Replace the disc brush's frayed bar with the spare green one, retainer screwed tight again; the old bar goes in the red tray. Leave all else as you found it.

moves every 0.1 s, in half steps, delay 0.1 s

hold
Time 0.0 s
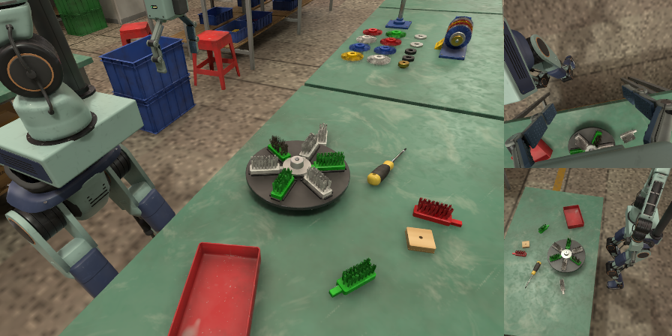C539 R445580468499600500545501589138e396463413

E498502
E494505
E492507
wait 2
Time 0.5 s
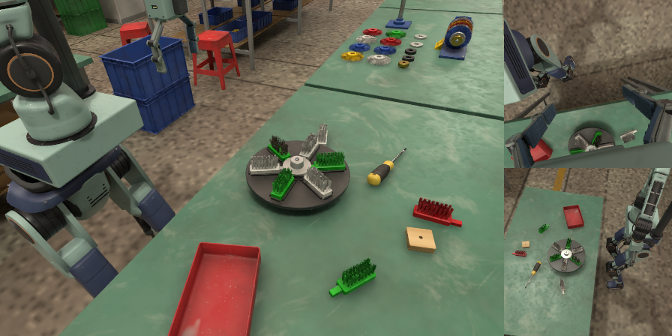C539 R445580468499600500545501589138e396463413

hold
hold
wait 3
R521498486498510502460
R547496473495520503460
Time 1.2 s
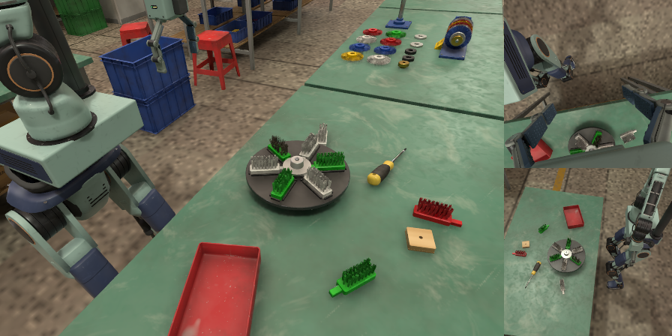C539 R445580468499600499546501589138e396463413

R569496461495526505460
R582498452493532505460
R588500449493536505460
R591504448493538503460
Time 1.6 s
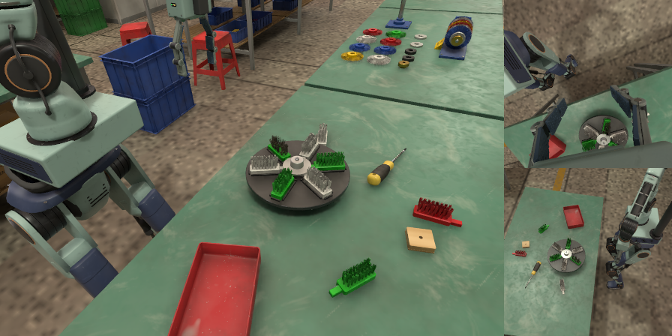C539 R461579459495600495564507577092e403464415

R593508446494540499467
R591512448496538497500
R593514448499538496500
R593518446499538494500
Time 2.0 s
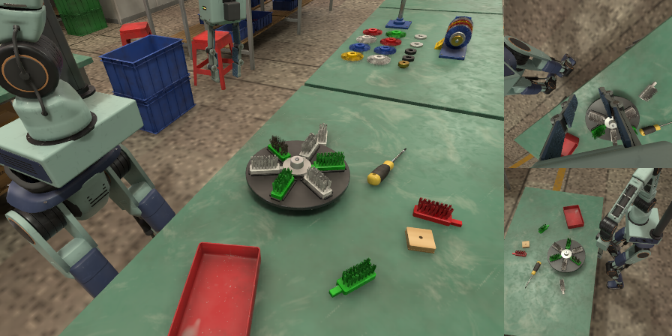C539 R481581448493600494583509554052e416468417

R591518448502536492500
R593520448504538491500
R590522449506538489500
R590524449509538488500
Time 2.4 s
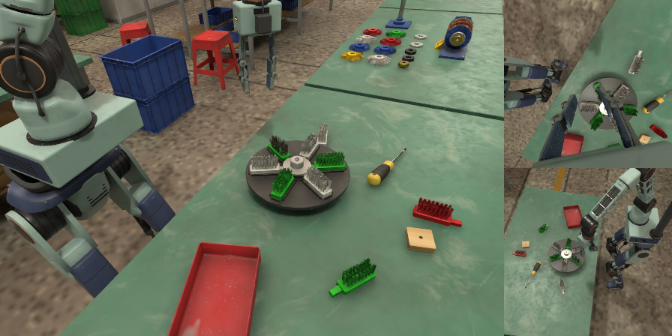C539 R504586435497600498597504525052e431474416

R593526448511538486500
R590528449515538485500
R590530451520538484500
R588532451522538482500
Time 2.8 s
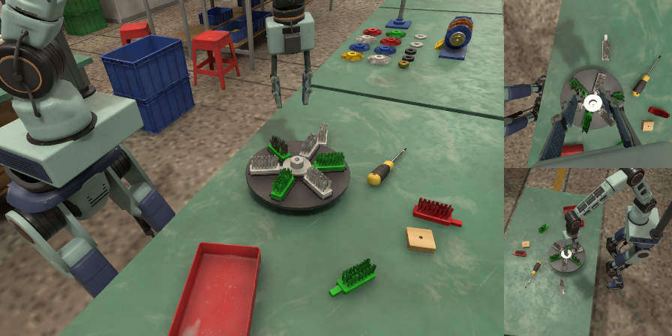C539 R521591425506600507600494499052e439479413

R590534449526538481500
R590536451531536480500
R588540453537536481500
R585542456539534480500
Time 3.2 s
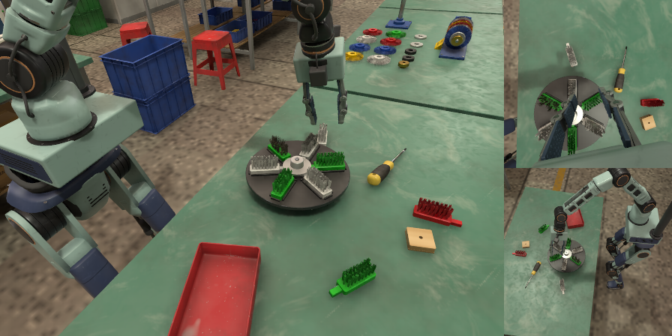C539 R543600414524593527593486465052e451489399

R583544456543532478500
R578548459547532479500
R576552461549530482500
R571554464547526481500
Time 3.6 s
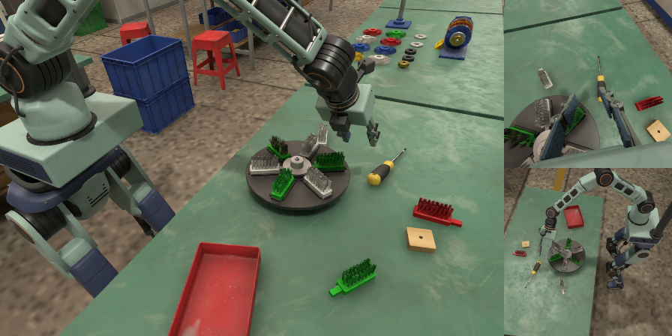C539 R559610406542579545581489442052e457500382

R557544471540522484500
R541532478533516487500
R522516492518508492500
R506504499
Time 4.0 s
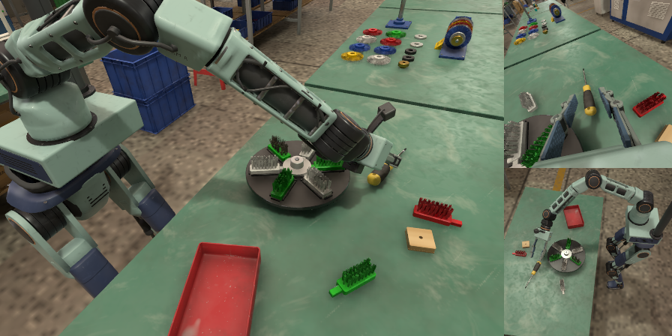C539 R570619399556560557571500430052e461522363

hold
hold
E498502
E482515
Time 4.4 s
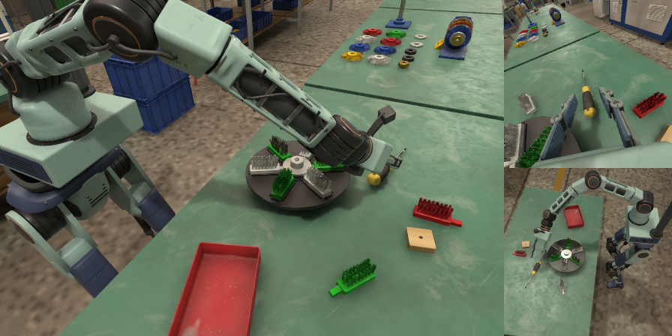C539 R570619399557559557571500430052e461524361

E453541
E419570
E391595
E377607
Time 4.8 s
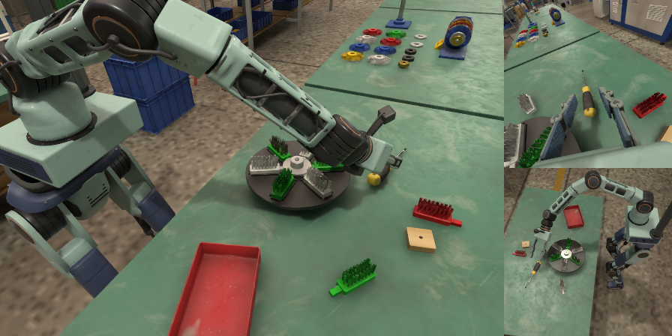C539 R570619399557559557571500430052e461523361

E381603
E402585
E436556
hold
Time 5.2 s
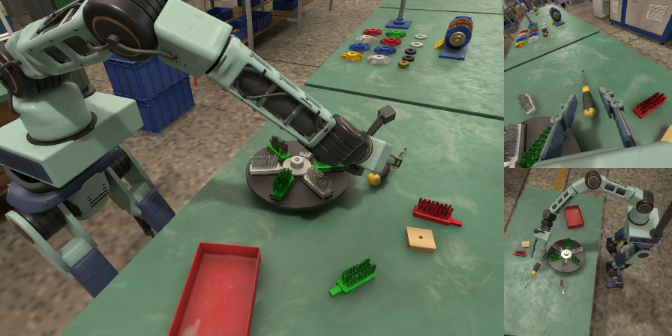C539 R570619399557559557571500430052e461523361

hold
hold
hold
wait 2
R502502506493500507500
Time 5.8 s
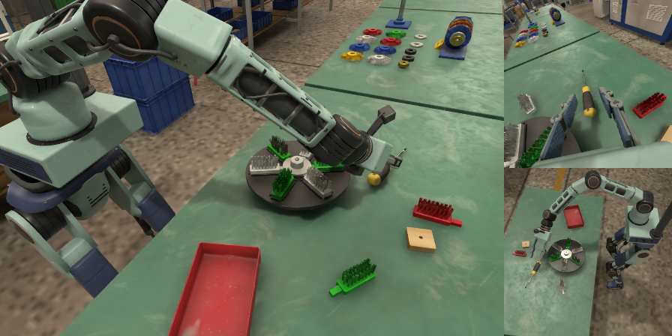C539 R570619399557559557571500430052e461523361

R505502511483500518500
R510498520474500526500
R510498520470500531500
R511498521467500533500
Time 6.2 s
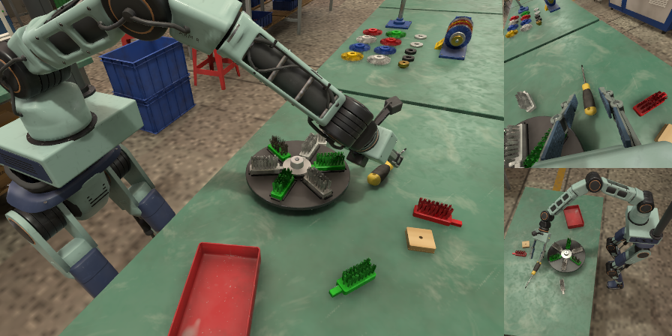C539 R572619402547574548571500430052e467518380

R510502520466500532500
R509516521471500526500
R508534516480502517500
R507550510489502509500
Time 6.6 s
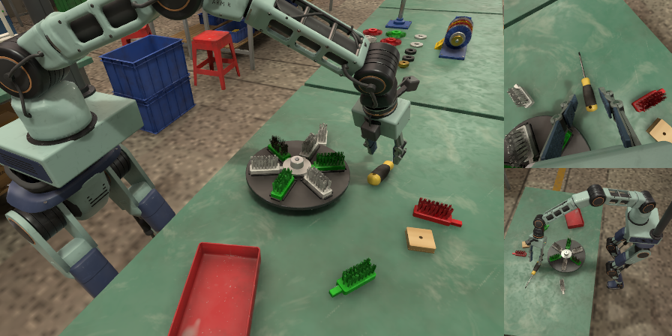C539 R573620406531590531572500430052e472523395

R507558507495500503500
R506556506
R505546504
R502530503
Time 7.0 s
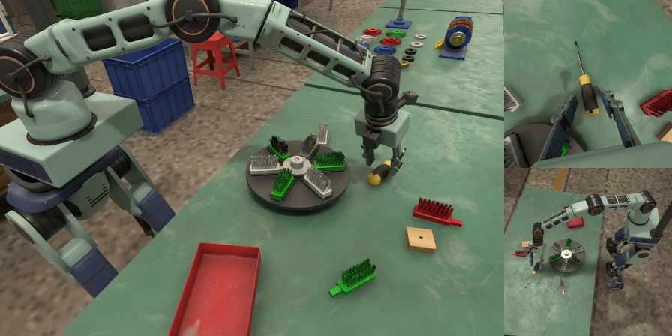C539 R575632407526593526571500430052e475534399

R501518502
R501508502
R500504500500500500460
R500500500500500500460
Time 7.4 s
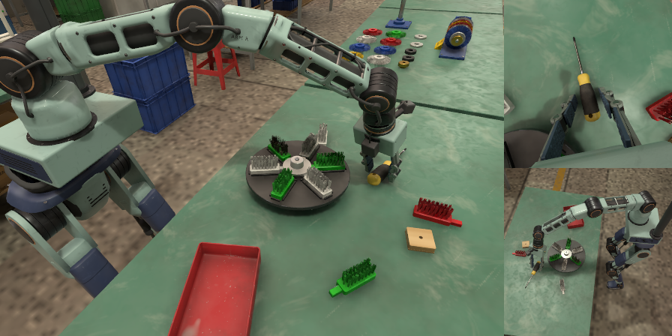C539 R575636408527593526571500430052e476537399

R500500500500500500460
R500500500500500500460
R500500500500500500467
hold
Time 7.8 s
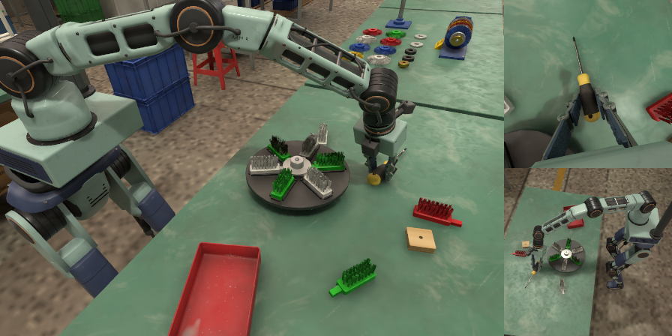C539 R575636408527593526571500430032e476537399

hold
hold
R500484500
R500468500500498500500
R500448500500490496500
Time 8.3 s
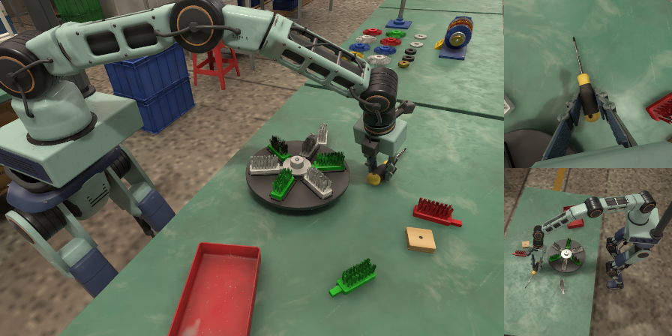C539 R575635408527593526571500430032e476536399

R503438501498480489500
R503438501496464479500
R501444502493448471500
R501454502491436463500
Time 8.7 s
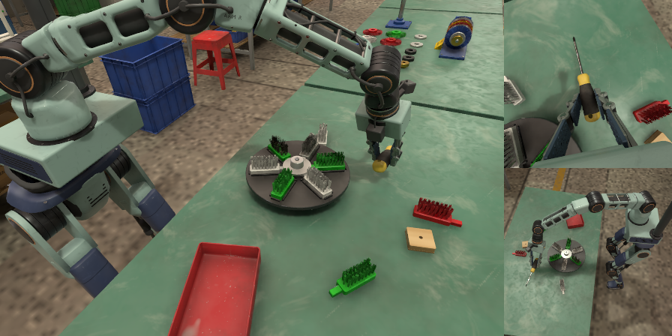C539 R576622408532590530584489447032e472524395

R505458504487430458500
R505462504485430455500
R505462504483430451500
R505462504480432451500
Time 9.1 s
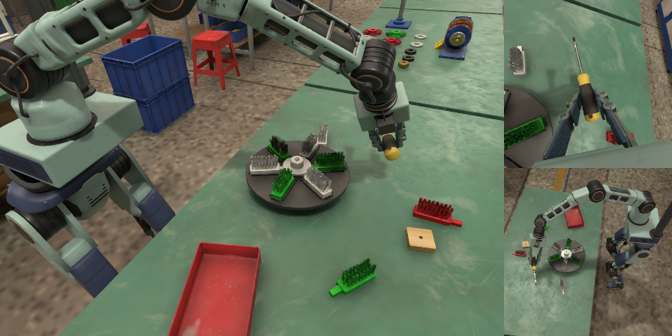C539 R576614409540583539591461489032e469518387

R504462507479436449500
R505462508477436446500
R506462506474440445500
R508462505472442442500
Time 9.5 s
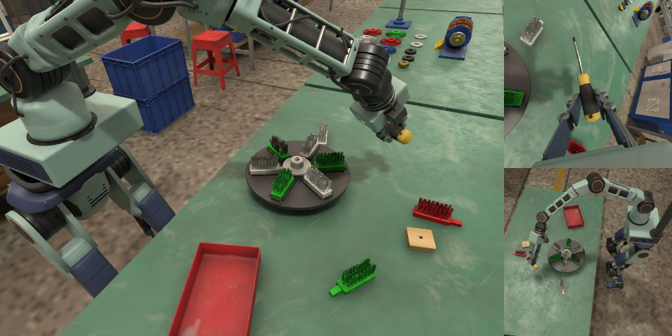C539 R577606410549572549563432538032e464516374

R507464507472444442500
R508464509470446439500
R511464510468448435500
R509466511468452435500
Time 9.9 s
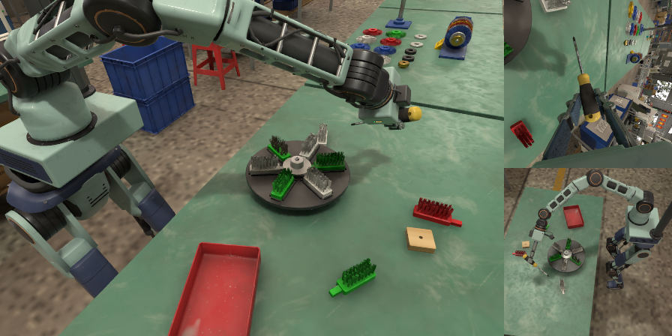C539 R580596412557558558499430572032e459522359

R510468512468456435500
R513474513464460433500
R514486515465464435500
R513508516468468440500
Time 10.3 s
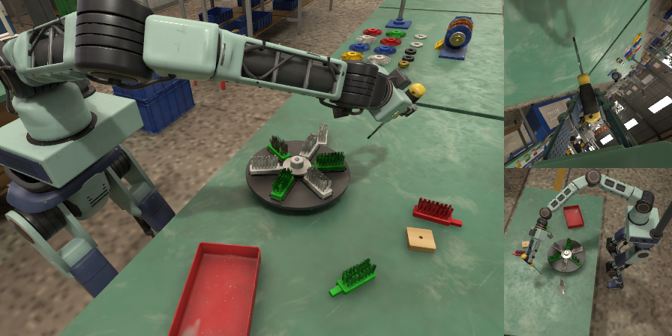C539 R582590415563544564447465577032e456535349

R512530511475476450500
R507548507485486467500
R503558505491492482500
R499554503495496492500
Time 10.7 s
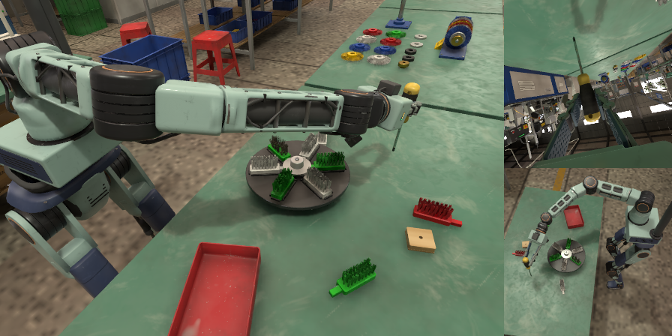C539 R584597417566533568429497570032e456553347

R498538501
R491520494493500507500
R486506485485500514500
R481508481483500518500
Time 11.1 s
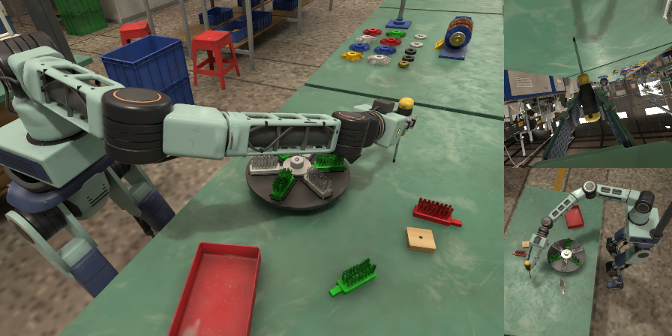C539 R583603417565536567428500570032e457551347

R480508477483500518500
R481510479481500519500
R481510479480500517500
R483510480480500517500
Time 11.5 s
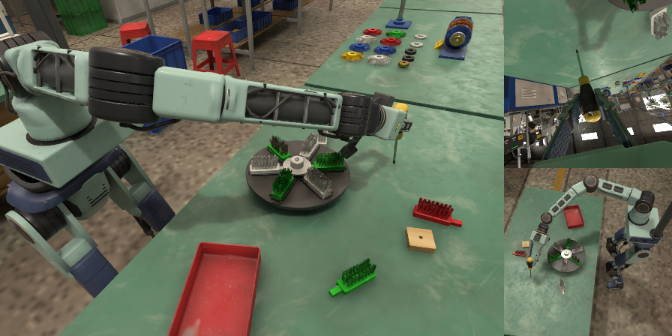C539 R580604413560550563428499569032e457540349

R484512479480502517500
R485512481481502519500
R482512483481500519500
R483514485483500518500
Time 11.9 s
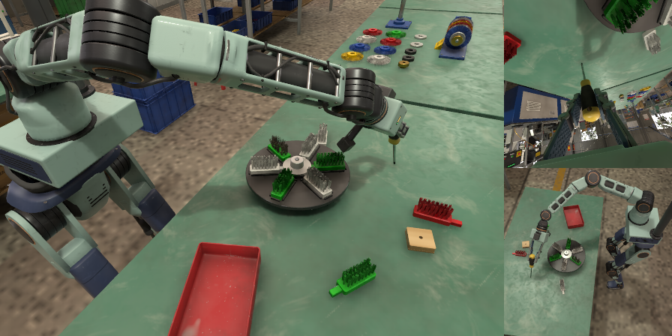C539 R576605408553564555428500570031e458528355

R484516486483500518500
R490512492481500519500
R497504499481500519500
R500500504481500519500
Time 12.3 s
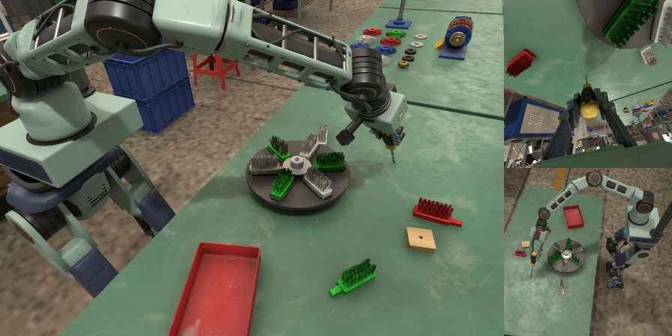C539 R573607405543578545428500569031e462521365

R500500504482500516500
R499502503488500510500
hold
hold
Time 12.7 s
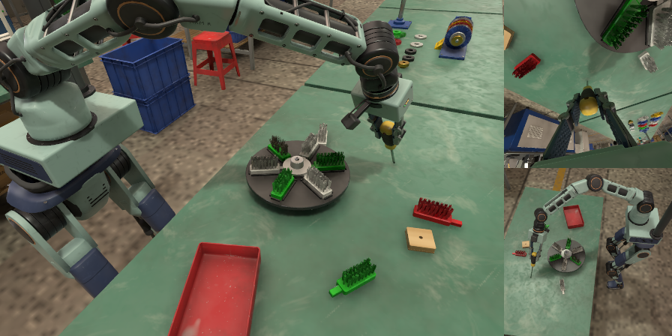C539 R573607406537585538428500569031e464519372

hold
R500478500
R500452500499504506500
R495430503503512508500
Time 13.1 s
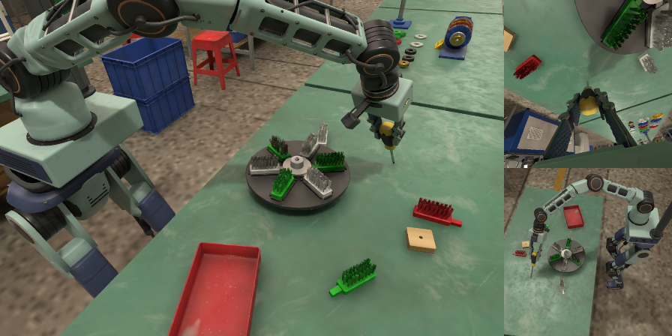C539 R573606405536585537428500569031e464519372

R489428502506524513500
R478434500511542521500
R471446502513556527500
R463456502515568533500
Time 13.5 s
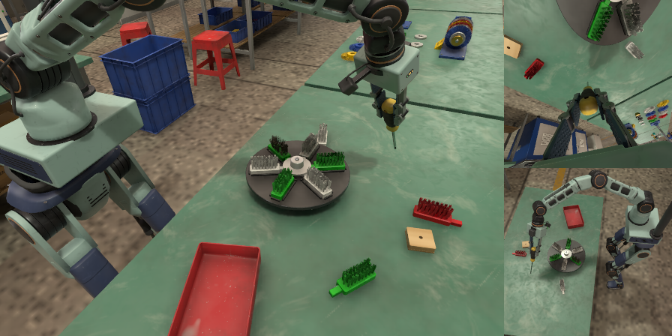C539 R571591406534588534443490581031e461510376

R459464503516574535500e481458526
R456470502515576533500e479458526
R453472502515578533500e476458532
R452474503513580532500
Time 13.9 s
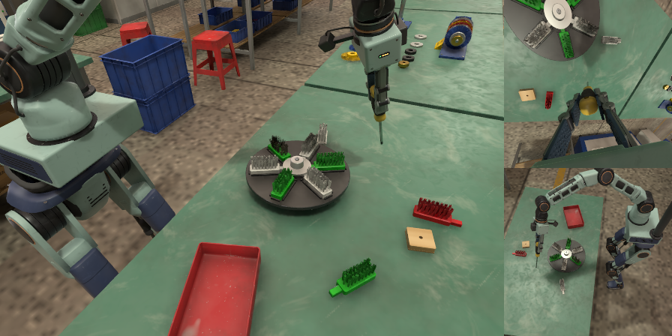C539 R562583406527592527498472596031e457499383

R451476501511578528500
R448478500508580528500
R446480501507582526500
R447484503506584524500
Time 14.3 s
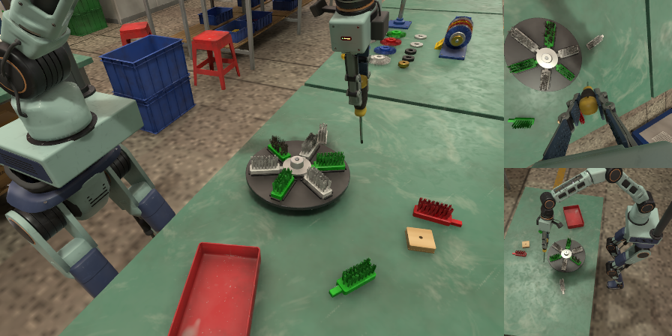C539 R551577406521596520559471576031e451490390

R447486503506582524500
R446488501504582524500
R444492503501584521500
R443494504500586519500
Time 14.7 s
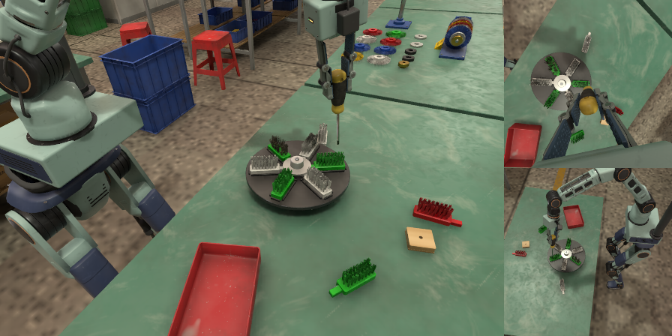C539 R537574407512599512597486518031e443481400

R444496503498586518500
R449502502496580517500
R452506503494578513500
R458506501495566510500
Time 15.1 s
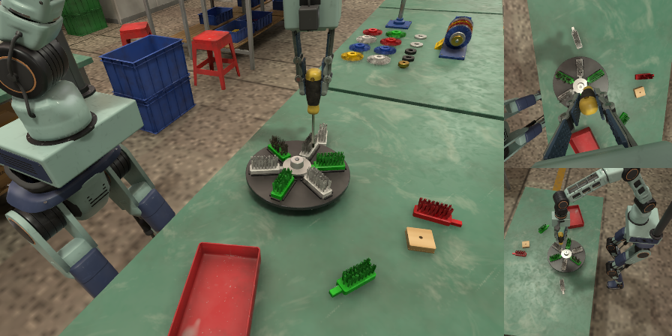C539 R527574407506600505593497463031e439478405

R469506501495548508500
R483506499497528507500
hold
hold
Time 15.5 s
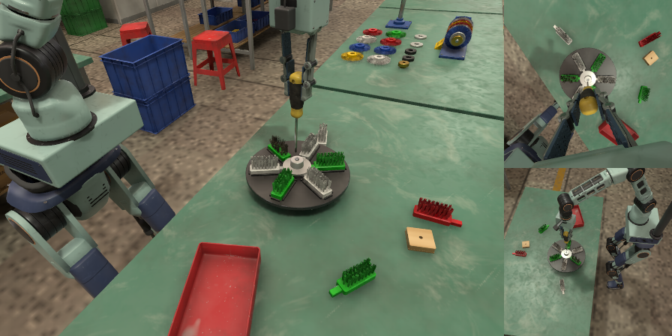C539 R520575407500600500573500431031e436477409

hold
R506508501500496500500
R511518502500494500500
R508522502
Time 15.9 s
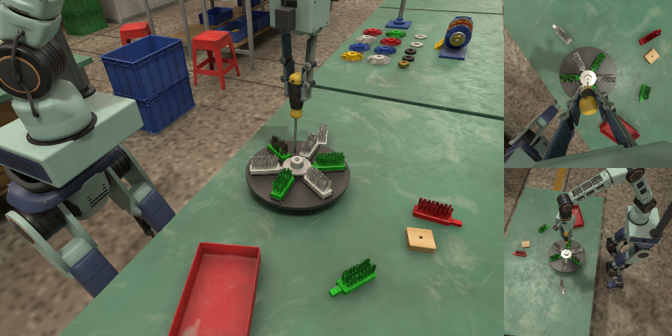C539 R520576407500600500573500432031e437477409

R506518501501498497500
R500516500
R500512500500492500500
R501508502500454500500
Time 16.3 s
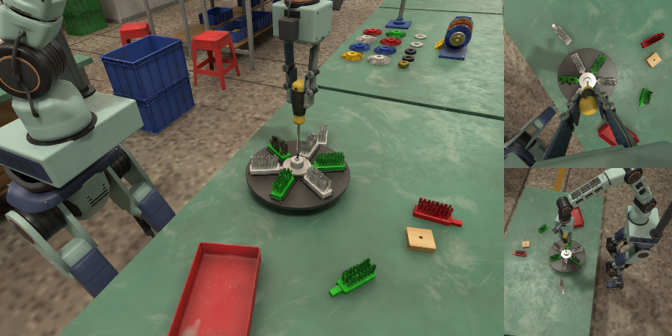C539 R521580408500600500574500433031e439478409

R499508503500412500500
R497506502500394500500
R497506502500390500500
R497506502500390500500
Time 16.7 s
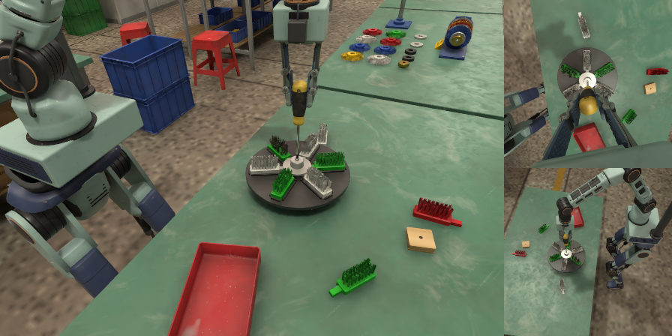C539 R521580408500600500598500481031e439478406

R497506502500390500500
R497506499500390500500
R497506499500390500500
R497506499500388500500
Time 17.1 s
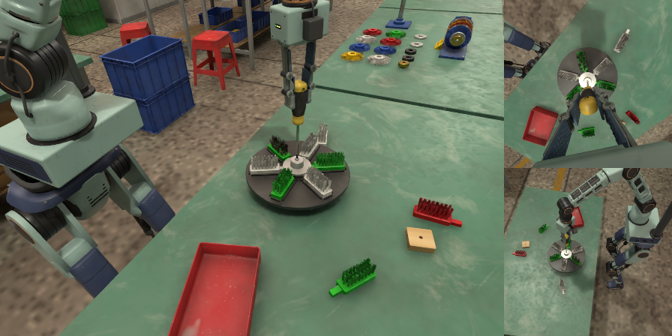C539 R520580408500600500574500568031e439478401

R497506499500392500500e502504470
R498506497498388501500
R498506497500390500500
R500506496500392500500
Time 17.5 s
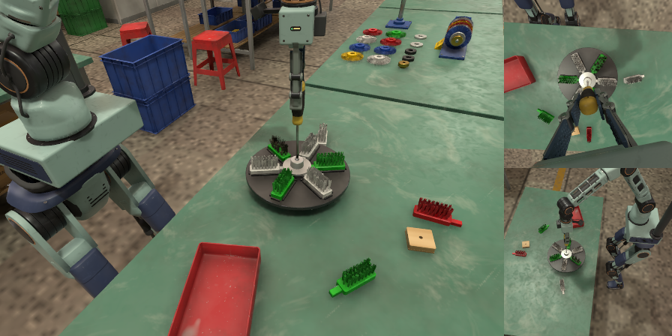C539 R520580408500600500510500599031e439479396

R500506496500388500500
R501506497500388500500
R501508497499390498500
R502508496499392498500
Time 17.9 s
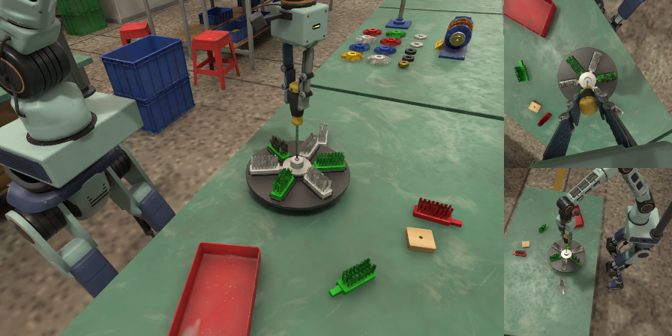C539 R519580407500600500434500575031e439480391

R503508498500392500500
R505508497500390500500
R503508498500388500500e508516464
R504508500500388500500e508518464
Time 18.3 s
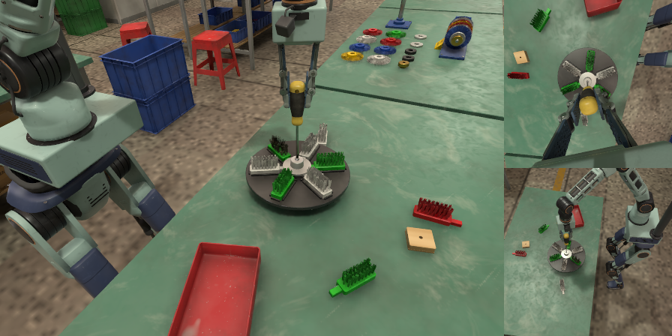C539 R520580406500600500400500504031e440482385

R504508500500390500500e509518466
R504508500500390500500
R503508501500390500500
R504508502500390500500
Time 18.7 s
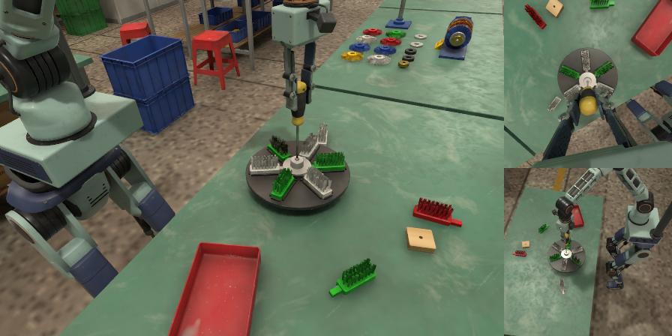C539 R521580406500600499430499428031e442485378

R504508502500392500500
R504508502501390502500
R501508502503398501500
R501508502502434499500
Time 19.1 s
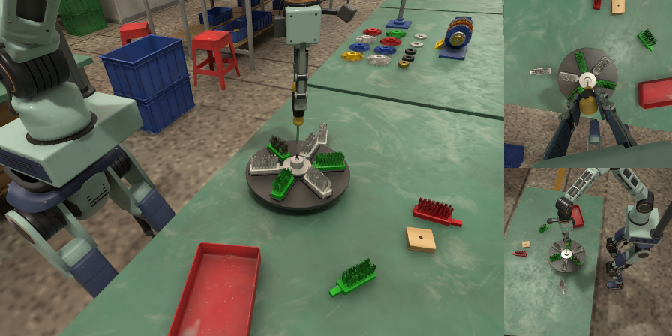C539 R521580407500600499504499400031e444490372

hold
hold
hold
R500496500500510500500
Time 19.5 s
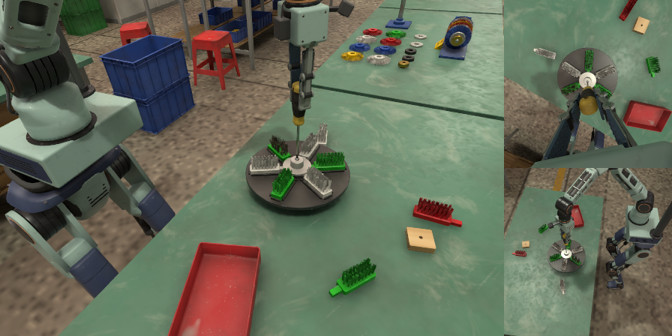C539 R521580407500600500533500405031e444491370

R500486500502528499500
R499484498502566499500
R496492498500600500500
R499498498500616500500
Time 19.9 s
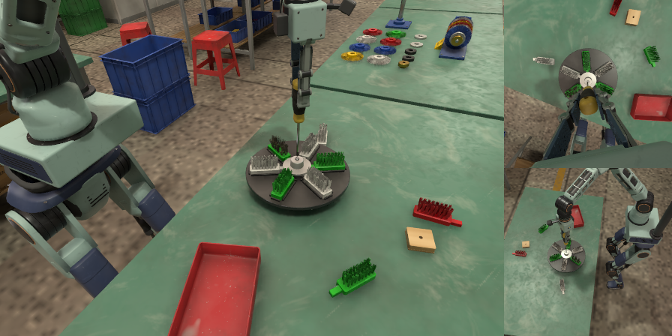C539 R521578407501600500497500400031e442487374

R496498498500616500500e493482526
R496498498500618500500
R496500500500618500500
R496500500500618500500
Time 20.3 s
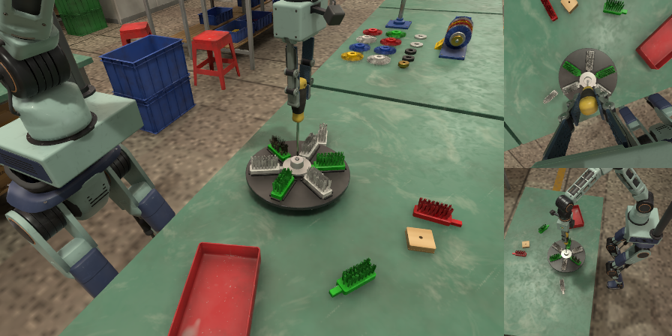C539 R521578406500600500428500430031e441484378

R496500500502620499500
R497500499502618499500
R498500501500618500500
R498500504500616500500
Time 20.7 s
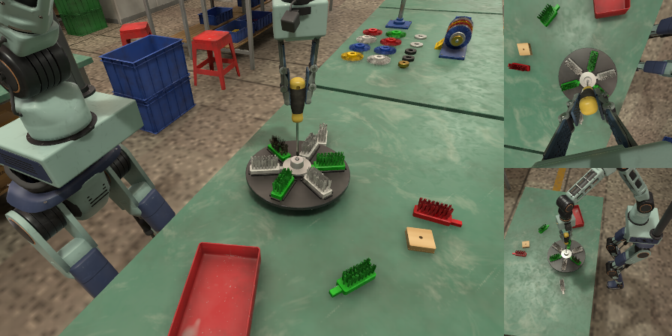C539 R520578406500600500401500514031e439481385

R499498506500618500500
R499498503502618499500
R500500504502616499500
R500500504502618499500
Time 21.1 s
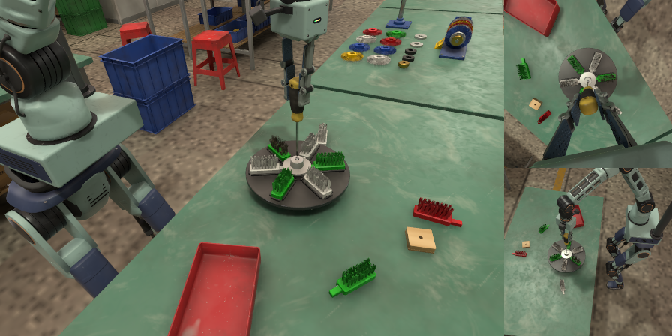C539 R520578407500600500449500586031e438479392

R502500503500620500500
R501500502500618500500
R504500502502618499500
R504500502502620499500
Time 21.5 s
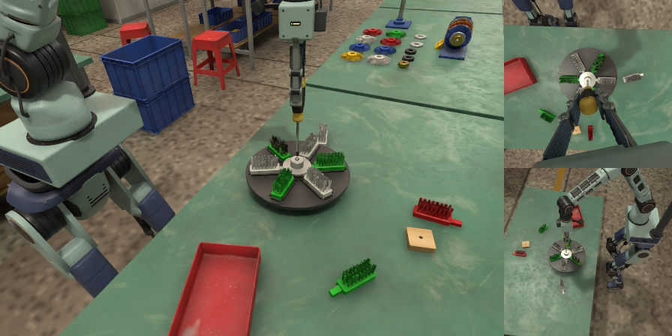C539 R520578408500600500545500589031e438478399

R504500500502618499500
R504500500500616500500
R502500499500618500500
R502500499502616499500
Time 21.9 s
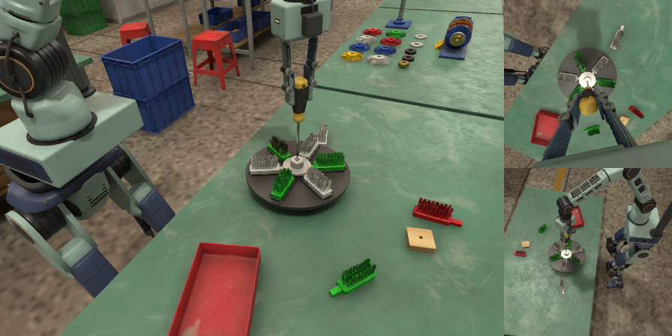C539 R521578408500600500595500531031e438478403

R503500498502618499500
R502500496500620500500e503502515
R502500496500618500500
R500500496502618499500
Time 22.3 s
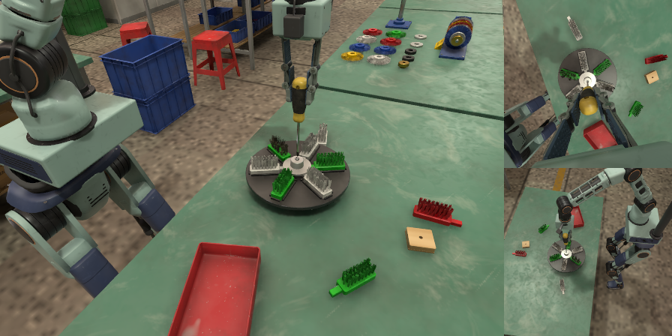C539 R521578408500600500584500445031e439478408

R501500497502610499500
R501502497500568500500
R500506500498524501500
R500510500
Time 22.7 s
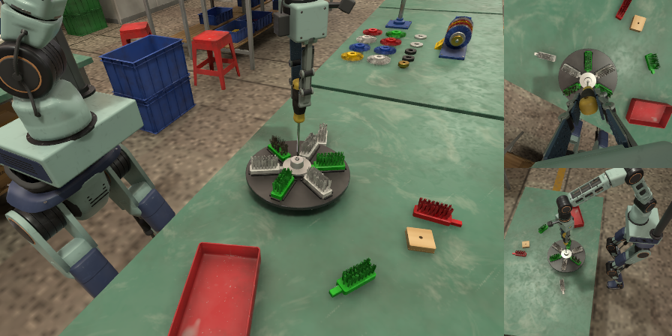C539 R522579407500600500525500403031e439478411

R500514500500492500500
R500510500500452500500
R499506503500410500500
R499506503500392500500
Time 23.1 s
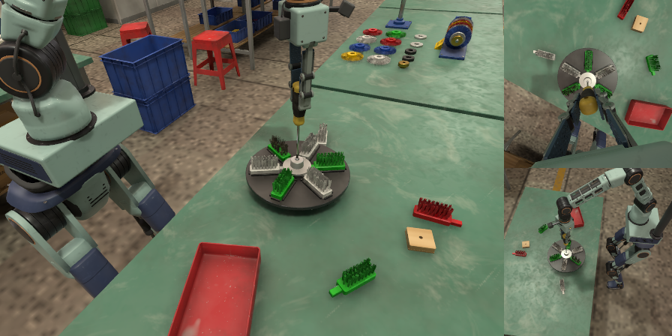C539 R522580407500600500546500411031e439479410

R499506503500388500500
R499506503500386500500
R498506501498386501500
R497506502500384500500
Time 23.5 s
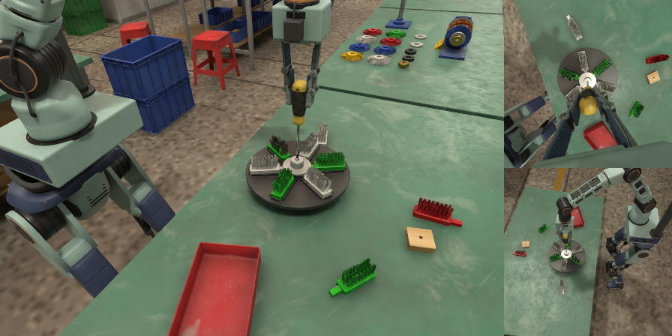C539 R521580408500600500597500475031e439478405

R496506500500386500500
R497506499500386500500
R497506499498384501500
R496506498498386501500
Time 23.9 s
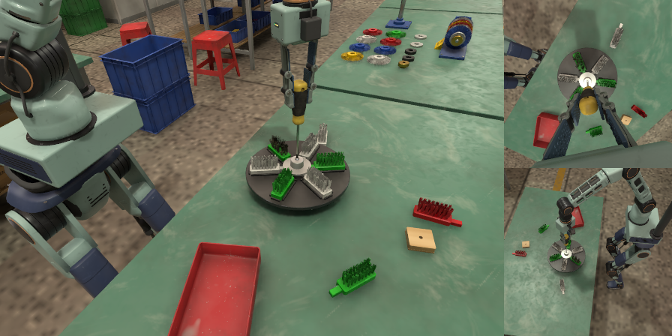C539 R521580408500600500588500547031e439478402

R498506497500386500500
R498506497500386500500
R500506496498386501500
R500506496499386498500e501506468
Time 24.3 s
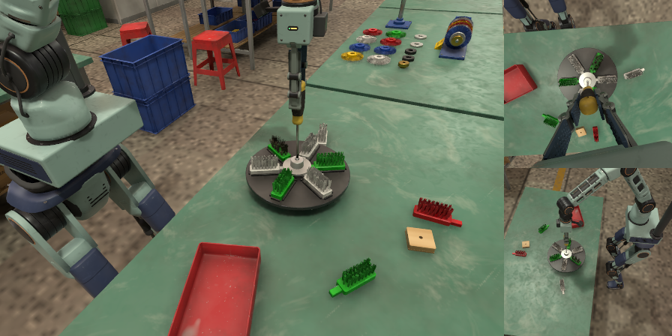C539 R520580408499600500512500599031e439479395

R500506496500386500500
R501506494500384500500
R502506496499386498500
R502506496499384498500
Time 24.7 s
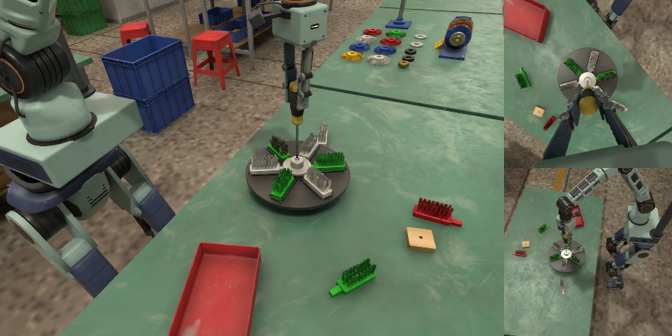C539 R520580407499600500433499574031e439480389

R504506495500386500500
R505506497500388500500
R505506497499388498500
R504506500499386498500
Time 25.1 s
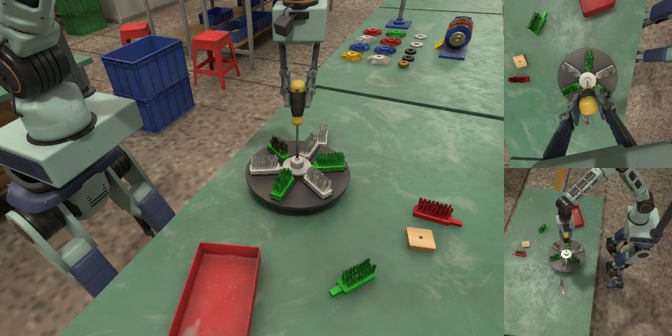C539 R520580406499600500400499500031e440483383

R506506498500384500500e508520461
R504506500500386500500
R504506500502386499500
R503506501500384500500
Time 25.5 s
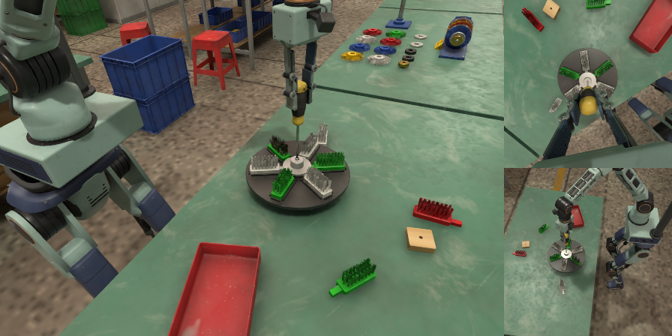C539 R521580406499600499427499432031e442486378

R504506502500386500500
R504506502500388500500
R503506501500392500500
R503506501502432499500
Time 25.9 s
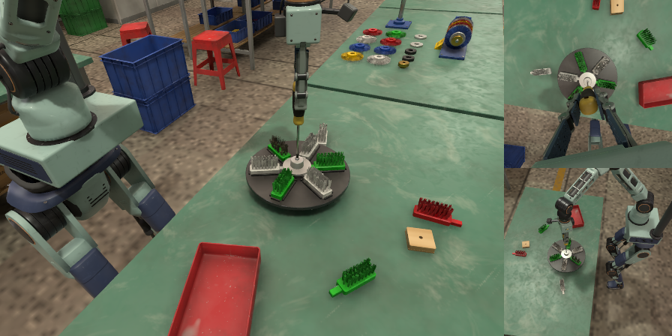C539 R522580407500600499514499401031e444491371

R502506499
R502506499500496500500
R500506500500498500500
R500506500
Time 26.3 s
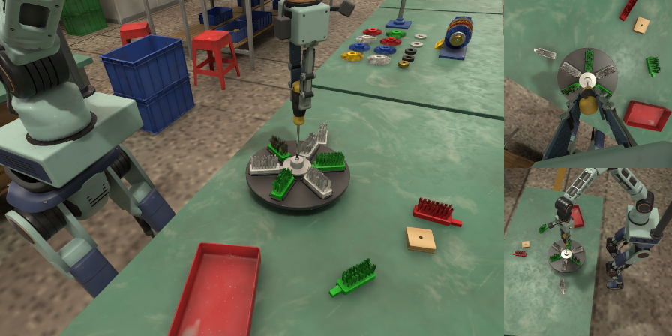C539 R522580407500600500533500406031e444492370

R500504500500502500500
R502494499500512500500
R502484499500528500500
R499484498502564499500
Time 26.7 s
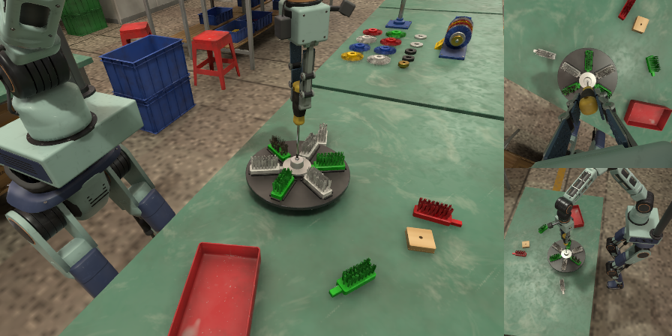C539 R522579407500600500529500404031e444492370

R496492498502598499500e489480519
R498498497500614500500e490480525
R498500497500618500500
R497498499500616500500
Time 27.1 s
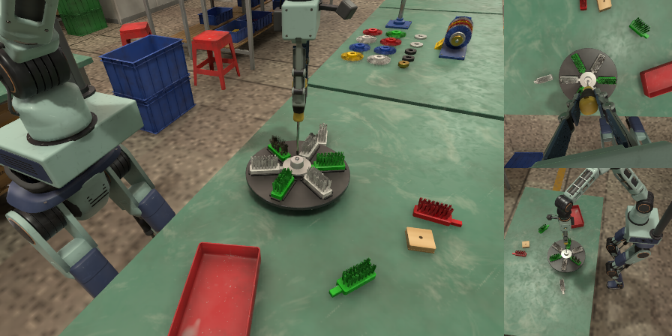C539 R521577406500600500464500407031e442487374

R494498499500616500500
R496500500500620500500
R496500500500620500500
R497500502500618500500
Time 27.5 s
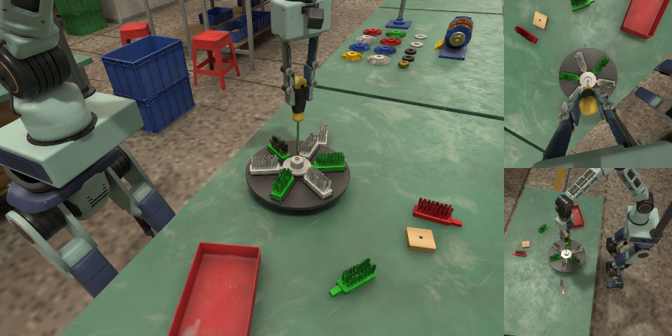C539 R521577406500600500405500468031e440483381

R497500502500618500500
R498500504500618500500
R498500504502618499500
R498500504502618499500
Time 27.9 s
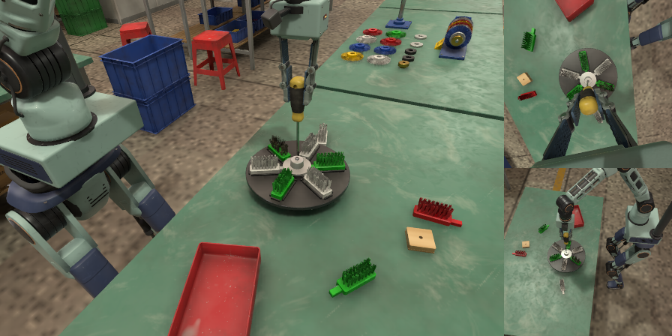C539 R520578407500600500423500564031e438479390

R500500504500618500500
R503500505500616500500
R502500503502616499500e499496517
R501500502502620499500
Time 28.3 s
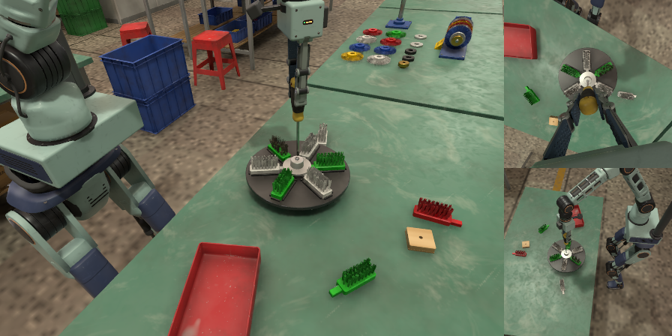C539 R520578408500600500502500600031e438478396

R501500502502618499500
R504500502500616500500
R503500501500618500500
R503500501502618499500
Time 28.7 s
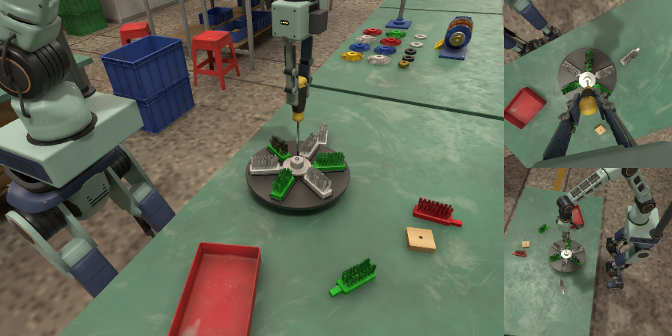C539 R520578408500600500572500569031e438478399

R503500501502618499500
R503500498500618500500
R503500498500618500500
R502500496502618499500
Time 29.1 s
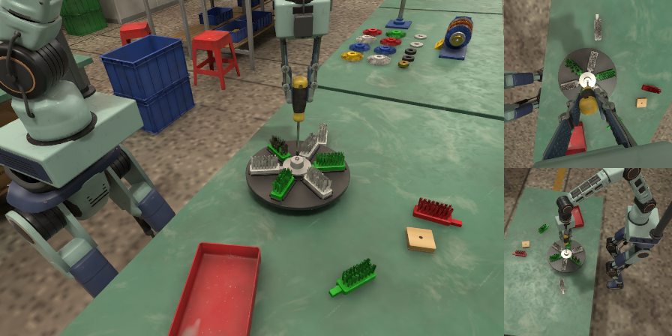C539 R521578408500600500597500477031e438478406

R502500496502620499500
R500500496500620500500
R501500497500610500500
R499502498500568500500
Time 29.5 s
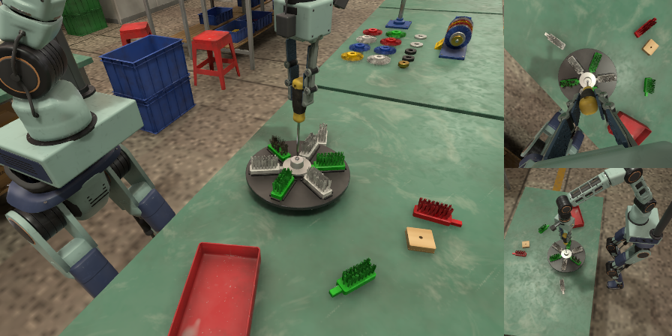C539 R522578407500600500552500414031e438478410

R499506498500524500500
R500510500
R500512500500492500500
R501510502500452500500
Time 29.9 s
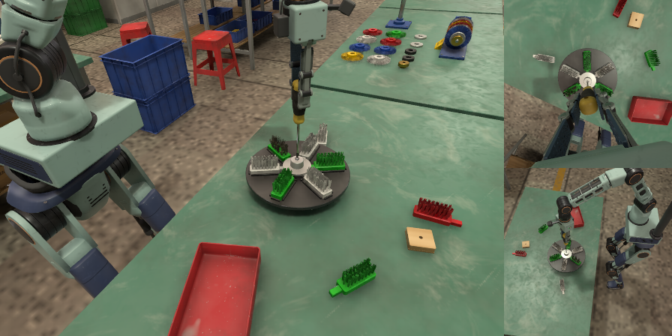C539 R521580407500600500524500403031e439479412

R499506503500410500500
R499506503498390501500
R499506503498386501500
R498506501500388500500e499498469
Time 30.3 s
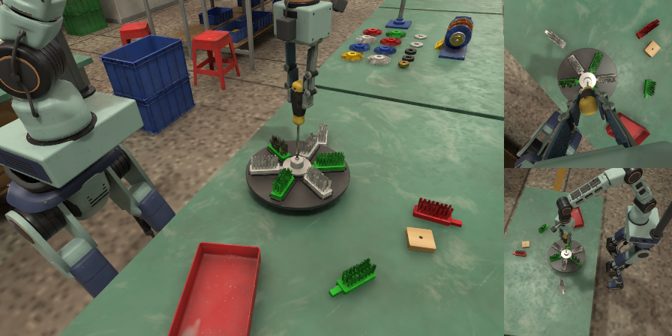C539 R521580408500600500571500430031e439479409

R498506501500388500500
R497506499500386500500
R497506499498386501500
R497506499498386501500
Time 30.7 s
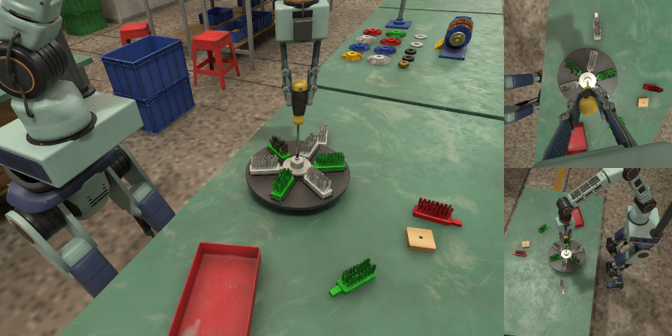C539 R521580408500600500599500517031e439478402

R497506499500384500500
R496506498500386500500
R498506497500386500500
R498506497498384501500
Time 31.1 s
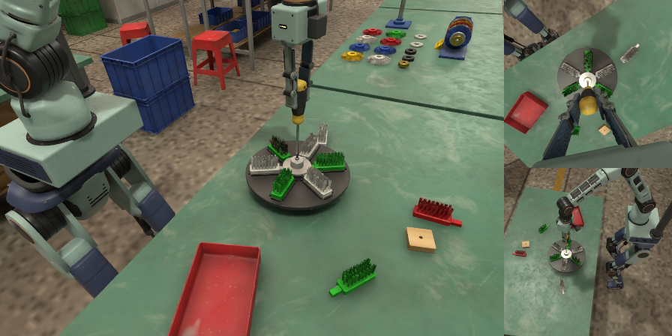C539 R520580408500600500552500585031e439478397

R500504496498384501500
R500506496500386500500
R500506496500386500500e502506466
R500506496499386498500
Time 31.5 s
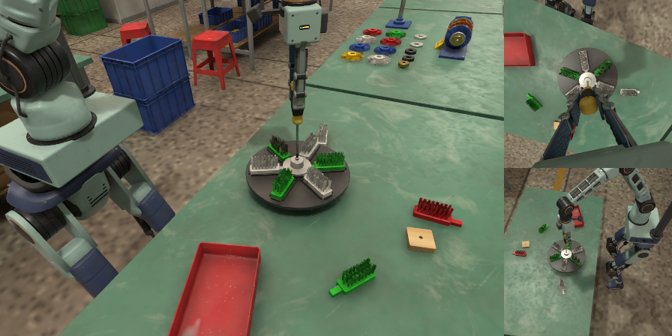C539 R520580408499600500480500598031e439479393

R501504494500386500500
R504504495500384500500
R504504495500386500500
R503506498499386498500
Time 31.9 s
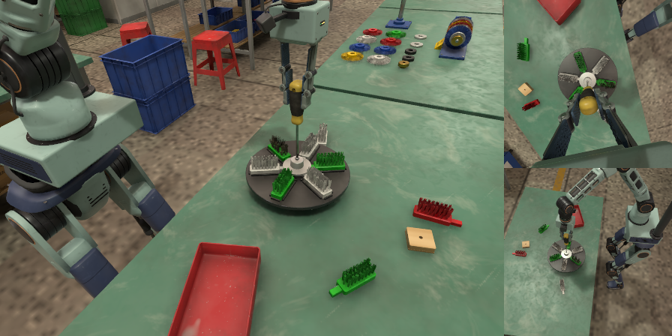C539 R520580407499600500413499550031e440481387

R503506498499386498500
R506506498500384500500
R506506498500386500500
R504506500500386500500e508522461
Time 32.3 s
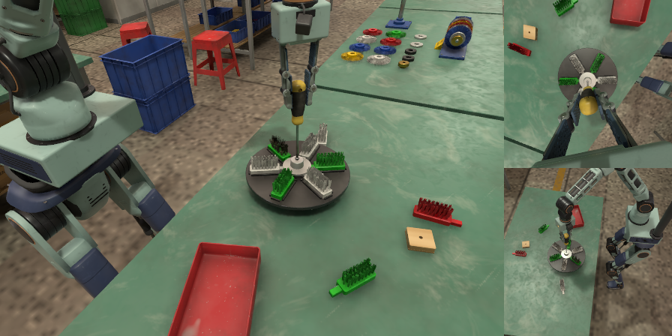C539 R520580406500600499406499467031e441484381

R503506501500386500500
R504506500500384500500
R503506501501388502500
R503506501500386500500
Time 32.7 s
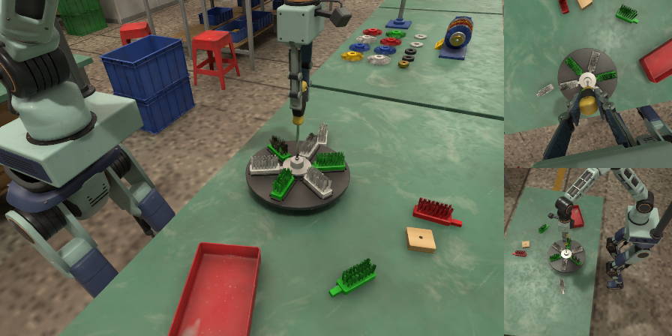C539 R521579407500600499473499404031e443489372

R501506502500394500500
R503506501500432500500
R502506499500474500500
hold
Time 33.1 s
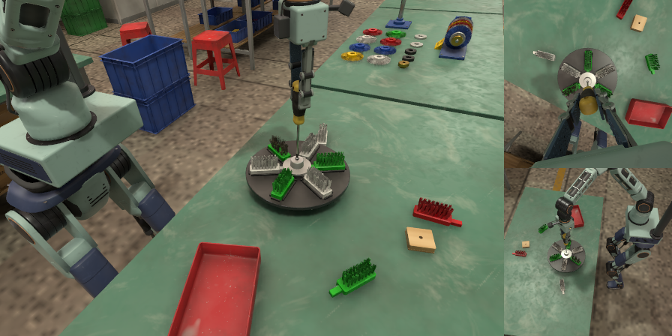C539 R522579407500600499531499405031e444492369

hold
R501494497500512500500
R501484497500530500500
R499482498500564500500
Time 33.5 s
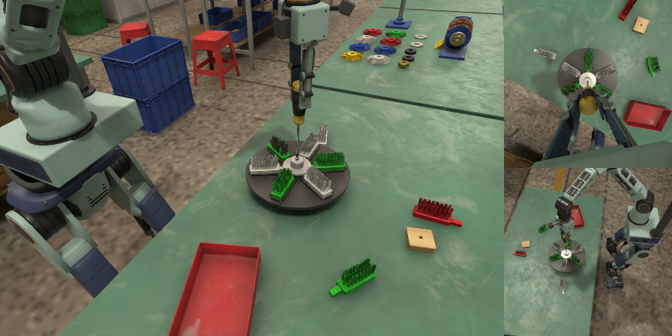C539 R522579407500600500527500404031e444491369

R499490498502598499500
R498498497502614499500e489480524
R496500498500616500500
R496500498500618500500
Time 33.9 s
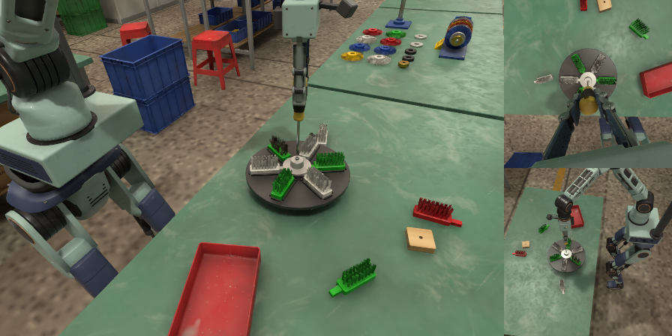C539 R521577406500600500455500411031e441487375

R496498500500618500500
R496498500500618500500
R496500500500618500500
R497502502500618500500
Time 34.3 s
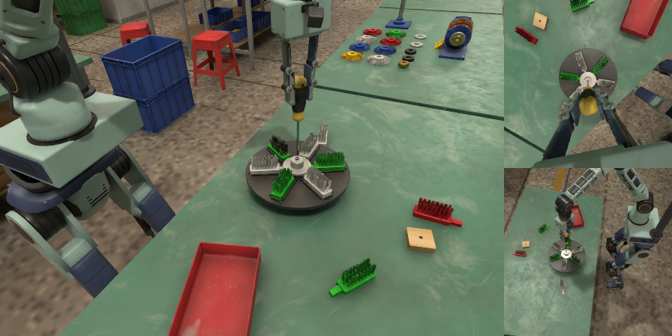C539 R520577406500600500405500469031e440483381

R497500502500618500500
R498500504500618500500
R498500504502618499500
R499500503502618499500
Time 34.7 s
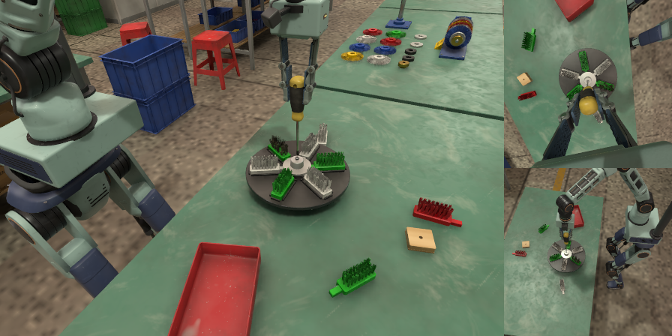C539 R520577407499600500416500555031e439480388

R499500503500618500500
R502500503500620500500
R502498503500618500500e499496520
R502498503502618499500
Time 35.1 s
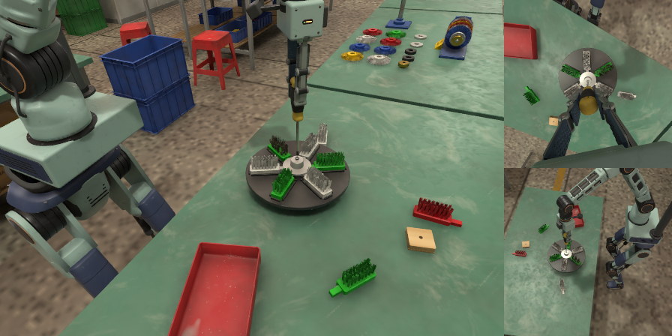C539 R520578408500600500490500600031e438479394

R502500503502616499500
R504502502500618500500
R504500500500620500500
R503500501502618499500
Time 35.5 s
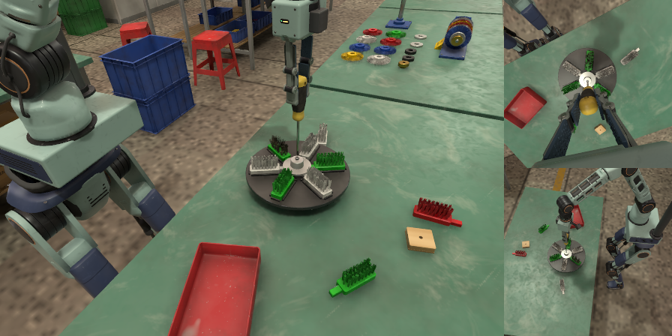C539 R521578408500600500579500561031e438478400

R502500499502618499500
R503500498500620500500
R503500498500618500500
R503500498500620500500
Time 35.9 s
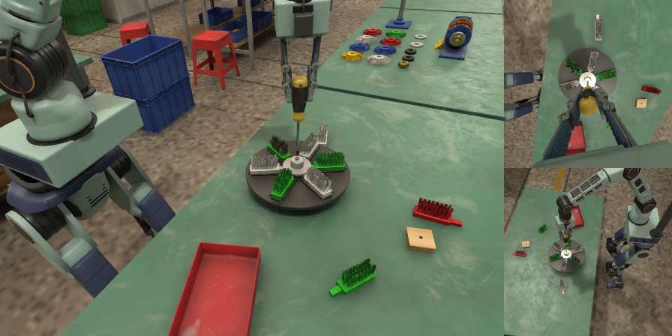C539 R521578408500600500599500488031e438478404

R501500497500618500500
R500500496500618500500
R500502496500610500500
R501504497500570500500
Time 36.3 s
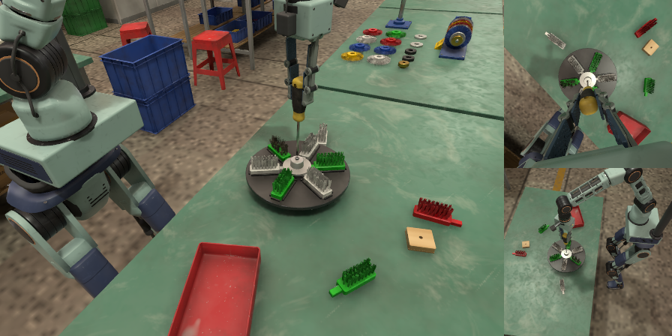C539 R521578407500600500552500415031e439478409

R500506500499524498500
R500510500
R500512500500492500500
R501508502500452500500
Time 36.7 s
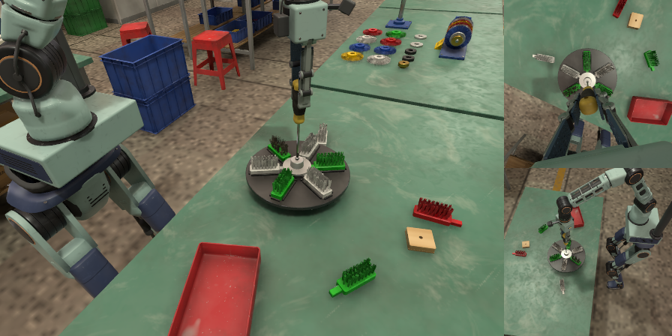C539 R521579407500600500524499403031e439479411

R501506502500410500500
R499506503500392500500e500498471
R499506503500386500500
R499506503500386500500
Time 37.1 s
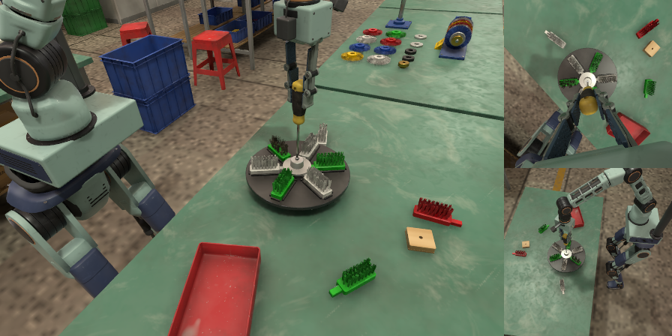C539 R521580408500600500571500429031e439478408

R498506501500386500500
R498506501500384500500
R496506500500386500500
R497506499497386499500
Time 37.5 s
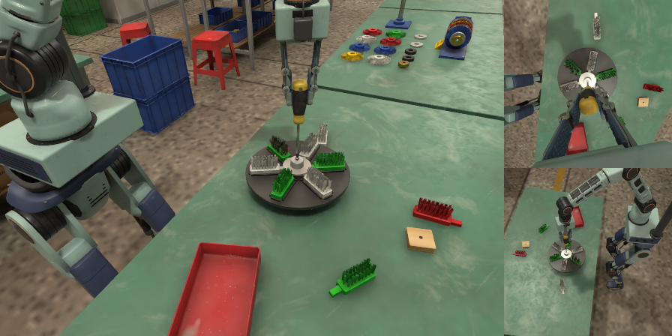C539 R521580408500600500600500507031e439478403

R497504499497386499500
R498504497498384501500
R498504497500384500500
R498504497500384500500
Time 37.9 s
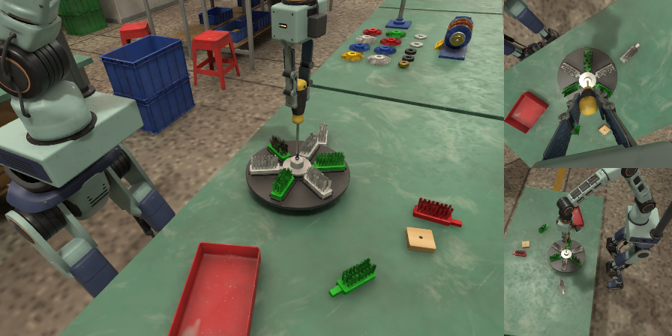C539 R520580408500600500552500585031e439478397

R500504496498386501500e503506467
R500504496498388501500
R501506494500386500500
R501506494500386500500
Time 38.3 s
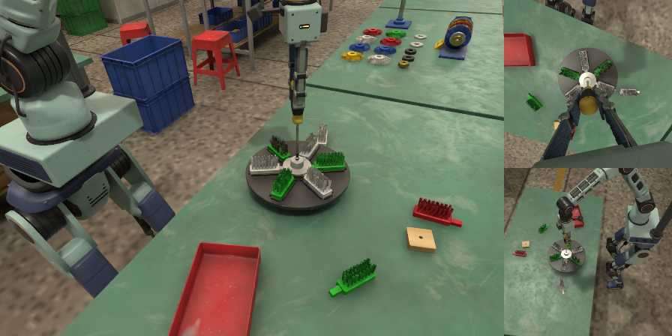C539 R520579408499600500480500598031e439479392

R502504496499386498500
R502506496499384498500
R502506496500384500500
R505506497500386500500
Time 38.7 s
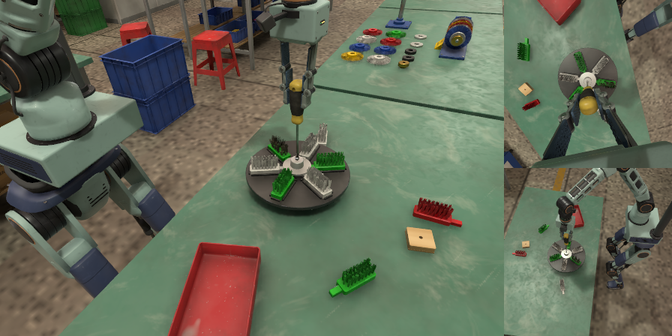C539 R520579407499600500408500540031e440482385

R505506497500386500500
R505506497500384500500e507520462
R503506498500386500500
R504506500500386500500
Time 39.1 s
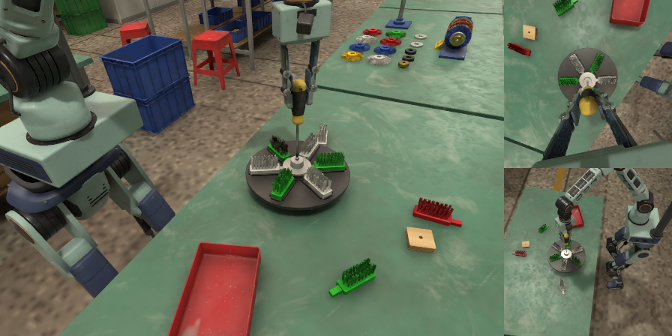C539 R521579406499600499405499468031e441484380

R504506500500384500500
R503506501500386500500
R503506501500388500500
R504506502500388500500e509530463
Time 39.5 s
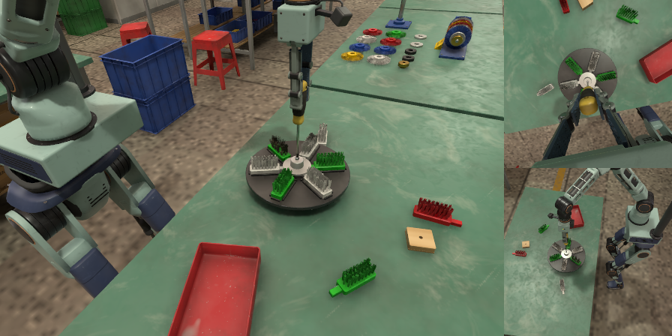C539 R521579407500600499463499407031e443489373

R504506502500392500500
R503506501503432501500
R502506499502476499500
hold
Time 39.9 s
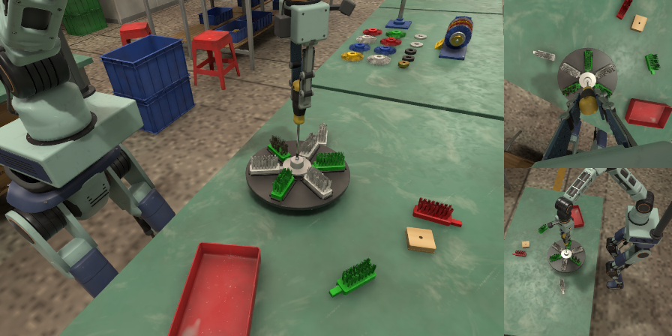C539 R522579407500600500531500405031e445494368

hold
R502494499500510500500
R501484497500528500500
R499482498502566499500
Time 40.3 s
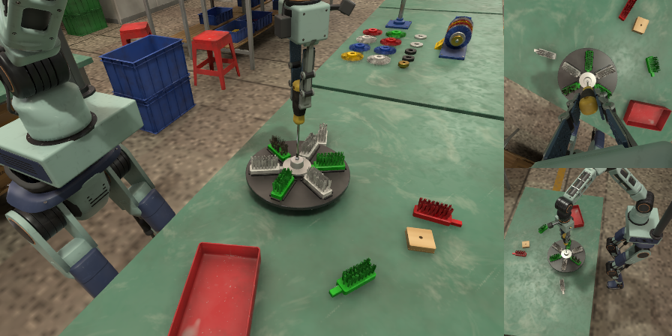C539 R522578407500600500527500404031e444493368

R496490498502600499500
R498498497500614500500
R499500498500618500500
R497500499500620500500
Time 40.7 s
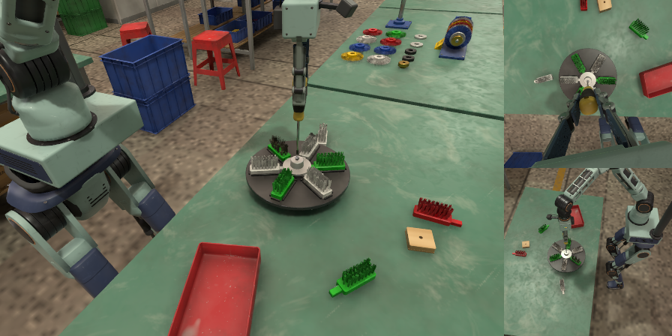C539 R521577406500600500466500406031e442488373

R494498499500618500500
R496498500500618500500
R496500500500620500500e493484526
R497502502500618500500
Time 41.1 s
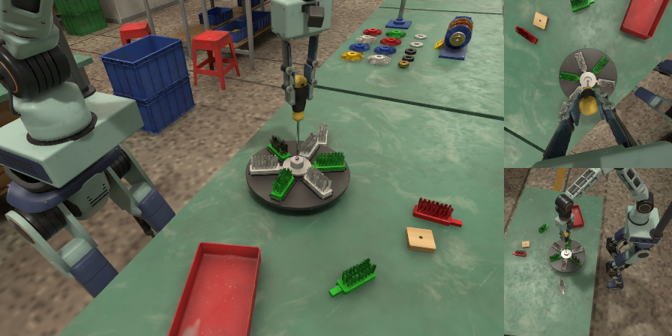C539 R521577406500600500405500468031e440483380

R497500502502618499500
R498500504502618499500
R498498504500618500500
R498500504500620500500
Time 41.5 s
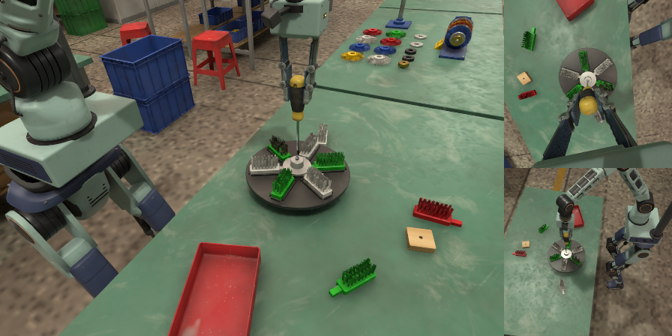C539 R520577407500600500416500554031e438480386

R500500504500618500500
R500500504502616499500
R502500503502618499500
R501500502502616499500
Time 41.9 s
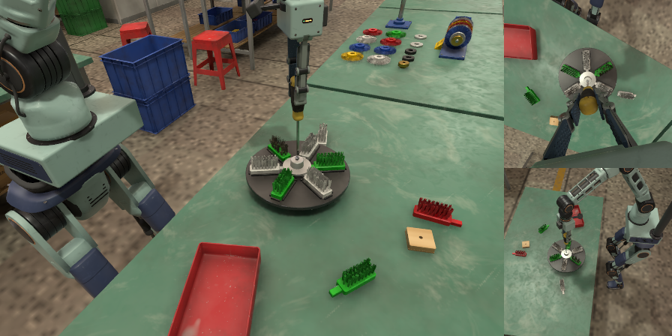C539 R520577408500600500491500600031e438478393

R504500502500618500500
R504500502500620500500
R503500501502616499500
R502500499502620499500e501500516
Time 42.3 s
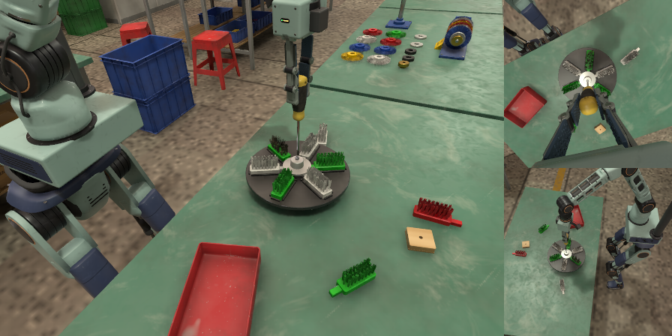C539 R521577408500600500579500561031e438478400

R503500498502620499500
R503500498500620500500
R503500498500618500500
R502500499500616500500
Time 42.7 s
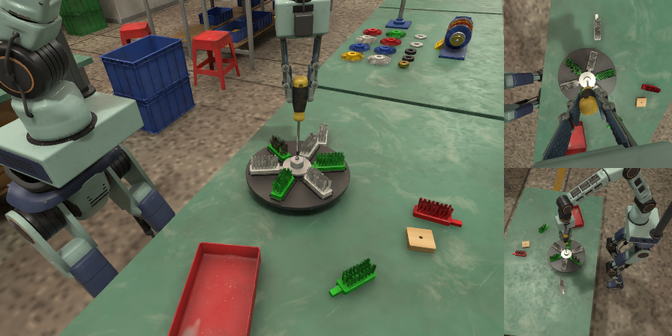C539 R521577408500600500597500476031e438478405

R502500496502620499500
R501500497502620499500
R500500496500608500500
R499502498500570500500
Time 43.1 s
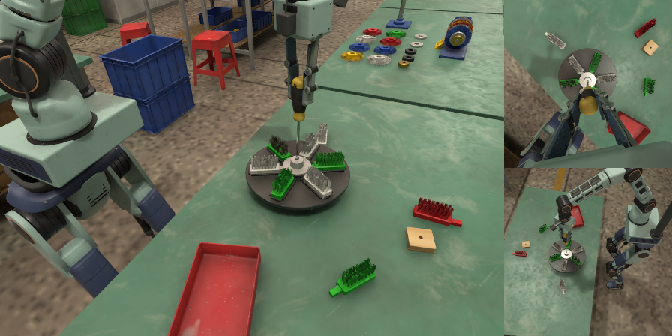C539 R522578407500600500542500409031e438478409

R500506500500524500500
R500510500
R500514500500492500500
R501510502500452500500
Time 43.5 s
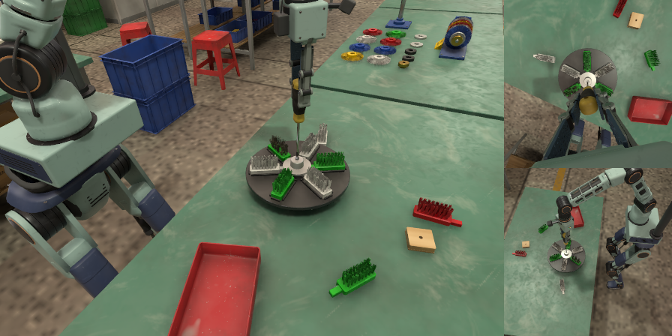C539 R521579407500600500523500403031e439478410

R499506503500410500500
R499506503498390501500
R499506503498386501500
R498506501500388500500
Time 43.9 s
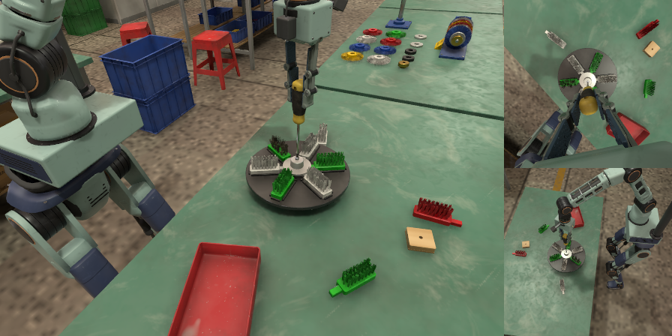C539 R521579408500600500571500430031e439478407

R498504501500386500500
R498506501500386500500e499502469
R498506501498386501500
R497504499500386500500
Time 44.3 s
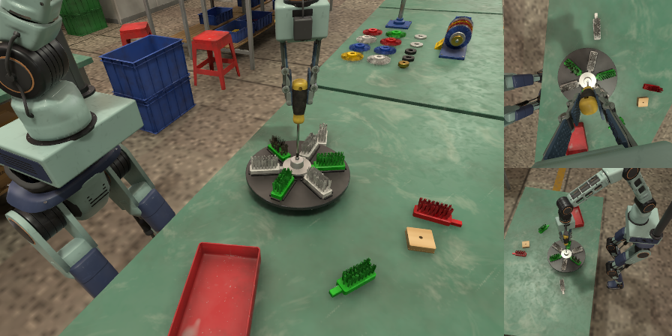C539 R521579408500600500600500507031e439478402

R496504498500388500500
R496504498500384500500
R498504497500384500500
R498504497500388500500
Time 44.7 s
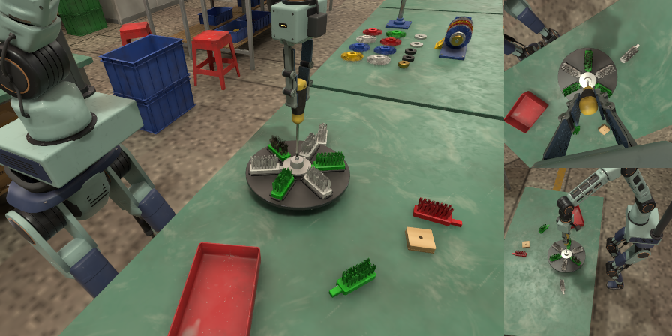C539 R520579408500600500560500580031e439479397

R500504496499384498500
R500504496499384498500
R502504496500386500500e504508466
R502504496500384500500
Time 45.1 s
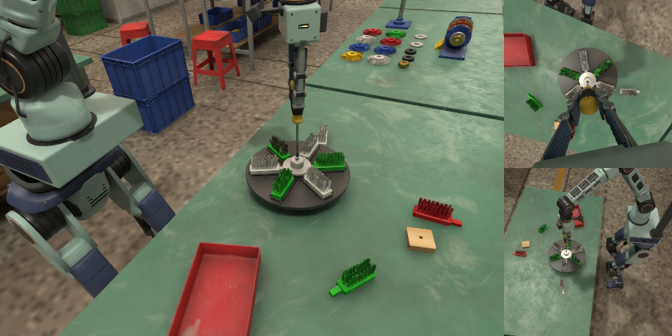C539 R519579408500600500481500598031e439479392

R502504496499386498500
R502506496499384498500
R502506496500386500500
R505506497500386500500
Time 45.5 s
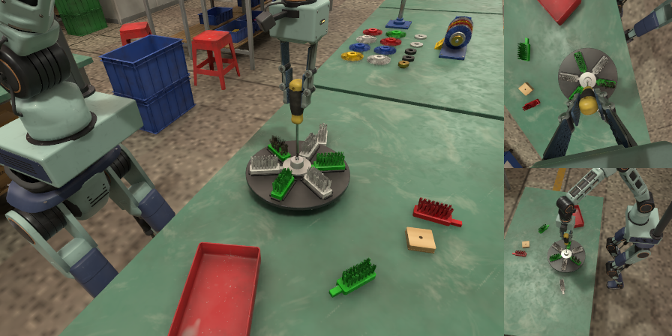C539 R520579407499600499413500550031e440481386

R505506497500384500500e507518462
R505506497500384500500
R503506498500386500500
R504506500500384500500
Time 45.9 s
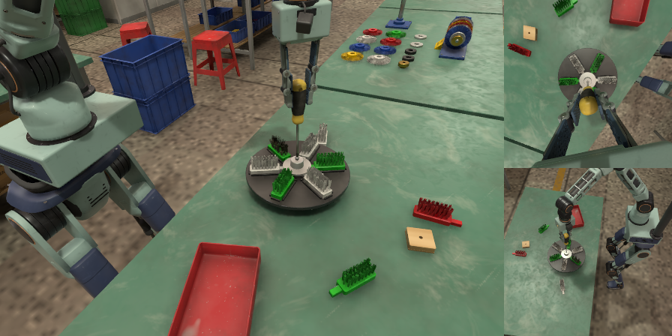C539 R521579406499600499405499468031e441485379

R504506500500384500500
R504506500500386500500
R503506501500384500500e509530463
R504506502500386500500
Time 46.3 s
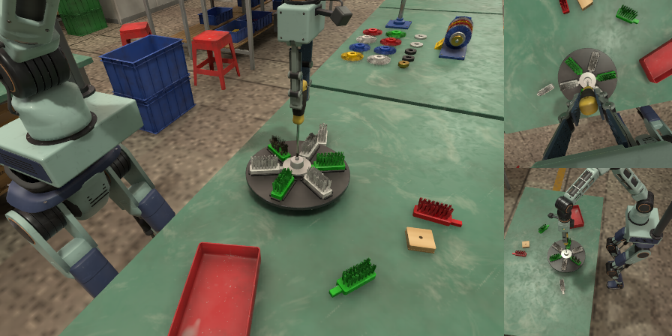C539 R521579407500600499463499407031e443489373

R503506501501394502500
R503506501500434500500
R502506499502476499500
hold
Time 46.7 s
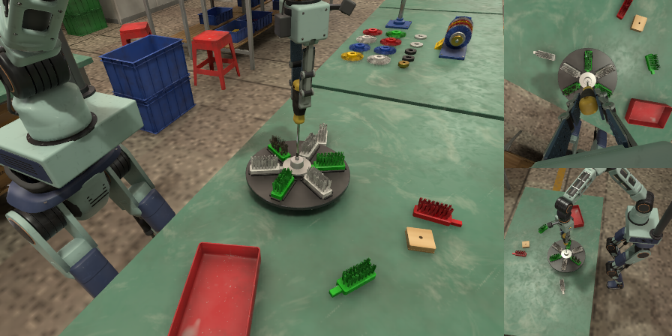C539 R522579407500600499531499405031e445494367

R502506499500498500500
hold
R500504500500502500500
R500494500500512500500
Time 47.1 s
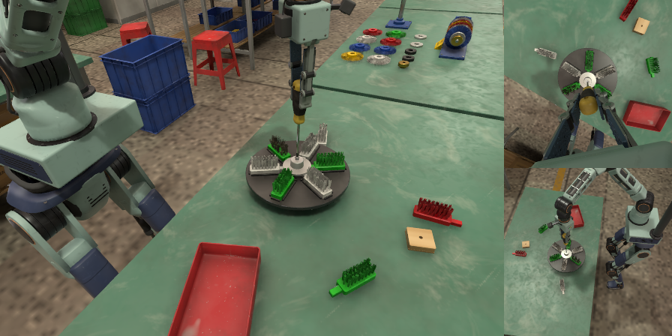C539 R522579407500600500533500406031e445494367

R500484500500528500500
R499484498499564498500
R498490497499600498500
R498498497502614499500
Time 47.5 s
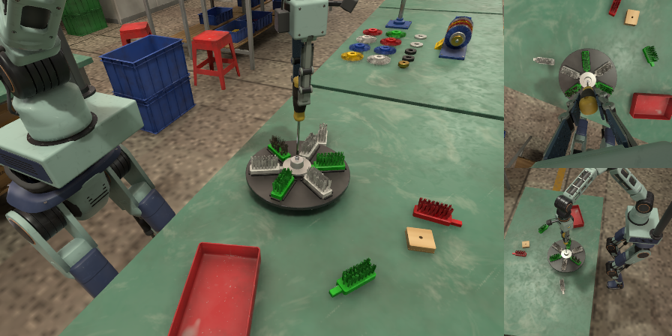C539 R522577407500600499497499400031e443490371

R498500497502616499500
R496500498500618500500e491480527
R496498500500618500500
R496500500500618500500
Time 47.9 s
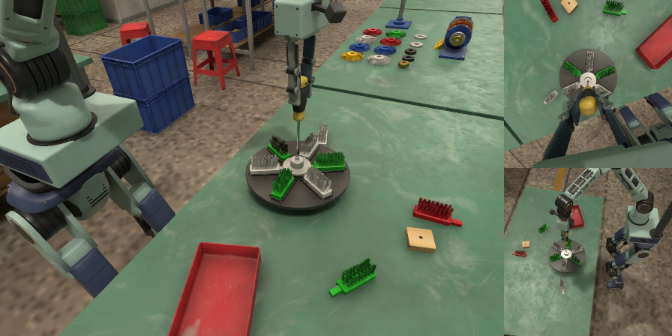C539 R521577406500600500428500431031e441486376

R496500500502620499500
R497498502500618500500
R497498502500616500500
R498500504500620500500
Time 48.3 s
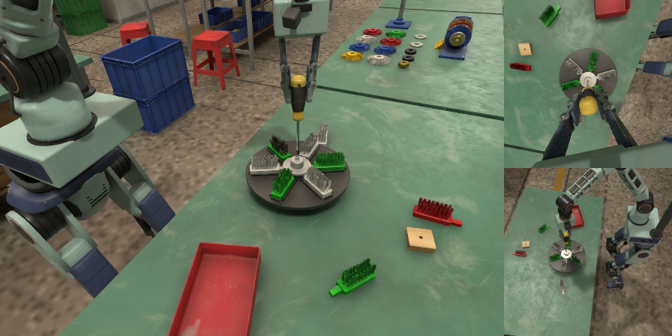C539 R520577406500600500401500512031e439482383

R498500504502618499500
R499500503502616499500
R499500503500620500500
R500500504500618500500
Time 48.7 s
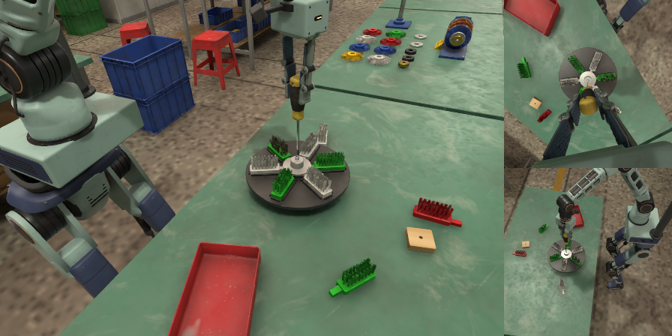C539 R520577407500600500448500586031e438479390

R502500503502620499500e499496520
R502500503502616499500
R503500501502618499500
R504500502500618500500
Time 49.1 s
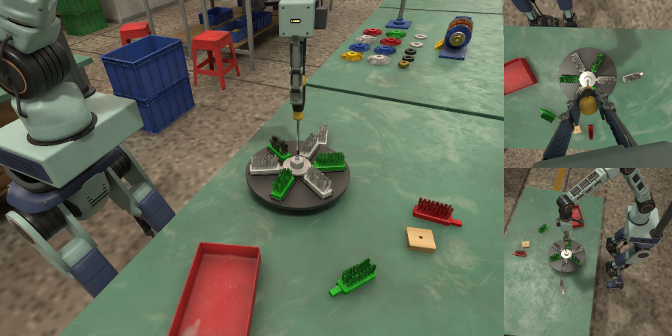C539 R520577408500600500545500590031e438478396

R503500501500620500500
R503500501502620499500
R504500500502618499500
R503500498500618500500
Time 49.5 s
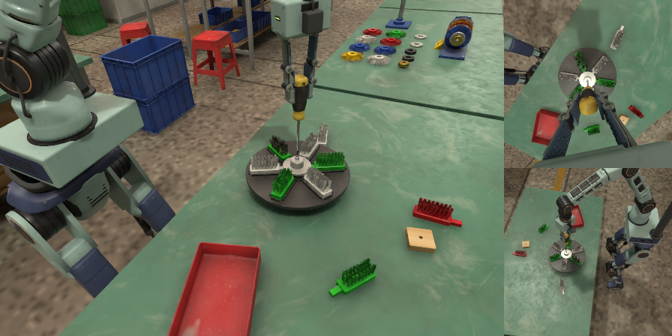C539 R521577408500600500595500531031e438478400

R503500498500620500500
R501500497502616499500
R501500497502618499500
R501500497500620500500
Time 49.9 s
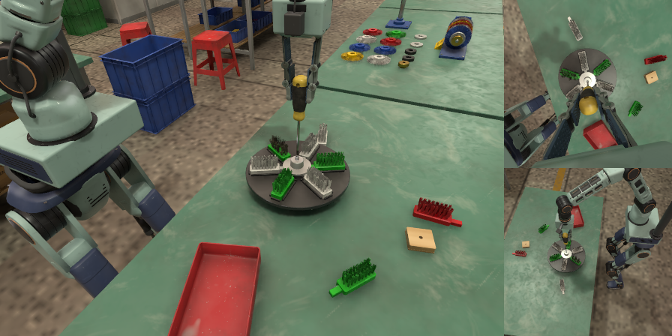C539 R521577408500600500584500446031e438478406

R501500497500610500500
R501502497500570500500
R499506498
R500512500
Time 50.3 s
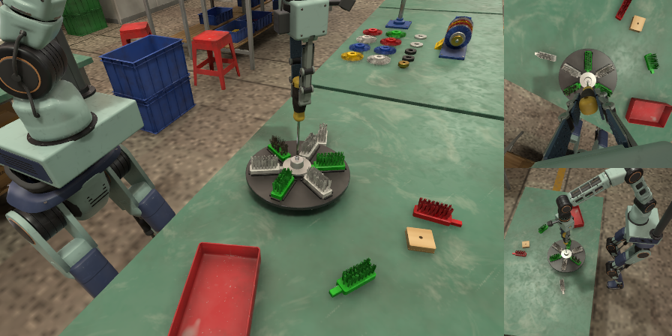C539 R522578407500600500523500403031e438478410

R500514500500492500500e505500492
R500508500500456500500e504500483
R499506503500418500500
R499506503498398501500
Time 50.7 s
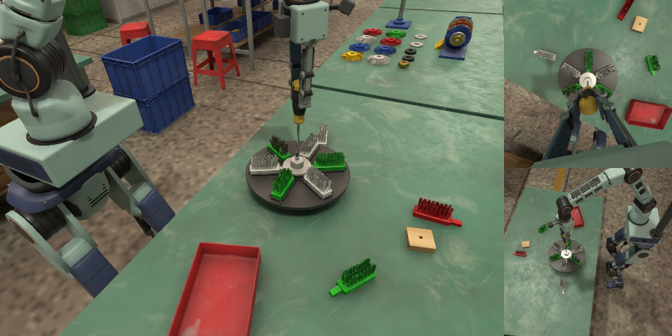C539 R522579407500600500537500407031e439478408

R499506503498392501500
R498506501500392500500
R498506501500394500500
R498506501498394501500
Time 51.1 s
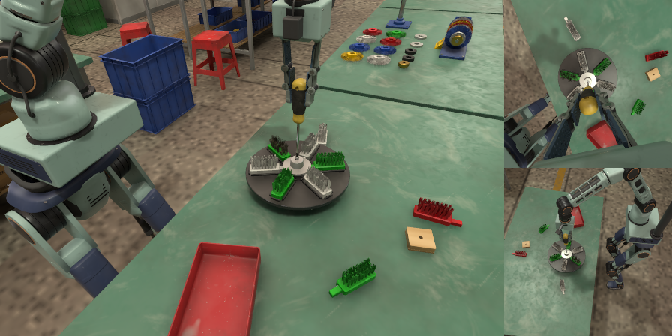C539 R521579408500600500591500460031e439478404

R498506501498392501500
R497506499500392500500
R496506498500392500500
R497506499500394500500
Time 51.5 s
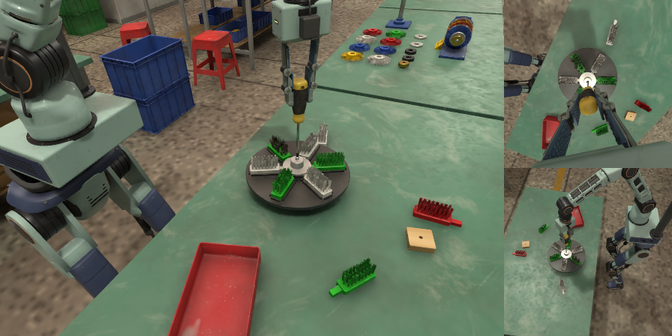C539 R521579408500600500593500537031e439478400

R499506498500394500500e500502471
R498506497500394500500
R498504497499400498500
R499504498499436498500
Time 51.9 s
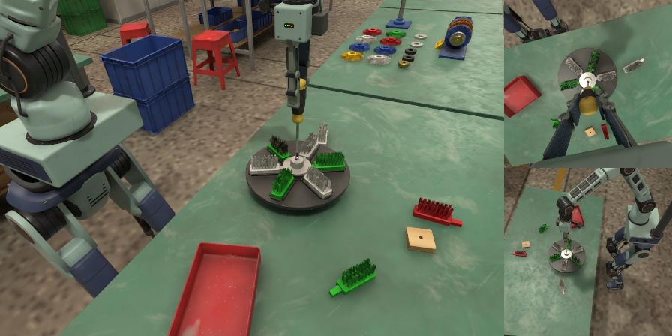C539 R520579408499600500539500592031e439479395

hold
hold
hold
R502496503502502499500
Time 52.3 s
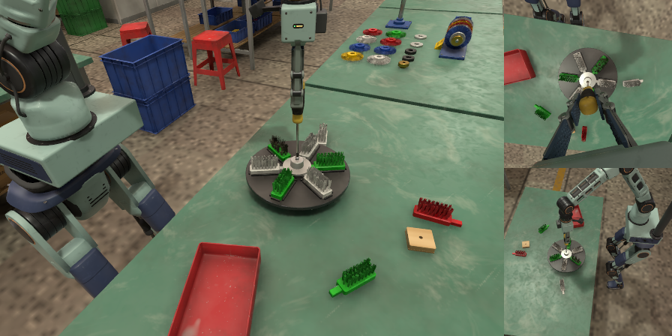C539 R520579408500600500512500599031e439479393

R505486511503508498500
R506476532509524492500
R509474554516538487500
R510482570521554489500
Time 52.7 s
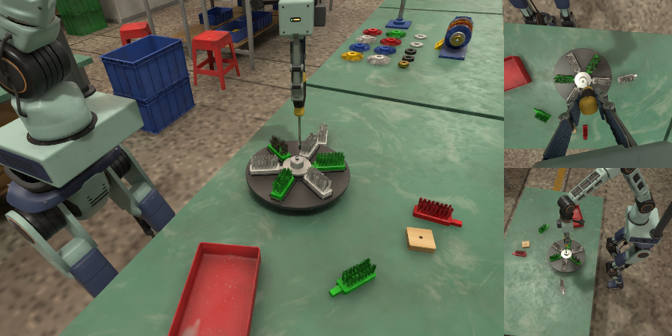C539 R521576413503600504525495597031e437478394

R513494587528568489500
R515504593531572489500
R514510598535572492500
R515518597537572495500
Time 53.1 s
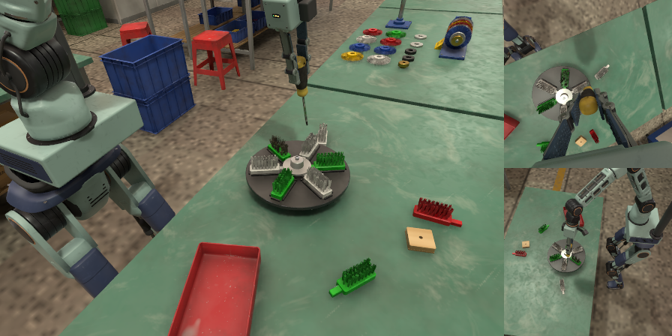C539 R523575432517597520567474570031e433474398

R515522593539572498500
R514528596544572502500
R514534596545568504500
R514538588548564507500
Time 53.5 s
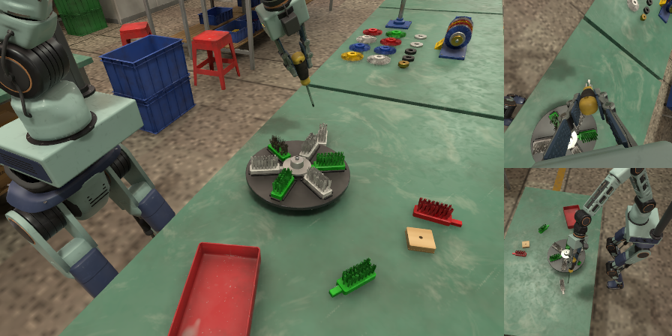C539 R526581453532588534591461515031e432474403

R512542588553564509500
R513550582554560510500
R513558575554556513500
R510570567553550516500
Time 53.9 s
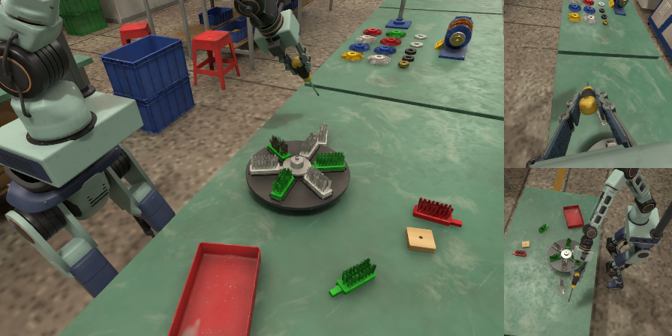C539 R529591472545575548587474459031e440479402

R508574552546540513500e601632392
R507572533536528508500e584634412
R504570521522516505500e564622440
R502560511510506501500e541590464
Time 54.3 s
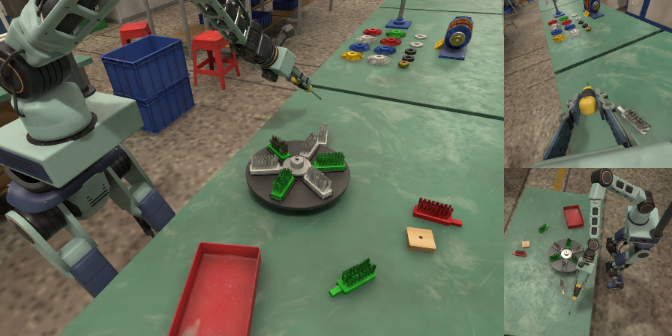C539 R531609482554564555572499431031e463509381

R499548503
R490542492
R482542483
R479550478
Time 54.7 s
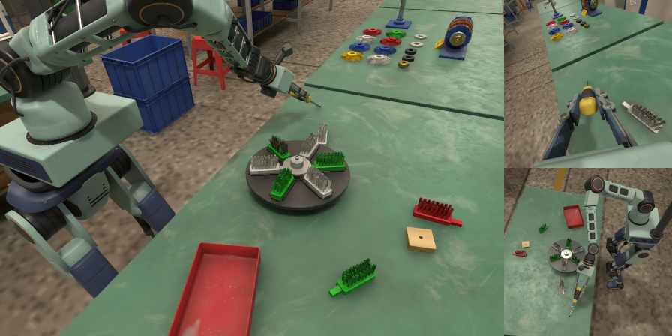C539 R530617481555562556572499430031e467519378

R483550480
R486550485
R488550489
R489550490
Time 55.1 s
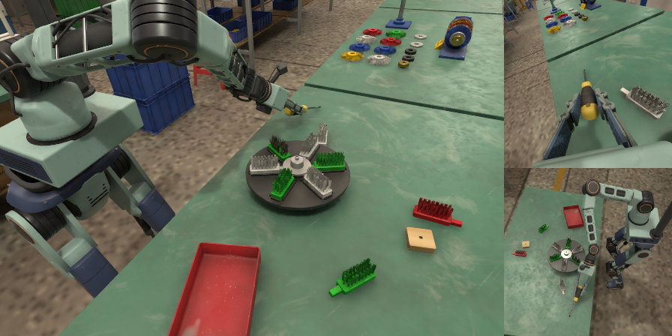C539 R526628478555562556572499431031e468529371

R492548491
R496534493
R498520497
hold
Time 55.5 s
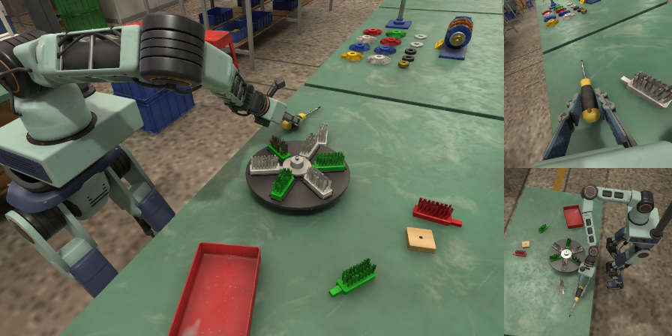C539 R525636476554562556572499431031e469539369

R500506500498500504521
hold
hold
hold
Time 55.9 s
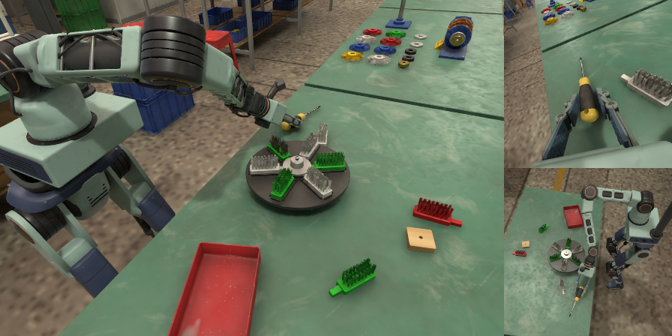C539 R525637476554563556572500431045e469540369

hold
hold
hold
hold
R496476498
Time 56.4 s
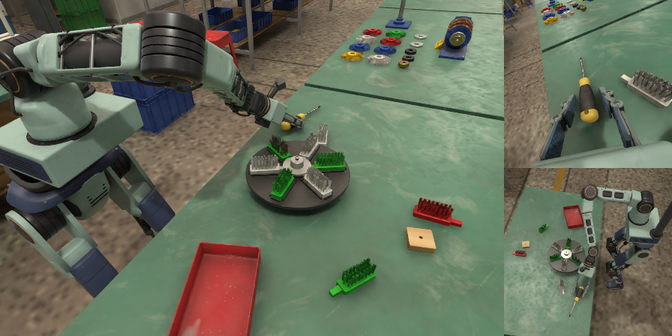C539 R525637476554563556572500431052e469539369

R493448493500502500497
R492428484499508503500
R491422479498516508500
R492424469497530514500
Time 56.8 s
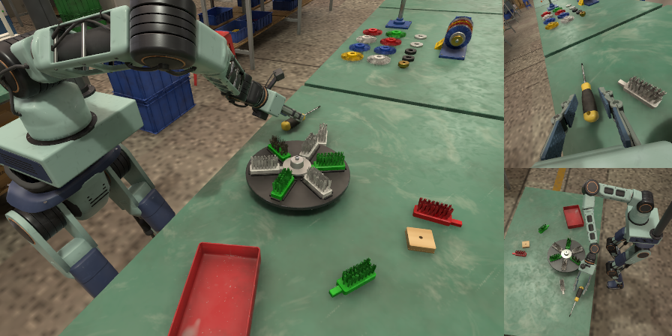C539 R523625473555564553569501428049e465523370

R493432459495542518500e462374555
R492444448491552520500e456380569
R494452439491560520500e454398568
R493458433495562518500
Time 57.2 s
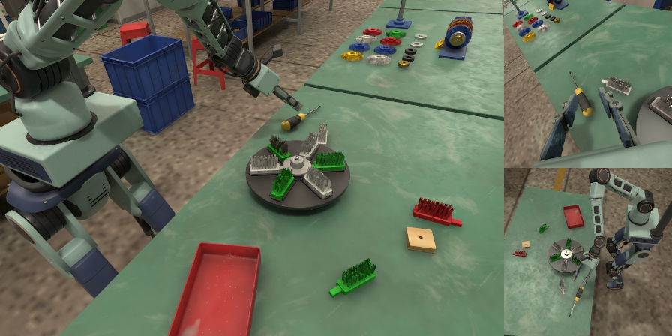C539 R522612465559573534546504411049e458504378

R492462429493564514500
R491468427492566510500
R490472426493568507500
R489476421492568503500
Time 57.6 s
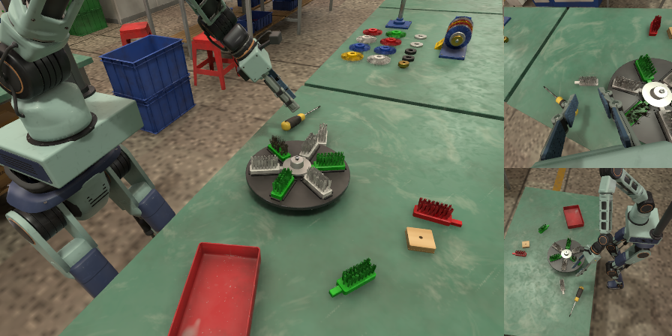C539 R520604450560580502500503400049e450490389

R489480421492566498500
R492484422490566492500
R491490420489566490500
R491496423487562487500e527522528
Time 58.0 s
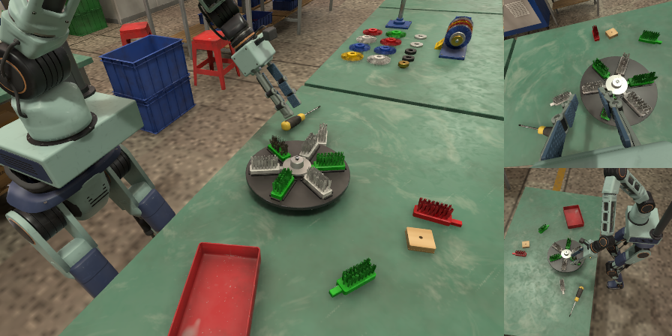C539 R518599431553578465447498415049e450488397

R491502427487558484500e532528524
R491506439487548484500e530530524
R492508455490536488500
R496506476493520493500
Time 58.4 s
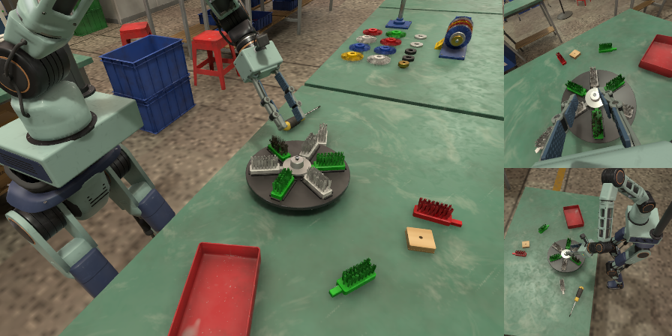C539 R516600417542570442420499440049e455492400

hold
hold
hold
R507524496
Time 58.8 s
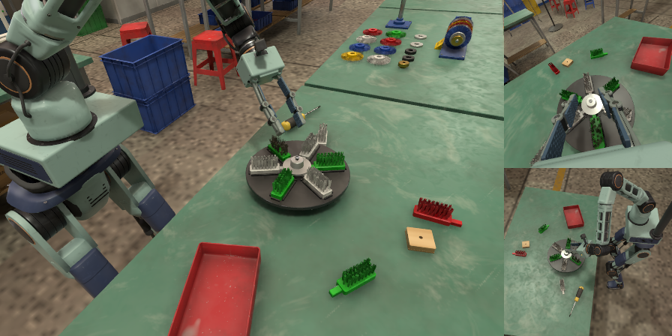C539 R516600414539566436415500447049e457495402

R512550490
R515566486
R514568484
R511560484
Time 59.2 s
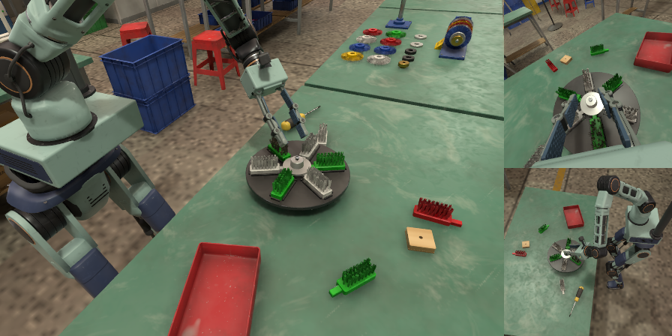C539 R518611412539566436415499448049e463503403

R507550486
R505534492
R502520496
R502508499
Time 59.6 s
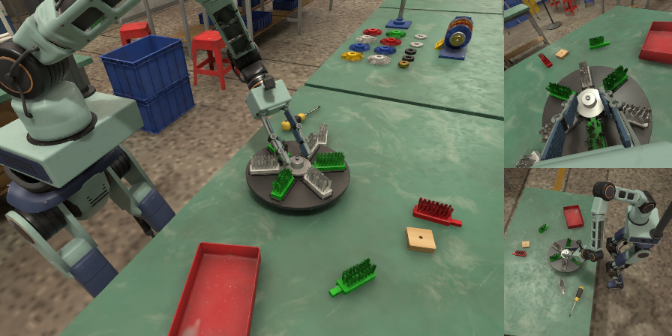C539 R520621409539566436415500448049e466508403

hold
hold
R500500500503500501471
hold
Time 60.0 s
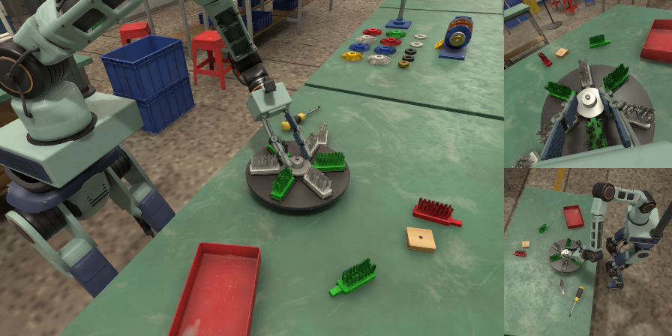C539 R520622409539566436415500447049e466508403

R500500500500500500500
R500500500
hold
hold
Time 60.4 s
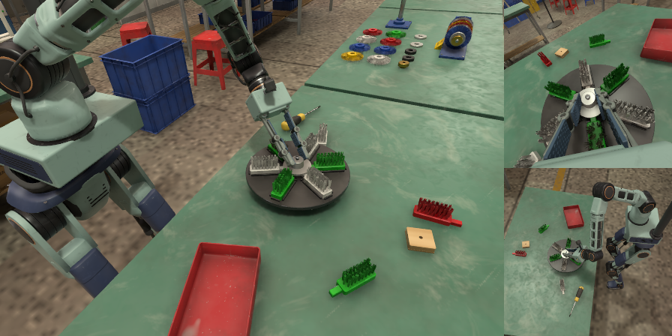C539 R520622409539567437415500447032e466508402

hold
hold
R500486500
R499472498
R493452497
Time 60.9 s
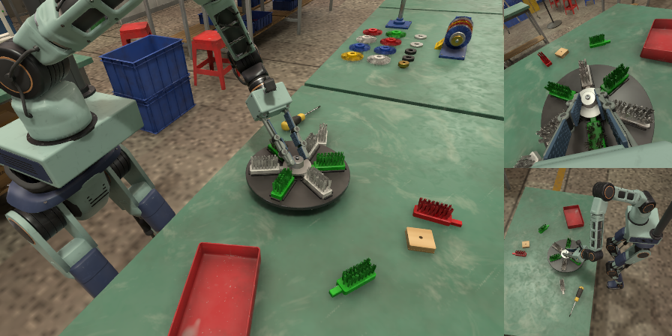C539 R520621409539567437415500447032e465507402

R486440493e472456482
R470438483
R453444475
R434458469
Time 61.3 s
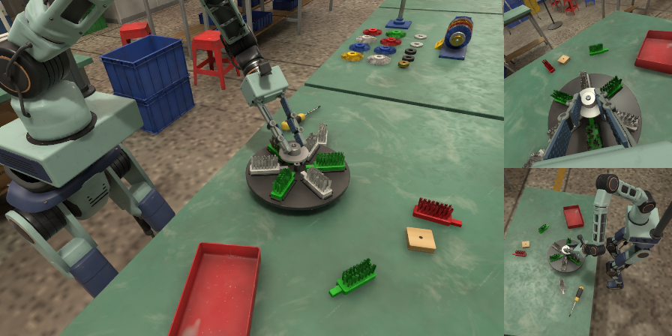C539 R517609407539567437415500447032e459498399

R423476462
R418496458
R416512459
R418528458e487494484
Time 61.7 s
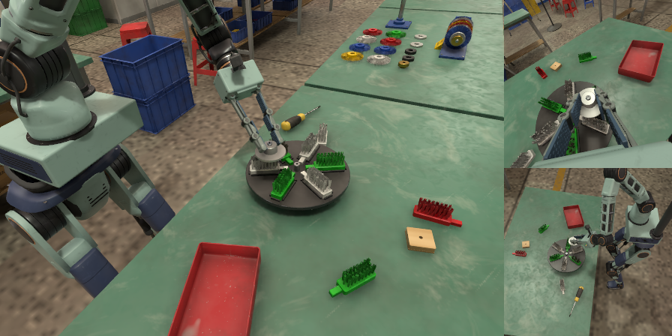C539 R501603399540567437415501447032e449487395

R425540461e505510485
R429550465e522522490
R438556471e536536489
R455552479e547558465
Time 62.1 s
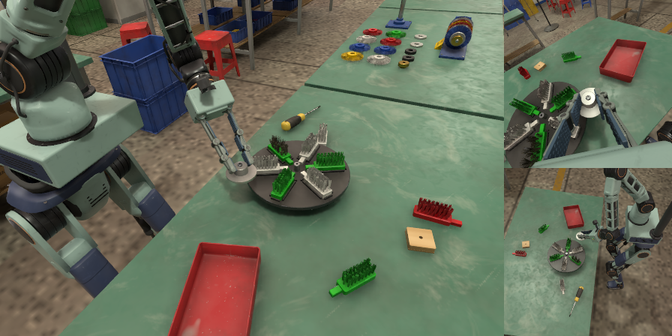C539 R484611391540567437415500447031e449488392

R470546483e554596410
R485538491e547604403
R495536496e533590433
R499542503e531592449
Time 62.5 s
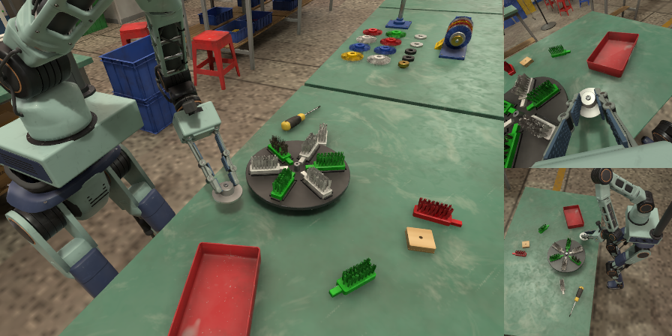C539 R476622387539567437415500448031e461510375

R501550502e529596460
R502550499e522584471
R499542498e514564481
R498528501e508540487
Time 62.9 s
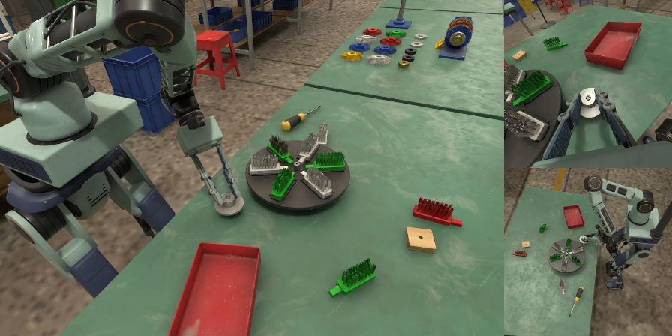C539 R477633387539567437415500448031e466527368

R498518501e505526492
R500508500
R500506500500500500518
hold
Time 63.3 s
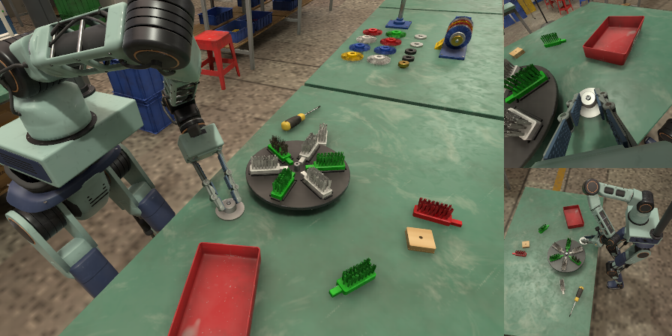C539 R476635387539567437415500447031e467531367

hold
hold
R500498500
hold
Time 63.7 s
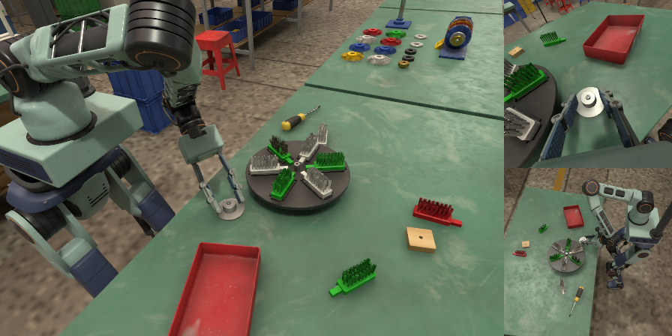C539 R476636387539567437415500448050e467531368

hold
R498478501
R497454507500500500496
R500434514501500502500
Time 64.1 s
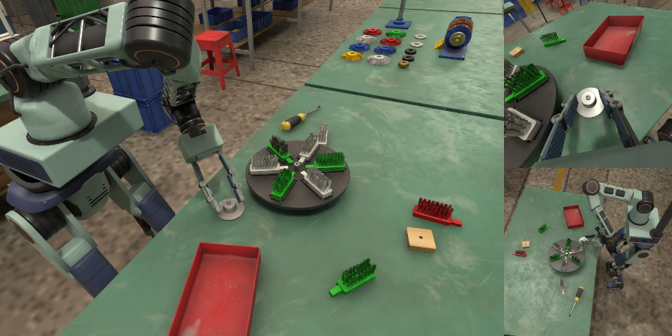C539 R476634387539567437415500447050e466529367

R507424522
R519424533501502502500e477444505
R529430545501502502500e485456514
R540438555503502501500e494466523
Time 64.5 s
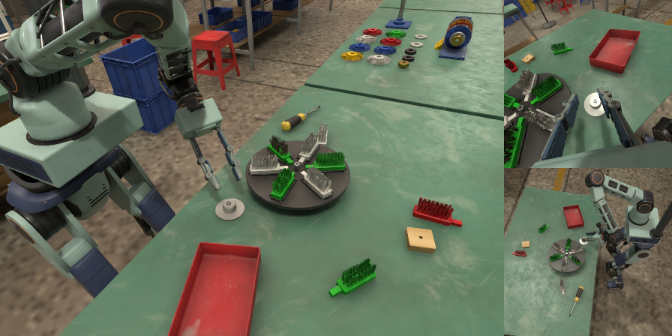C539 R478619392538568437415500448046e461517368

R547448562503502501500e501472535
R553458568504502502500e502462558
R557462573504502502500
R556470576503502501500
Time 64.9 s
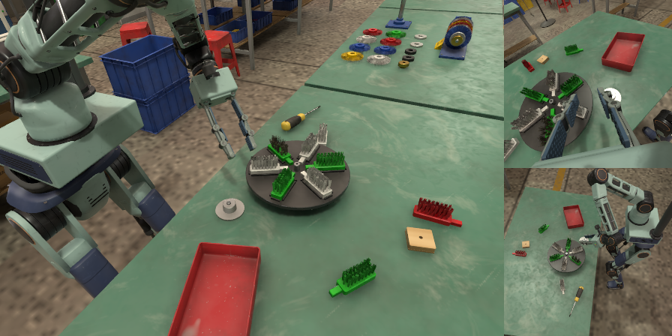C539 R490605408536570439414500449046e461507379

R557482573503502501500
R557492573503502501500e521508558
R553498571503502501500e515502564
R544504557503500501500
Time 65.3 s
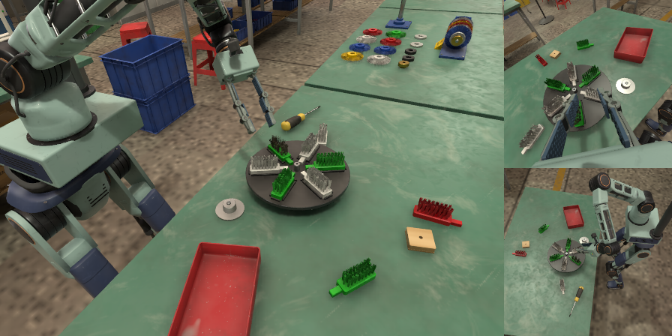C539 R500602422534572439413499451046e465509389

R535506544504500500500
R519506521
R504502507
hold
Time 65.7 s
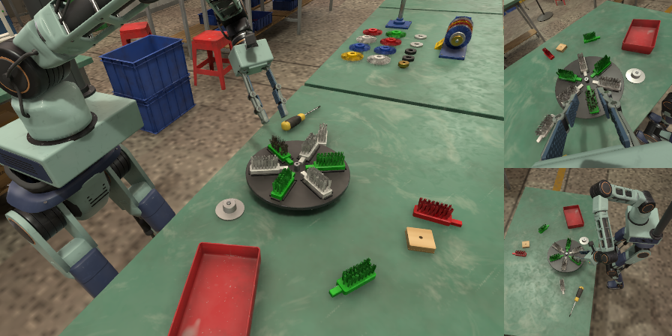C539 R508603432532573440412500452046e467511398

hold
R503524493500498500500
R507550488
R509568485500498500500
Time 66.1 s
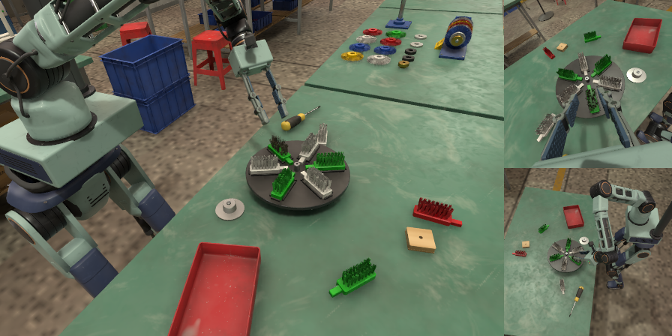C539 R508606431533573440413500451046e468513398

R510572482e519544497
R506564484e517542494
R507548488
R505534492
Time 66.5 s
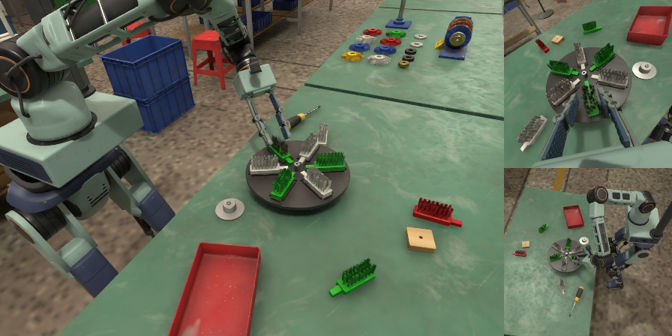C539 R510619428533573441413500451046e471520397

R502520496
R501510497
hold
hold
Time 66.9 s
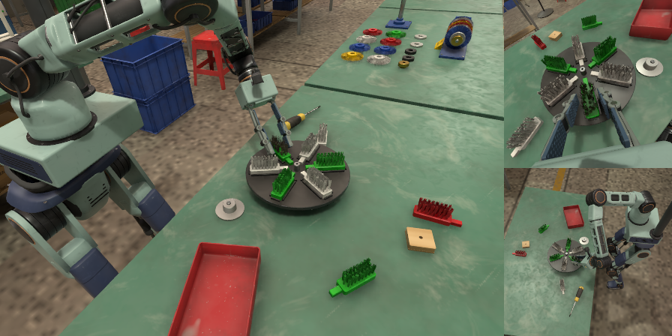C539 R510625427534573441413500451046e472523397

R500500500500500500469
hold
hold
hold
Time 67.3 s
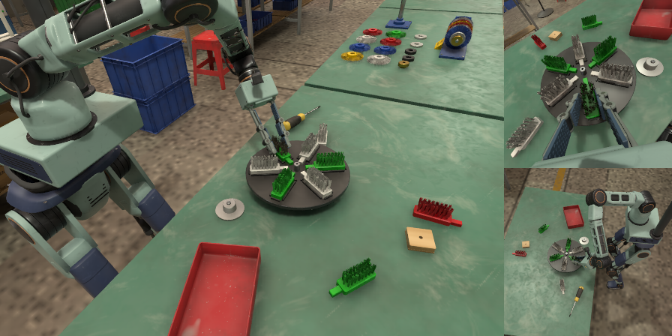C539 R510625427533573441413500451027e472523397

hold
hold
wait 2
R500484500
R499466498
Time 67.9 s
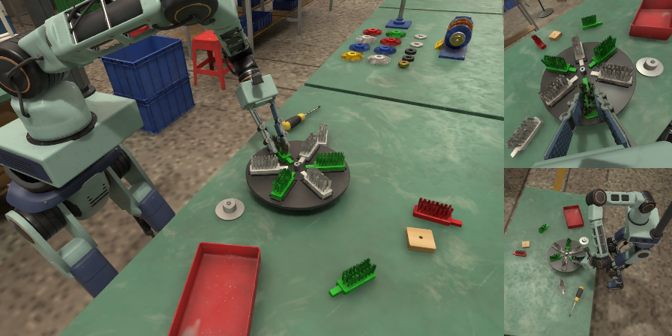C539 R510625427534573441413500451027e472523397

R496448491501496502500
R493442478501492502500
R485444458503484505500e462444434
R476456437504474507500e448440408
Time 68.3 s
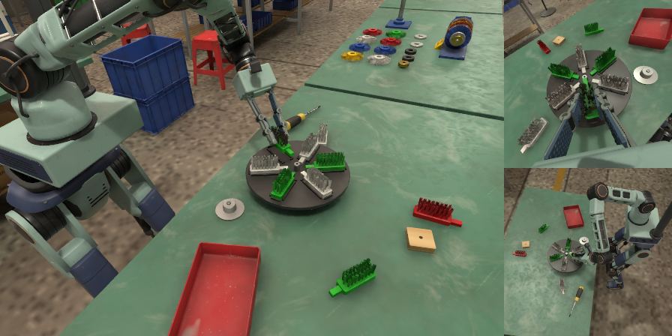C539 R510615424535574442415500448027e468515393

R472472416507468507500e429438394
R467482405507464507500e411442384
R465492401505462508500e396450384
R464498400504462507500e382456391
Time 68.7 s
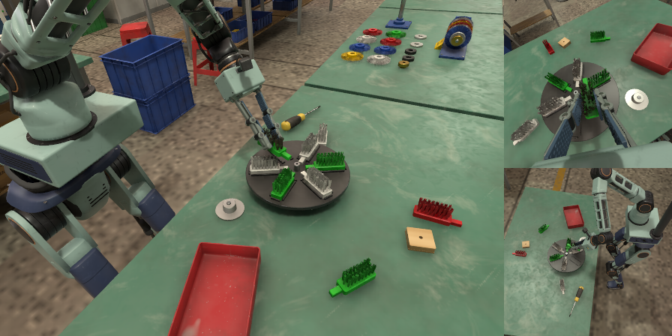C539 R504608408544578455429499429027e453502370

R463500398504460507500e367462400
R461502399503460505500e355470413
R462506401502462503500e350476426
R464508400503462501500
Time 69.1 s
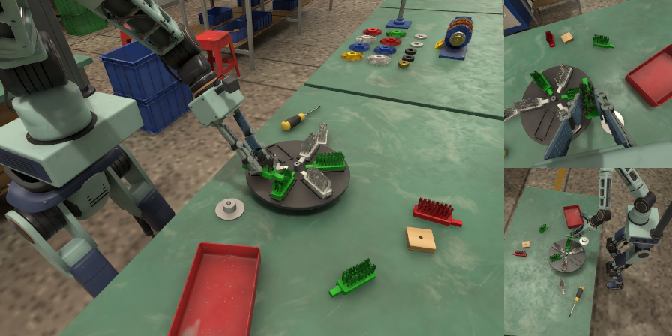C539 R495608383552582475458499409027e417492344

R464508400502462499500
R462510401501462497500
R462512401500460496500
R463514402501462494500
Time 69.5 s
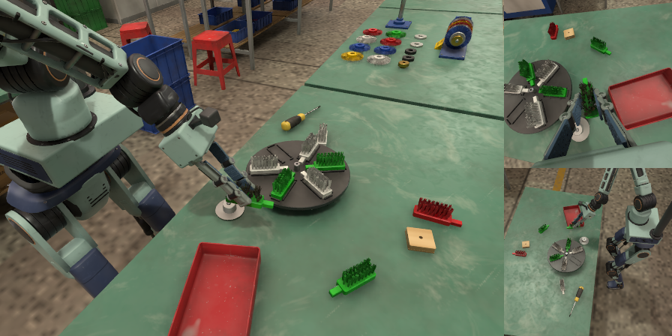C539 R487610361558581493486501401027e388491339

R465518401501462494500
R466520403500460493500
R465524406499460491500
R465528413501464490500
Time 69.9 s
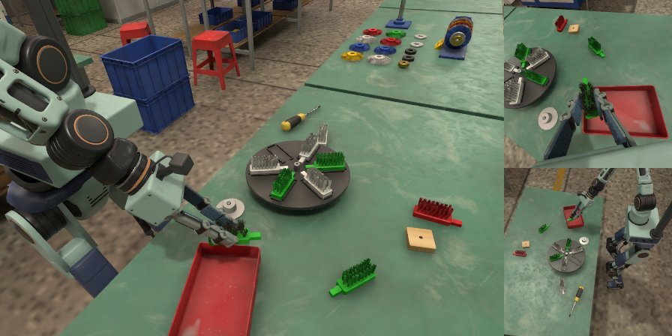C539 R479613340562577511517501401027e379493337

R472528430501470490500
R480524446500478493500
R490512473499488498500
hold
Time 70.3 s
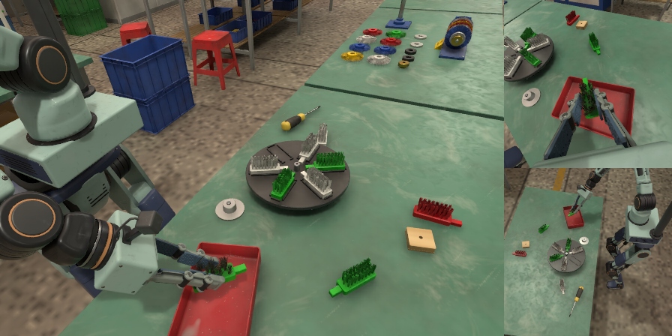C539 R474619325563573525537500407027e377501331

R501500502
hold
R500502500502500499500
R501514502
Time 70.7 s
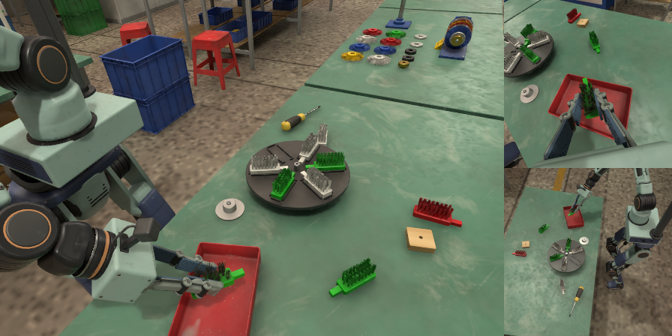C539 R474619325563574525537500407027e378501331

R499530503
R499544503
R499550503
R499548503
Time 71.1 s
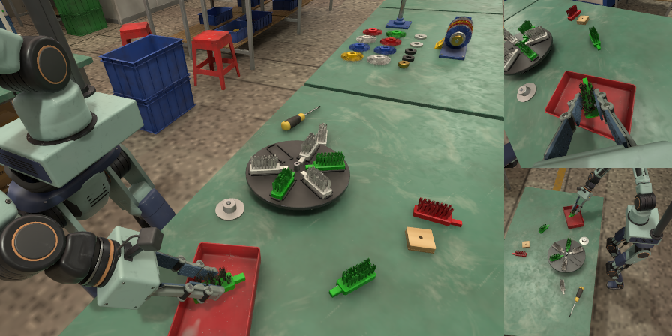C539 R474626326563573526538500407027e377508327

R498540501
R498526501
R498516501
hold
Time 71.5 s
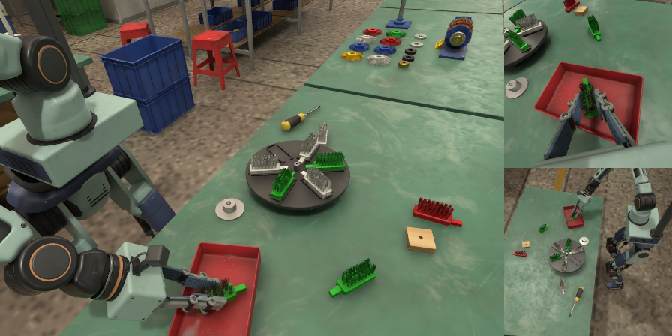C539 R474634326563573526537500407027e377513324

R500502500500500500519
hold
hold
hold
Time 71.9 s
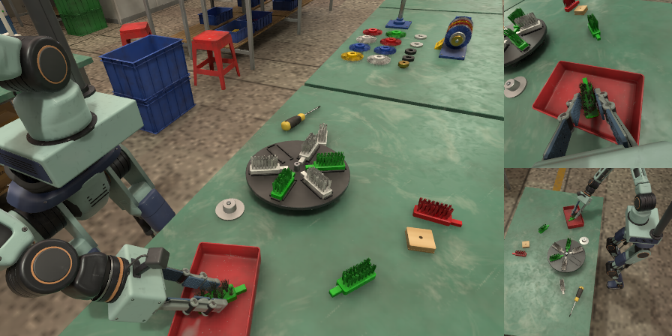C539 R473635326564573526537500407043e377514324

hold
hold
R497476499
R496448498
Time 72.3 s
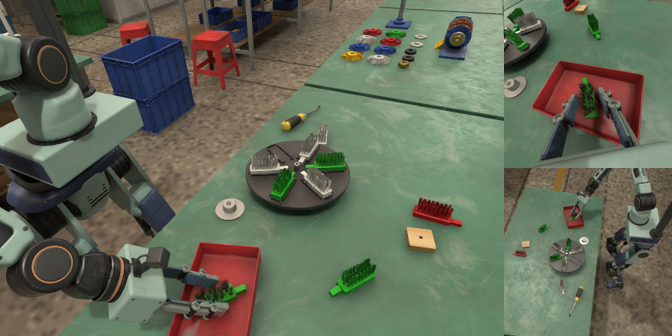C539 R473633326563573526537500407046e377512325

R503428498
R519424500500498500500e510442534
R546432501
R572444504500496500500
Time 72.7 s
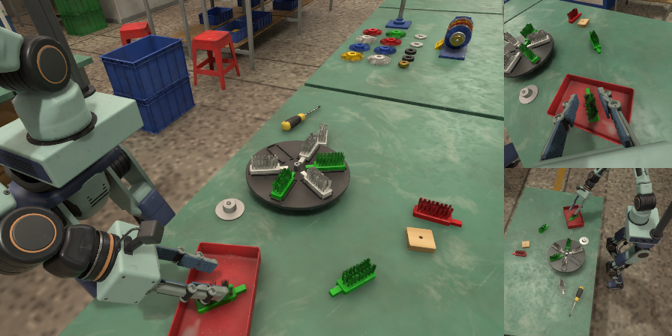C539 R477617326563573526538500408046e380500331

R593458507
R601474506502496499500
R606482505502496499500
R604488506499496498500
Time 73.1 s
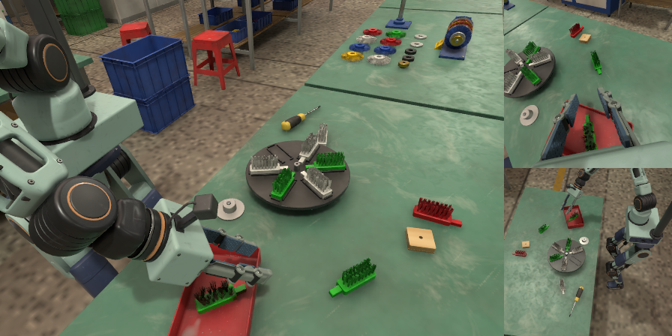C539 R496611327562573528541501409046e393498333

R608494509499496498500
R605502508
R604508506499498498500e577536501
R597514506499496498500e572542501
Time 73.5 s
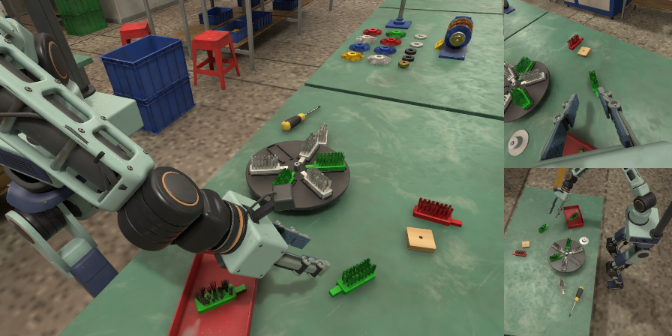C539 R519610329561573530544501410046e411502334

R580518503e563540502
R562516503e547532503
R532510501499500498500
hold
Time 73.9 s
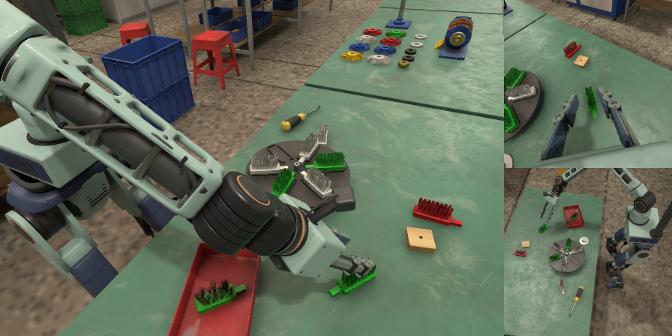C539 R536614330561573532546501411046e426511334

hold
hold
R503524505
R509550511500502500500
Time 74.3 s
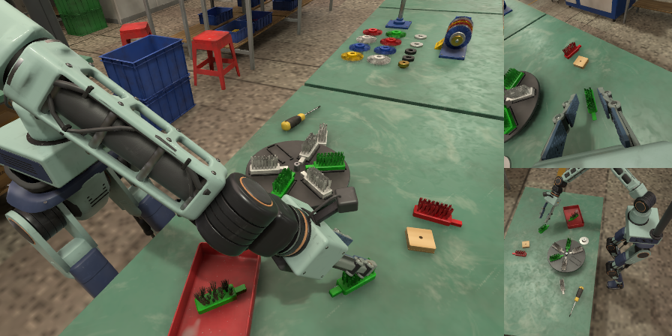C539 R535614330561573531546500411046e426511334

R513570513
R514574510500502500500
R513564509
R512552507
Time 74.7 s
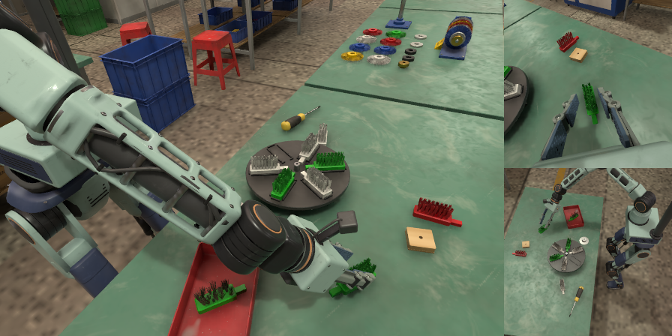C539 R538629333561573531545501411046e430520332

R508536505
R504522502
R503508501
hold
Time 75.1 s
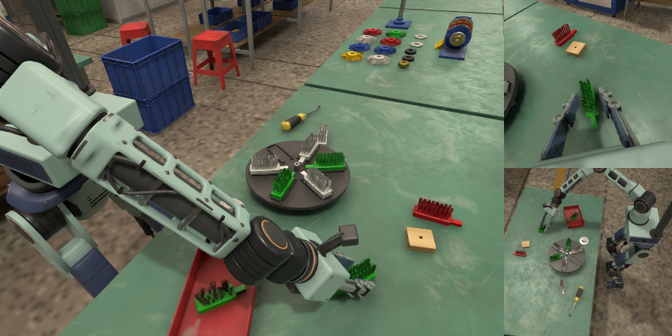C539 R540636334561573531544500410046e432527331

hold
R500500500498500501469
hold
R500500500500500500500
hold
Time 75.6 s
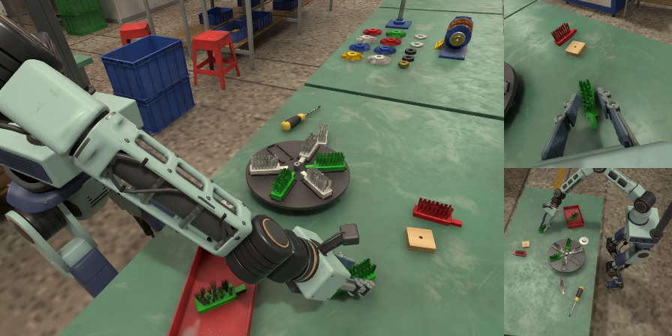C539 R540636334561573530544500410037e433527331

R500500500
hold
hold
hold
R500484500
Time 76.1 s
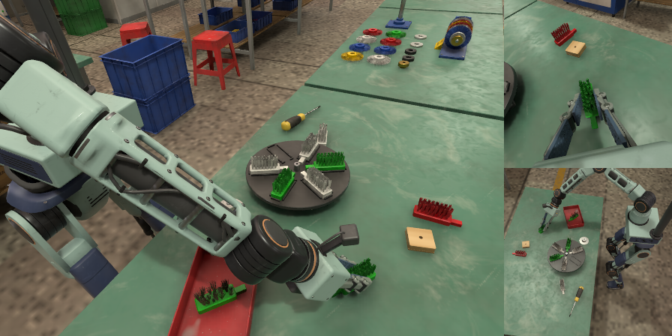C539 R540636334561573530544500410027e433527331

R499466503
R497444507498496501500
R495428515497490502500
R490422535494478506500
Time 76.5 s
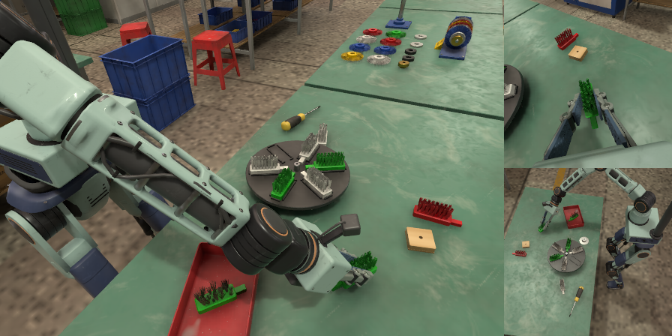C539 R540629334561573530545500411027e432521333

R485422557492468510500e506436539
R480434575490458511500e511446543
R475448587490452511500
R473460598492448510500
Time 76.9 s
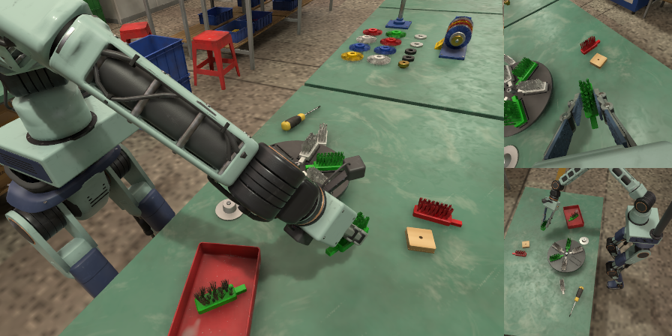C539 R536613345549578538564497423027e433508341

R471466602494446509500
R469474603495446508500
R469480603497446507500
R469486603500448504500
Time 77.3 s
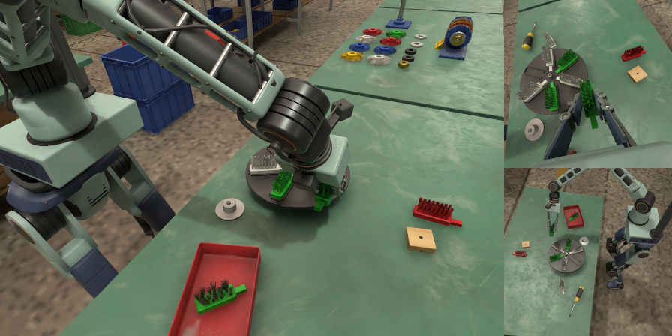C539 R530605367527583548589498454027e437501350

R469488606503448505500
R469494606505448504500e531514518
R470502605507448503500
R471508602511450502500
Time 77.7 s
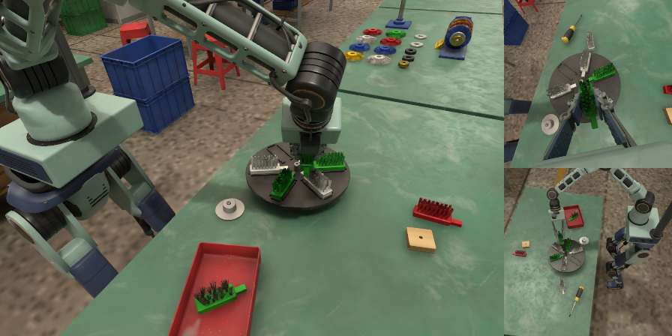C539 R522602390503583555600502492027e443501356

R471514602514450503500
R471526599514450503500
R473538591516454502500
R479550571513464501500
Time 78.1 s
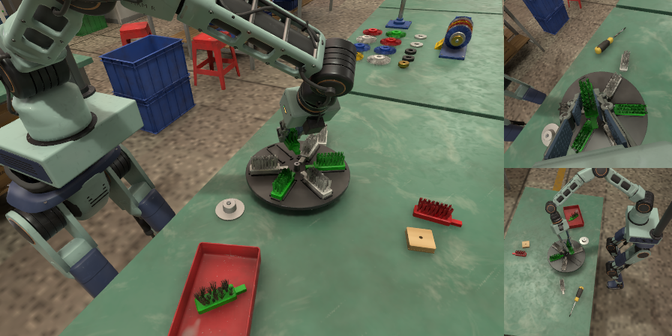C539 R516606412479578559595502530027e453509361

R484560549510476501500
R490558525507486500500
R498548508
R500526500
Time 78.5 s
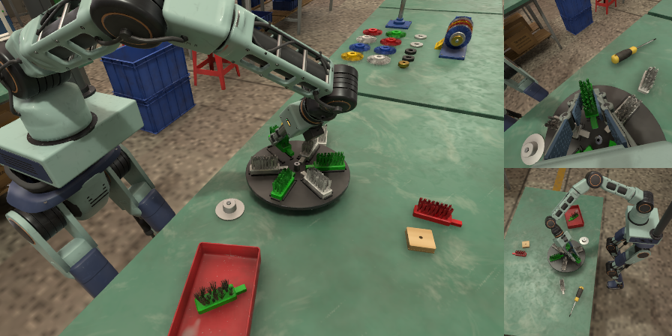C539 R512619424466573560587500550027e463523365

R500508500
hold
hold
R499502498
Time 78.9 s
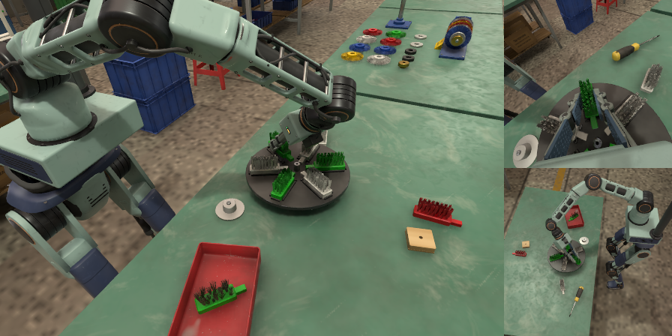C539 R512621424466573560587500549027e463524364

R499506498
R499510498
R499512498
R499512498
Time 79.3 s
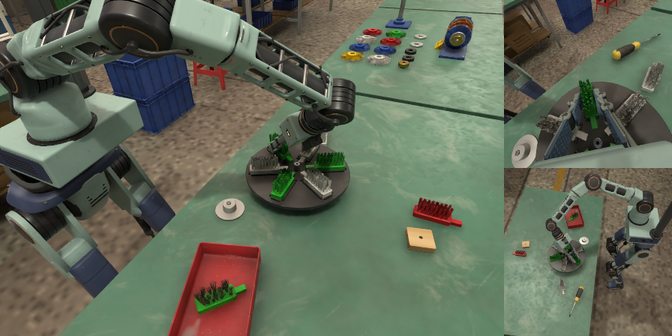C539 R512623423466573560587500549027e463525364

R500508500
R500504500
hold
hold
R500502500498500501519
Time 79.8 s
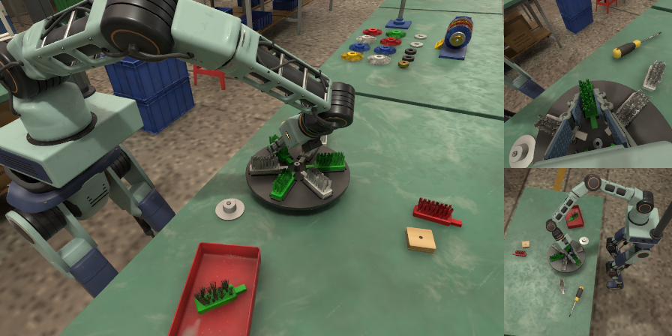C539 R512624423467573560587499549027e463525364

Re502504499
hold
hold
hold
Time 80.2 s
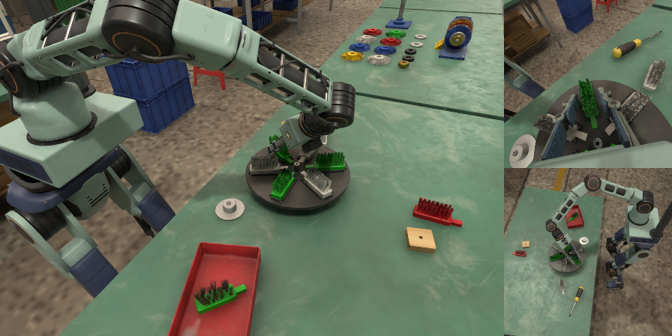C539 R512624423466573559587500549046e463526364

hold
R500498500
R500496500
R501484497
R501464494
R497446485500502500504
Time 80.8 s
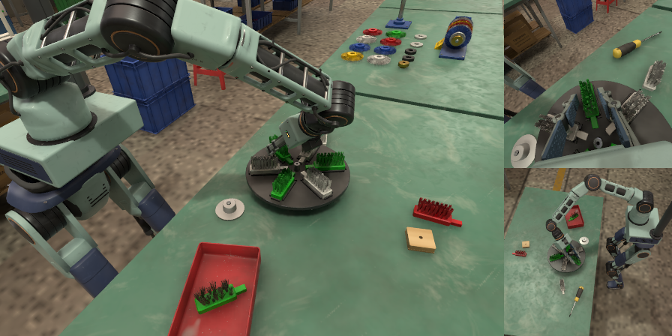C539 R512622423466573559587500549046e462523364

R486436471500506500500
R470442453502512499500
R453458435502518499500e432444446
R442474425501522502500e422452441
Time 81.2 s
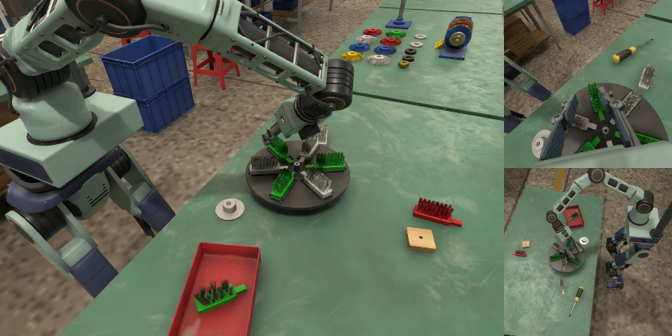C539 R509611417470573561589500545050e455514360

R436488420501524502500
R433500415504524502500
R432506413504524502500
R434514416504524502500
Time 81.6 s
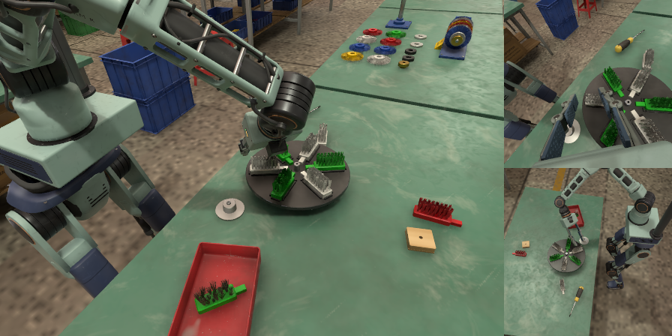C539 R493607397483572567597499525050e433503345

R437522424504522502500
R443526430504520502500e442504461
R457526444503516501500e453508468
R472520464501512502500e471508481
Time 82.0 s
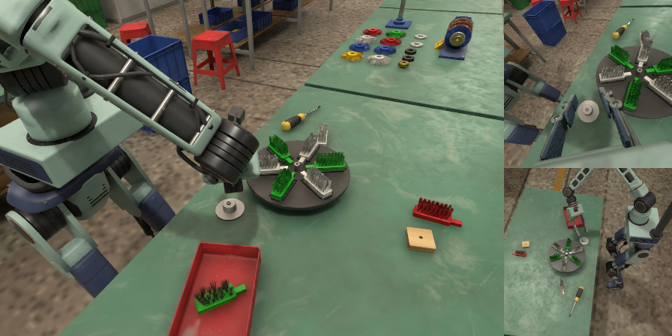C539 R482611382493570571599500510050e422502339

R489508486
hold
hold
R500524507
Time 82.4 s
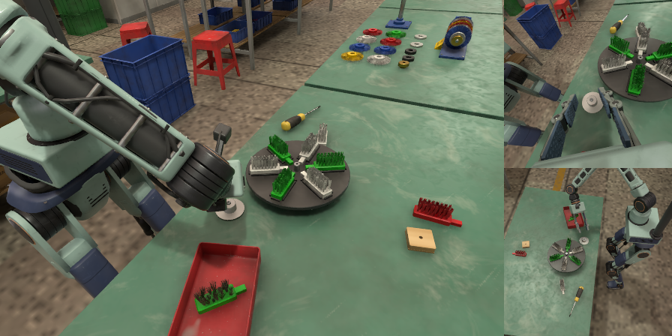C539 R478614378497570572600500505050e418503336

R500548514
R500564522
R500566522
R499560517
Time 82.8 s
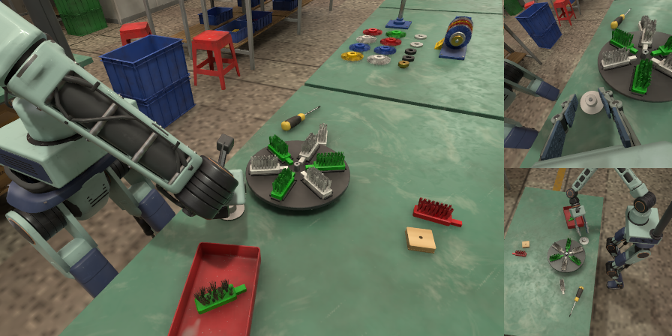C539 R478623380496570572600500505050e422508334

R500548514
R499532510
R499520506
R501510502
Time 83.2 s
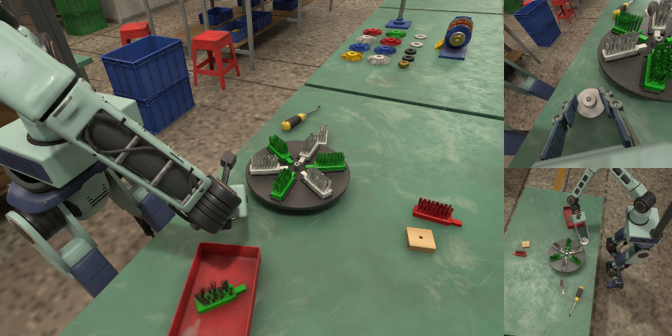C539 R478633384496570572600500505050e426515332

hold
hold
R500498500500500500470
hold
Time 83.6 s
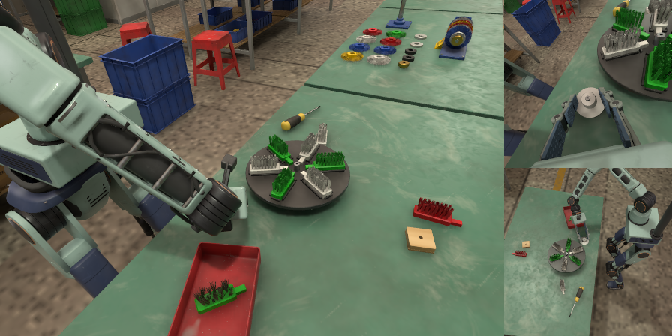C539 R478635384496570571600500505050e426516332

hold
hold
hold
hold
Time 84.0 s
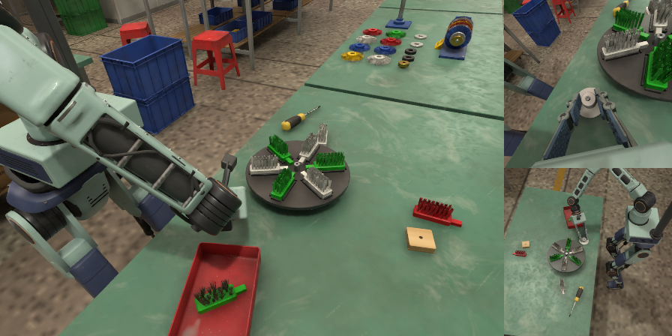C539 R478635384496570572600500505032e426516332

hold
hold
R500484500e490490499
R500464500
R504440502
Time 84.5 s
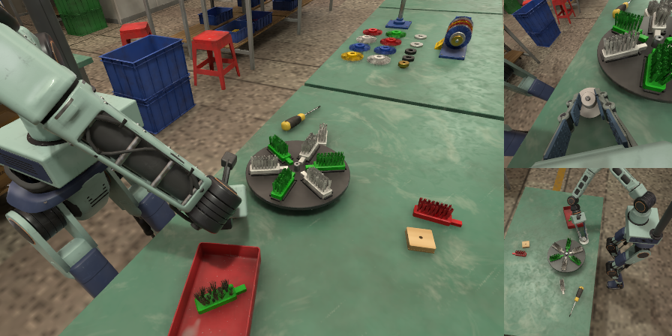C539 R478631384496570571600500505032e425514332

R512420507
R528410513
R543414522
R563426531e518474529
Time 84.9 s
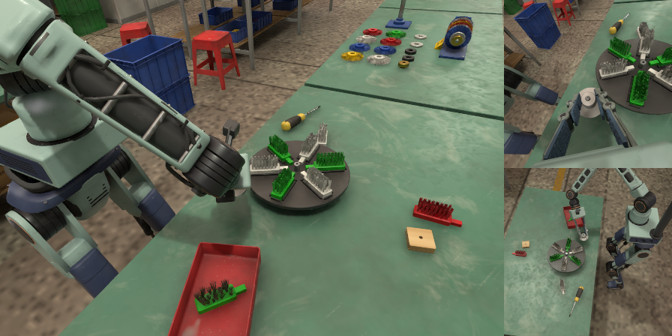C539 R482615386496570571600500505032e423504337

R577438538e532490527
R588456543e545506526
R594472546
R594494546
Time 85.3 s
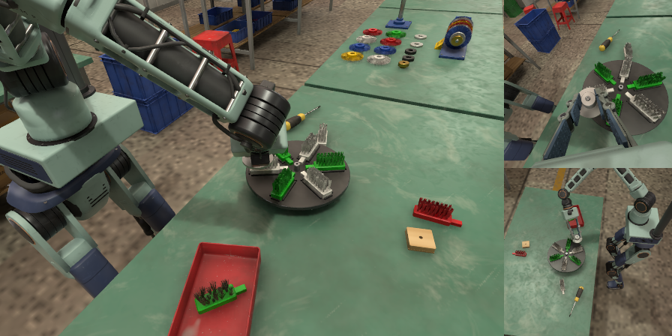C539 R499603395495570571600501506032e430501344

R591514546
R577536538
R562552529
R536556515
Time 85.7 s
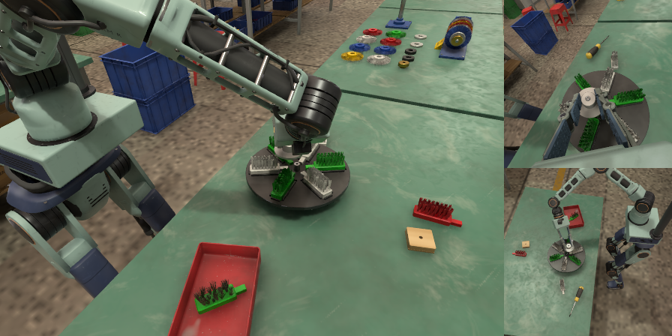C539 R519609405495570572600501506032e448513351

R516550506
R504530502
hold
hold
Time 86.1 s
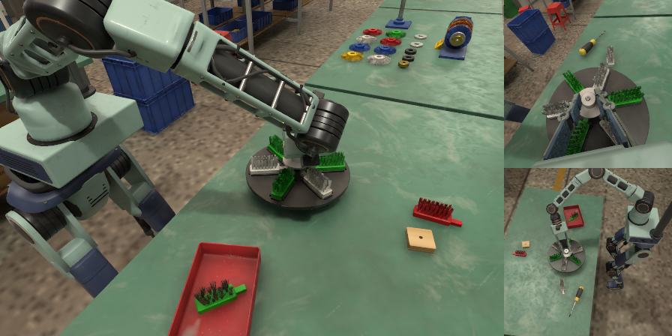C539 R521616406496570572600500505032e451518351

hold
R500506500
R500514500
R500520500
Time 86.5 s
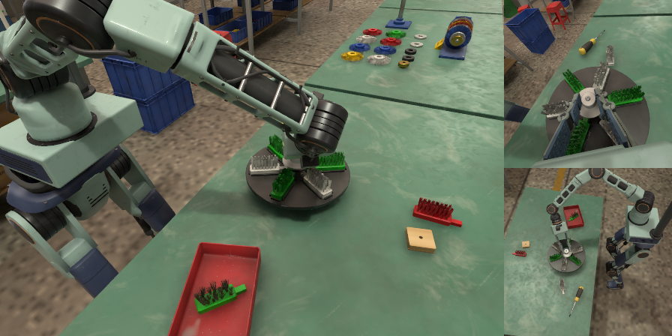C539 R521617406496570571600500505032e451518351

R500520500
R500516500499500498500
R500512500
hold
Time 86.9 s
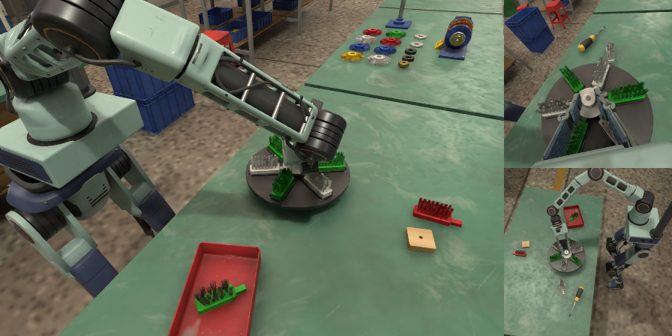C539 R521621406496570571600500505032e452521350

hold
R498502501500500500518
hold
hold
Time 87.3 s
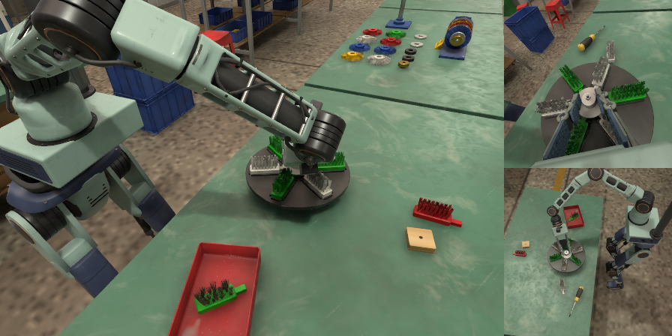C539 R521621406496570571600500505039e452521350

hold
hold
R502498499
R502492499
R501474497
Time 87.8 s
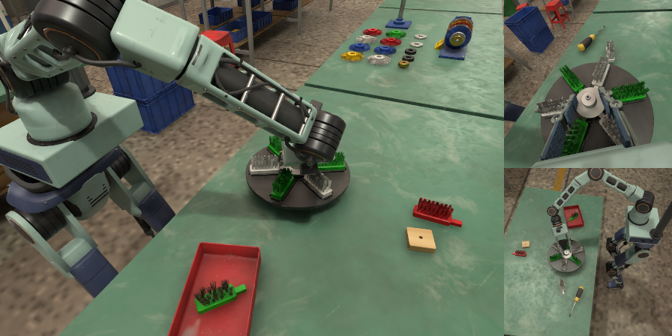C539 R521621406496570571600500505050e452521350

R500456500500502500503e484474498
R500444514498508501500
R500442533496516500500
R499450565496524500500
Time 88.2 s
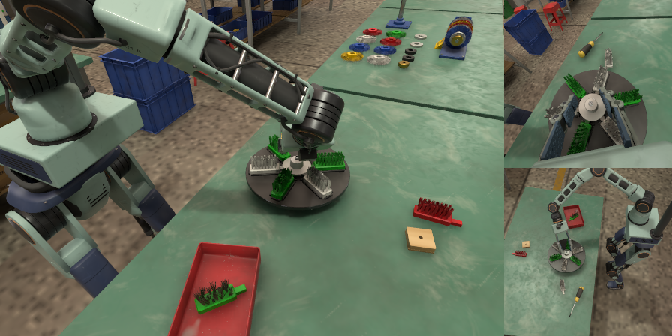C539 R521611408499571571600500501053e449515351

R500468588496530500500
R501484604496534500500
R501494609496536500500
R500502607497538502500
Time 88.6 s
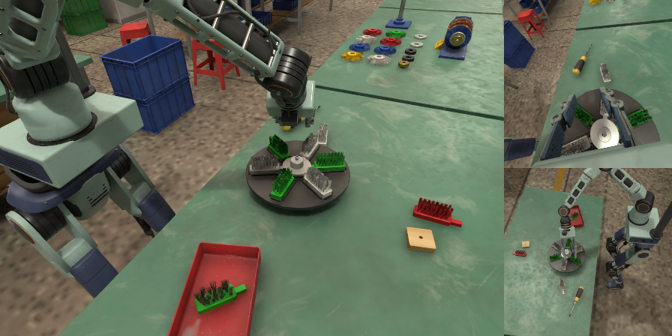C539 R521605428515574566597500478053e445500359

R500508607498536501500
R498514608500536500500
R498518604500538500500
R500526600501536497500
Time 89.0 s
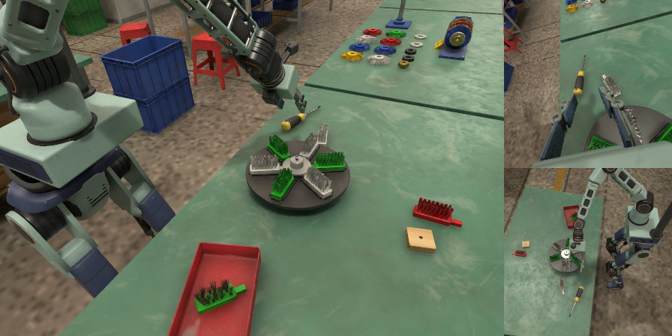C539 R520608454534575557586501448053e448494373

R501532597502534496500
R499532577502530496500e547540532
R498526556502524496500
R501514531
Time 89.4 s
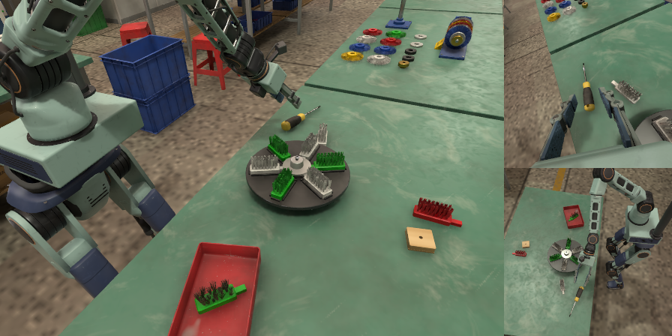C539 R520614470546574550573500432053e456500379

R503506508500504500500
hold
hold
R505524504
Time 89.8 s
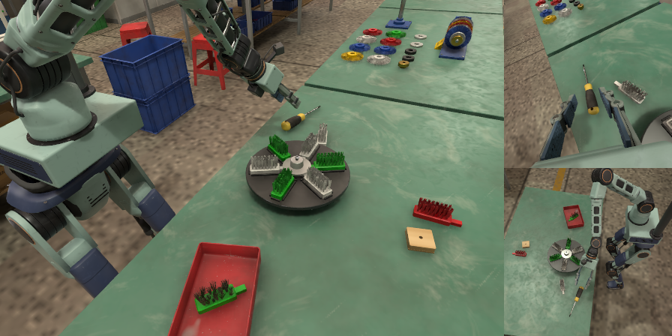C539 R520615472548573548571500429053e459502382

R509550511
R511568514
R511572514
R512566511
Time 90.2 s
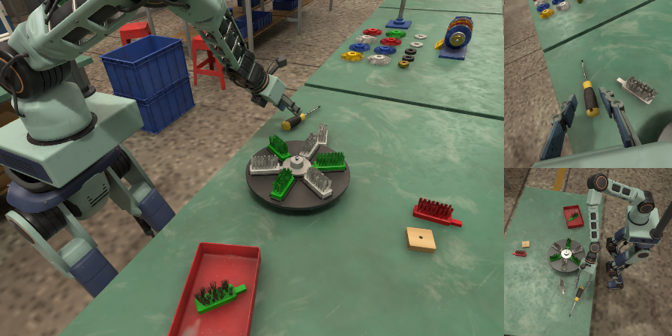C539 R522628475548573548571500429053e467516382

R511552510
R506534506
R502520503
R501510502
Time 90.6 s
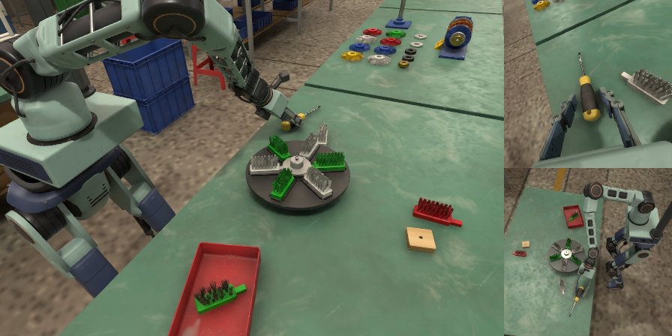C539 R524637476548573548571500429053e470524382

hold
hold
R500500500500500500460
R500500500500500500460
R500502500500500500460
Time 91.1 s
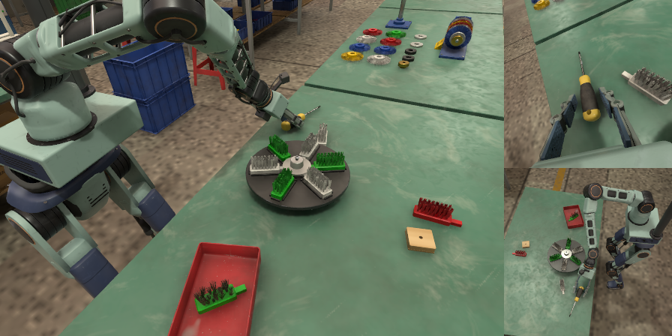C539 R524637477548573548571500430049e470525382

R500502500500500500460
R502502499500500500467
hold
hold
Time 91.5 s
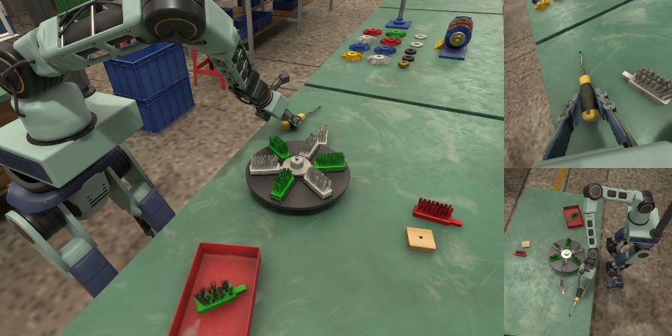C539 R524637477548573549571500430032e470525382

hold
R502486499
R502466499499500498500
R499446503496492493500
R499436503489482486500
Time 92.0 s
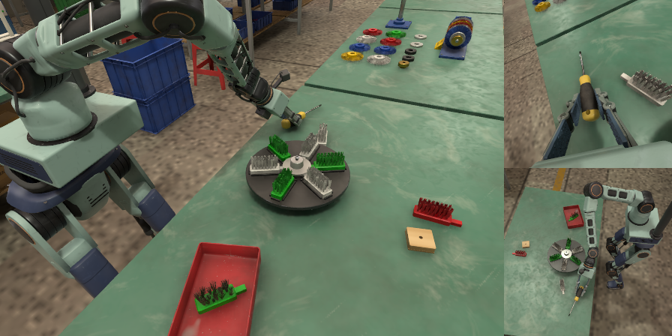C539 R524634476548573548571500430032e469522382

R501440502480468473500
R501446502472454461500
R501454502465446453500
R503458501459440448500
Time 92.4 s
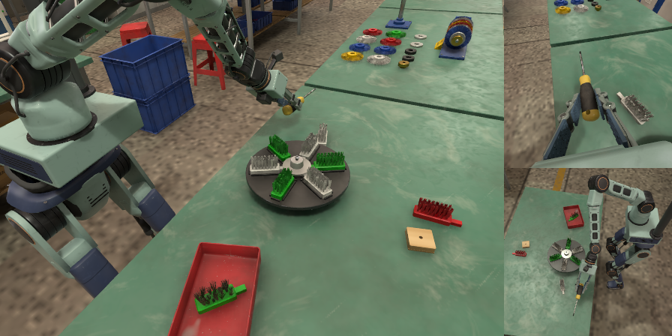C539 R524621477551570550583476450032e464509385

R502462503459442448500
R504462502458444446500
R502462503457444444500
R502460503454444444500
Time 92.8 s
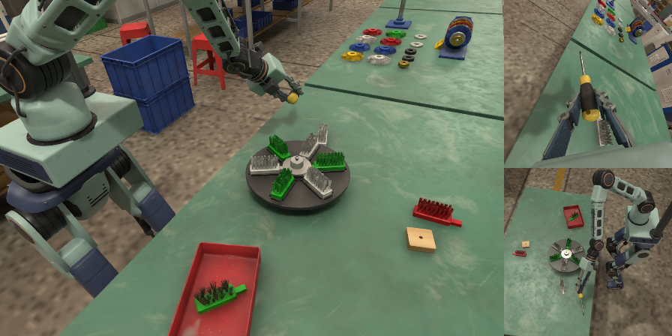C539 R525612477555565553575434501032e459501389

R502460503454446444500
R502460503454446444500
R502462503453448442500e475464538
R504462502453452442500
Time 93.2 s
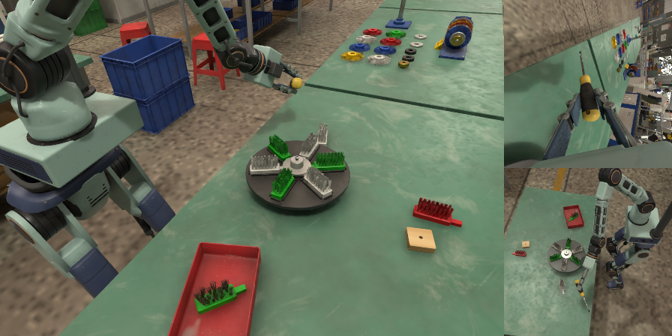C539 R525604478559558556530420551032e454493394

R503462505453454442500
R505462504449454440500
R506466506449456440500
R506476506450458442500
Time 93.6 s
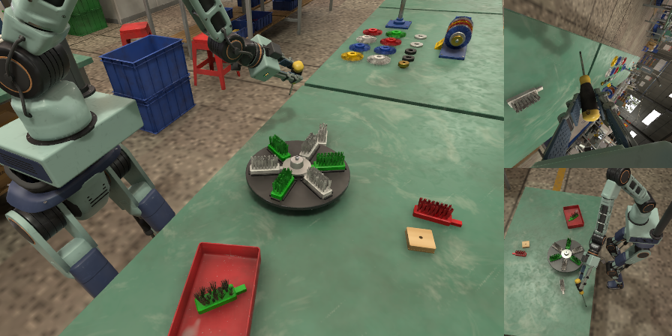C539 R526596478563551558473444578032e448486403

R506498506455464446500
R506520506463472455500
R503542505476480470500
R501556502485488484500
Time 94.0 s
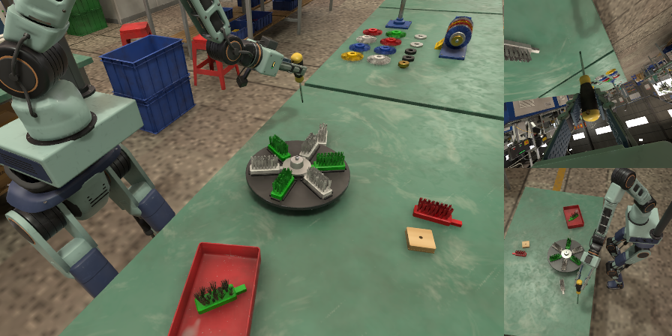C539 R527596480566544561435494576032e450488413

R502552499
R499540498497500499500
R493524493496500505500
R484510486494500509500
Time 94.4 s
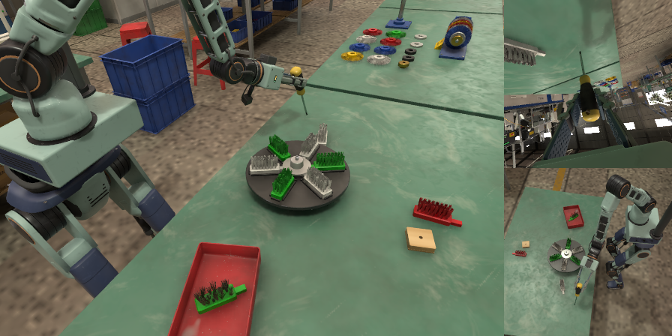C539 R527605480566544561432500573032e455493415

R481512481489500512500
R481514481487500513500
R483516480487502513500
R481516481487502513500
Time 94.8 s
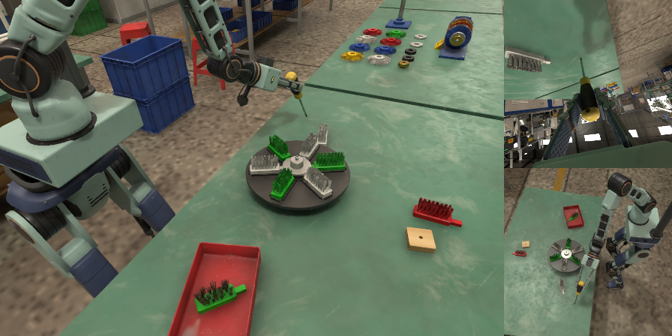C539 R524607477563551559432500573032e452490414

R484516482487502513500
R485516484487500513500
R485518484487500513500
R484518486489500512500
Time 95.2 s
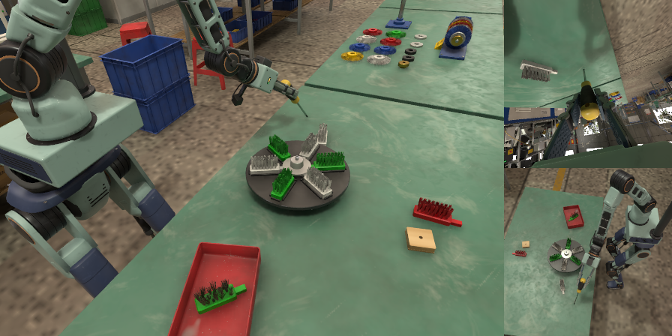C539 R520610473558561554432500573032e450487414

R485518488489500512500
R485518488490500514500
R491512494494500509500
hold
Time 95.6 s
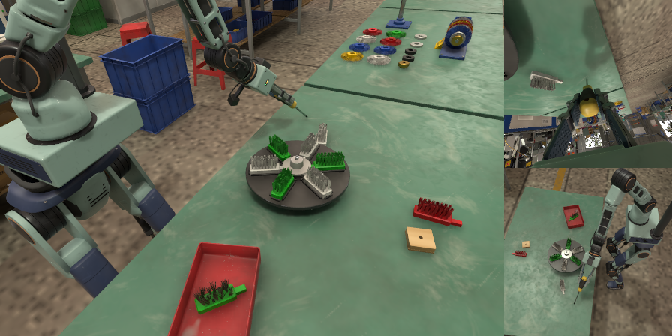C539 R517614470553569549432500573031e448486413

hold
hold
R500478500
R500454500497498502500
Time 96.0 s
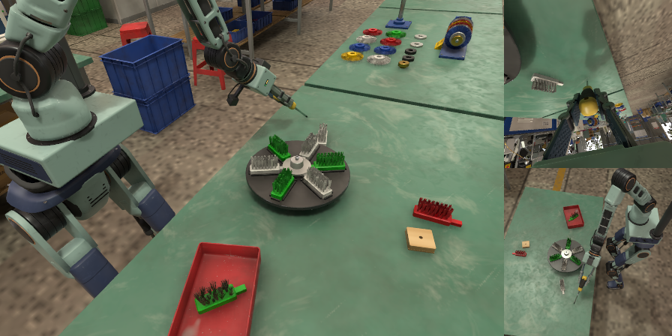C539 R516614470553570549432500574031e448486414

R502432496492494503500
R498430494486490504500
R500444488478484507500
R502458484474480507500
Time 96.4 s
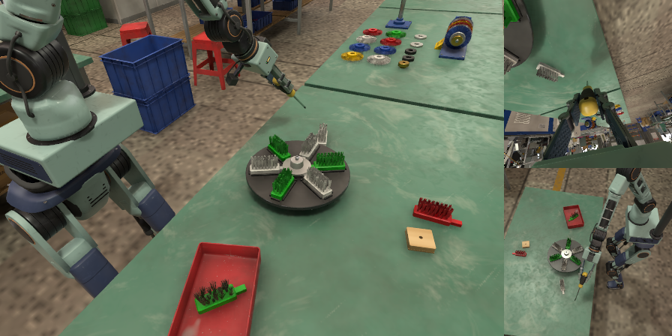C539 R516599468546578543427506568031e439478402

R506464477471476507500
R505462471464470511500e518530421
R502460463459462514500e523532447
R499464462460454516500
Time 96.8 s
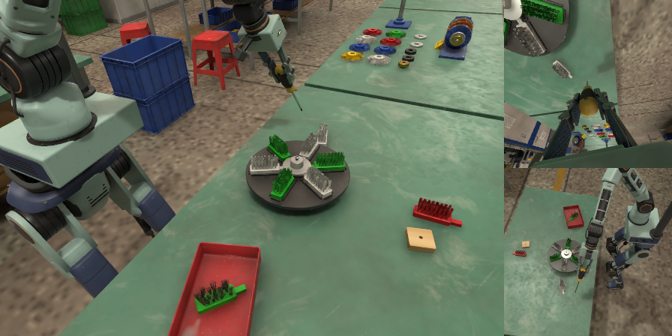C539 R517591463533589531415514551031e441482388

R498466456461450518500
R498466449463446519500
R500466445467442519500
R501466440470436517500
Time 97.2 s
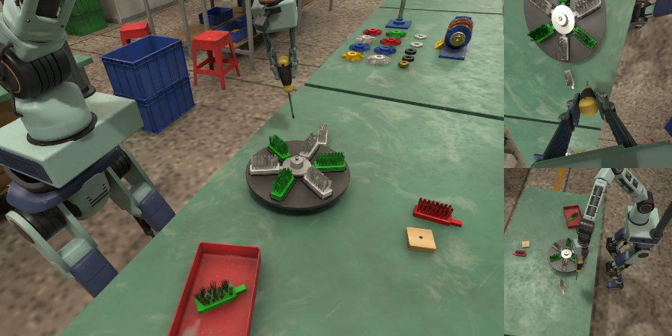C539 R517583452512598513401511510031e447488384

R502470432475432516500
R501470423481424515500
R503472417487422513500e510522472
R505476411492418510500e502520458
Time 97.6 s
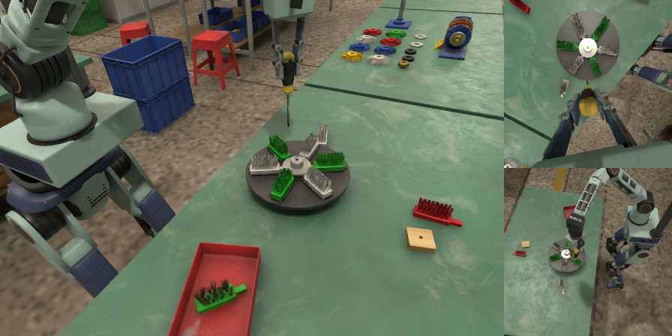C539 R518576436498600499410498457031e452494382

R505484411497418507500e491516449
R505490411503420501500e480512436
R506498417505424497500
R504504433507438496500
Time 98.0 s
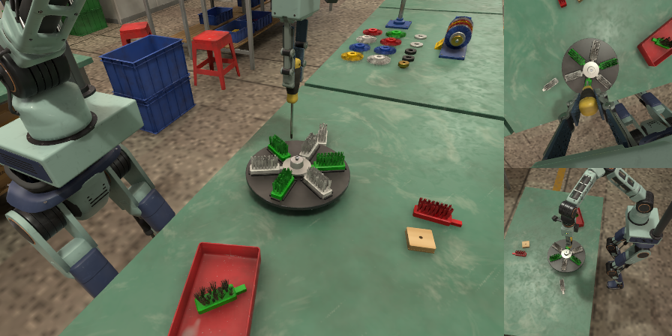C539 R519572416497600497450496413031e450497370

R503508453507454496500
R502504477503478498500
hold
hold
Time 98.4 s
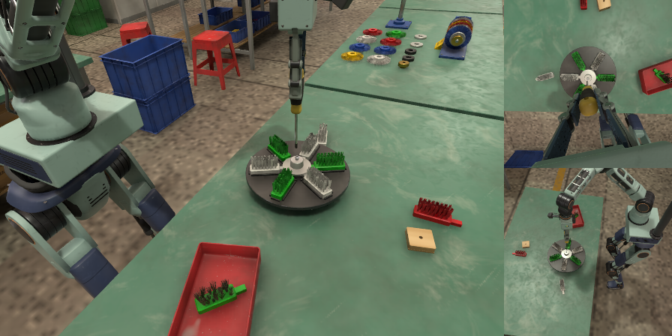C539 R520573407500600500476500403031e445500360

hold
R502512496500518500500
R503524493500534500500
R504526495500530500500
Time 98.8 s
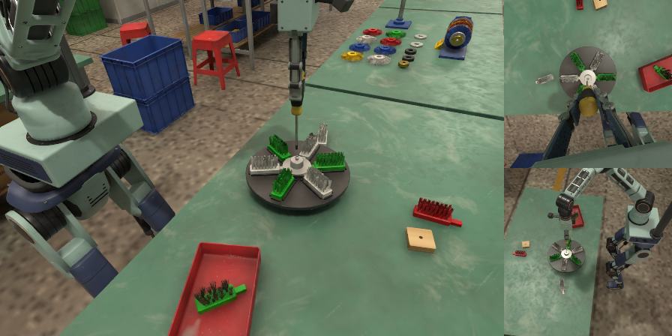C539 R520575407500600500467500405031e446499361

R501520497500518500500
R500516500
R500514500499510498500
R500508500499546498500e496494505
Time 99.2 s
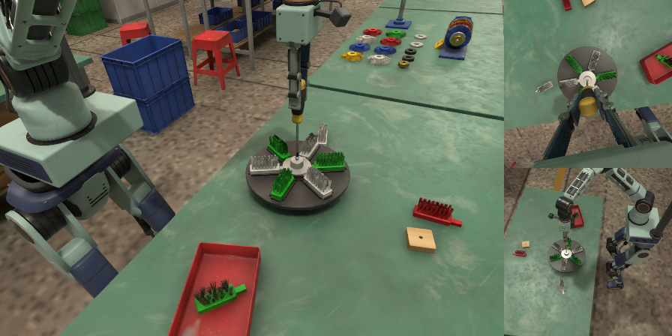C539 R520579407500600500454500411031e446499361

R500506500502588499500e491482513
R501504502502610499500
R501504502500612500500
R502504503499614498500e492474529
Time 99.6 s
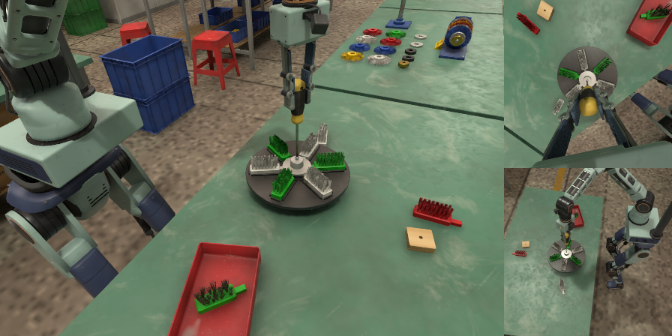C539 R520580407500600500410500456031e445496364

R501504502499612498500
R503504501500614500500
R503504501500616500500
R503504501499616498500
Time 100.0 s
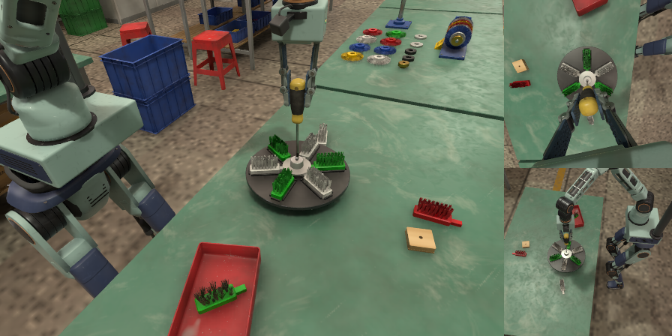C539 R520580407499600500408499539031e443490370

R503504501499612498500e493480530
R503504501500614500500
R503504498500614500500
R502504499499614498500
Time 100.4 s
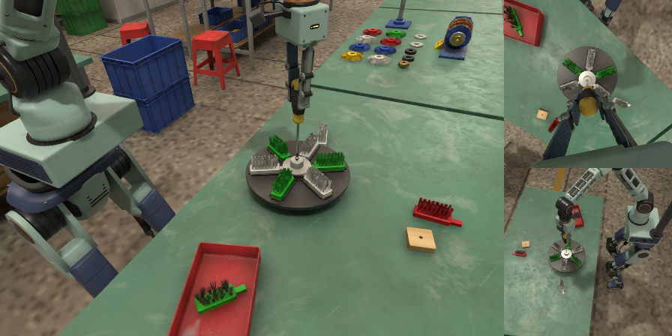C539 R521580408500600501469499595031e442486377

R502504499499612498500e497488528
R503504498500614500500
R503502498500614500500
R502502499500614500500
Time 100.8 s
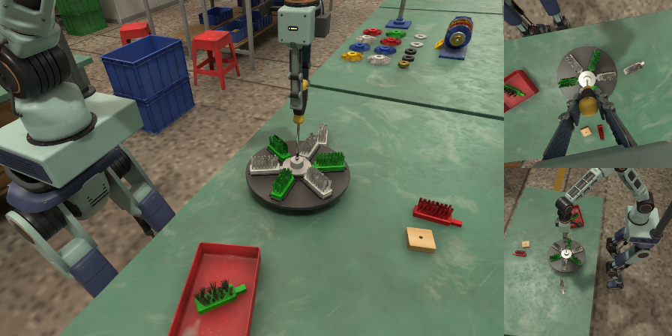C539 R521580407500600501551500586031e441483384

R501502497500614500500
R501502497500612500500
R501502497500614500500e498492523
R499502498500612500500
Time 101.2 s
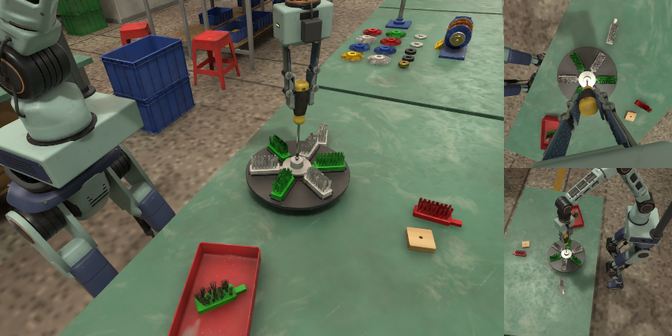C539 R521580407500600501598500518031e440481390

R499502498500612500500
R500502500500612500500
R498502501500612500500
R498502501500614500500e497496521
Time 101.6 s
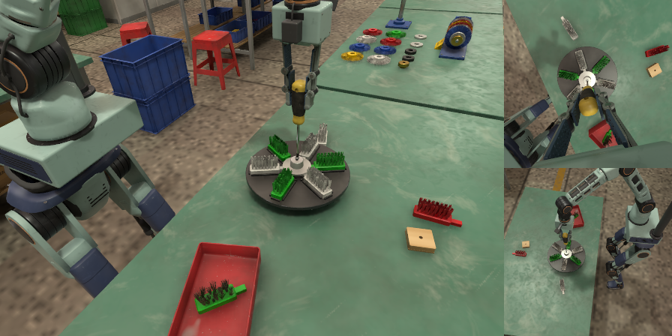C539 R521580406500600500571501430031e439479397

R498502501500606500500
R500502500500566500500
R500502500500524500500
hold
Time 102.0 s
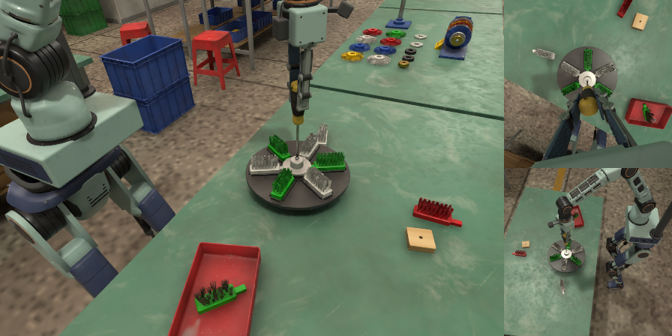C539 R521580407500600500528500404031e439479400

R502502499
R502500499502498499500
R502490499500488500500
R501480502499470498500
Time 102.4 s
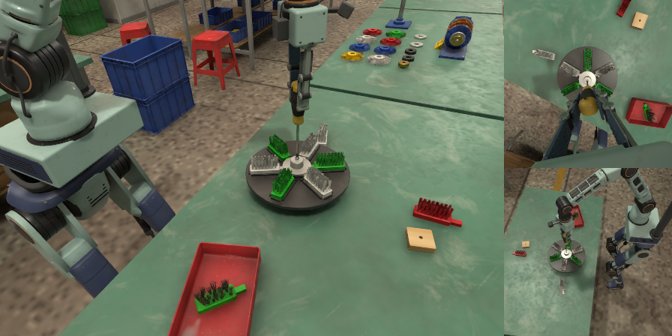C539 R521580406499600500531501405031e439479400

R501482502499434498500
R500492500500402500500
R502498499500386500500
R503500501500382500500e505508471
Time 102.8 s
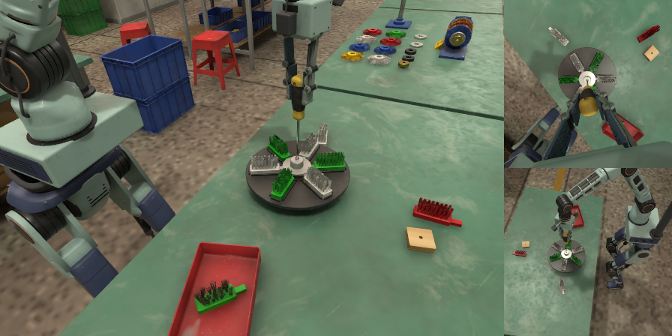C539 R521577407500600500576500435031e438478398

R502500503498380501500
R501500502498384501500
R501500502500384500500
R499502503500382500500e504508469
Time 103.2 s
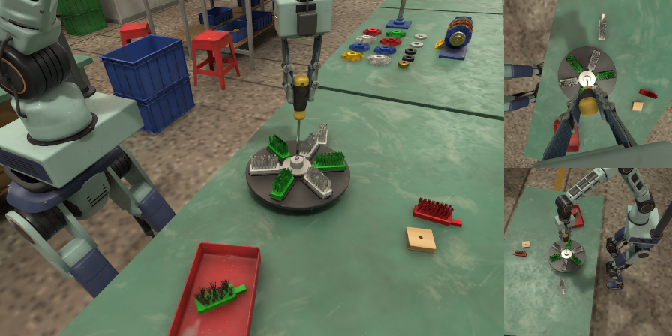C539 R521577407500600500598500518031e439480392

R499502503500380500500
R498500501500382500500
R498500501498382501500
R498500501498380501500e505514468
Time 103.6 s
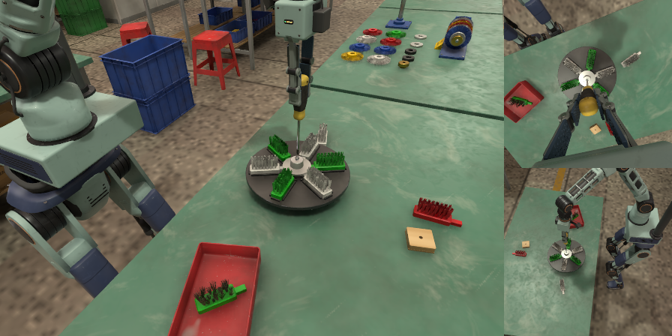C539 R521577407500600500546500589031e440481386

R498500501498382501500
R497500499500380500500
R498500501500384500500
R496502500498382501500e508520464
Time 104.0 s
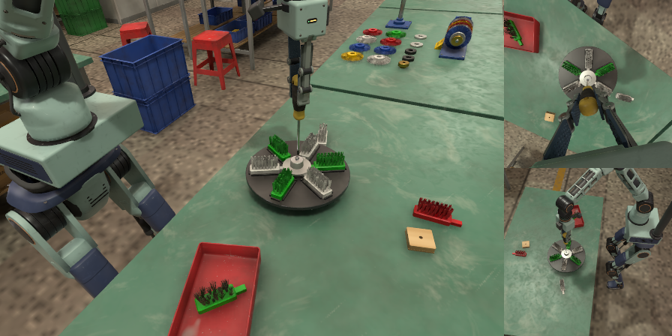C539 R521577408500600500460500592031e440484380

R497502499498382501500
R499502498501384502500
R497500499501382502500
R499500498500382500500e507526467
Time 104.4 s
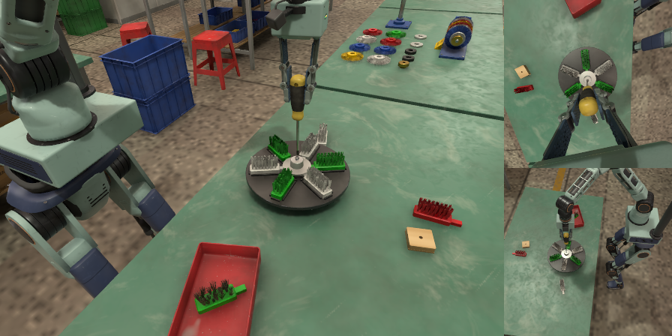C539 R520578407500600500404500527031e442489372

R499500498499380498500
R501502497500380500500
R501500497498382501500e513534468
R502500499500382500500
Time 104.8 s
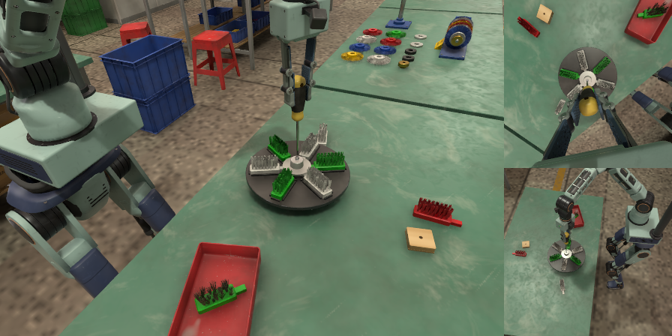C539 R520578407500600500427500431031e445496363

R502502499500384500500
R500502500500384500500e513534475
R501500502500382500500
R502500499500388500500
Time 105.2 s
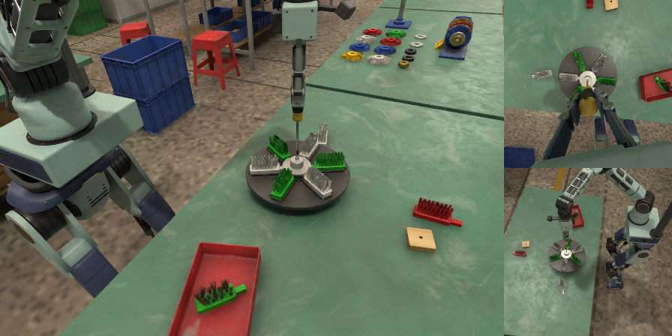C539 R520578407500600500496500400031e446502359

R502502499500432500500
R500506500500476500500
R500512500
R500514500500508500500e502508496
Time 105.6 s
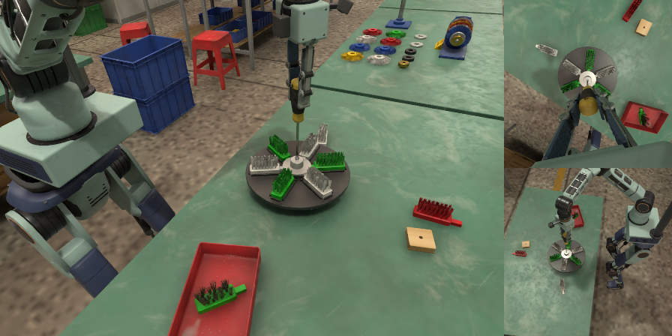C539 R521579406500600500538500407031e448506357

R498508501500548500500e498496504
R498504501500590500500e492478513
R498504501500610500500
R499504503500614500500
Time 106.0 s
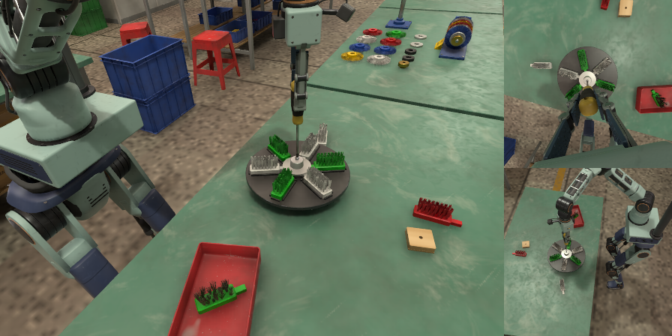C539 R520580406500600500484500401031e447502359

R499504503500616500500e490470521
R499504503500616500500
R499504503502616499500
R499504503502612499500
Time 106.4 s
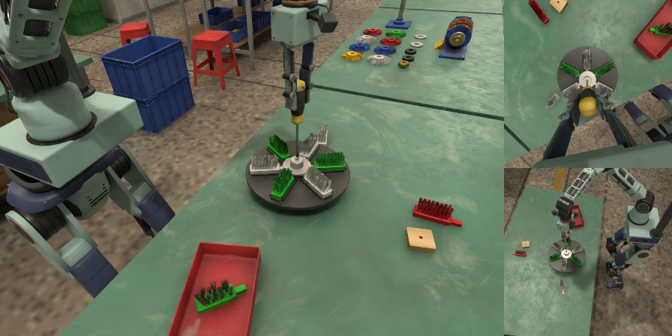C539 R520580407500600500415500448031e444495364

R501504502500614500500e492474529
R502504503500612500500
R502504503500616500500
R502504503500614500500
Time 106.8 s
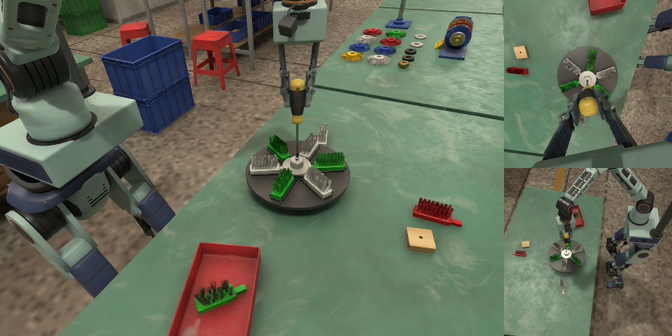C539 R520580407500600500402500520031e443491369

R503504501500612500500e495482529
R503504501500614500500
R503504501500614500500
R503504501500614500500
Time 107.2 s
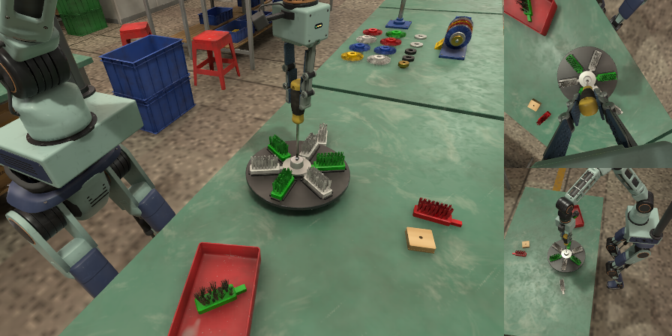C539 R521580408500600500450500587031e442487376

R502504499500614500500
R502504499500616500500e496488527
R502504499500612500500
R502504499500612500500
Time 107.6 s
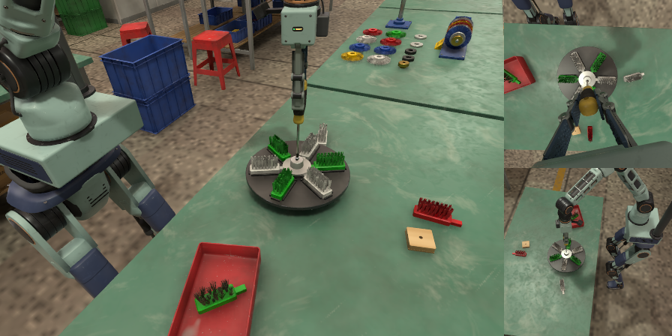C539 R521580408500600500533500595031e441483383

R502504499500614500500
R502504499500612500500
R501504497500614500500
R499504498500614500500e497492521
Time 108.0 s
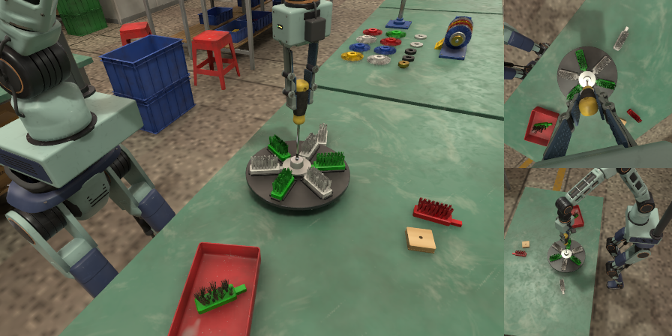C539 R521580407500600500593500538031e440481389

R499504498500612500500
R499504498500612500500
R499504498500616500500
R498504501500612500500
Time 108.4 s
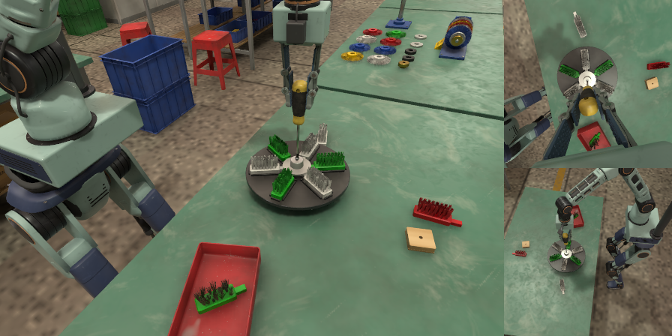C539 R521580407500600501589501455031e440479394

R498504501500612500500
R498504501500604500500e498496518
R498504501500568500500
hold
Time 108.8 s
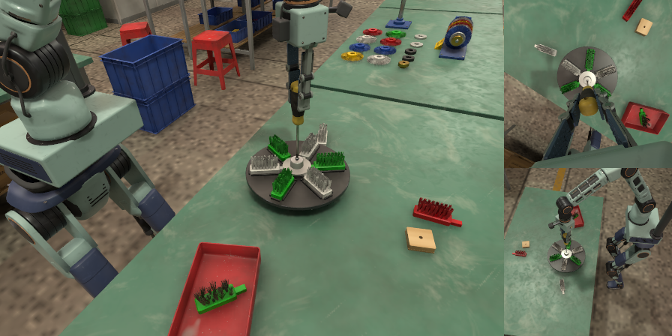C539 R520580407500600500529500404031e439478400

R500504500500504500500
hold
R500502500500498500500
R501492502500488500500
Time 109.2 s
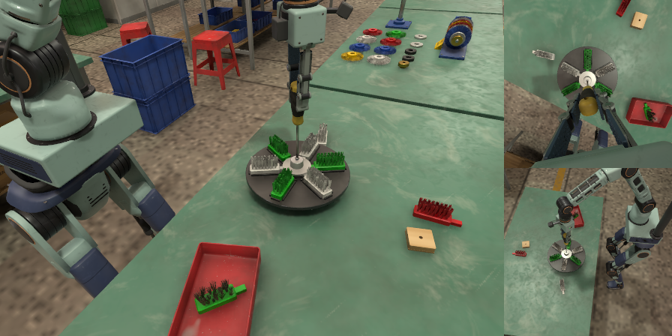C539 R520580407500600500528500404031e439478400

R501482502500472500500
R503482501500434500500
R502492499500400500500
R502500499500384500500
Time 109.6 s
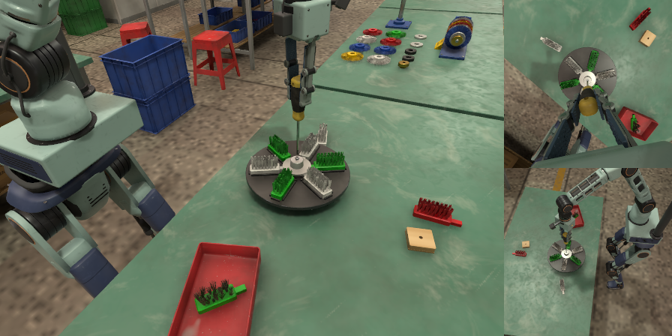C539 R521578407500600500560500420031e438478399

R501500502500380500500
R502500503500384500500e503508472
R501500502500382500500
R501500502500382500500
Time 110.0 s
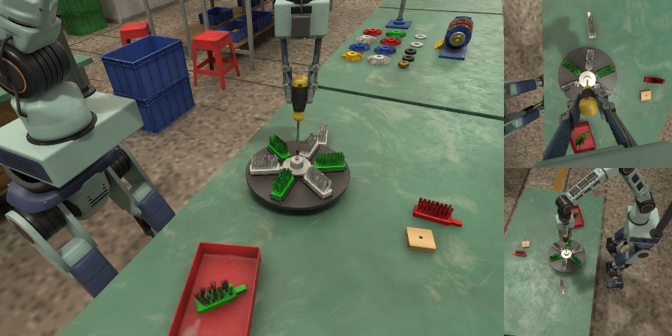C539 R521578407500600500600500496031e439479394

R499500503500380500500
R499500503498380501500e504510469
R498500501498382501500
R500500500500384500500
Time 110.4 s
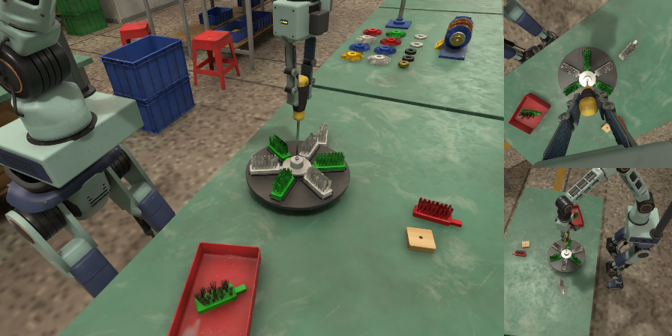C539 R521578408500600500565501576031e440481388

R499500503500382500500
R497500502500380500500
R497502502500380500500e503516465
R497500499500384500500
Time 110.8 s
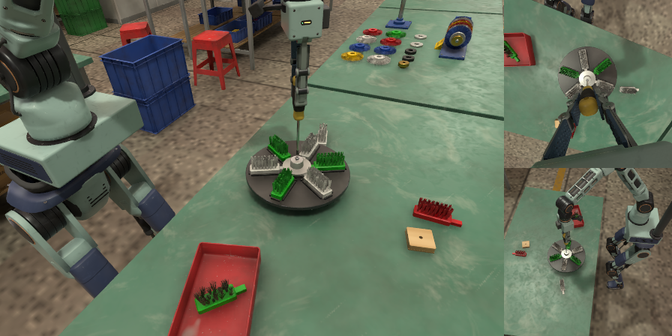C539 R521578408500600500482500598031e440483382

R499500498498380501500
R497500499498380501500e506520465
R497502499500382500500
R498502497500382500500
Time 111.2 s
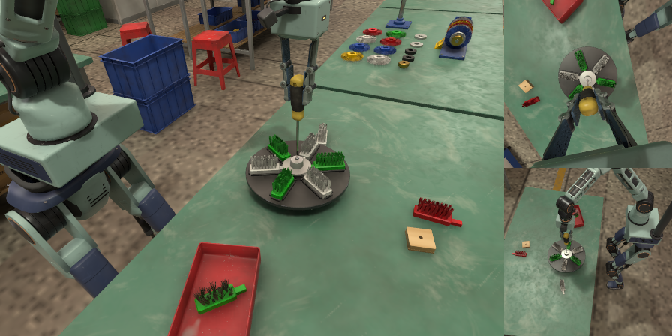C539 R520578408500600500412500547031e442487374

R501500497500382500500
R500500500500380500500e510530465
R501500497500380500500
R501500497498382501500
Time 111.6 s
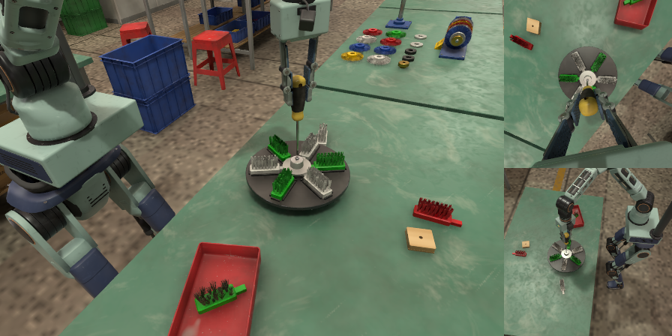C539 R520578407500600500413500450031e444494365

R502500499500382500500e512534471
R502502499500384500500
R501502497500382500500
R500500500500382500500e514536477
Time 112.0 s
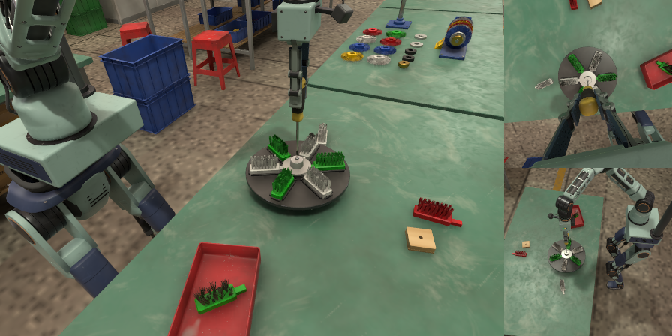C539 R520578406500600500485500401031e446501360

R503500501500390500500
R502504499500434500500
R500506500500474500500
R498510501
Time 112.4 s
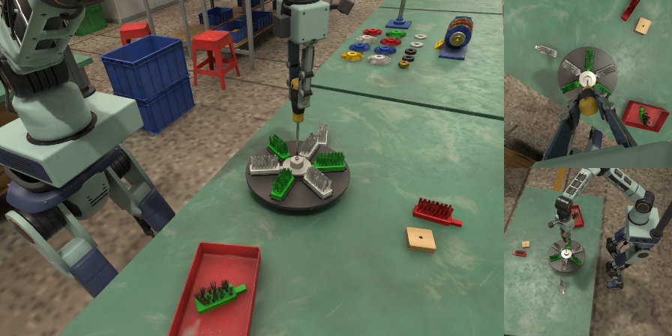C539 R521579406500600500538500407031e448506357

R500514500500508500500
R500510500500548500500
R498504501500590500500e492480510
R498504501500608500500
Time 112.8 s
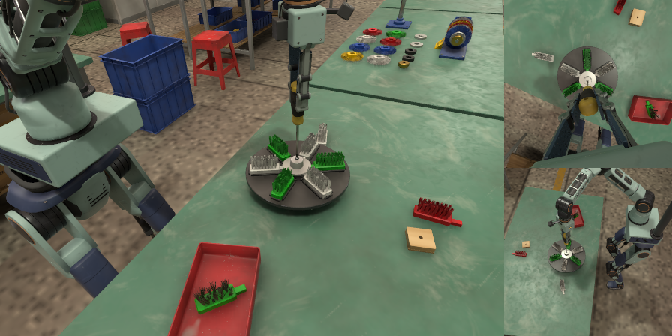C539 R521580406500600500514500401031e448505357

R498504501500614500500
R499504503500616500500
R499504503500616500500e490470525
R499504503500612500500
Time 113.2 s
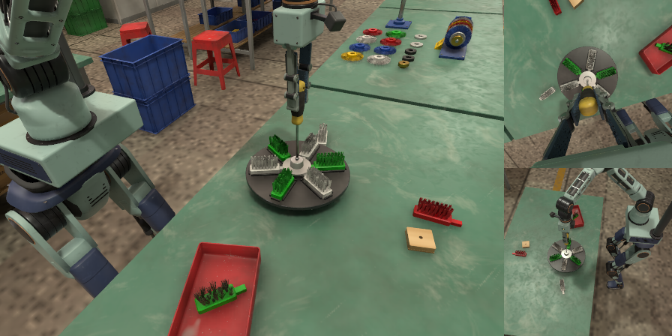C539 R520580407500600500428500431031e445497363

R499504503500614500500
R499504503500614500500e492474529
R502504503500614500500
R501504502500614500500
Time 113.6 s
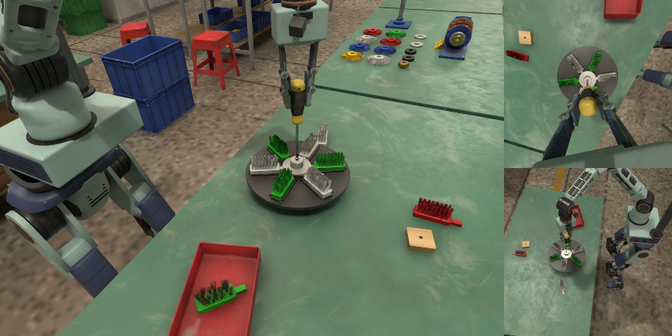C539 R520580407500600500400500498031e443492368

R501504502500612500500
R501504502500614500500e495480532
R503504501500614500500
R503504501500616500500
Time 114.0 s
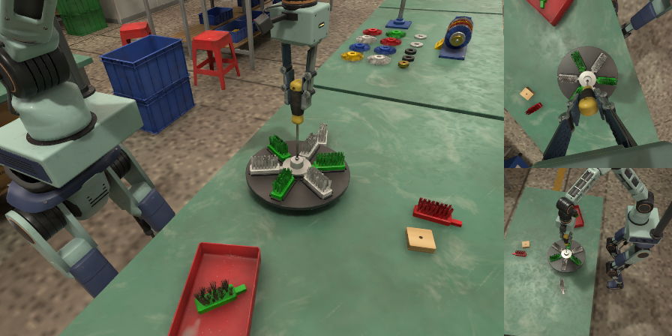C539 R520580408500600500433500574031e442487375

R503504501500614500500
R503504501500614500500e500488529
R503504501500612500500
R502504499500612500500
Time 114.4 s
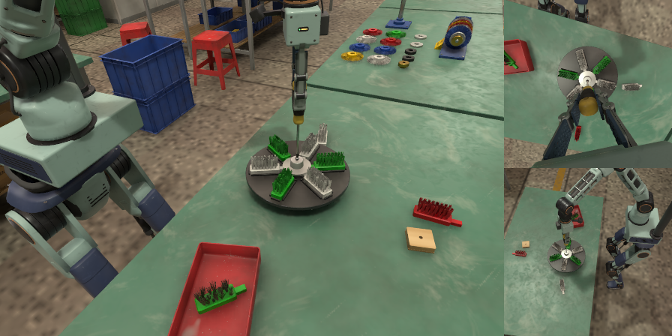C539 R521580408500600500522500598031e441483383

R502504499500614500500
R502504499500616500500
R501504497500612500500e498494523
R501504497500614500500
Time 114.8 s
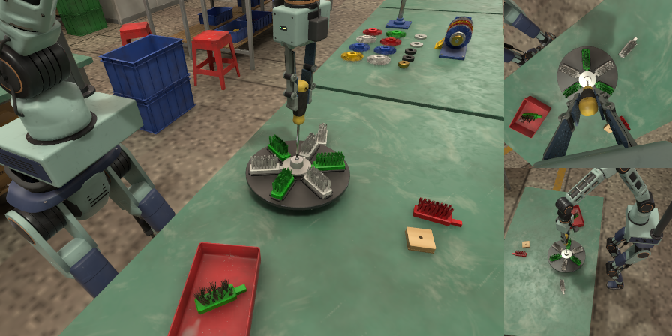C539 R521580407500600500582500557031e441481388

R499504498500614500500
R499504498500616500500
R499504498500614500500
R499504498500614500500
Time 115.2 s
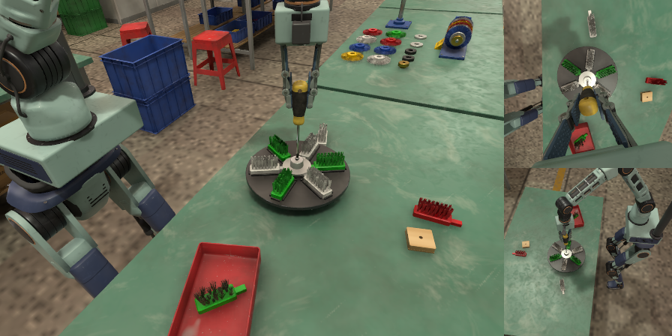C539 R521581407500600501597500476031e440480393

R498504501500616500500e497494521
R498504501500614500500
R498504501500606500500
R498504501500566500500
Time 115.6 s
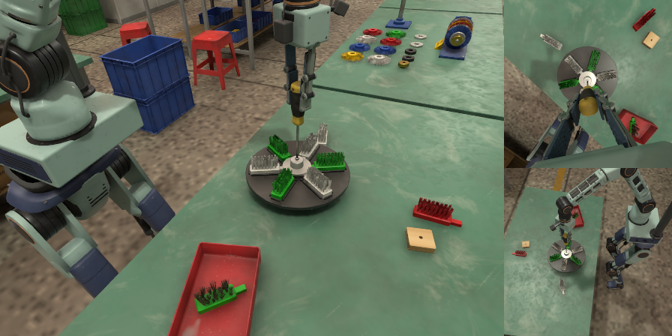C539 R521581406500600501546501411031e439479398

R501504502500524500500
hold
hold
R500492500499488498500
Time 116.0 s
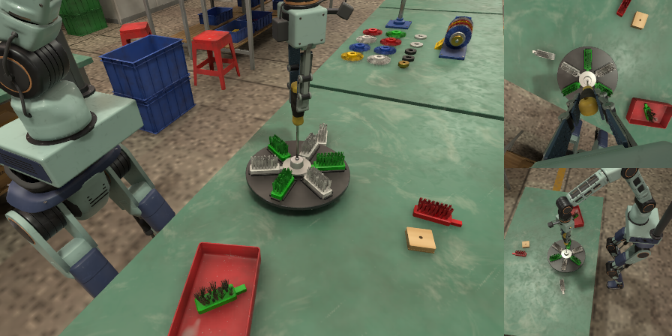C539 R521581407500600500528501404031e439478400

R500482500499470498500
R501482502500436500500
R503490501500400500500
R503500501498386501500
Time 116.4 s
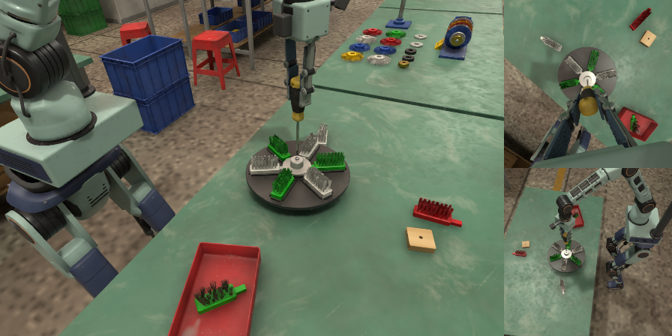C539 R521578407500600500560500420031e438478399

R501500502498382501500e505508471
R501500502500384500500
R501500502500382500500
R499500503500380500500
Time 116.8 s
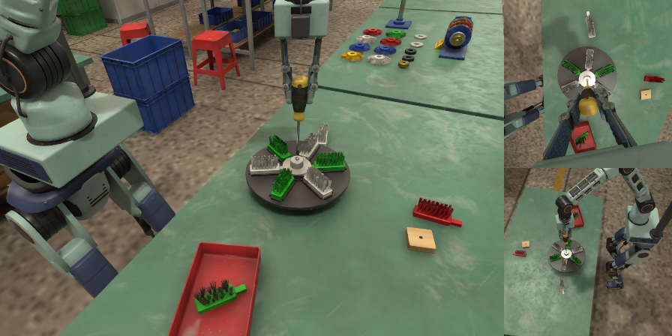C539 R521578407500600500600500496031e439479394

R499500503500382500500
R501500502500382500500e507510470
R499502503498380501500
R498500501498380501500
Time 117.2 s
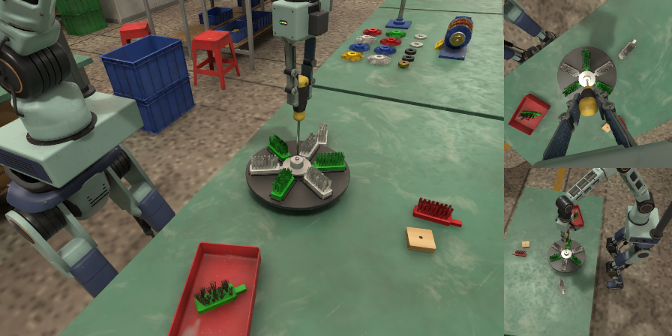C539 R521578407500600500566500576031e439481388

R497500502498380501500
R498500501500384500500e504514466
R498502501500382500500
R499502498498380501500
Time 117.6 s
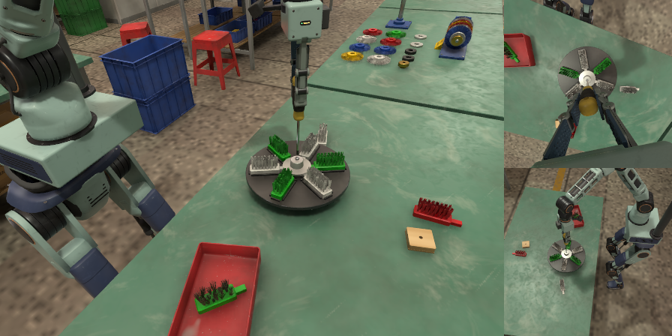C539 R521578408500600500482500598031e440483382

R497500499498380501500
R497500499500382500500e505520463
R496500498500384500500
R499500498500382500500
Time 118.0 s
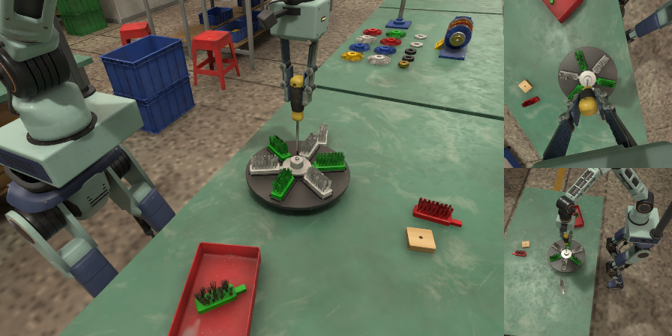C539 R520578408500600500412500547031e441487375

R500500500498380501500e510528465
R501500497498382501500
R500500496500384500500
R501500497500380500500
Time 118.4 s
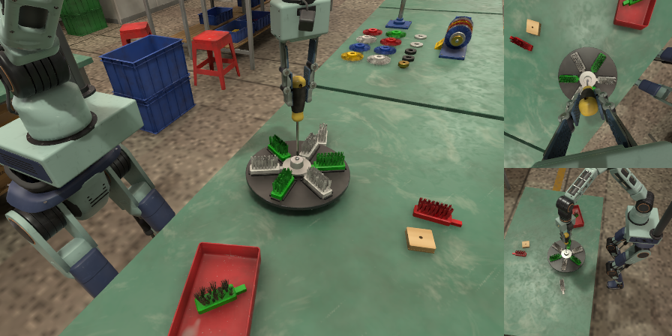C539 R520578407500600500408500460031e443492367

R502502499500382500500e514536470
R502502499500384500500
R502500499500384500500
R500500500500380500500e515538479
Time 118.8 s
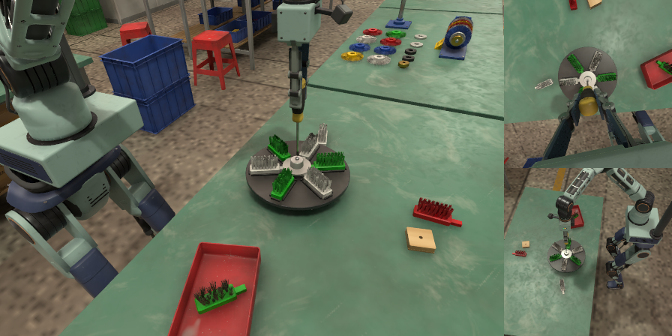C539 R521578407500600501484501401031e446501360

R502502499498388501500
R502504499500432500500
R501506502
R500510500
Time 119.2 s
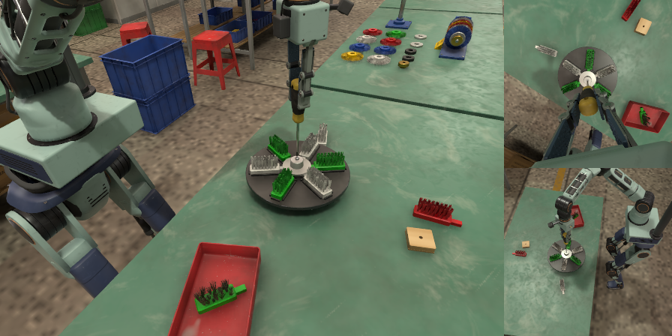C539 R521579406500600501537501407031e448506357

R498512501500508500500
R498508501500546500500
R498504501500588500500e493478512
R498504501500608500500
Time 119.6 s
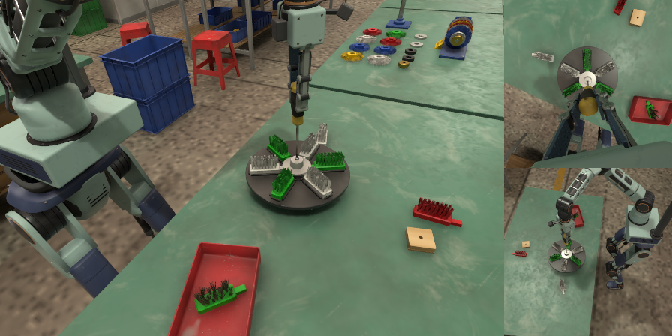C539 R521580406500600500514500401031e448505358

R498504501500612500500
R498504501500614500500e491472523
R499504503500614500500
R499504503500610500500
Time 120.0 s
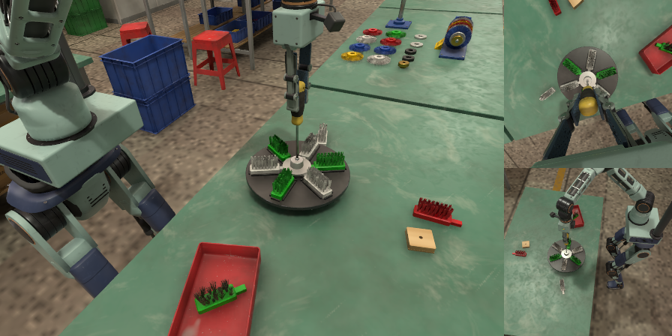C539 R520580407500600500427500431031e445497363

R499504503500612500500
R501504502500612500500e494476528
R501504502500612500500
R501504502500612500500
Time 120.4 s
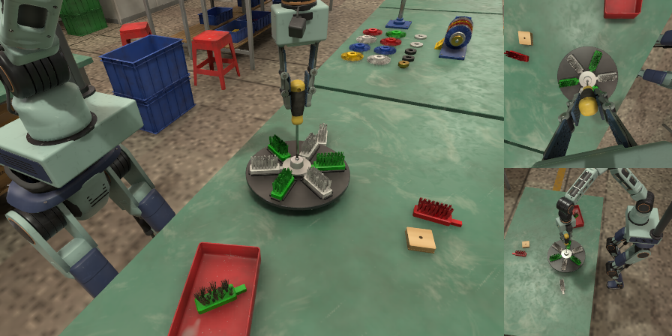C539 R520580407500600500400500499031e443492368

R501504502500612500500
R502504503500612500500
R503504501500612500500e498484530
R503504501500610500500
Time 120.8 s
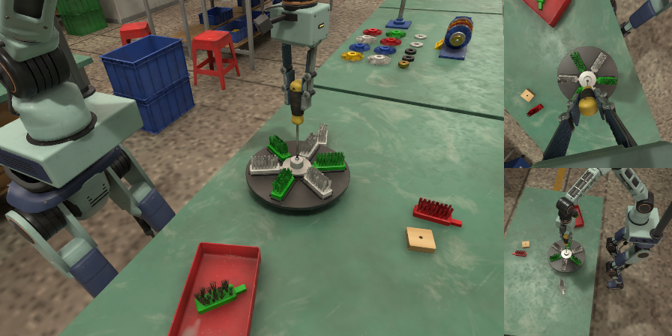C539 R520581408500600500434500575031e442487376

R503504501500612500500
R503504501500612500500
R502504499500612500500
R502504499500614500500e497490525
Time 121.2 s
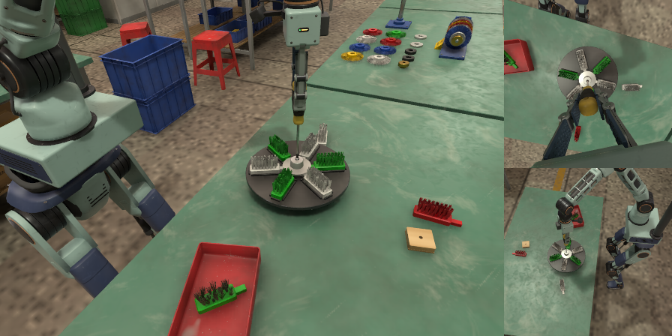C539 R521581408500600500512500599031e441483382

R502504499500612500500
R502504499500614500500
R502504499500612500500
R499504498500612500500
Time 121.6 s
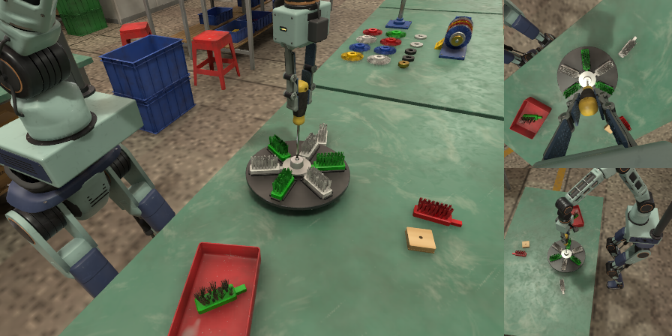C539 R521581407500600500583500556031e441481388

R499504498500612500500e495494522
R499504498500614500500
R499504498500612500500
R497504499500612500500
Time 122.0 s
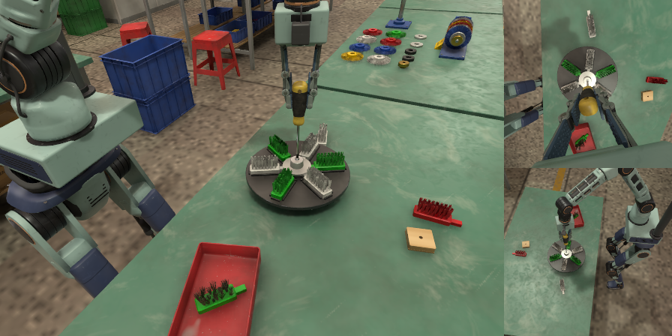C539 R521581407500600501597501475031e440480394

R498504501500612500500
R498504501500612500500
R498504501500604500500e499498517
R498502501500566500500
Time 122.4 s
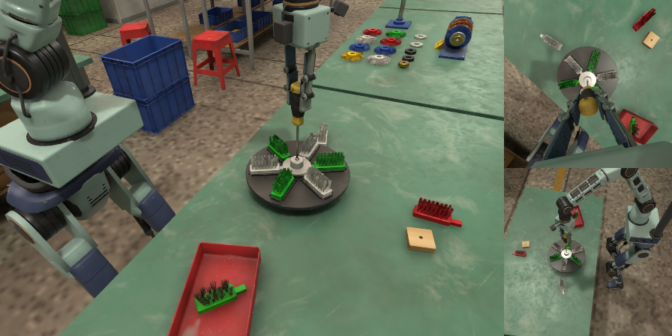C539 R520581407500600501546500411031e439479399

R500502500500522500500
hold
R500502500500500500500
R500500500500498500500
R500492500500488500500
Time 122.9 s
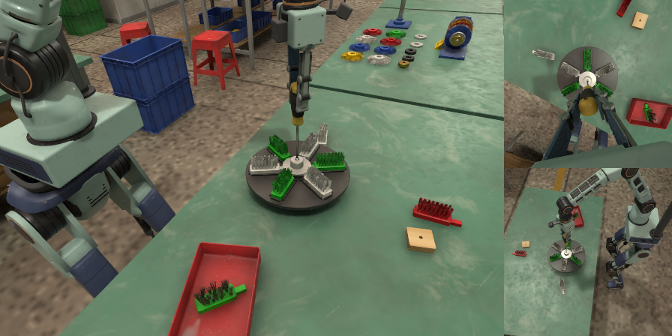C539 R520581407500600500528500404031e439478400

R500482500500472500500
R503482501498436501500
R503492501498400501500
R503500501500386500500
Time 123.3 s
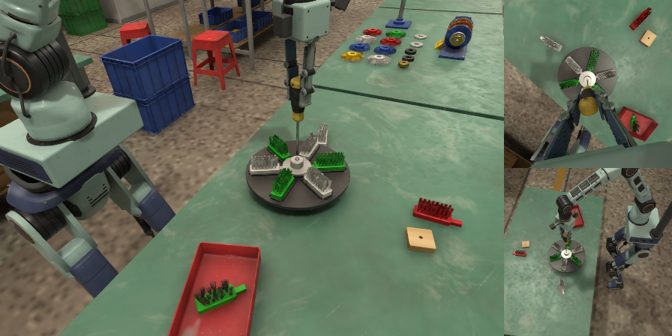C539 R521578407500600500560500420031e438478399

R501500502500382500500
R501500502500382500500
R501500502500382500500e504506469
R501500502500382500500
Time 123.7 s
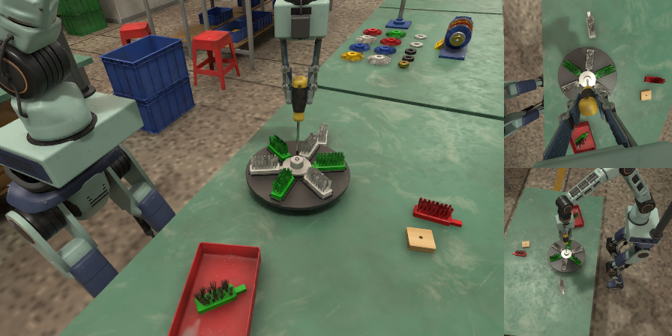C539 R521578407500600500600500496031e439479395

R501500502500382500500
R499500503500382500500
R498500501498380501500
R498500501498382501500e504512469
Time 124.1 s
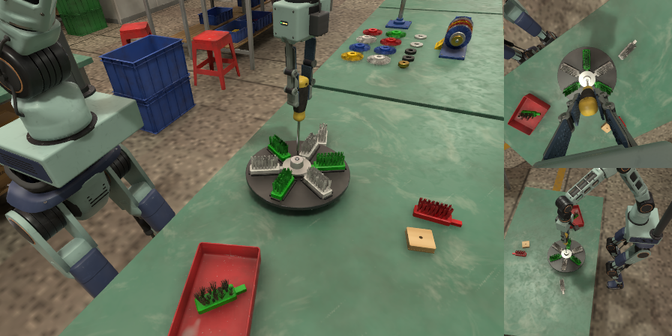C539 R521578407500600500565500576031e440481389

R499500503500382500500
R498500501500382500500
R496502500500380500500
R497502499498382501500e505516463
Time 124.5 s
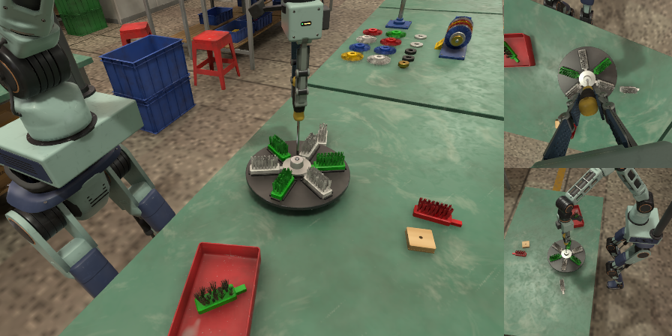C539 R521578408500600500481500598031e440483382

R499500498498384501500
R499500498500382500500
R497500499500380500500
R499500498500382500500e506524465
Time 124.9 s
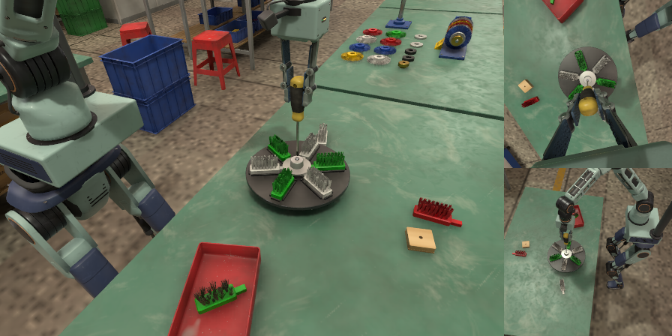C539 R520578407500600500407500537031e442487373

R499502498500380500500
R501502497500382500500
R499500498498384501500e512532466
R502500499498382501500
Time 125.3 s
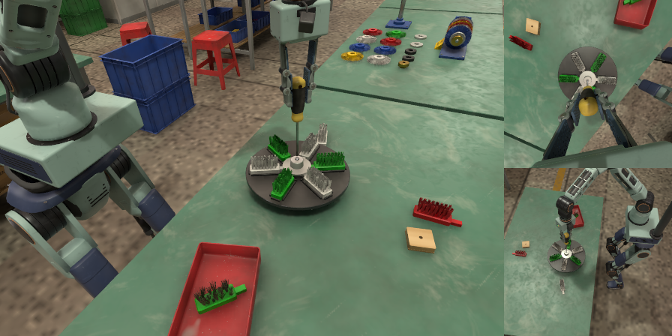C539 R520578407500600500408500460031e443492368

R502500496500382500500
R502500499500380500500
R500500500500384500500e511536474
R501502502500380500500
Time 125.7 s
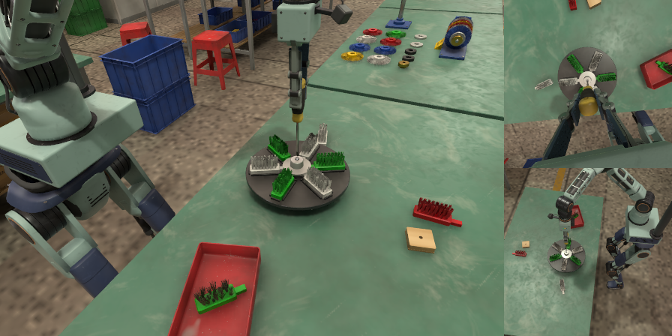C539 R520578407500600500474500403031e445499361

R502502499500390500500
R502502499500432500500
R500506500
R500510500
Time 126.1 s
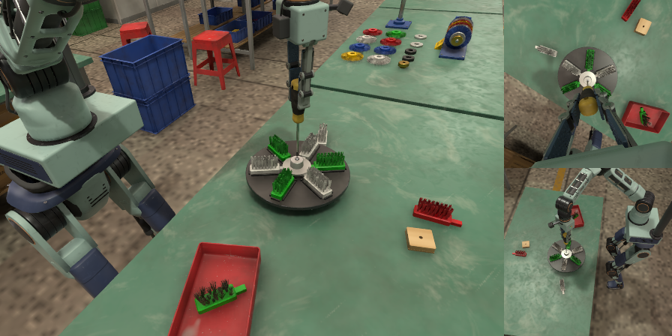C539 R521579406500600500537500407031e448505357

R500514500500508500500
R498508501500546500500e499494503
R498504501500588500500e493480512
R498504501500610500500
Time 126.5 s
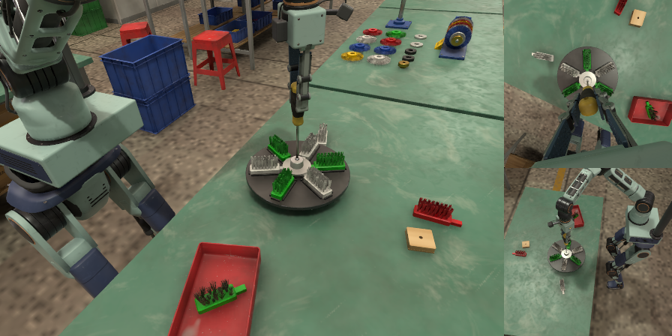C539 R521581407500600500505500400031e447503358

R498504501500616500500
R498504501500614500500e491470523
R499504503500614500500
R499504503500610500500
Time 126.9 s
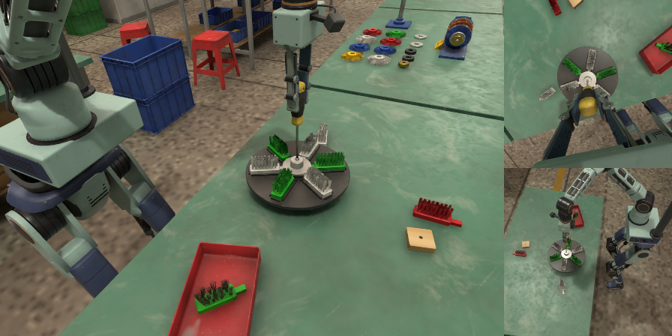C539 R520581407500600500427500431031e445496363

R499504503500612500500
R499504503500616500500e493474530
R501504502500612500500
R501504502500612500500
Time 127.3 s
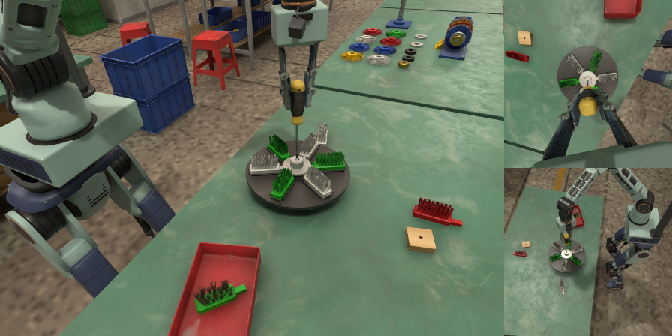C539 R520581407500600500400500499031e443492368

R502504503500612500500
R502504503500614500500
R503504501500612500500e497484528
R503504501502612499500
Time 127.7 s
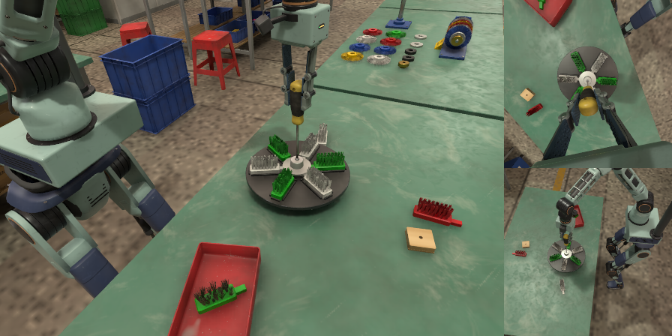C539 R520581408500600500441500581031e442486377

R503504501502612499500
R503504501500612500500
R503504501500614500500
R502504499500614500500e497492525
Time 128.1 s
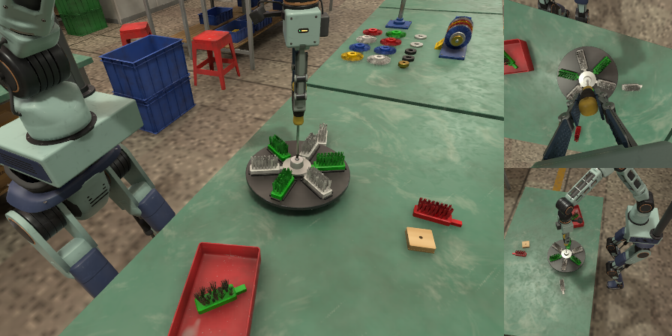C539 R521581408500600500523500597031e441483384

R502504499500612500500
R502504499500612500500
R502504499500612500500
R502504499500610500500
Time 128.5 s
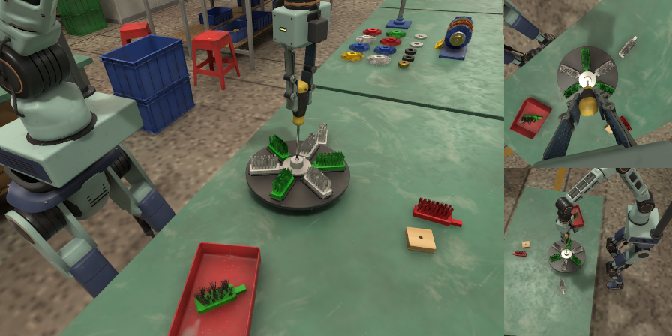C539 R521581407500600500583500556031e441481388

R499504498500612500500
R499504498499612498500e495492522
R499504498499612498500
R499504498500612500500
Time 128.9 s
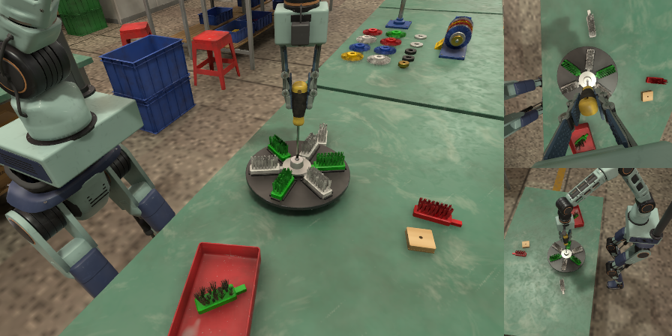C539 R521581407500600500597500475031e440480394

R499504498500614500500
R498504501500612500500
R498504501500602500500
R500504500500564500500
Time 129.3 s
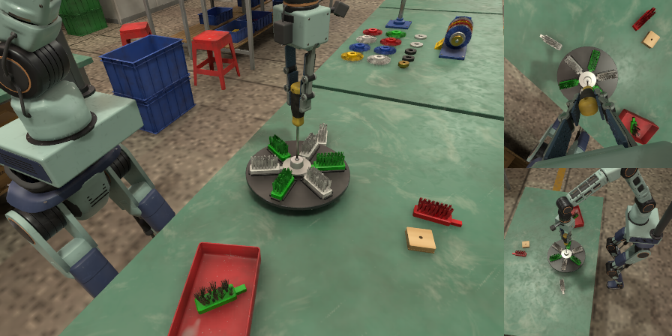C539 R521581407500600501546501411031e439479399

R500504500500524500500
hold
hold
R501492502500488500500
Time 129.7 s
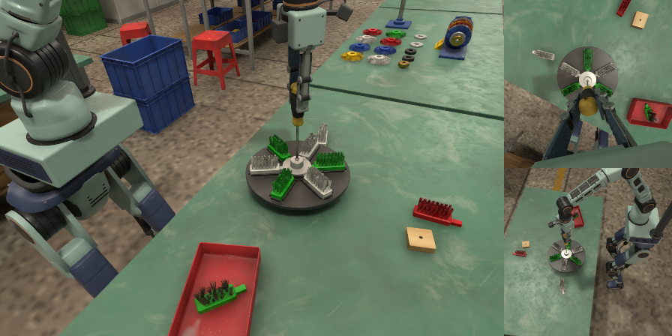C539 R520581407500600501527501404031e439478401

R501482502498470501500
R501482502498434501500
R503492501499398498500e500502474
R502500499500384500500e501504468
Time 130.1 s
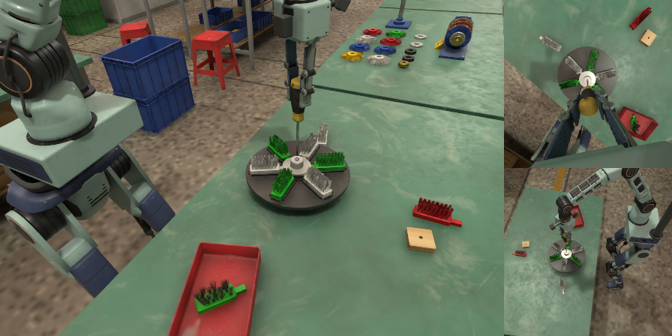C539 R521578407500600500560500420031e439478401

R500500500500382500500
R502500503500382500500
R502500503500382500500
R501500502498382501500
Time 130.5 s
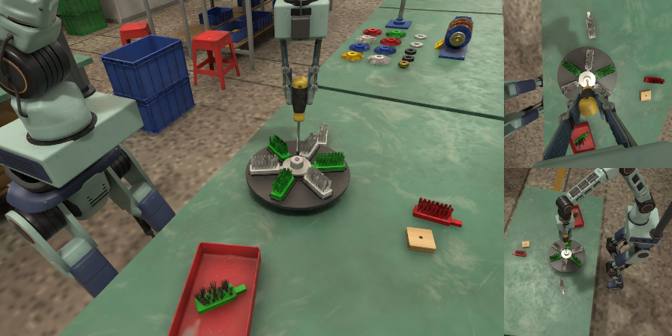C539 R521579407500600500600500496031e439479395

R498500501498382501500e504508469
R499500503500380500500
R498500501500382500500
R498500501498382501500
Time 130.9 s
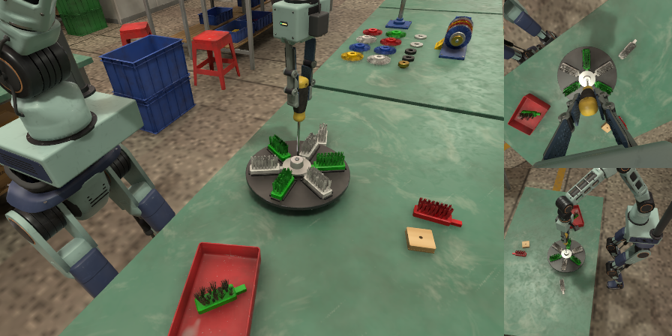C539 R521578407500600500565500576031e440481389

R498502501498380501500
R498502501500380500500e504514466
R498500501500380500500
R497500499498382501500
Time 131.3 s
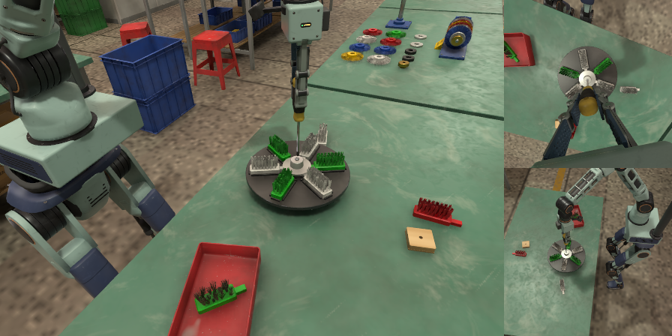C539 R521579408500600500481500598031e440483383

R497500499498384501500e506518465
R497500499500380500500
R499500498500382500500
R499500498500382500500
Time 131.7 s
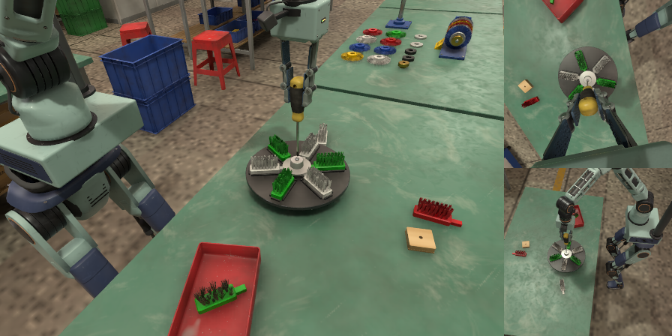C539 R520579407500600500407500536031e442487373

R499502498498384501500e509526466
R499500498498382501500
R501500497500382500500
R502500499500380500500
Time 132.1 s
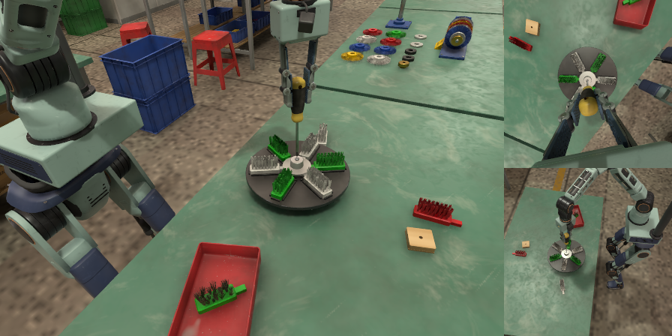C539 R520579407500600500408500460031e443492368

R501502497500380500500e513536468
R502500499500380500500
R502500499500380500500
R503500501500382500500e514536477
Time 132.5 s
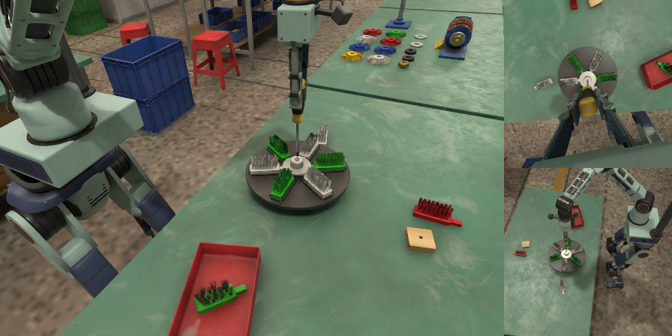C539 R520579406500600500485500401031e446500360

R503502501500388500500
R502504499500430500500
R500506500
R498510501
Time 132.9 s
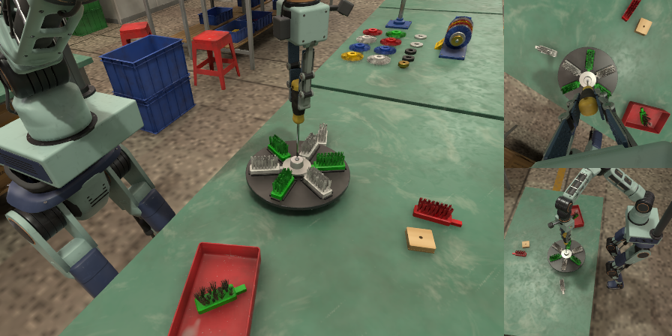C539 R521579406500600501537501407031e448505357

R500514500500504500500
R500508500500526500500
R498504501500552500500e496490505
R498504501500564500500
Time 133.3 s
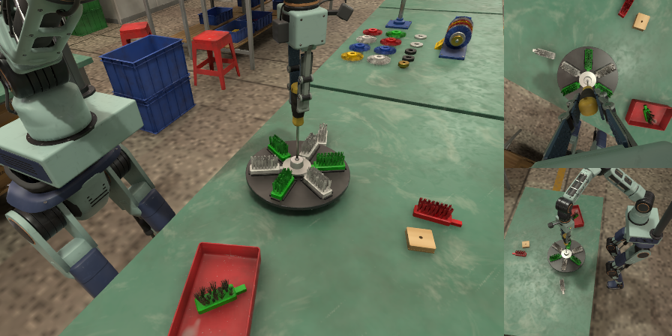C539 R521581407500600500519500402031e448504358

R498504501500566500500
R500504500500566500500
R500504500500566500500
R498504501500566500500e495486510
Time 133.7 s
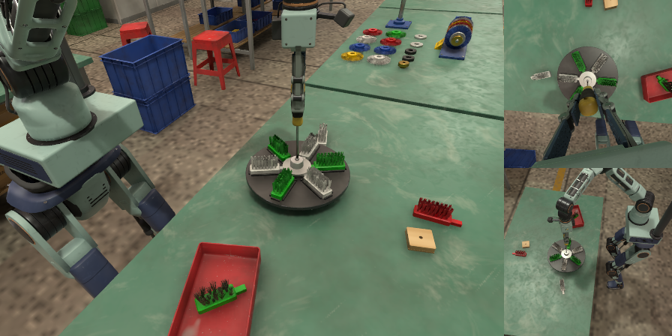C539 R520581407500600500471500404031e446500361

R498504501500562500500
R500504500500540500500
hold
hold
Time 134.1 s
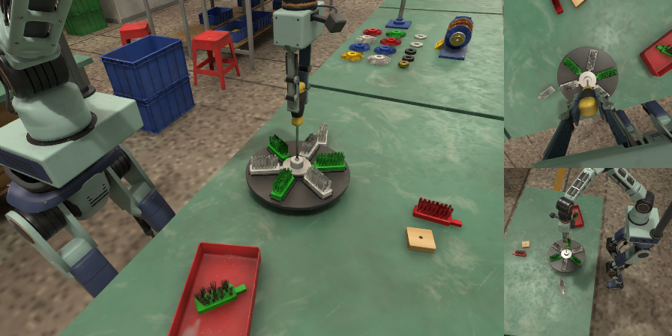C539 R520581407500600500445500417031e445498362

R500504500500524500500
R500504500500546500500
R499504503500554500500
R499504503500554500500
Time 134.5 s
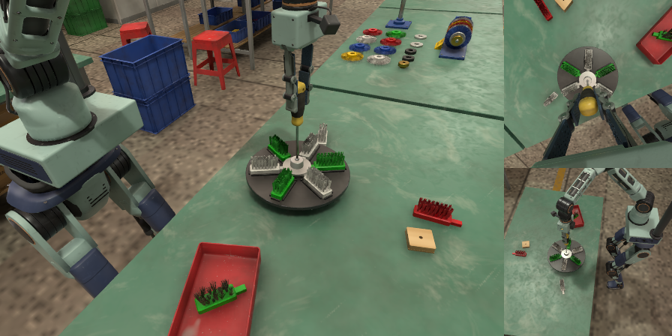C539 R520581407500600500425500434031e445496364

R501504502500554500500
R500504500500552500500
R500504500500534500500
R500504500500514500500
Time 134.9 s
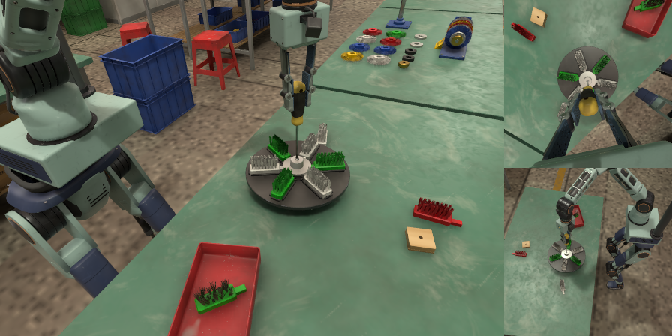C539 R520581407500600500409500460031e444493367

hold
hold
R500504500500522500500e500500500
R500504500500540500500
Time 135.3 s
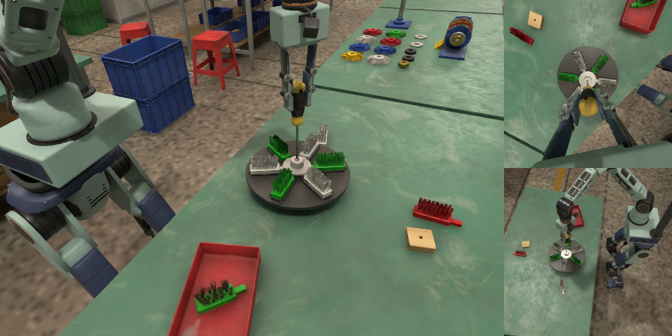C539 R520581407500600500407500464031e444493367

R500504500500546500500
R501504502500544500500
R501504502500530500500
hold
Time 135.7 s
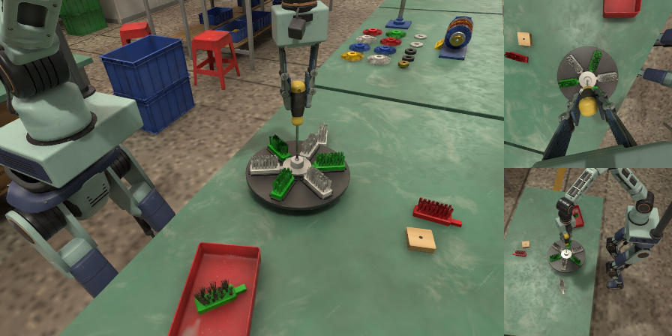C539 R520581407500600500400500492031e443491369

hold
R500502500500490500500
R500498500500476500500
R502492499502472499500
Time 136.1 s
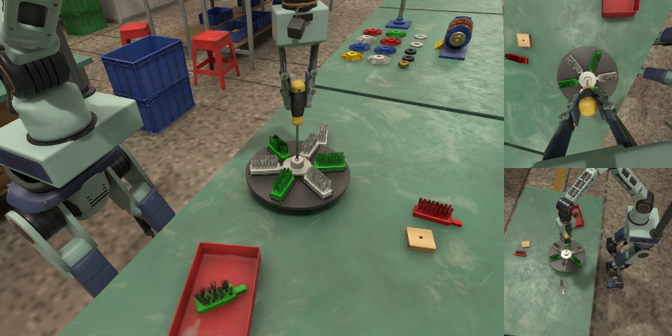C539 R520581407500600500401500489031e443491369

R506482498502480499500
R516476502505508497500
R527476504508538495500
R537484505513562494500e503498505
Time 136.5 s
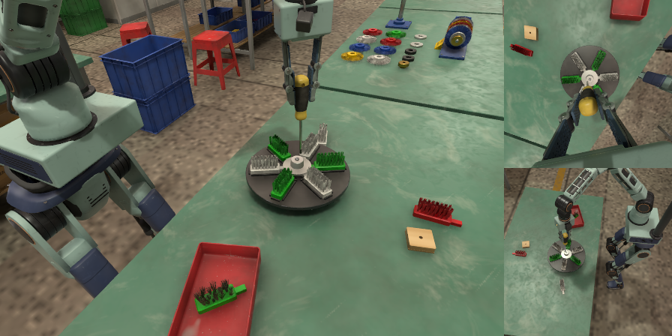C539 R523577407502600503401502485031e443491368

R544488505515578493500e506500506
R548494505518584495500
R549498506519586497500
R549502506521586499500
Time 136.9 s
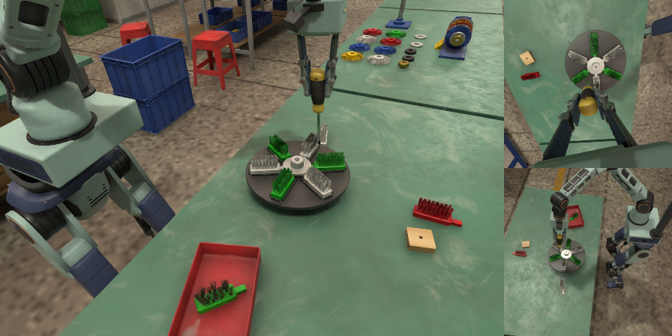C539 R532575409509599511410503543031e444491370

R549504506522586500500
R549506506524584501500
R551508505527586504500
R548510505528584506500
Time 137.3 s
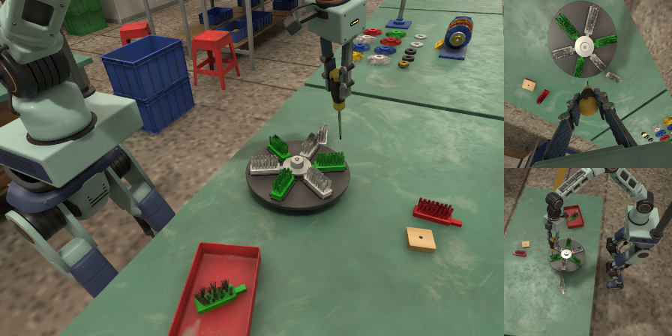C539 R545577410519596520463488592031e448493374

R547512506530582507500e516516502
R548514505533584510500e517520501
R548514505534582512500e519520504
R548516507536582512500
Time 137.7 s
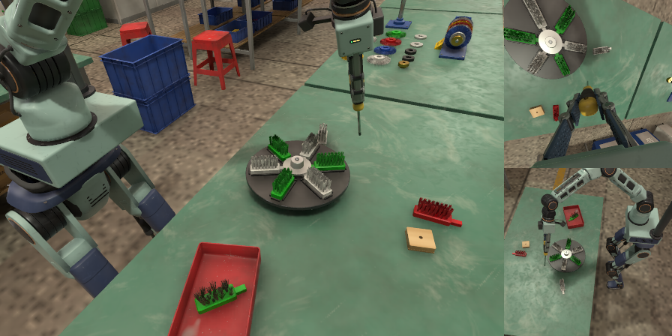C539 R554579411525593528517468593031e451496375

R547518506538578514500
R547518506540580517500
R545522504541578519500
R544522505541574519500
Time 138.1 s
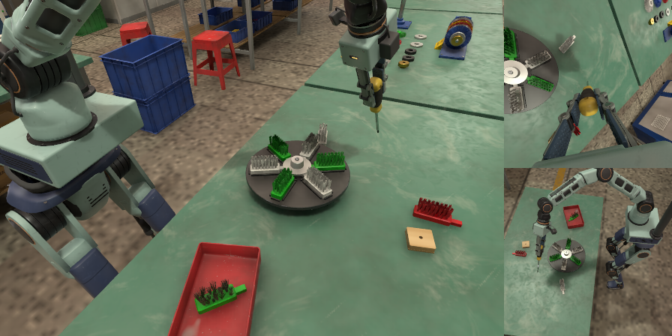C539 R564583413533587536569452554031e456501376

R543522503542574521500
R541526504546574523500
R539528506548572523500
R537532502550570525500
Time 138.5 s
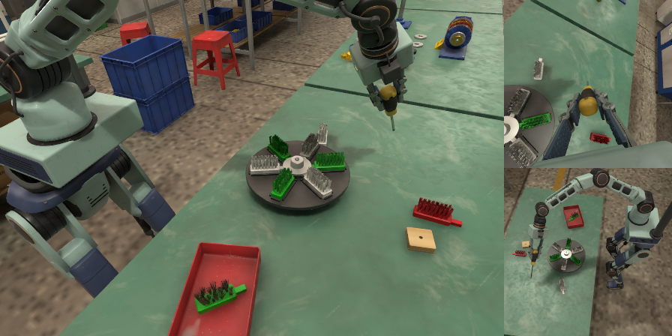C539 R573589414540581543591459493031e460507377

R534534504548566526500
R529542505544558524500
R524550504539550520500
R516562499528534513500e514544484
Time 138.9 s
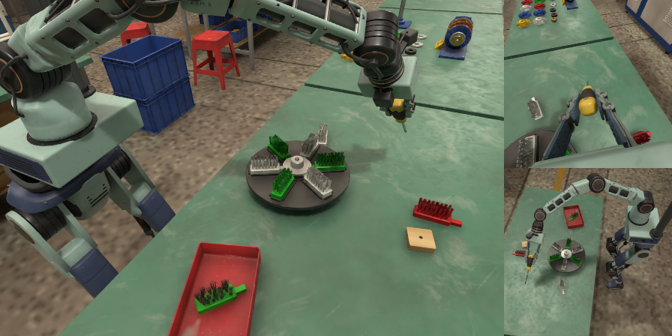C539 R581599415548572550578492438031e465518376

R509570499515520509500e514548484
R503558501508510505500
R498544501501504502500
R492536491493500507500
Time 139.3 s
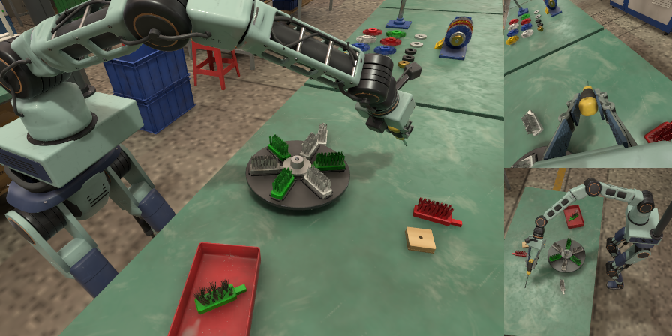C539 R582612415549571550571500430031e468526374

R485534484487498513500
R481538481482500516500
R482540483480500517500
R484540486481500519500
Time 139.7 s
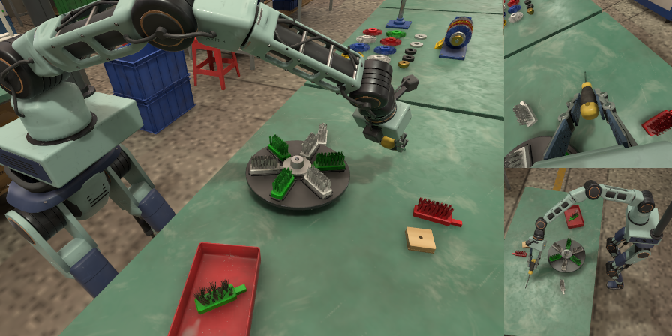C539 R579619412543579544571500430031e469526377

R487544487480500520500
R489544490480500517500
R490542492482500516500
R493544493485500514500
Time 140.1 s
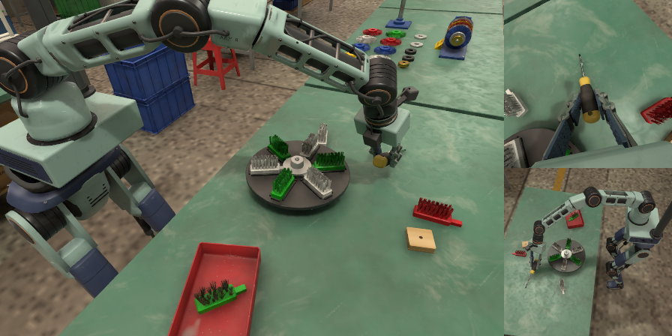C539 R576629409530590531571500430031e474532388

R494544494489500509500
R496534498
R497520499498500501500
hold
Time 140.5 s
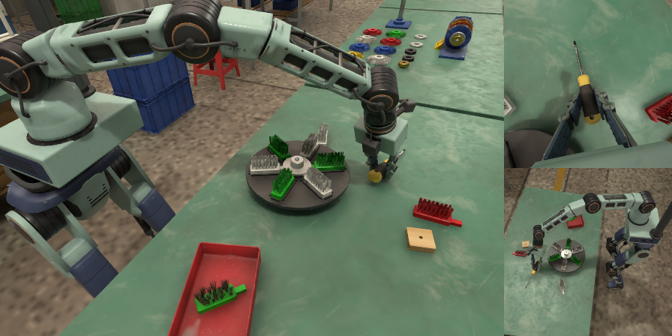C539 R575636408527592527571500430031e475537391

R499504498499500503521
hold
R500500500498500501500
hold
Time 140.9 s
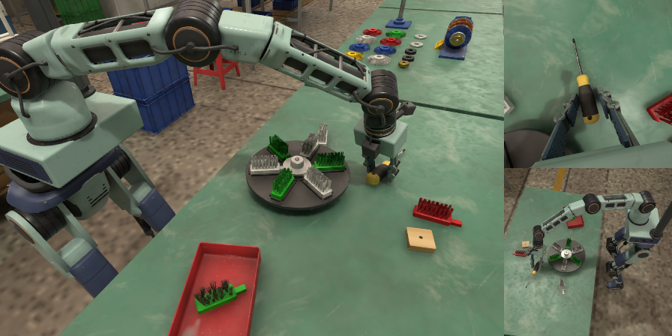C539 R575637408526592527571500430049e475538391

hold
hold
R499478498
R498454497
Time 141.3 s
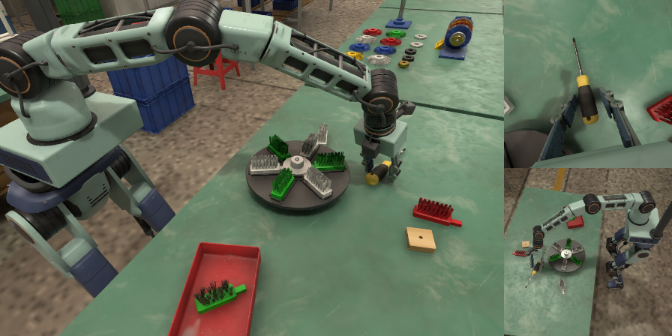C539 R575635408526593527571500430052e475537391

R493430497
R486424497500500500540
R480414499500500500540
R471414500501500502540
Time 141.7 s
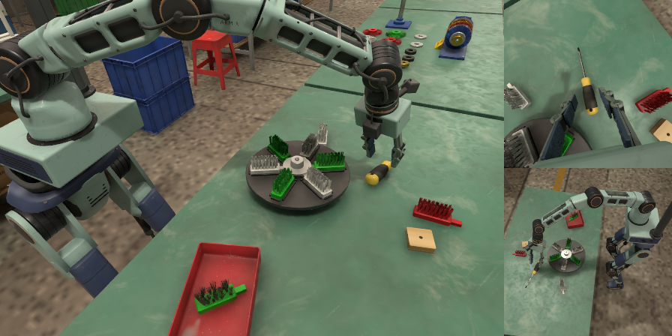C539 R572619407527592527571500430060e471523390

R465420501499500503540
R461426502
R466440503
R473454503
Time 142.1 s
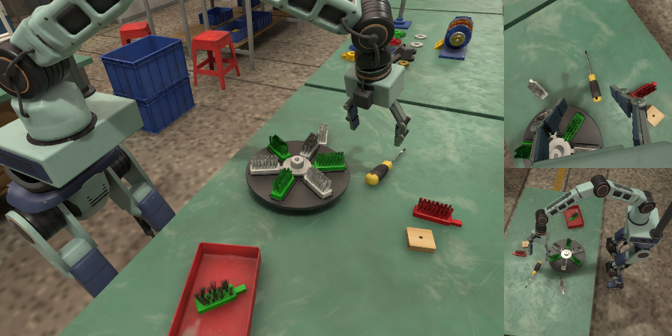C539 R565604407527593526571500430100e465510390

R485474503
hold
hold
hold
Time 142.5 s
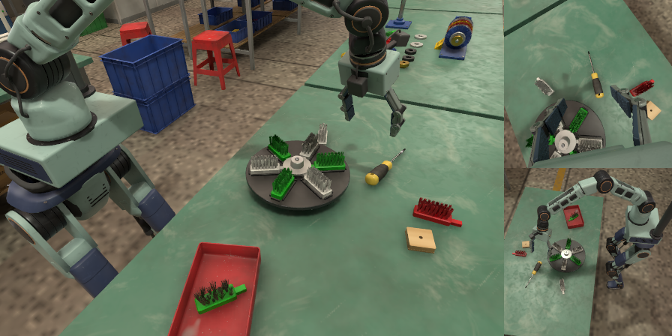C539 R563599408526593527571500430100e462504391

hold
hold
hold
hold
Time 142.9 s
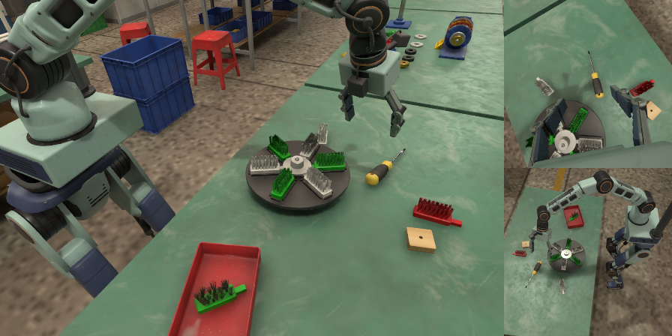C539 R563599408526593527571500430100e462504391

hold
hold
hold
hold
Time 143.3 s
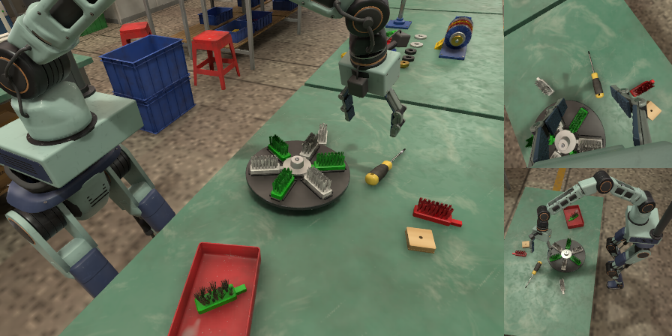C539 R563599408526593527571500430100e462504391

done
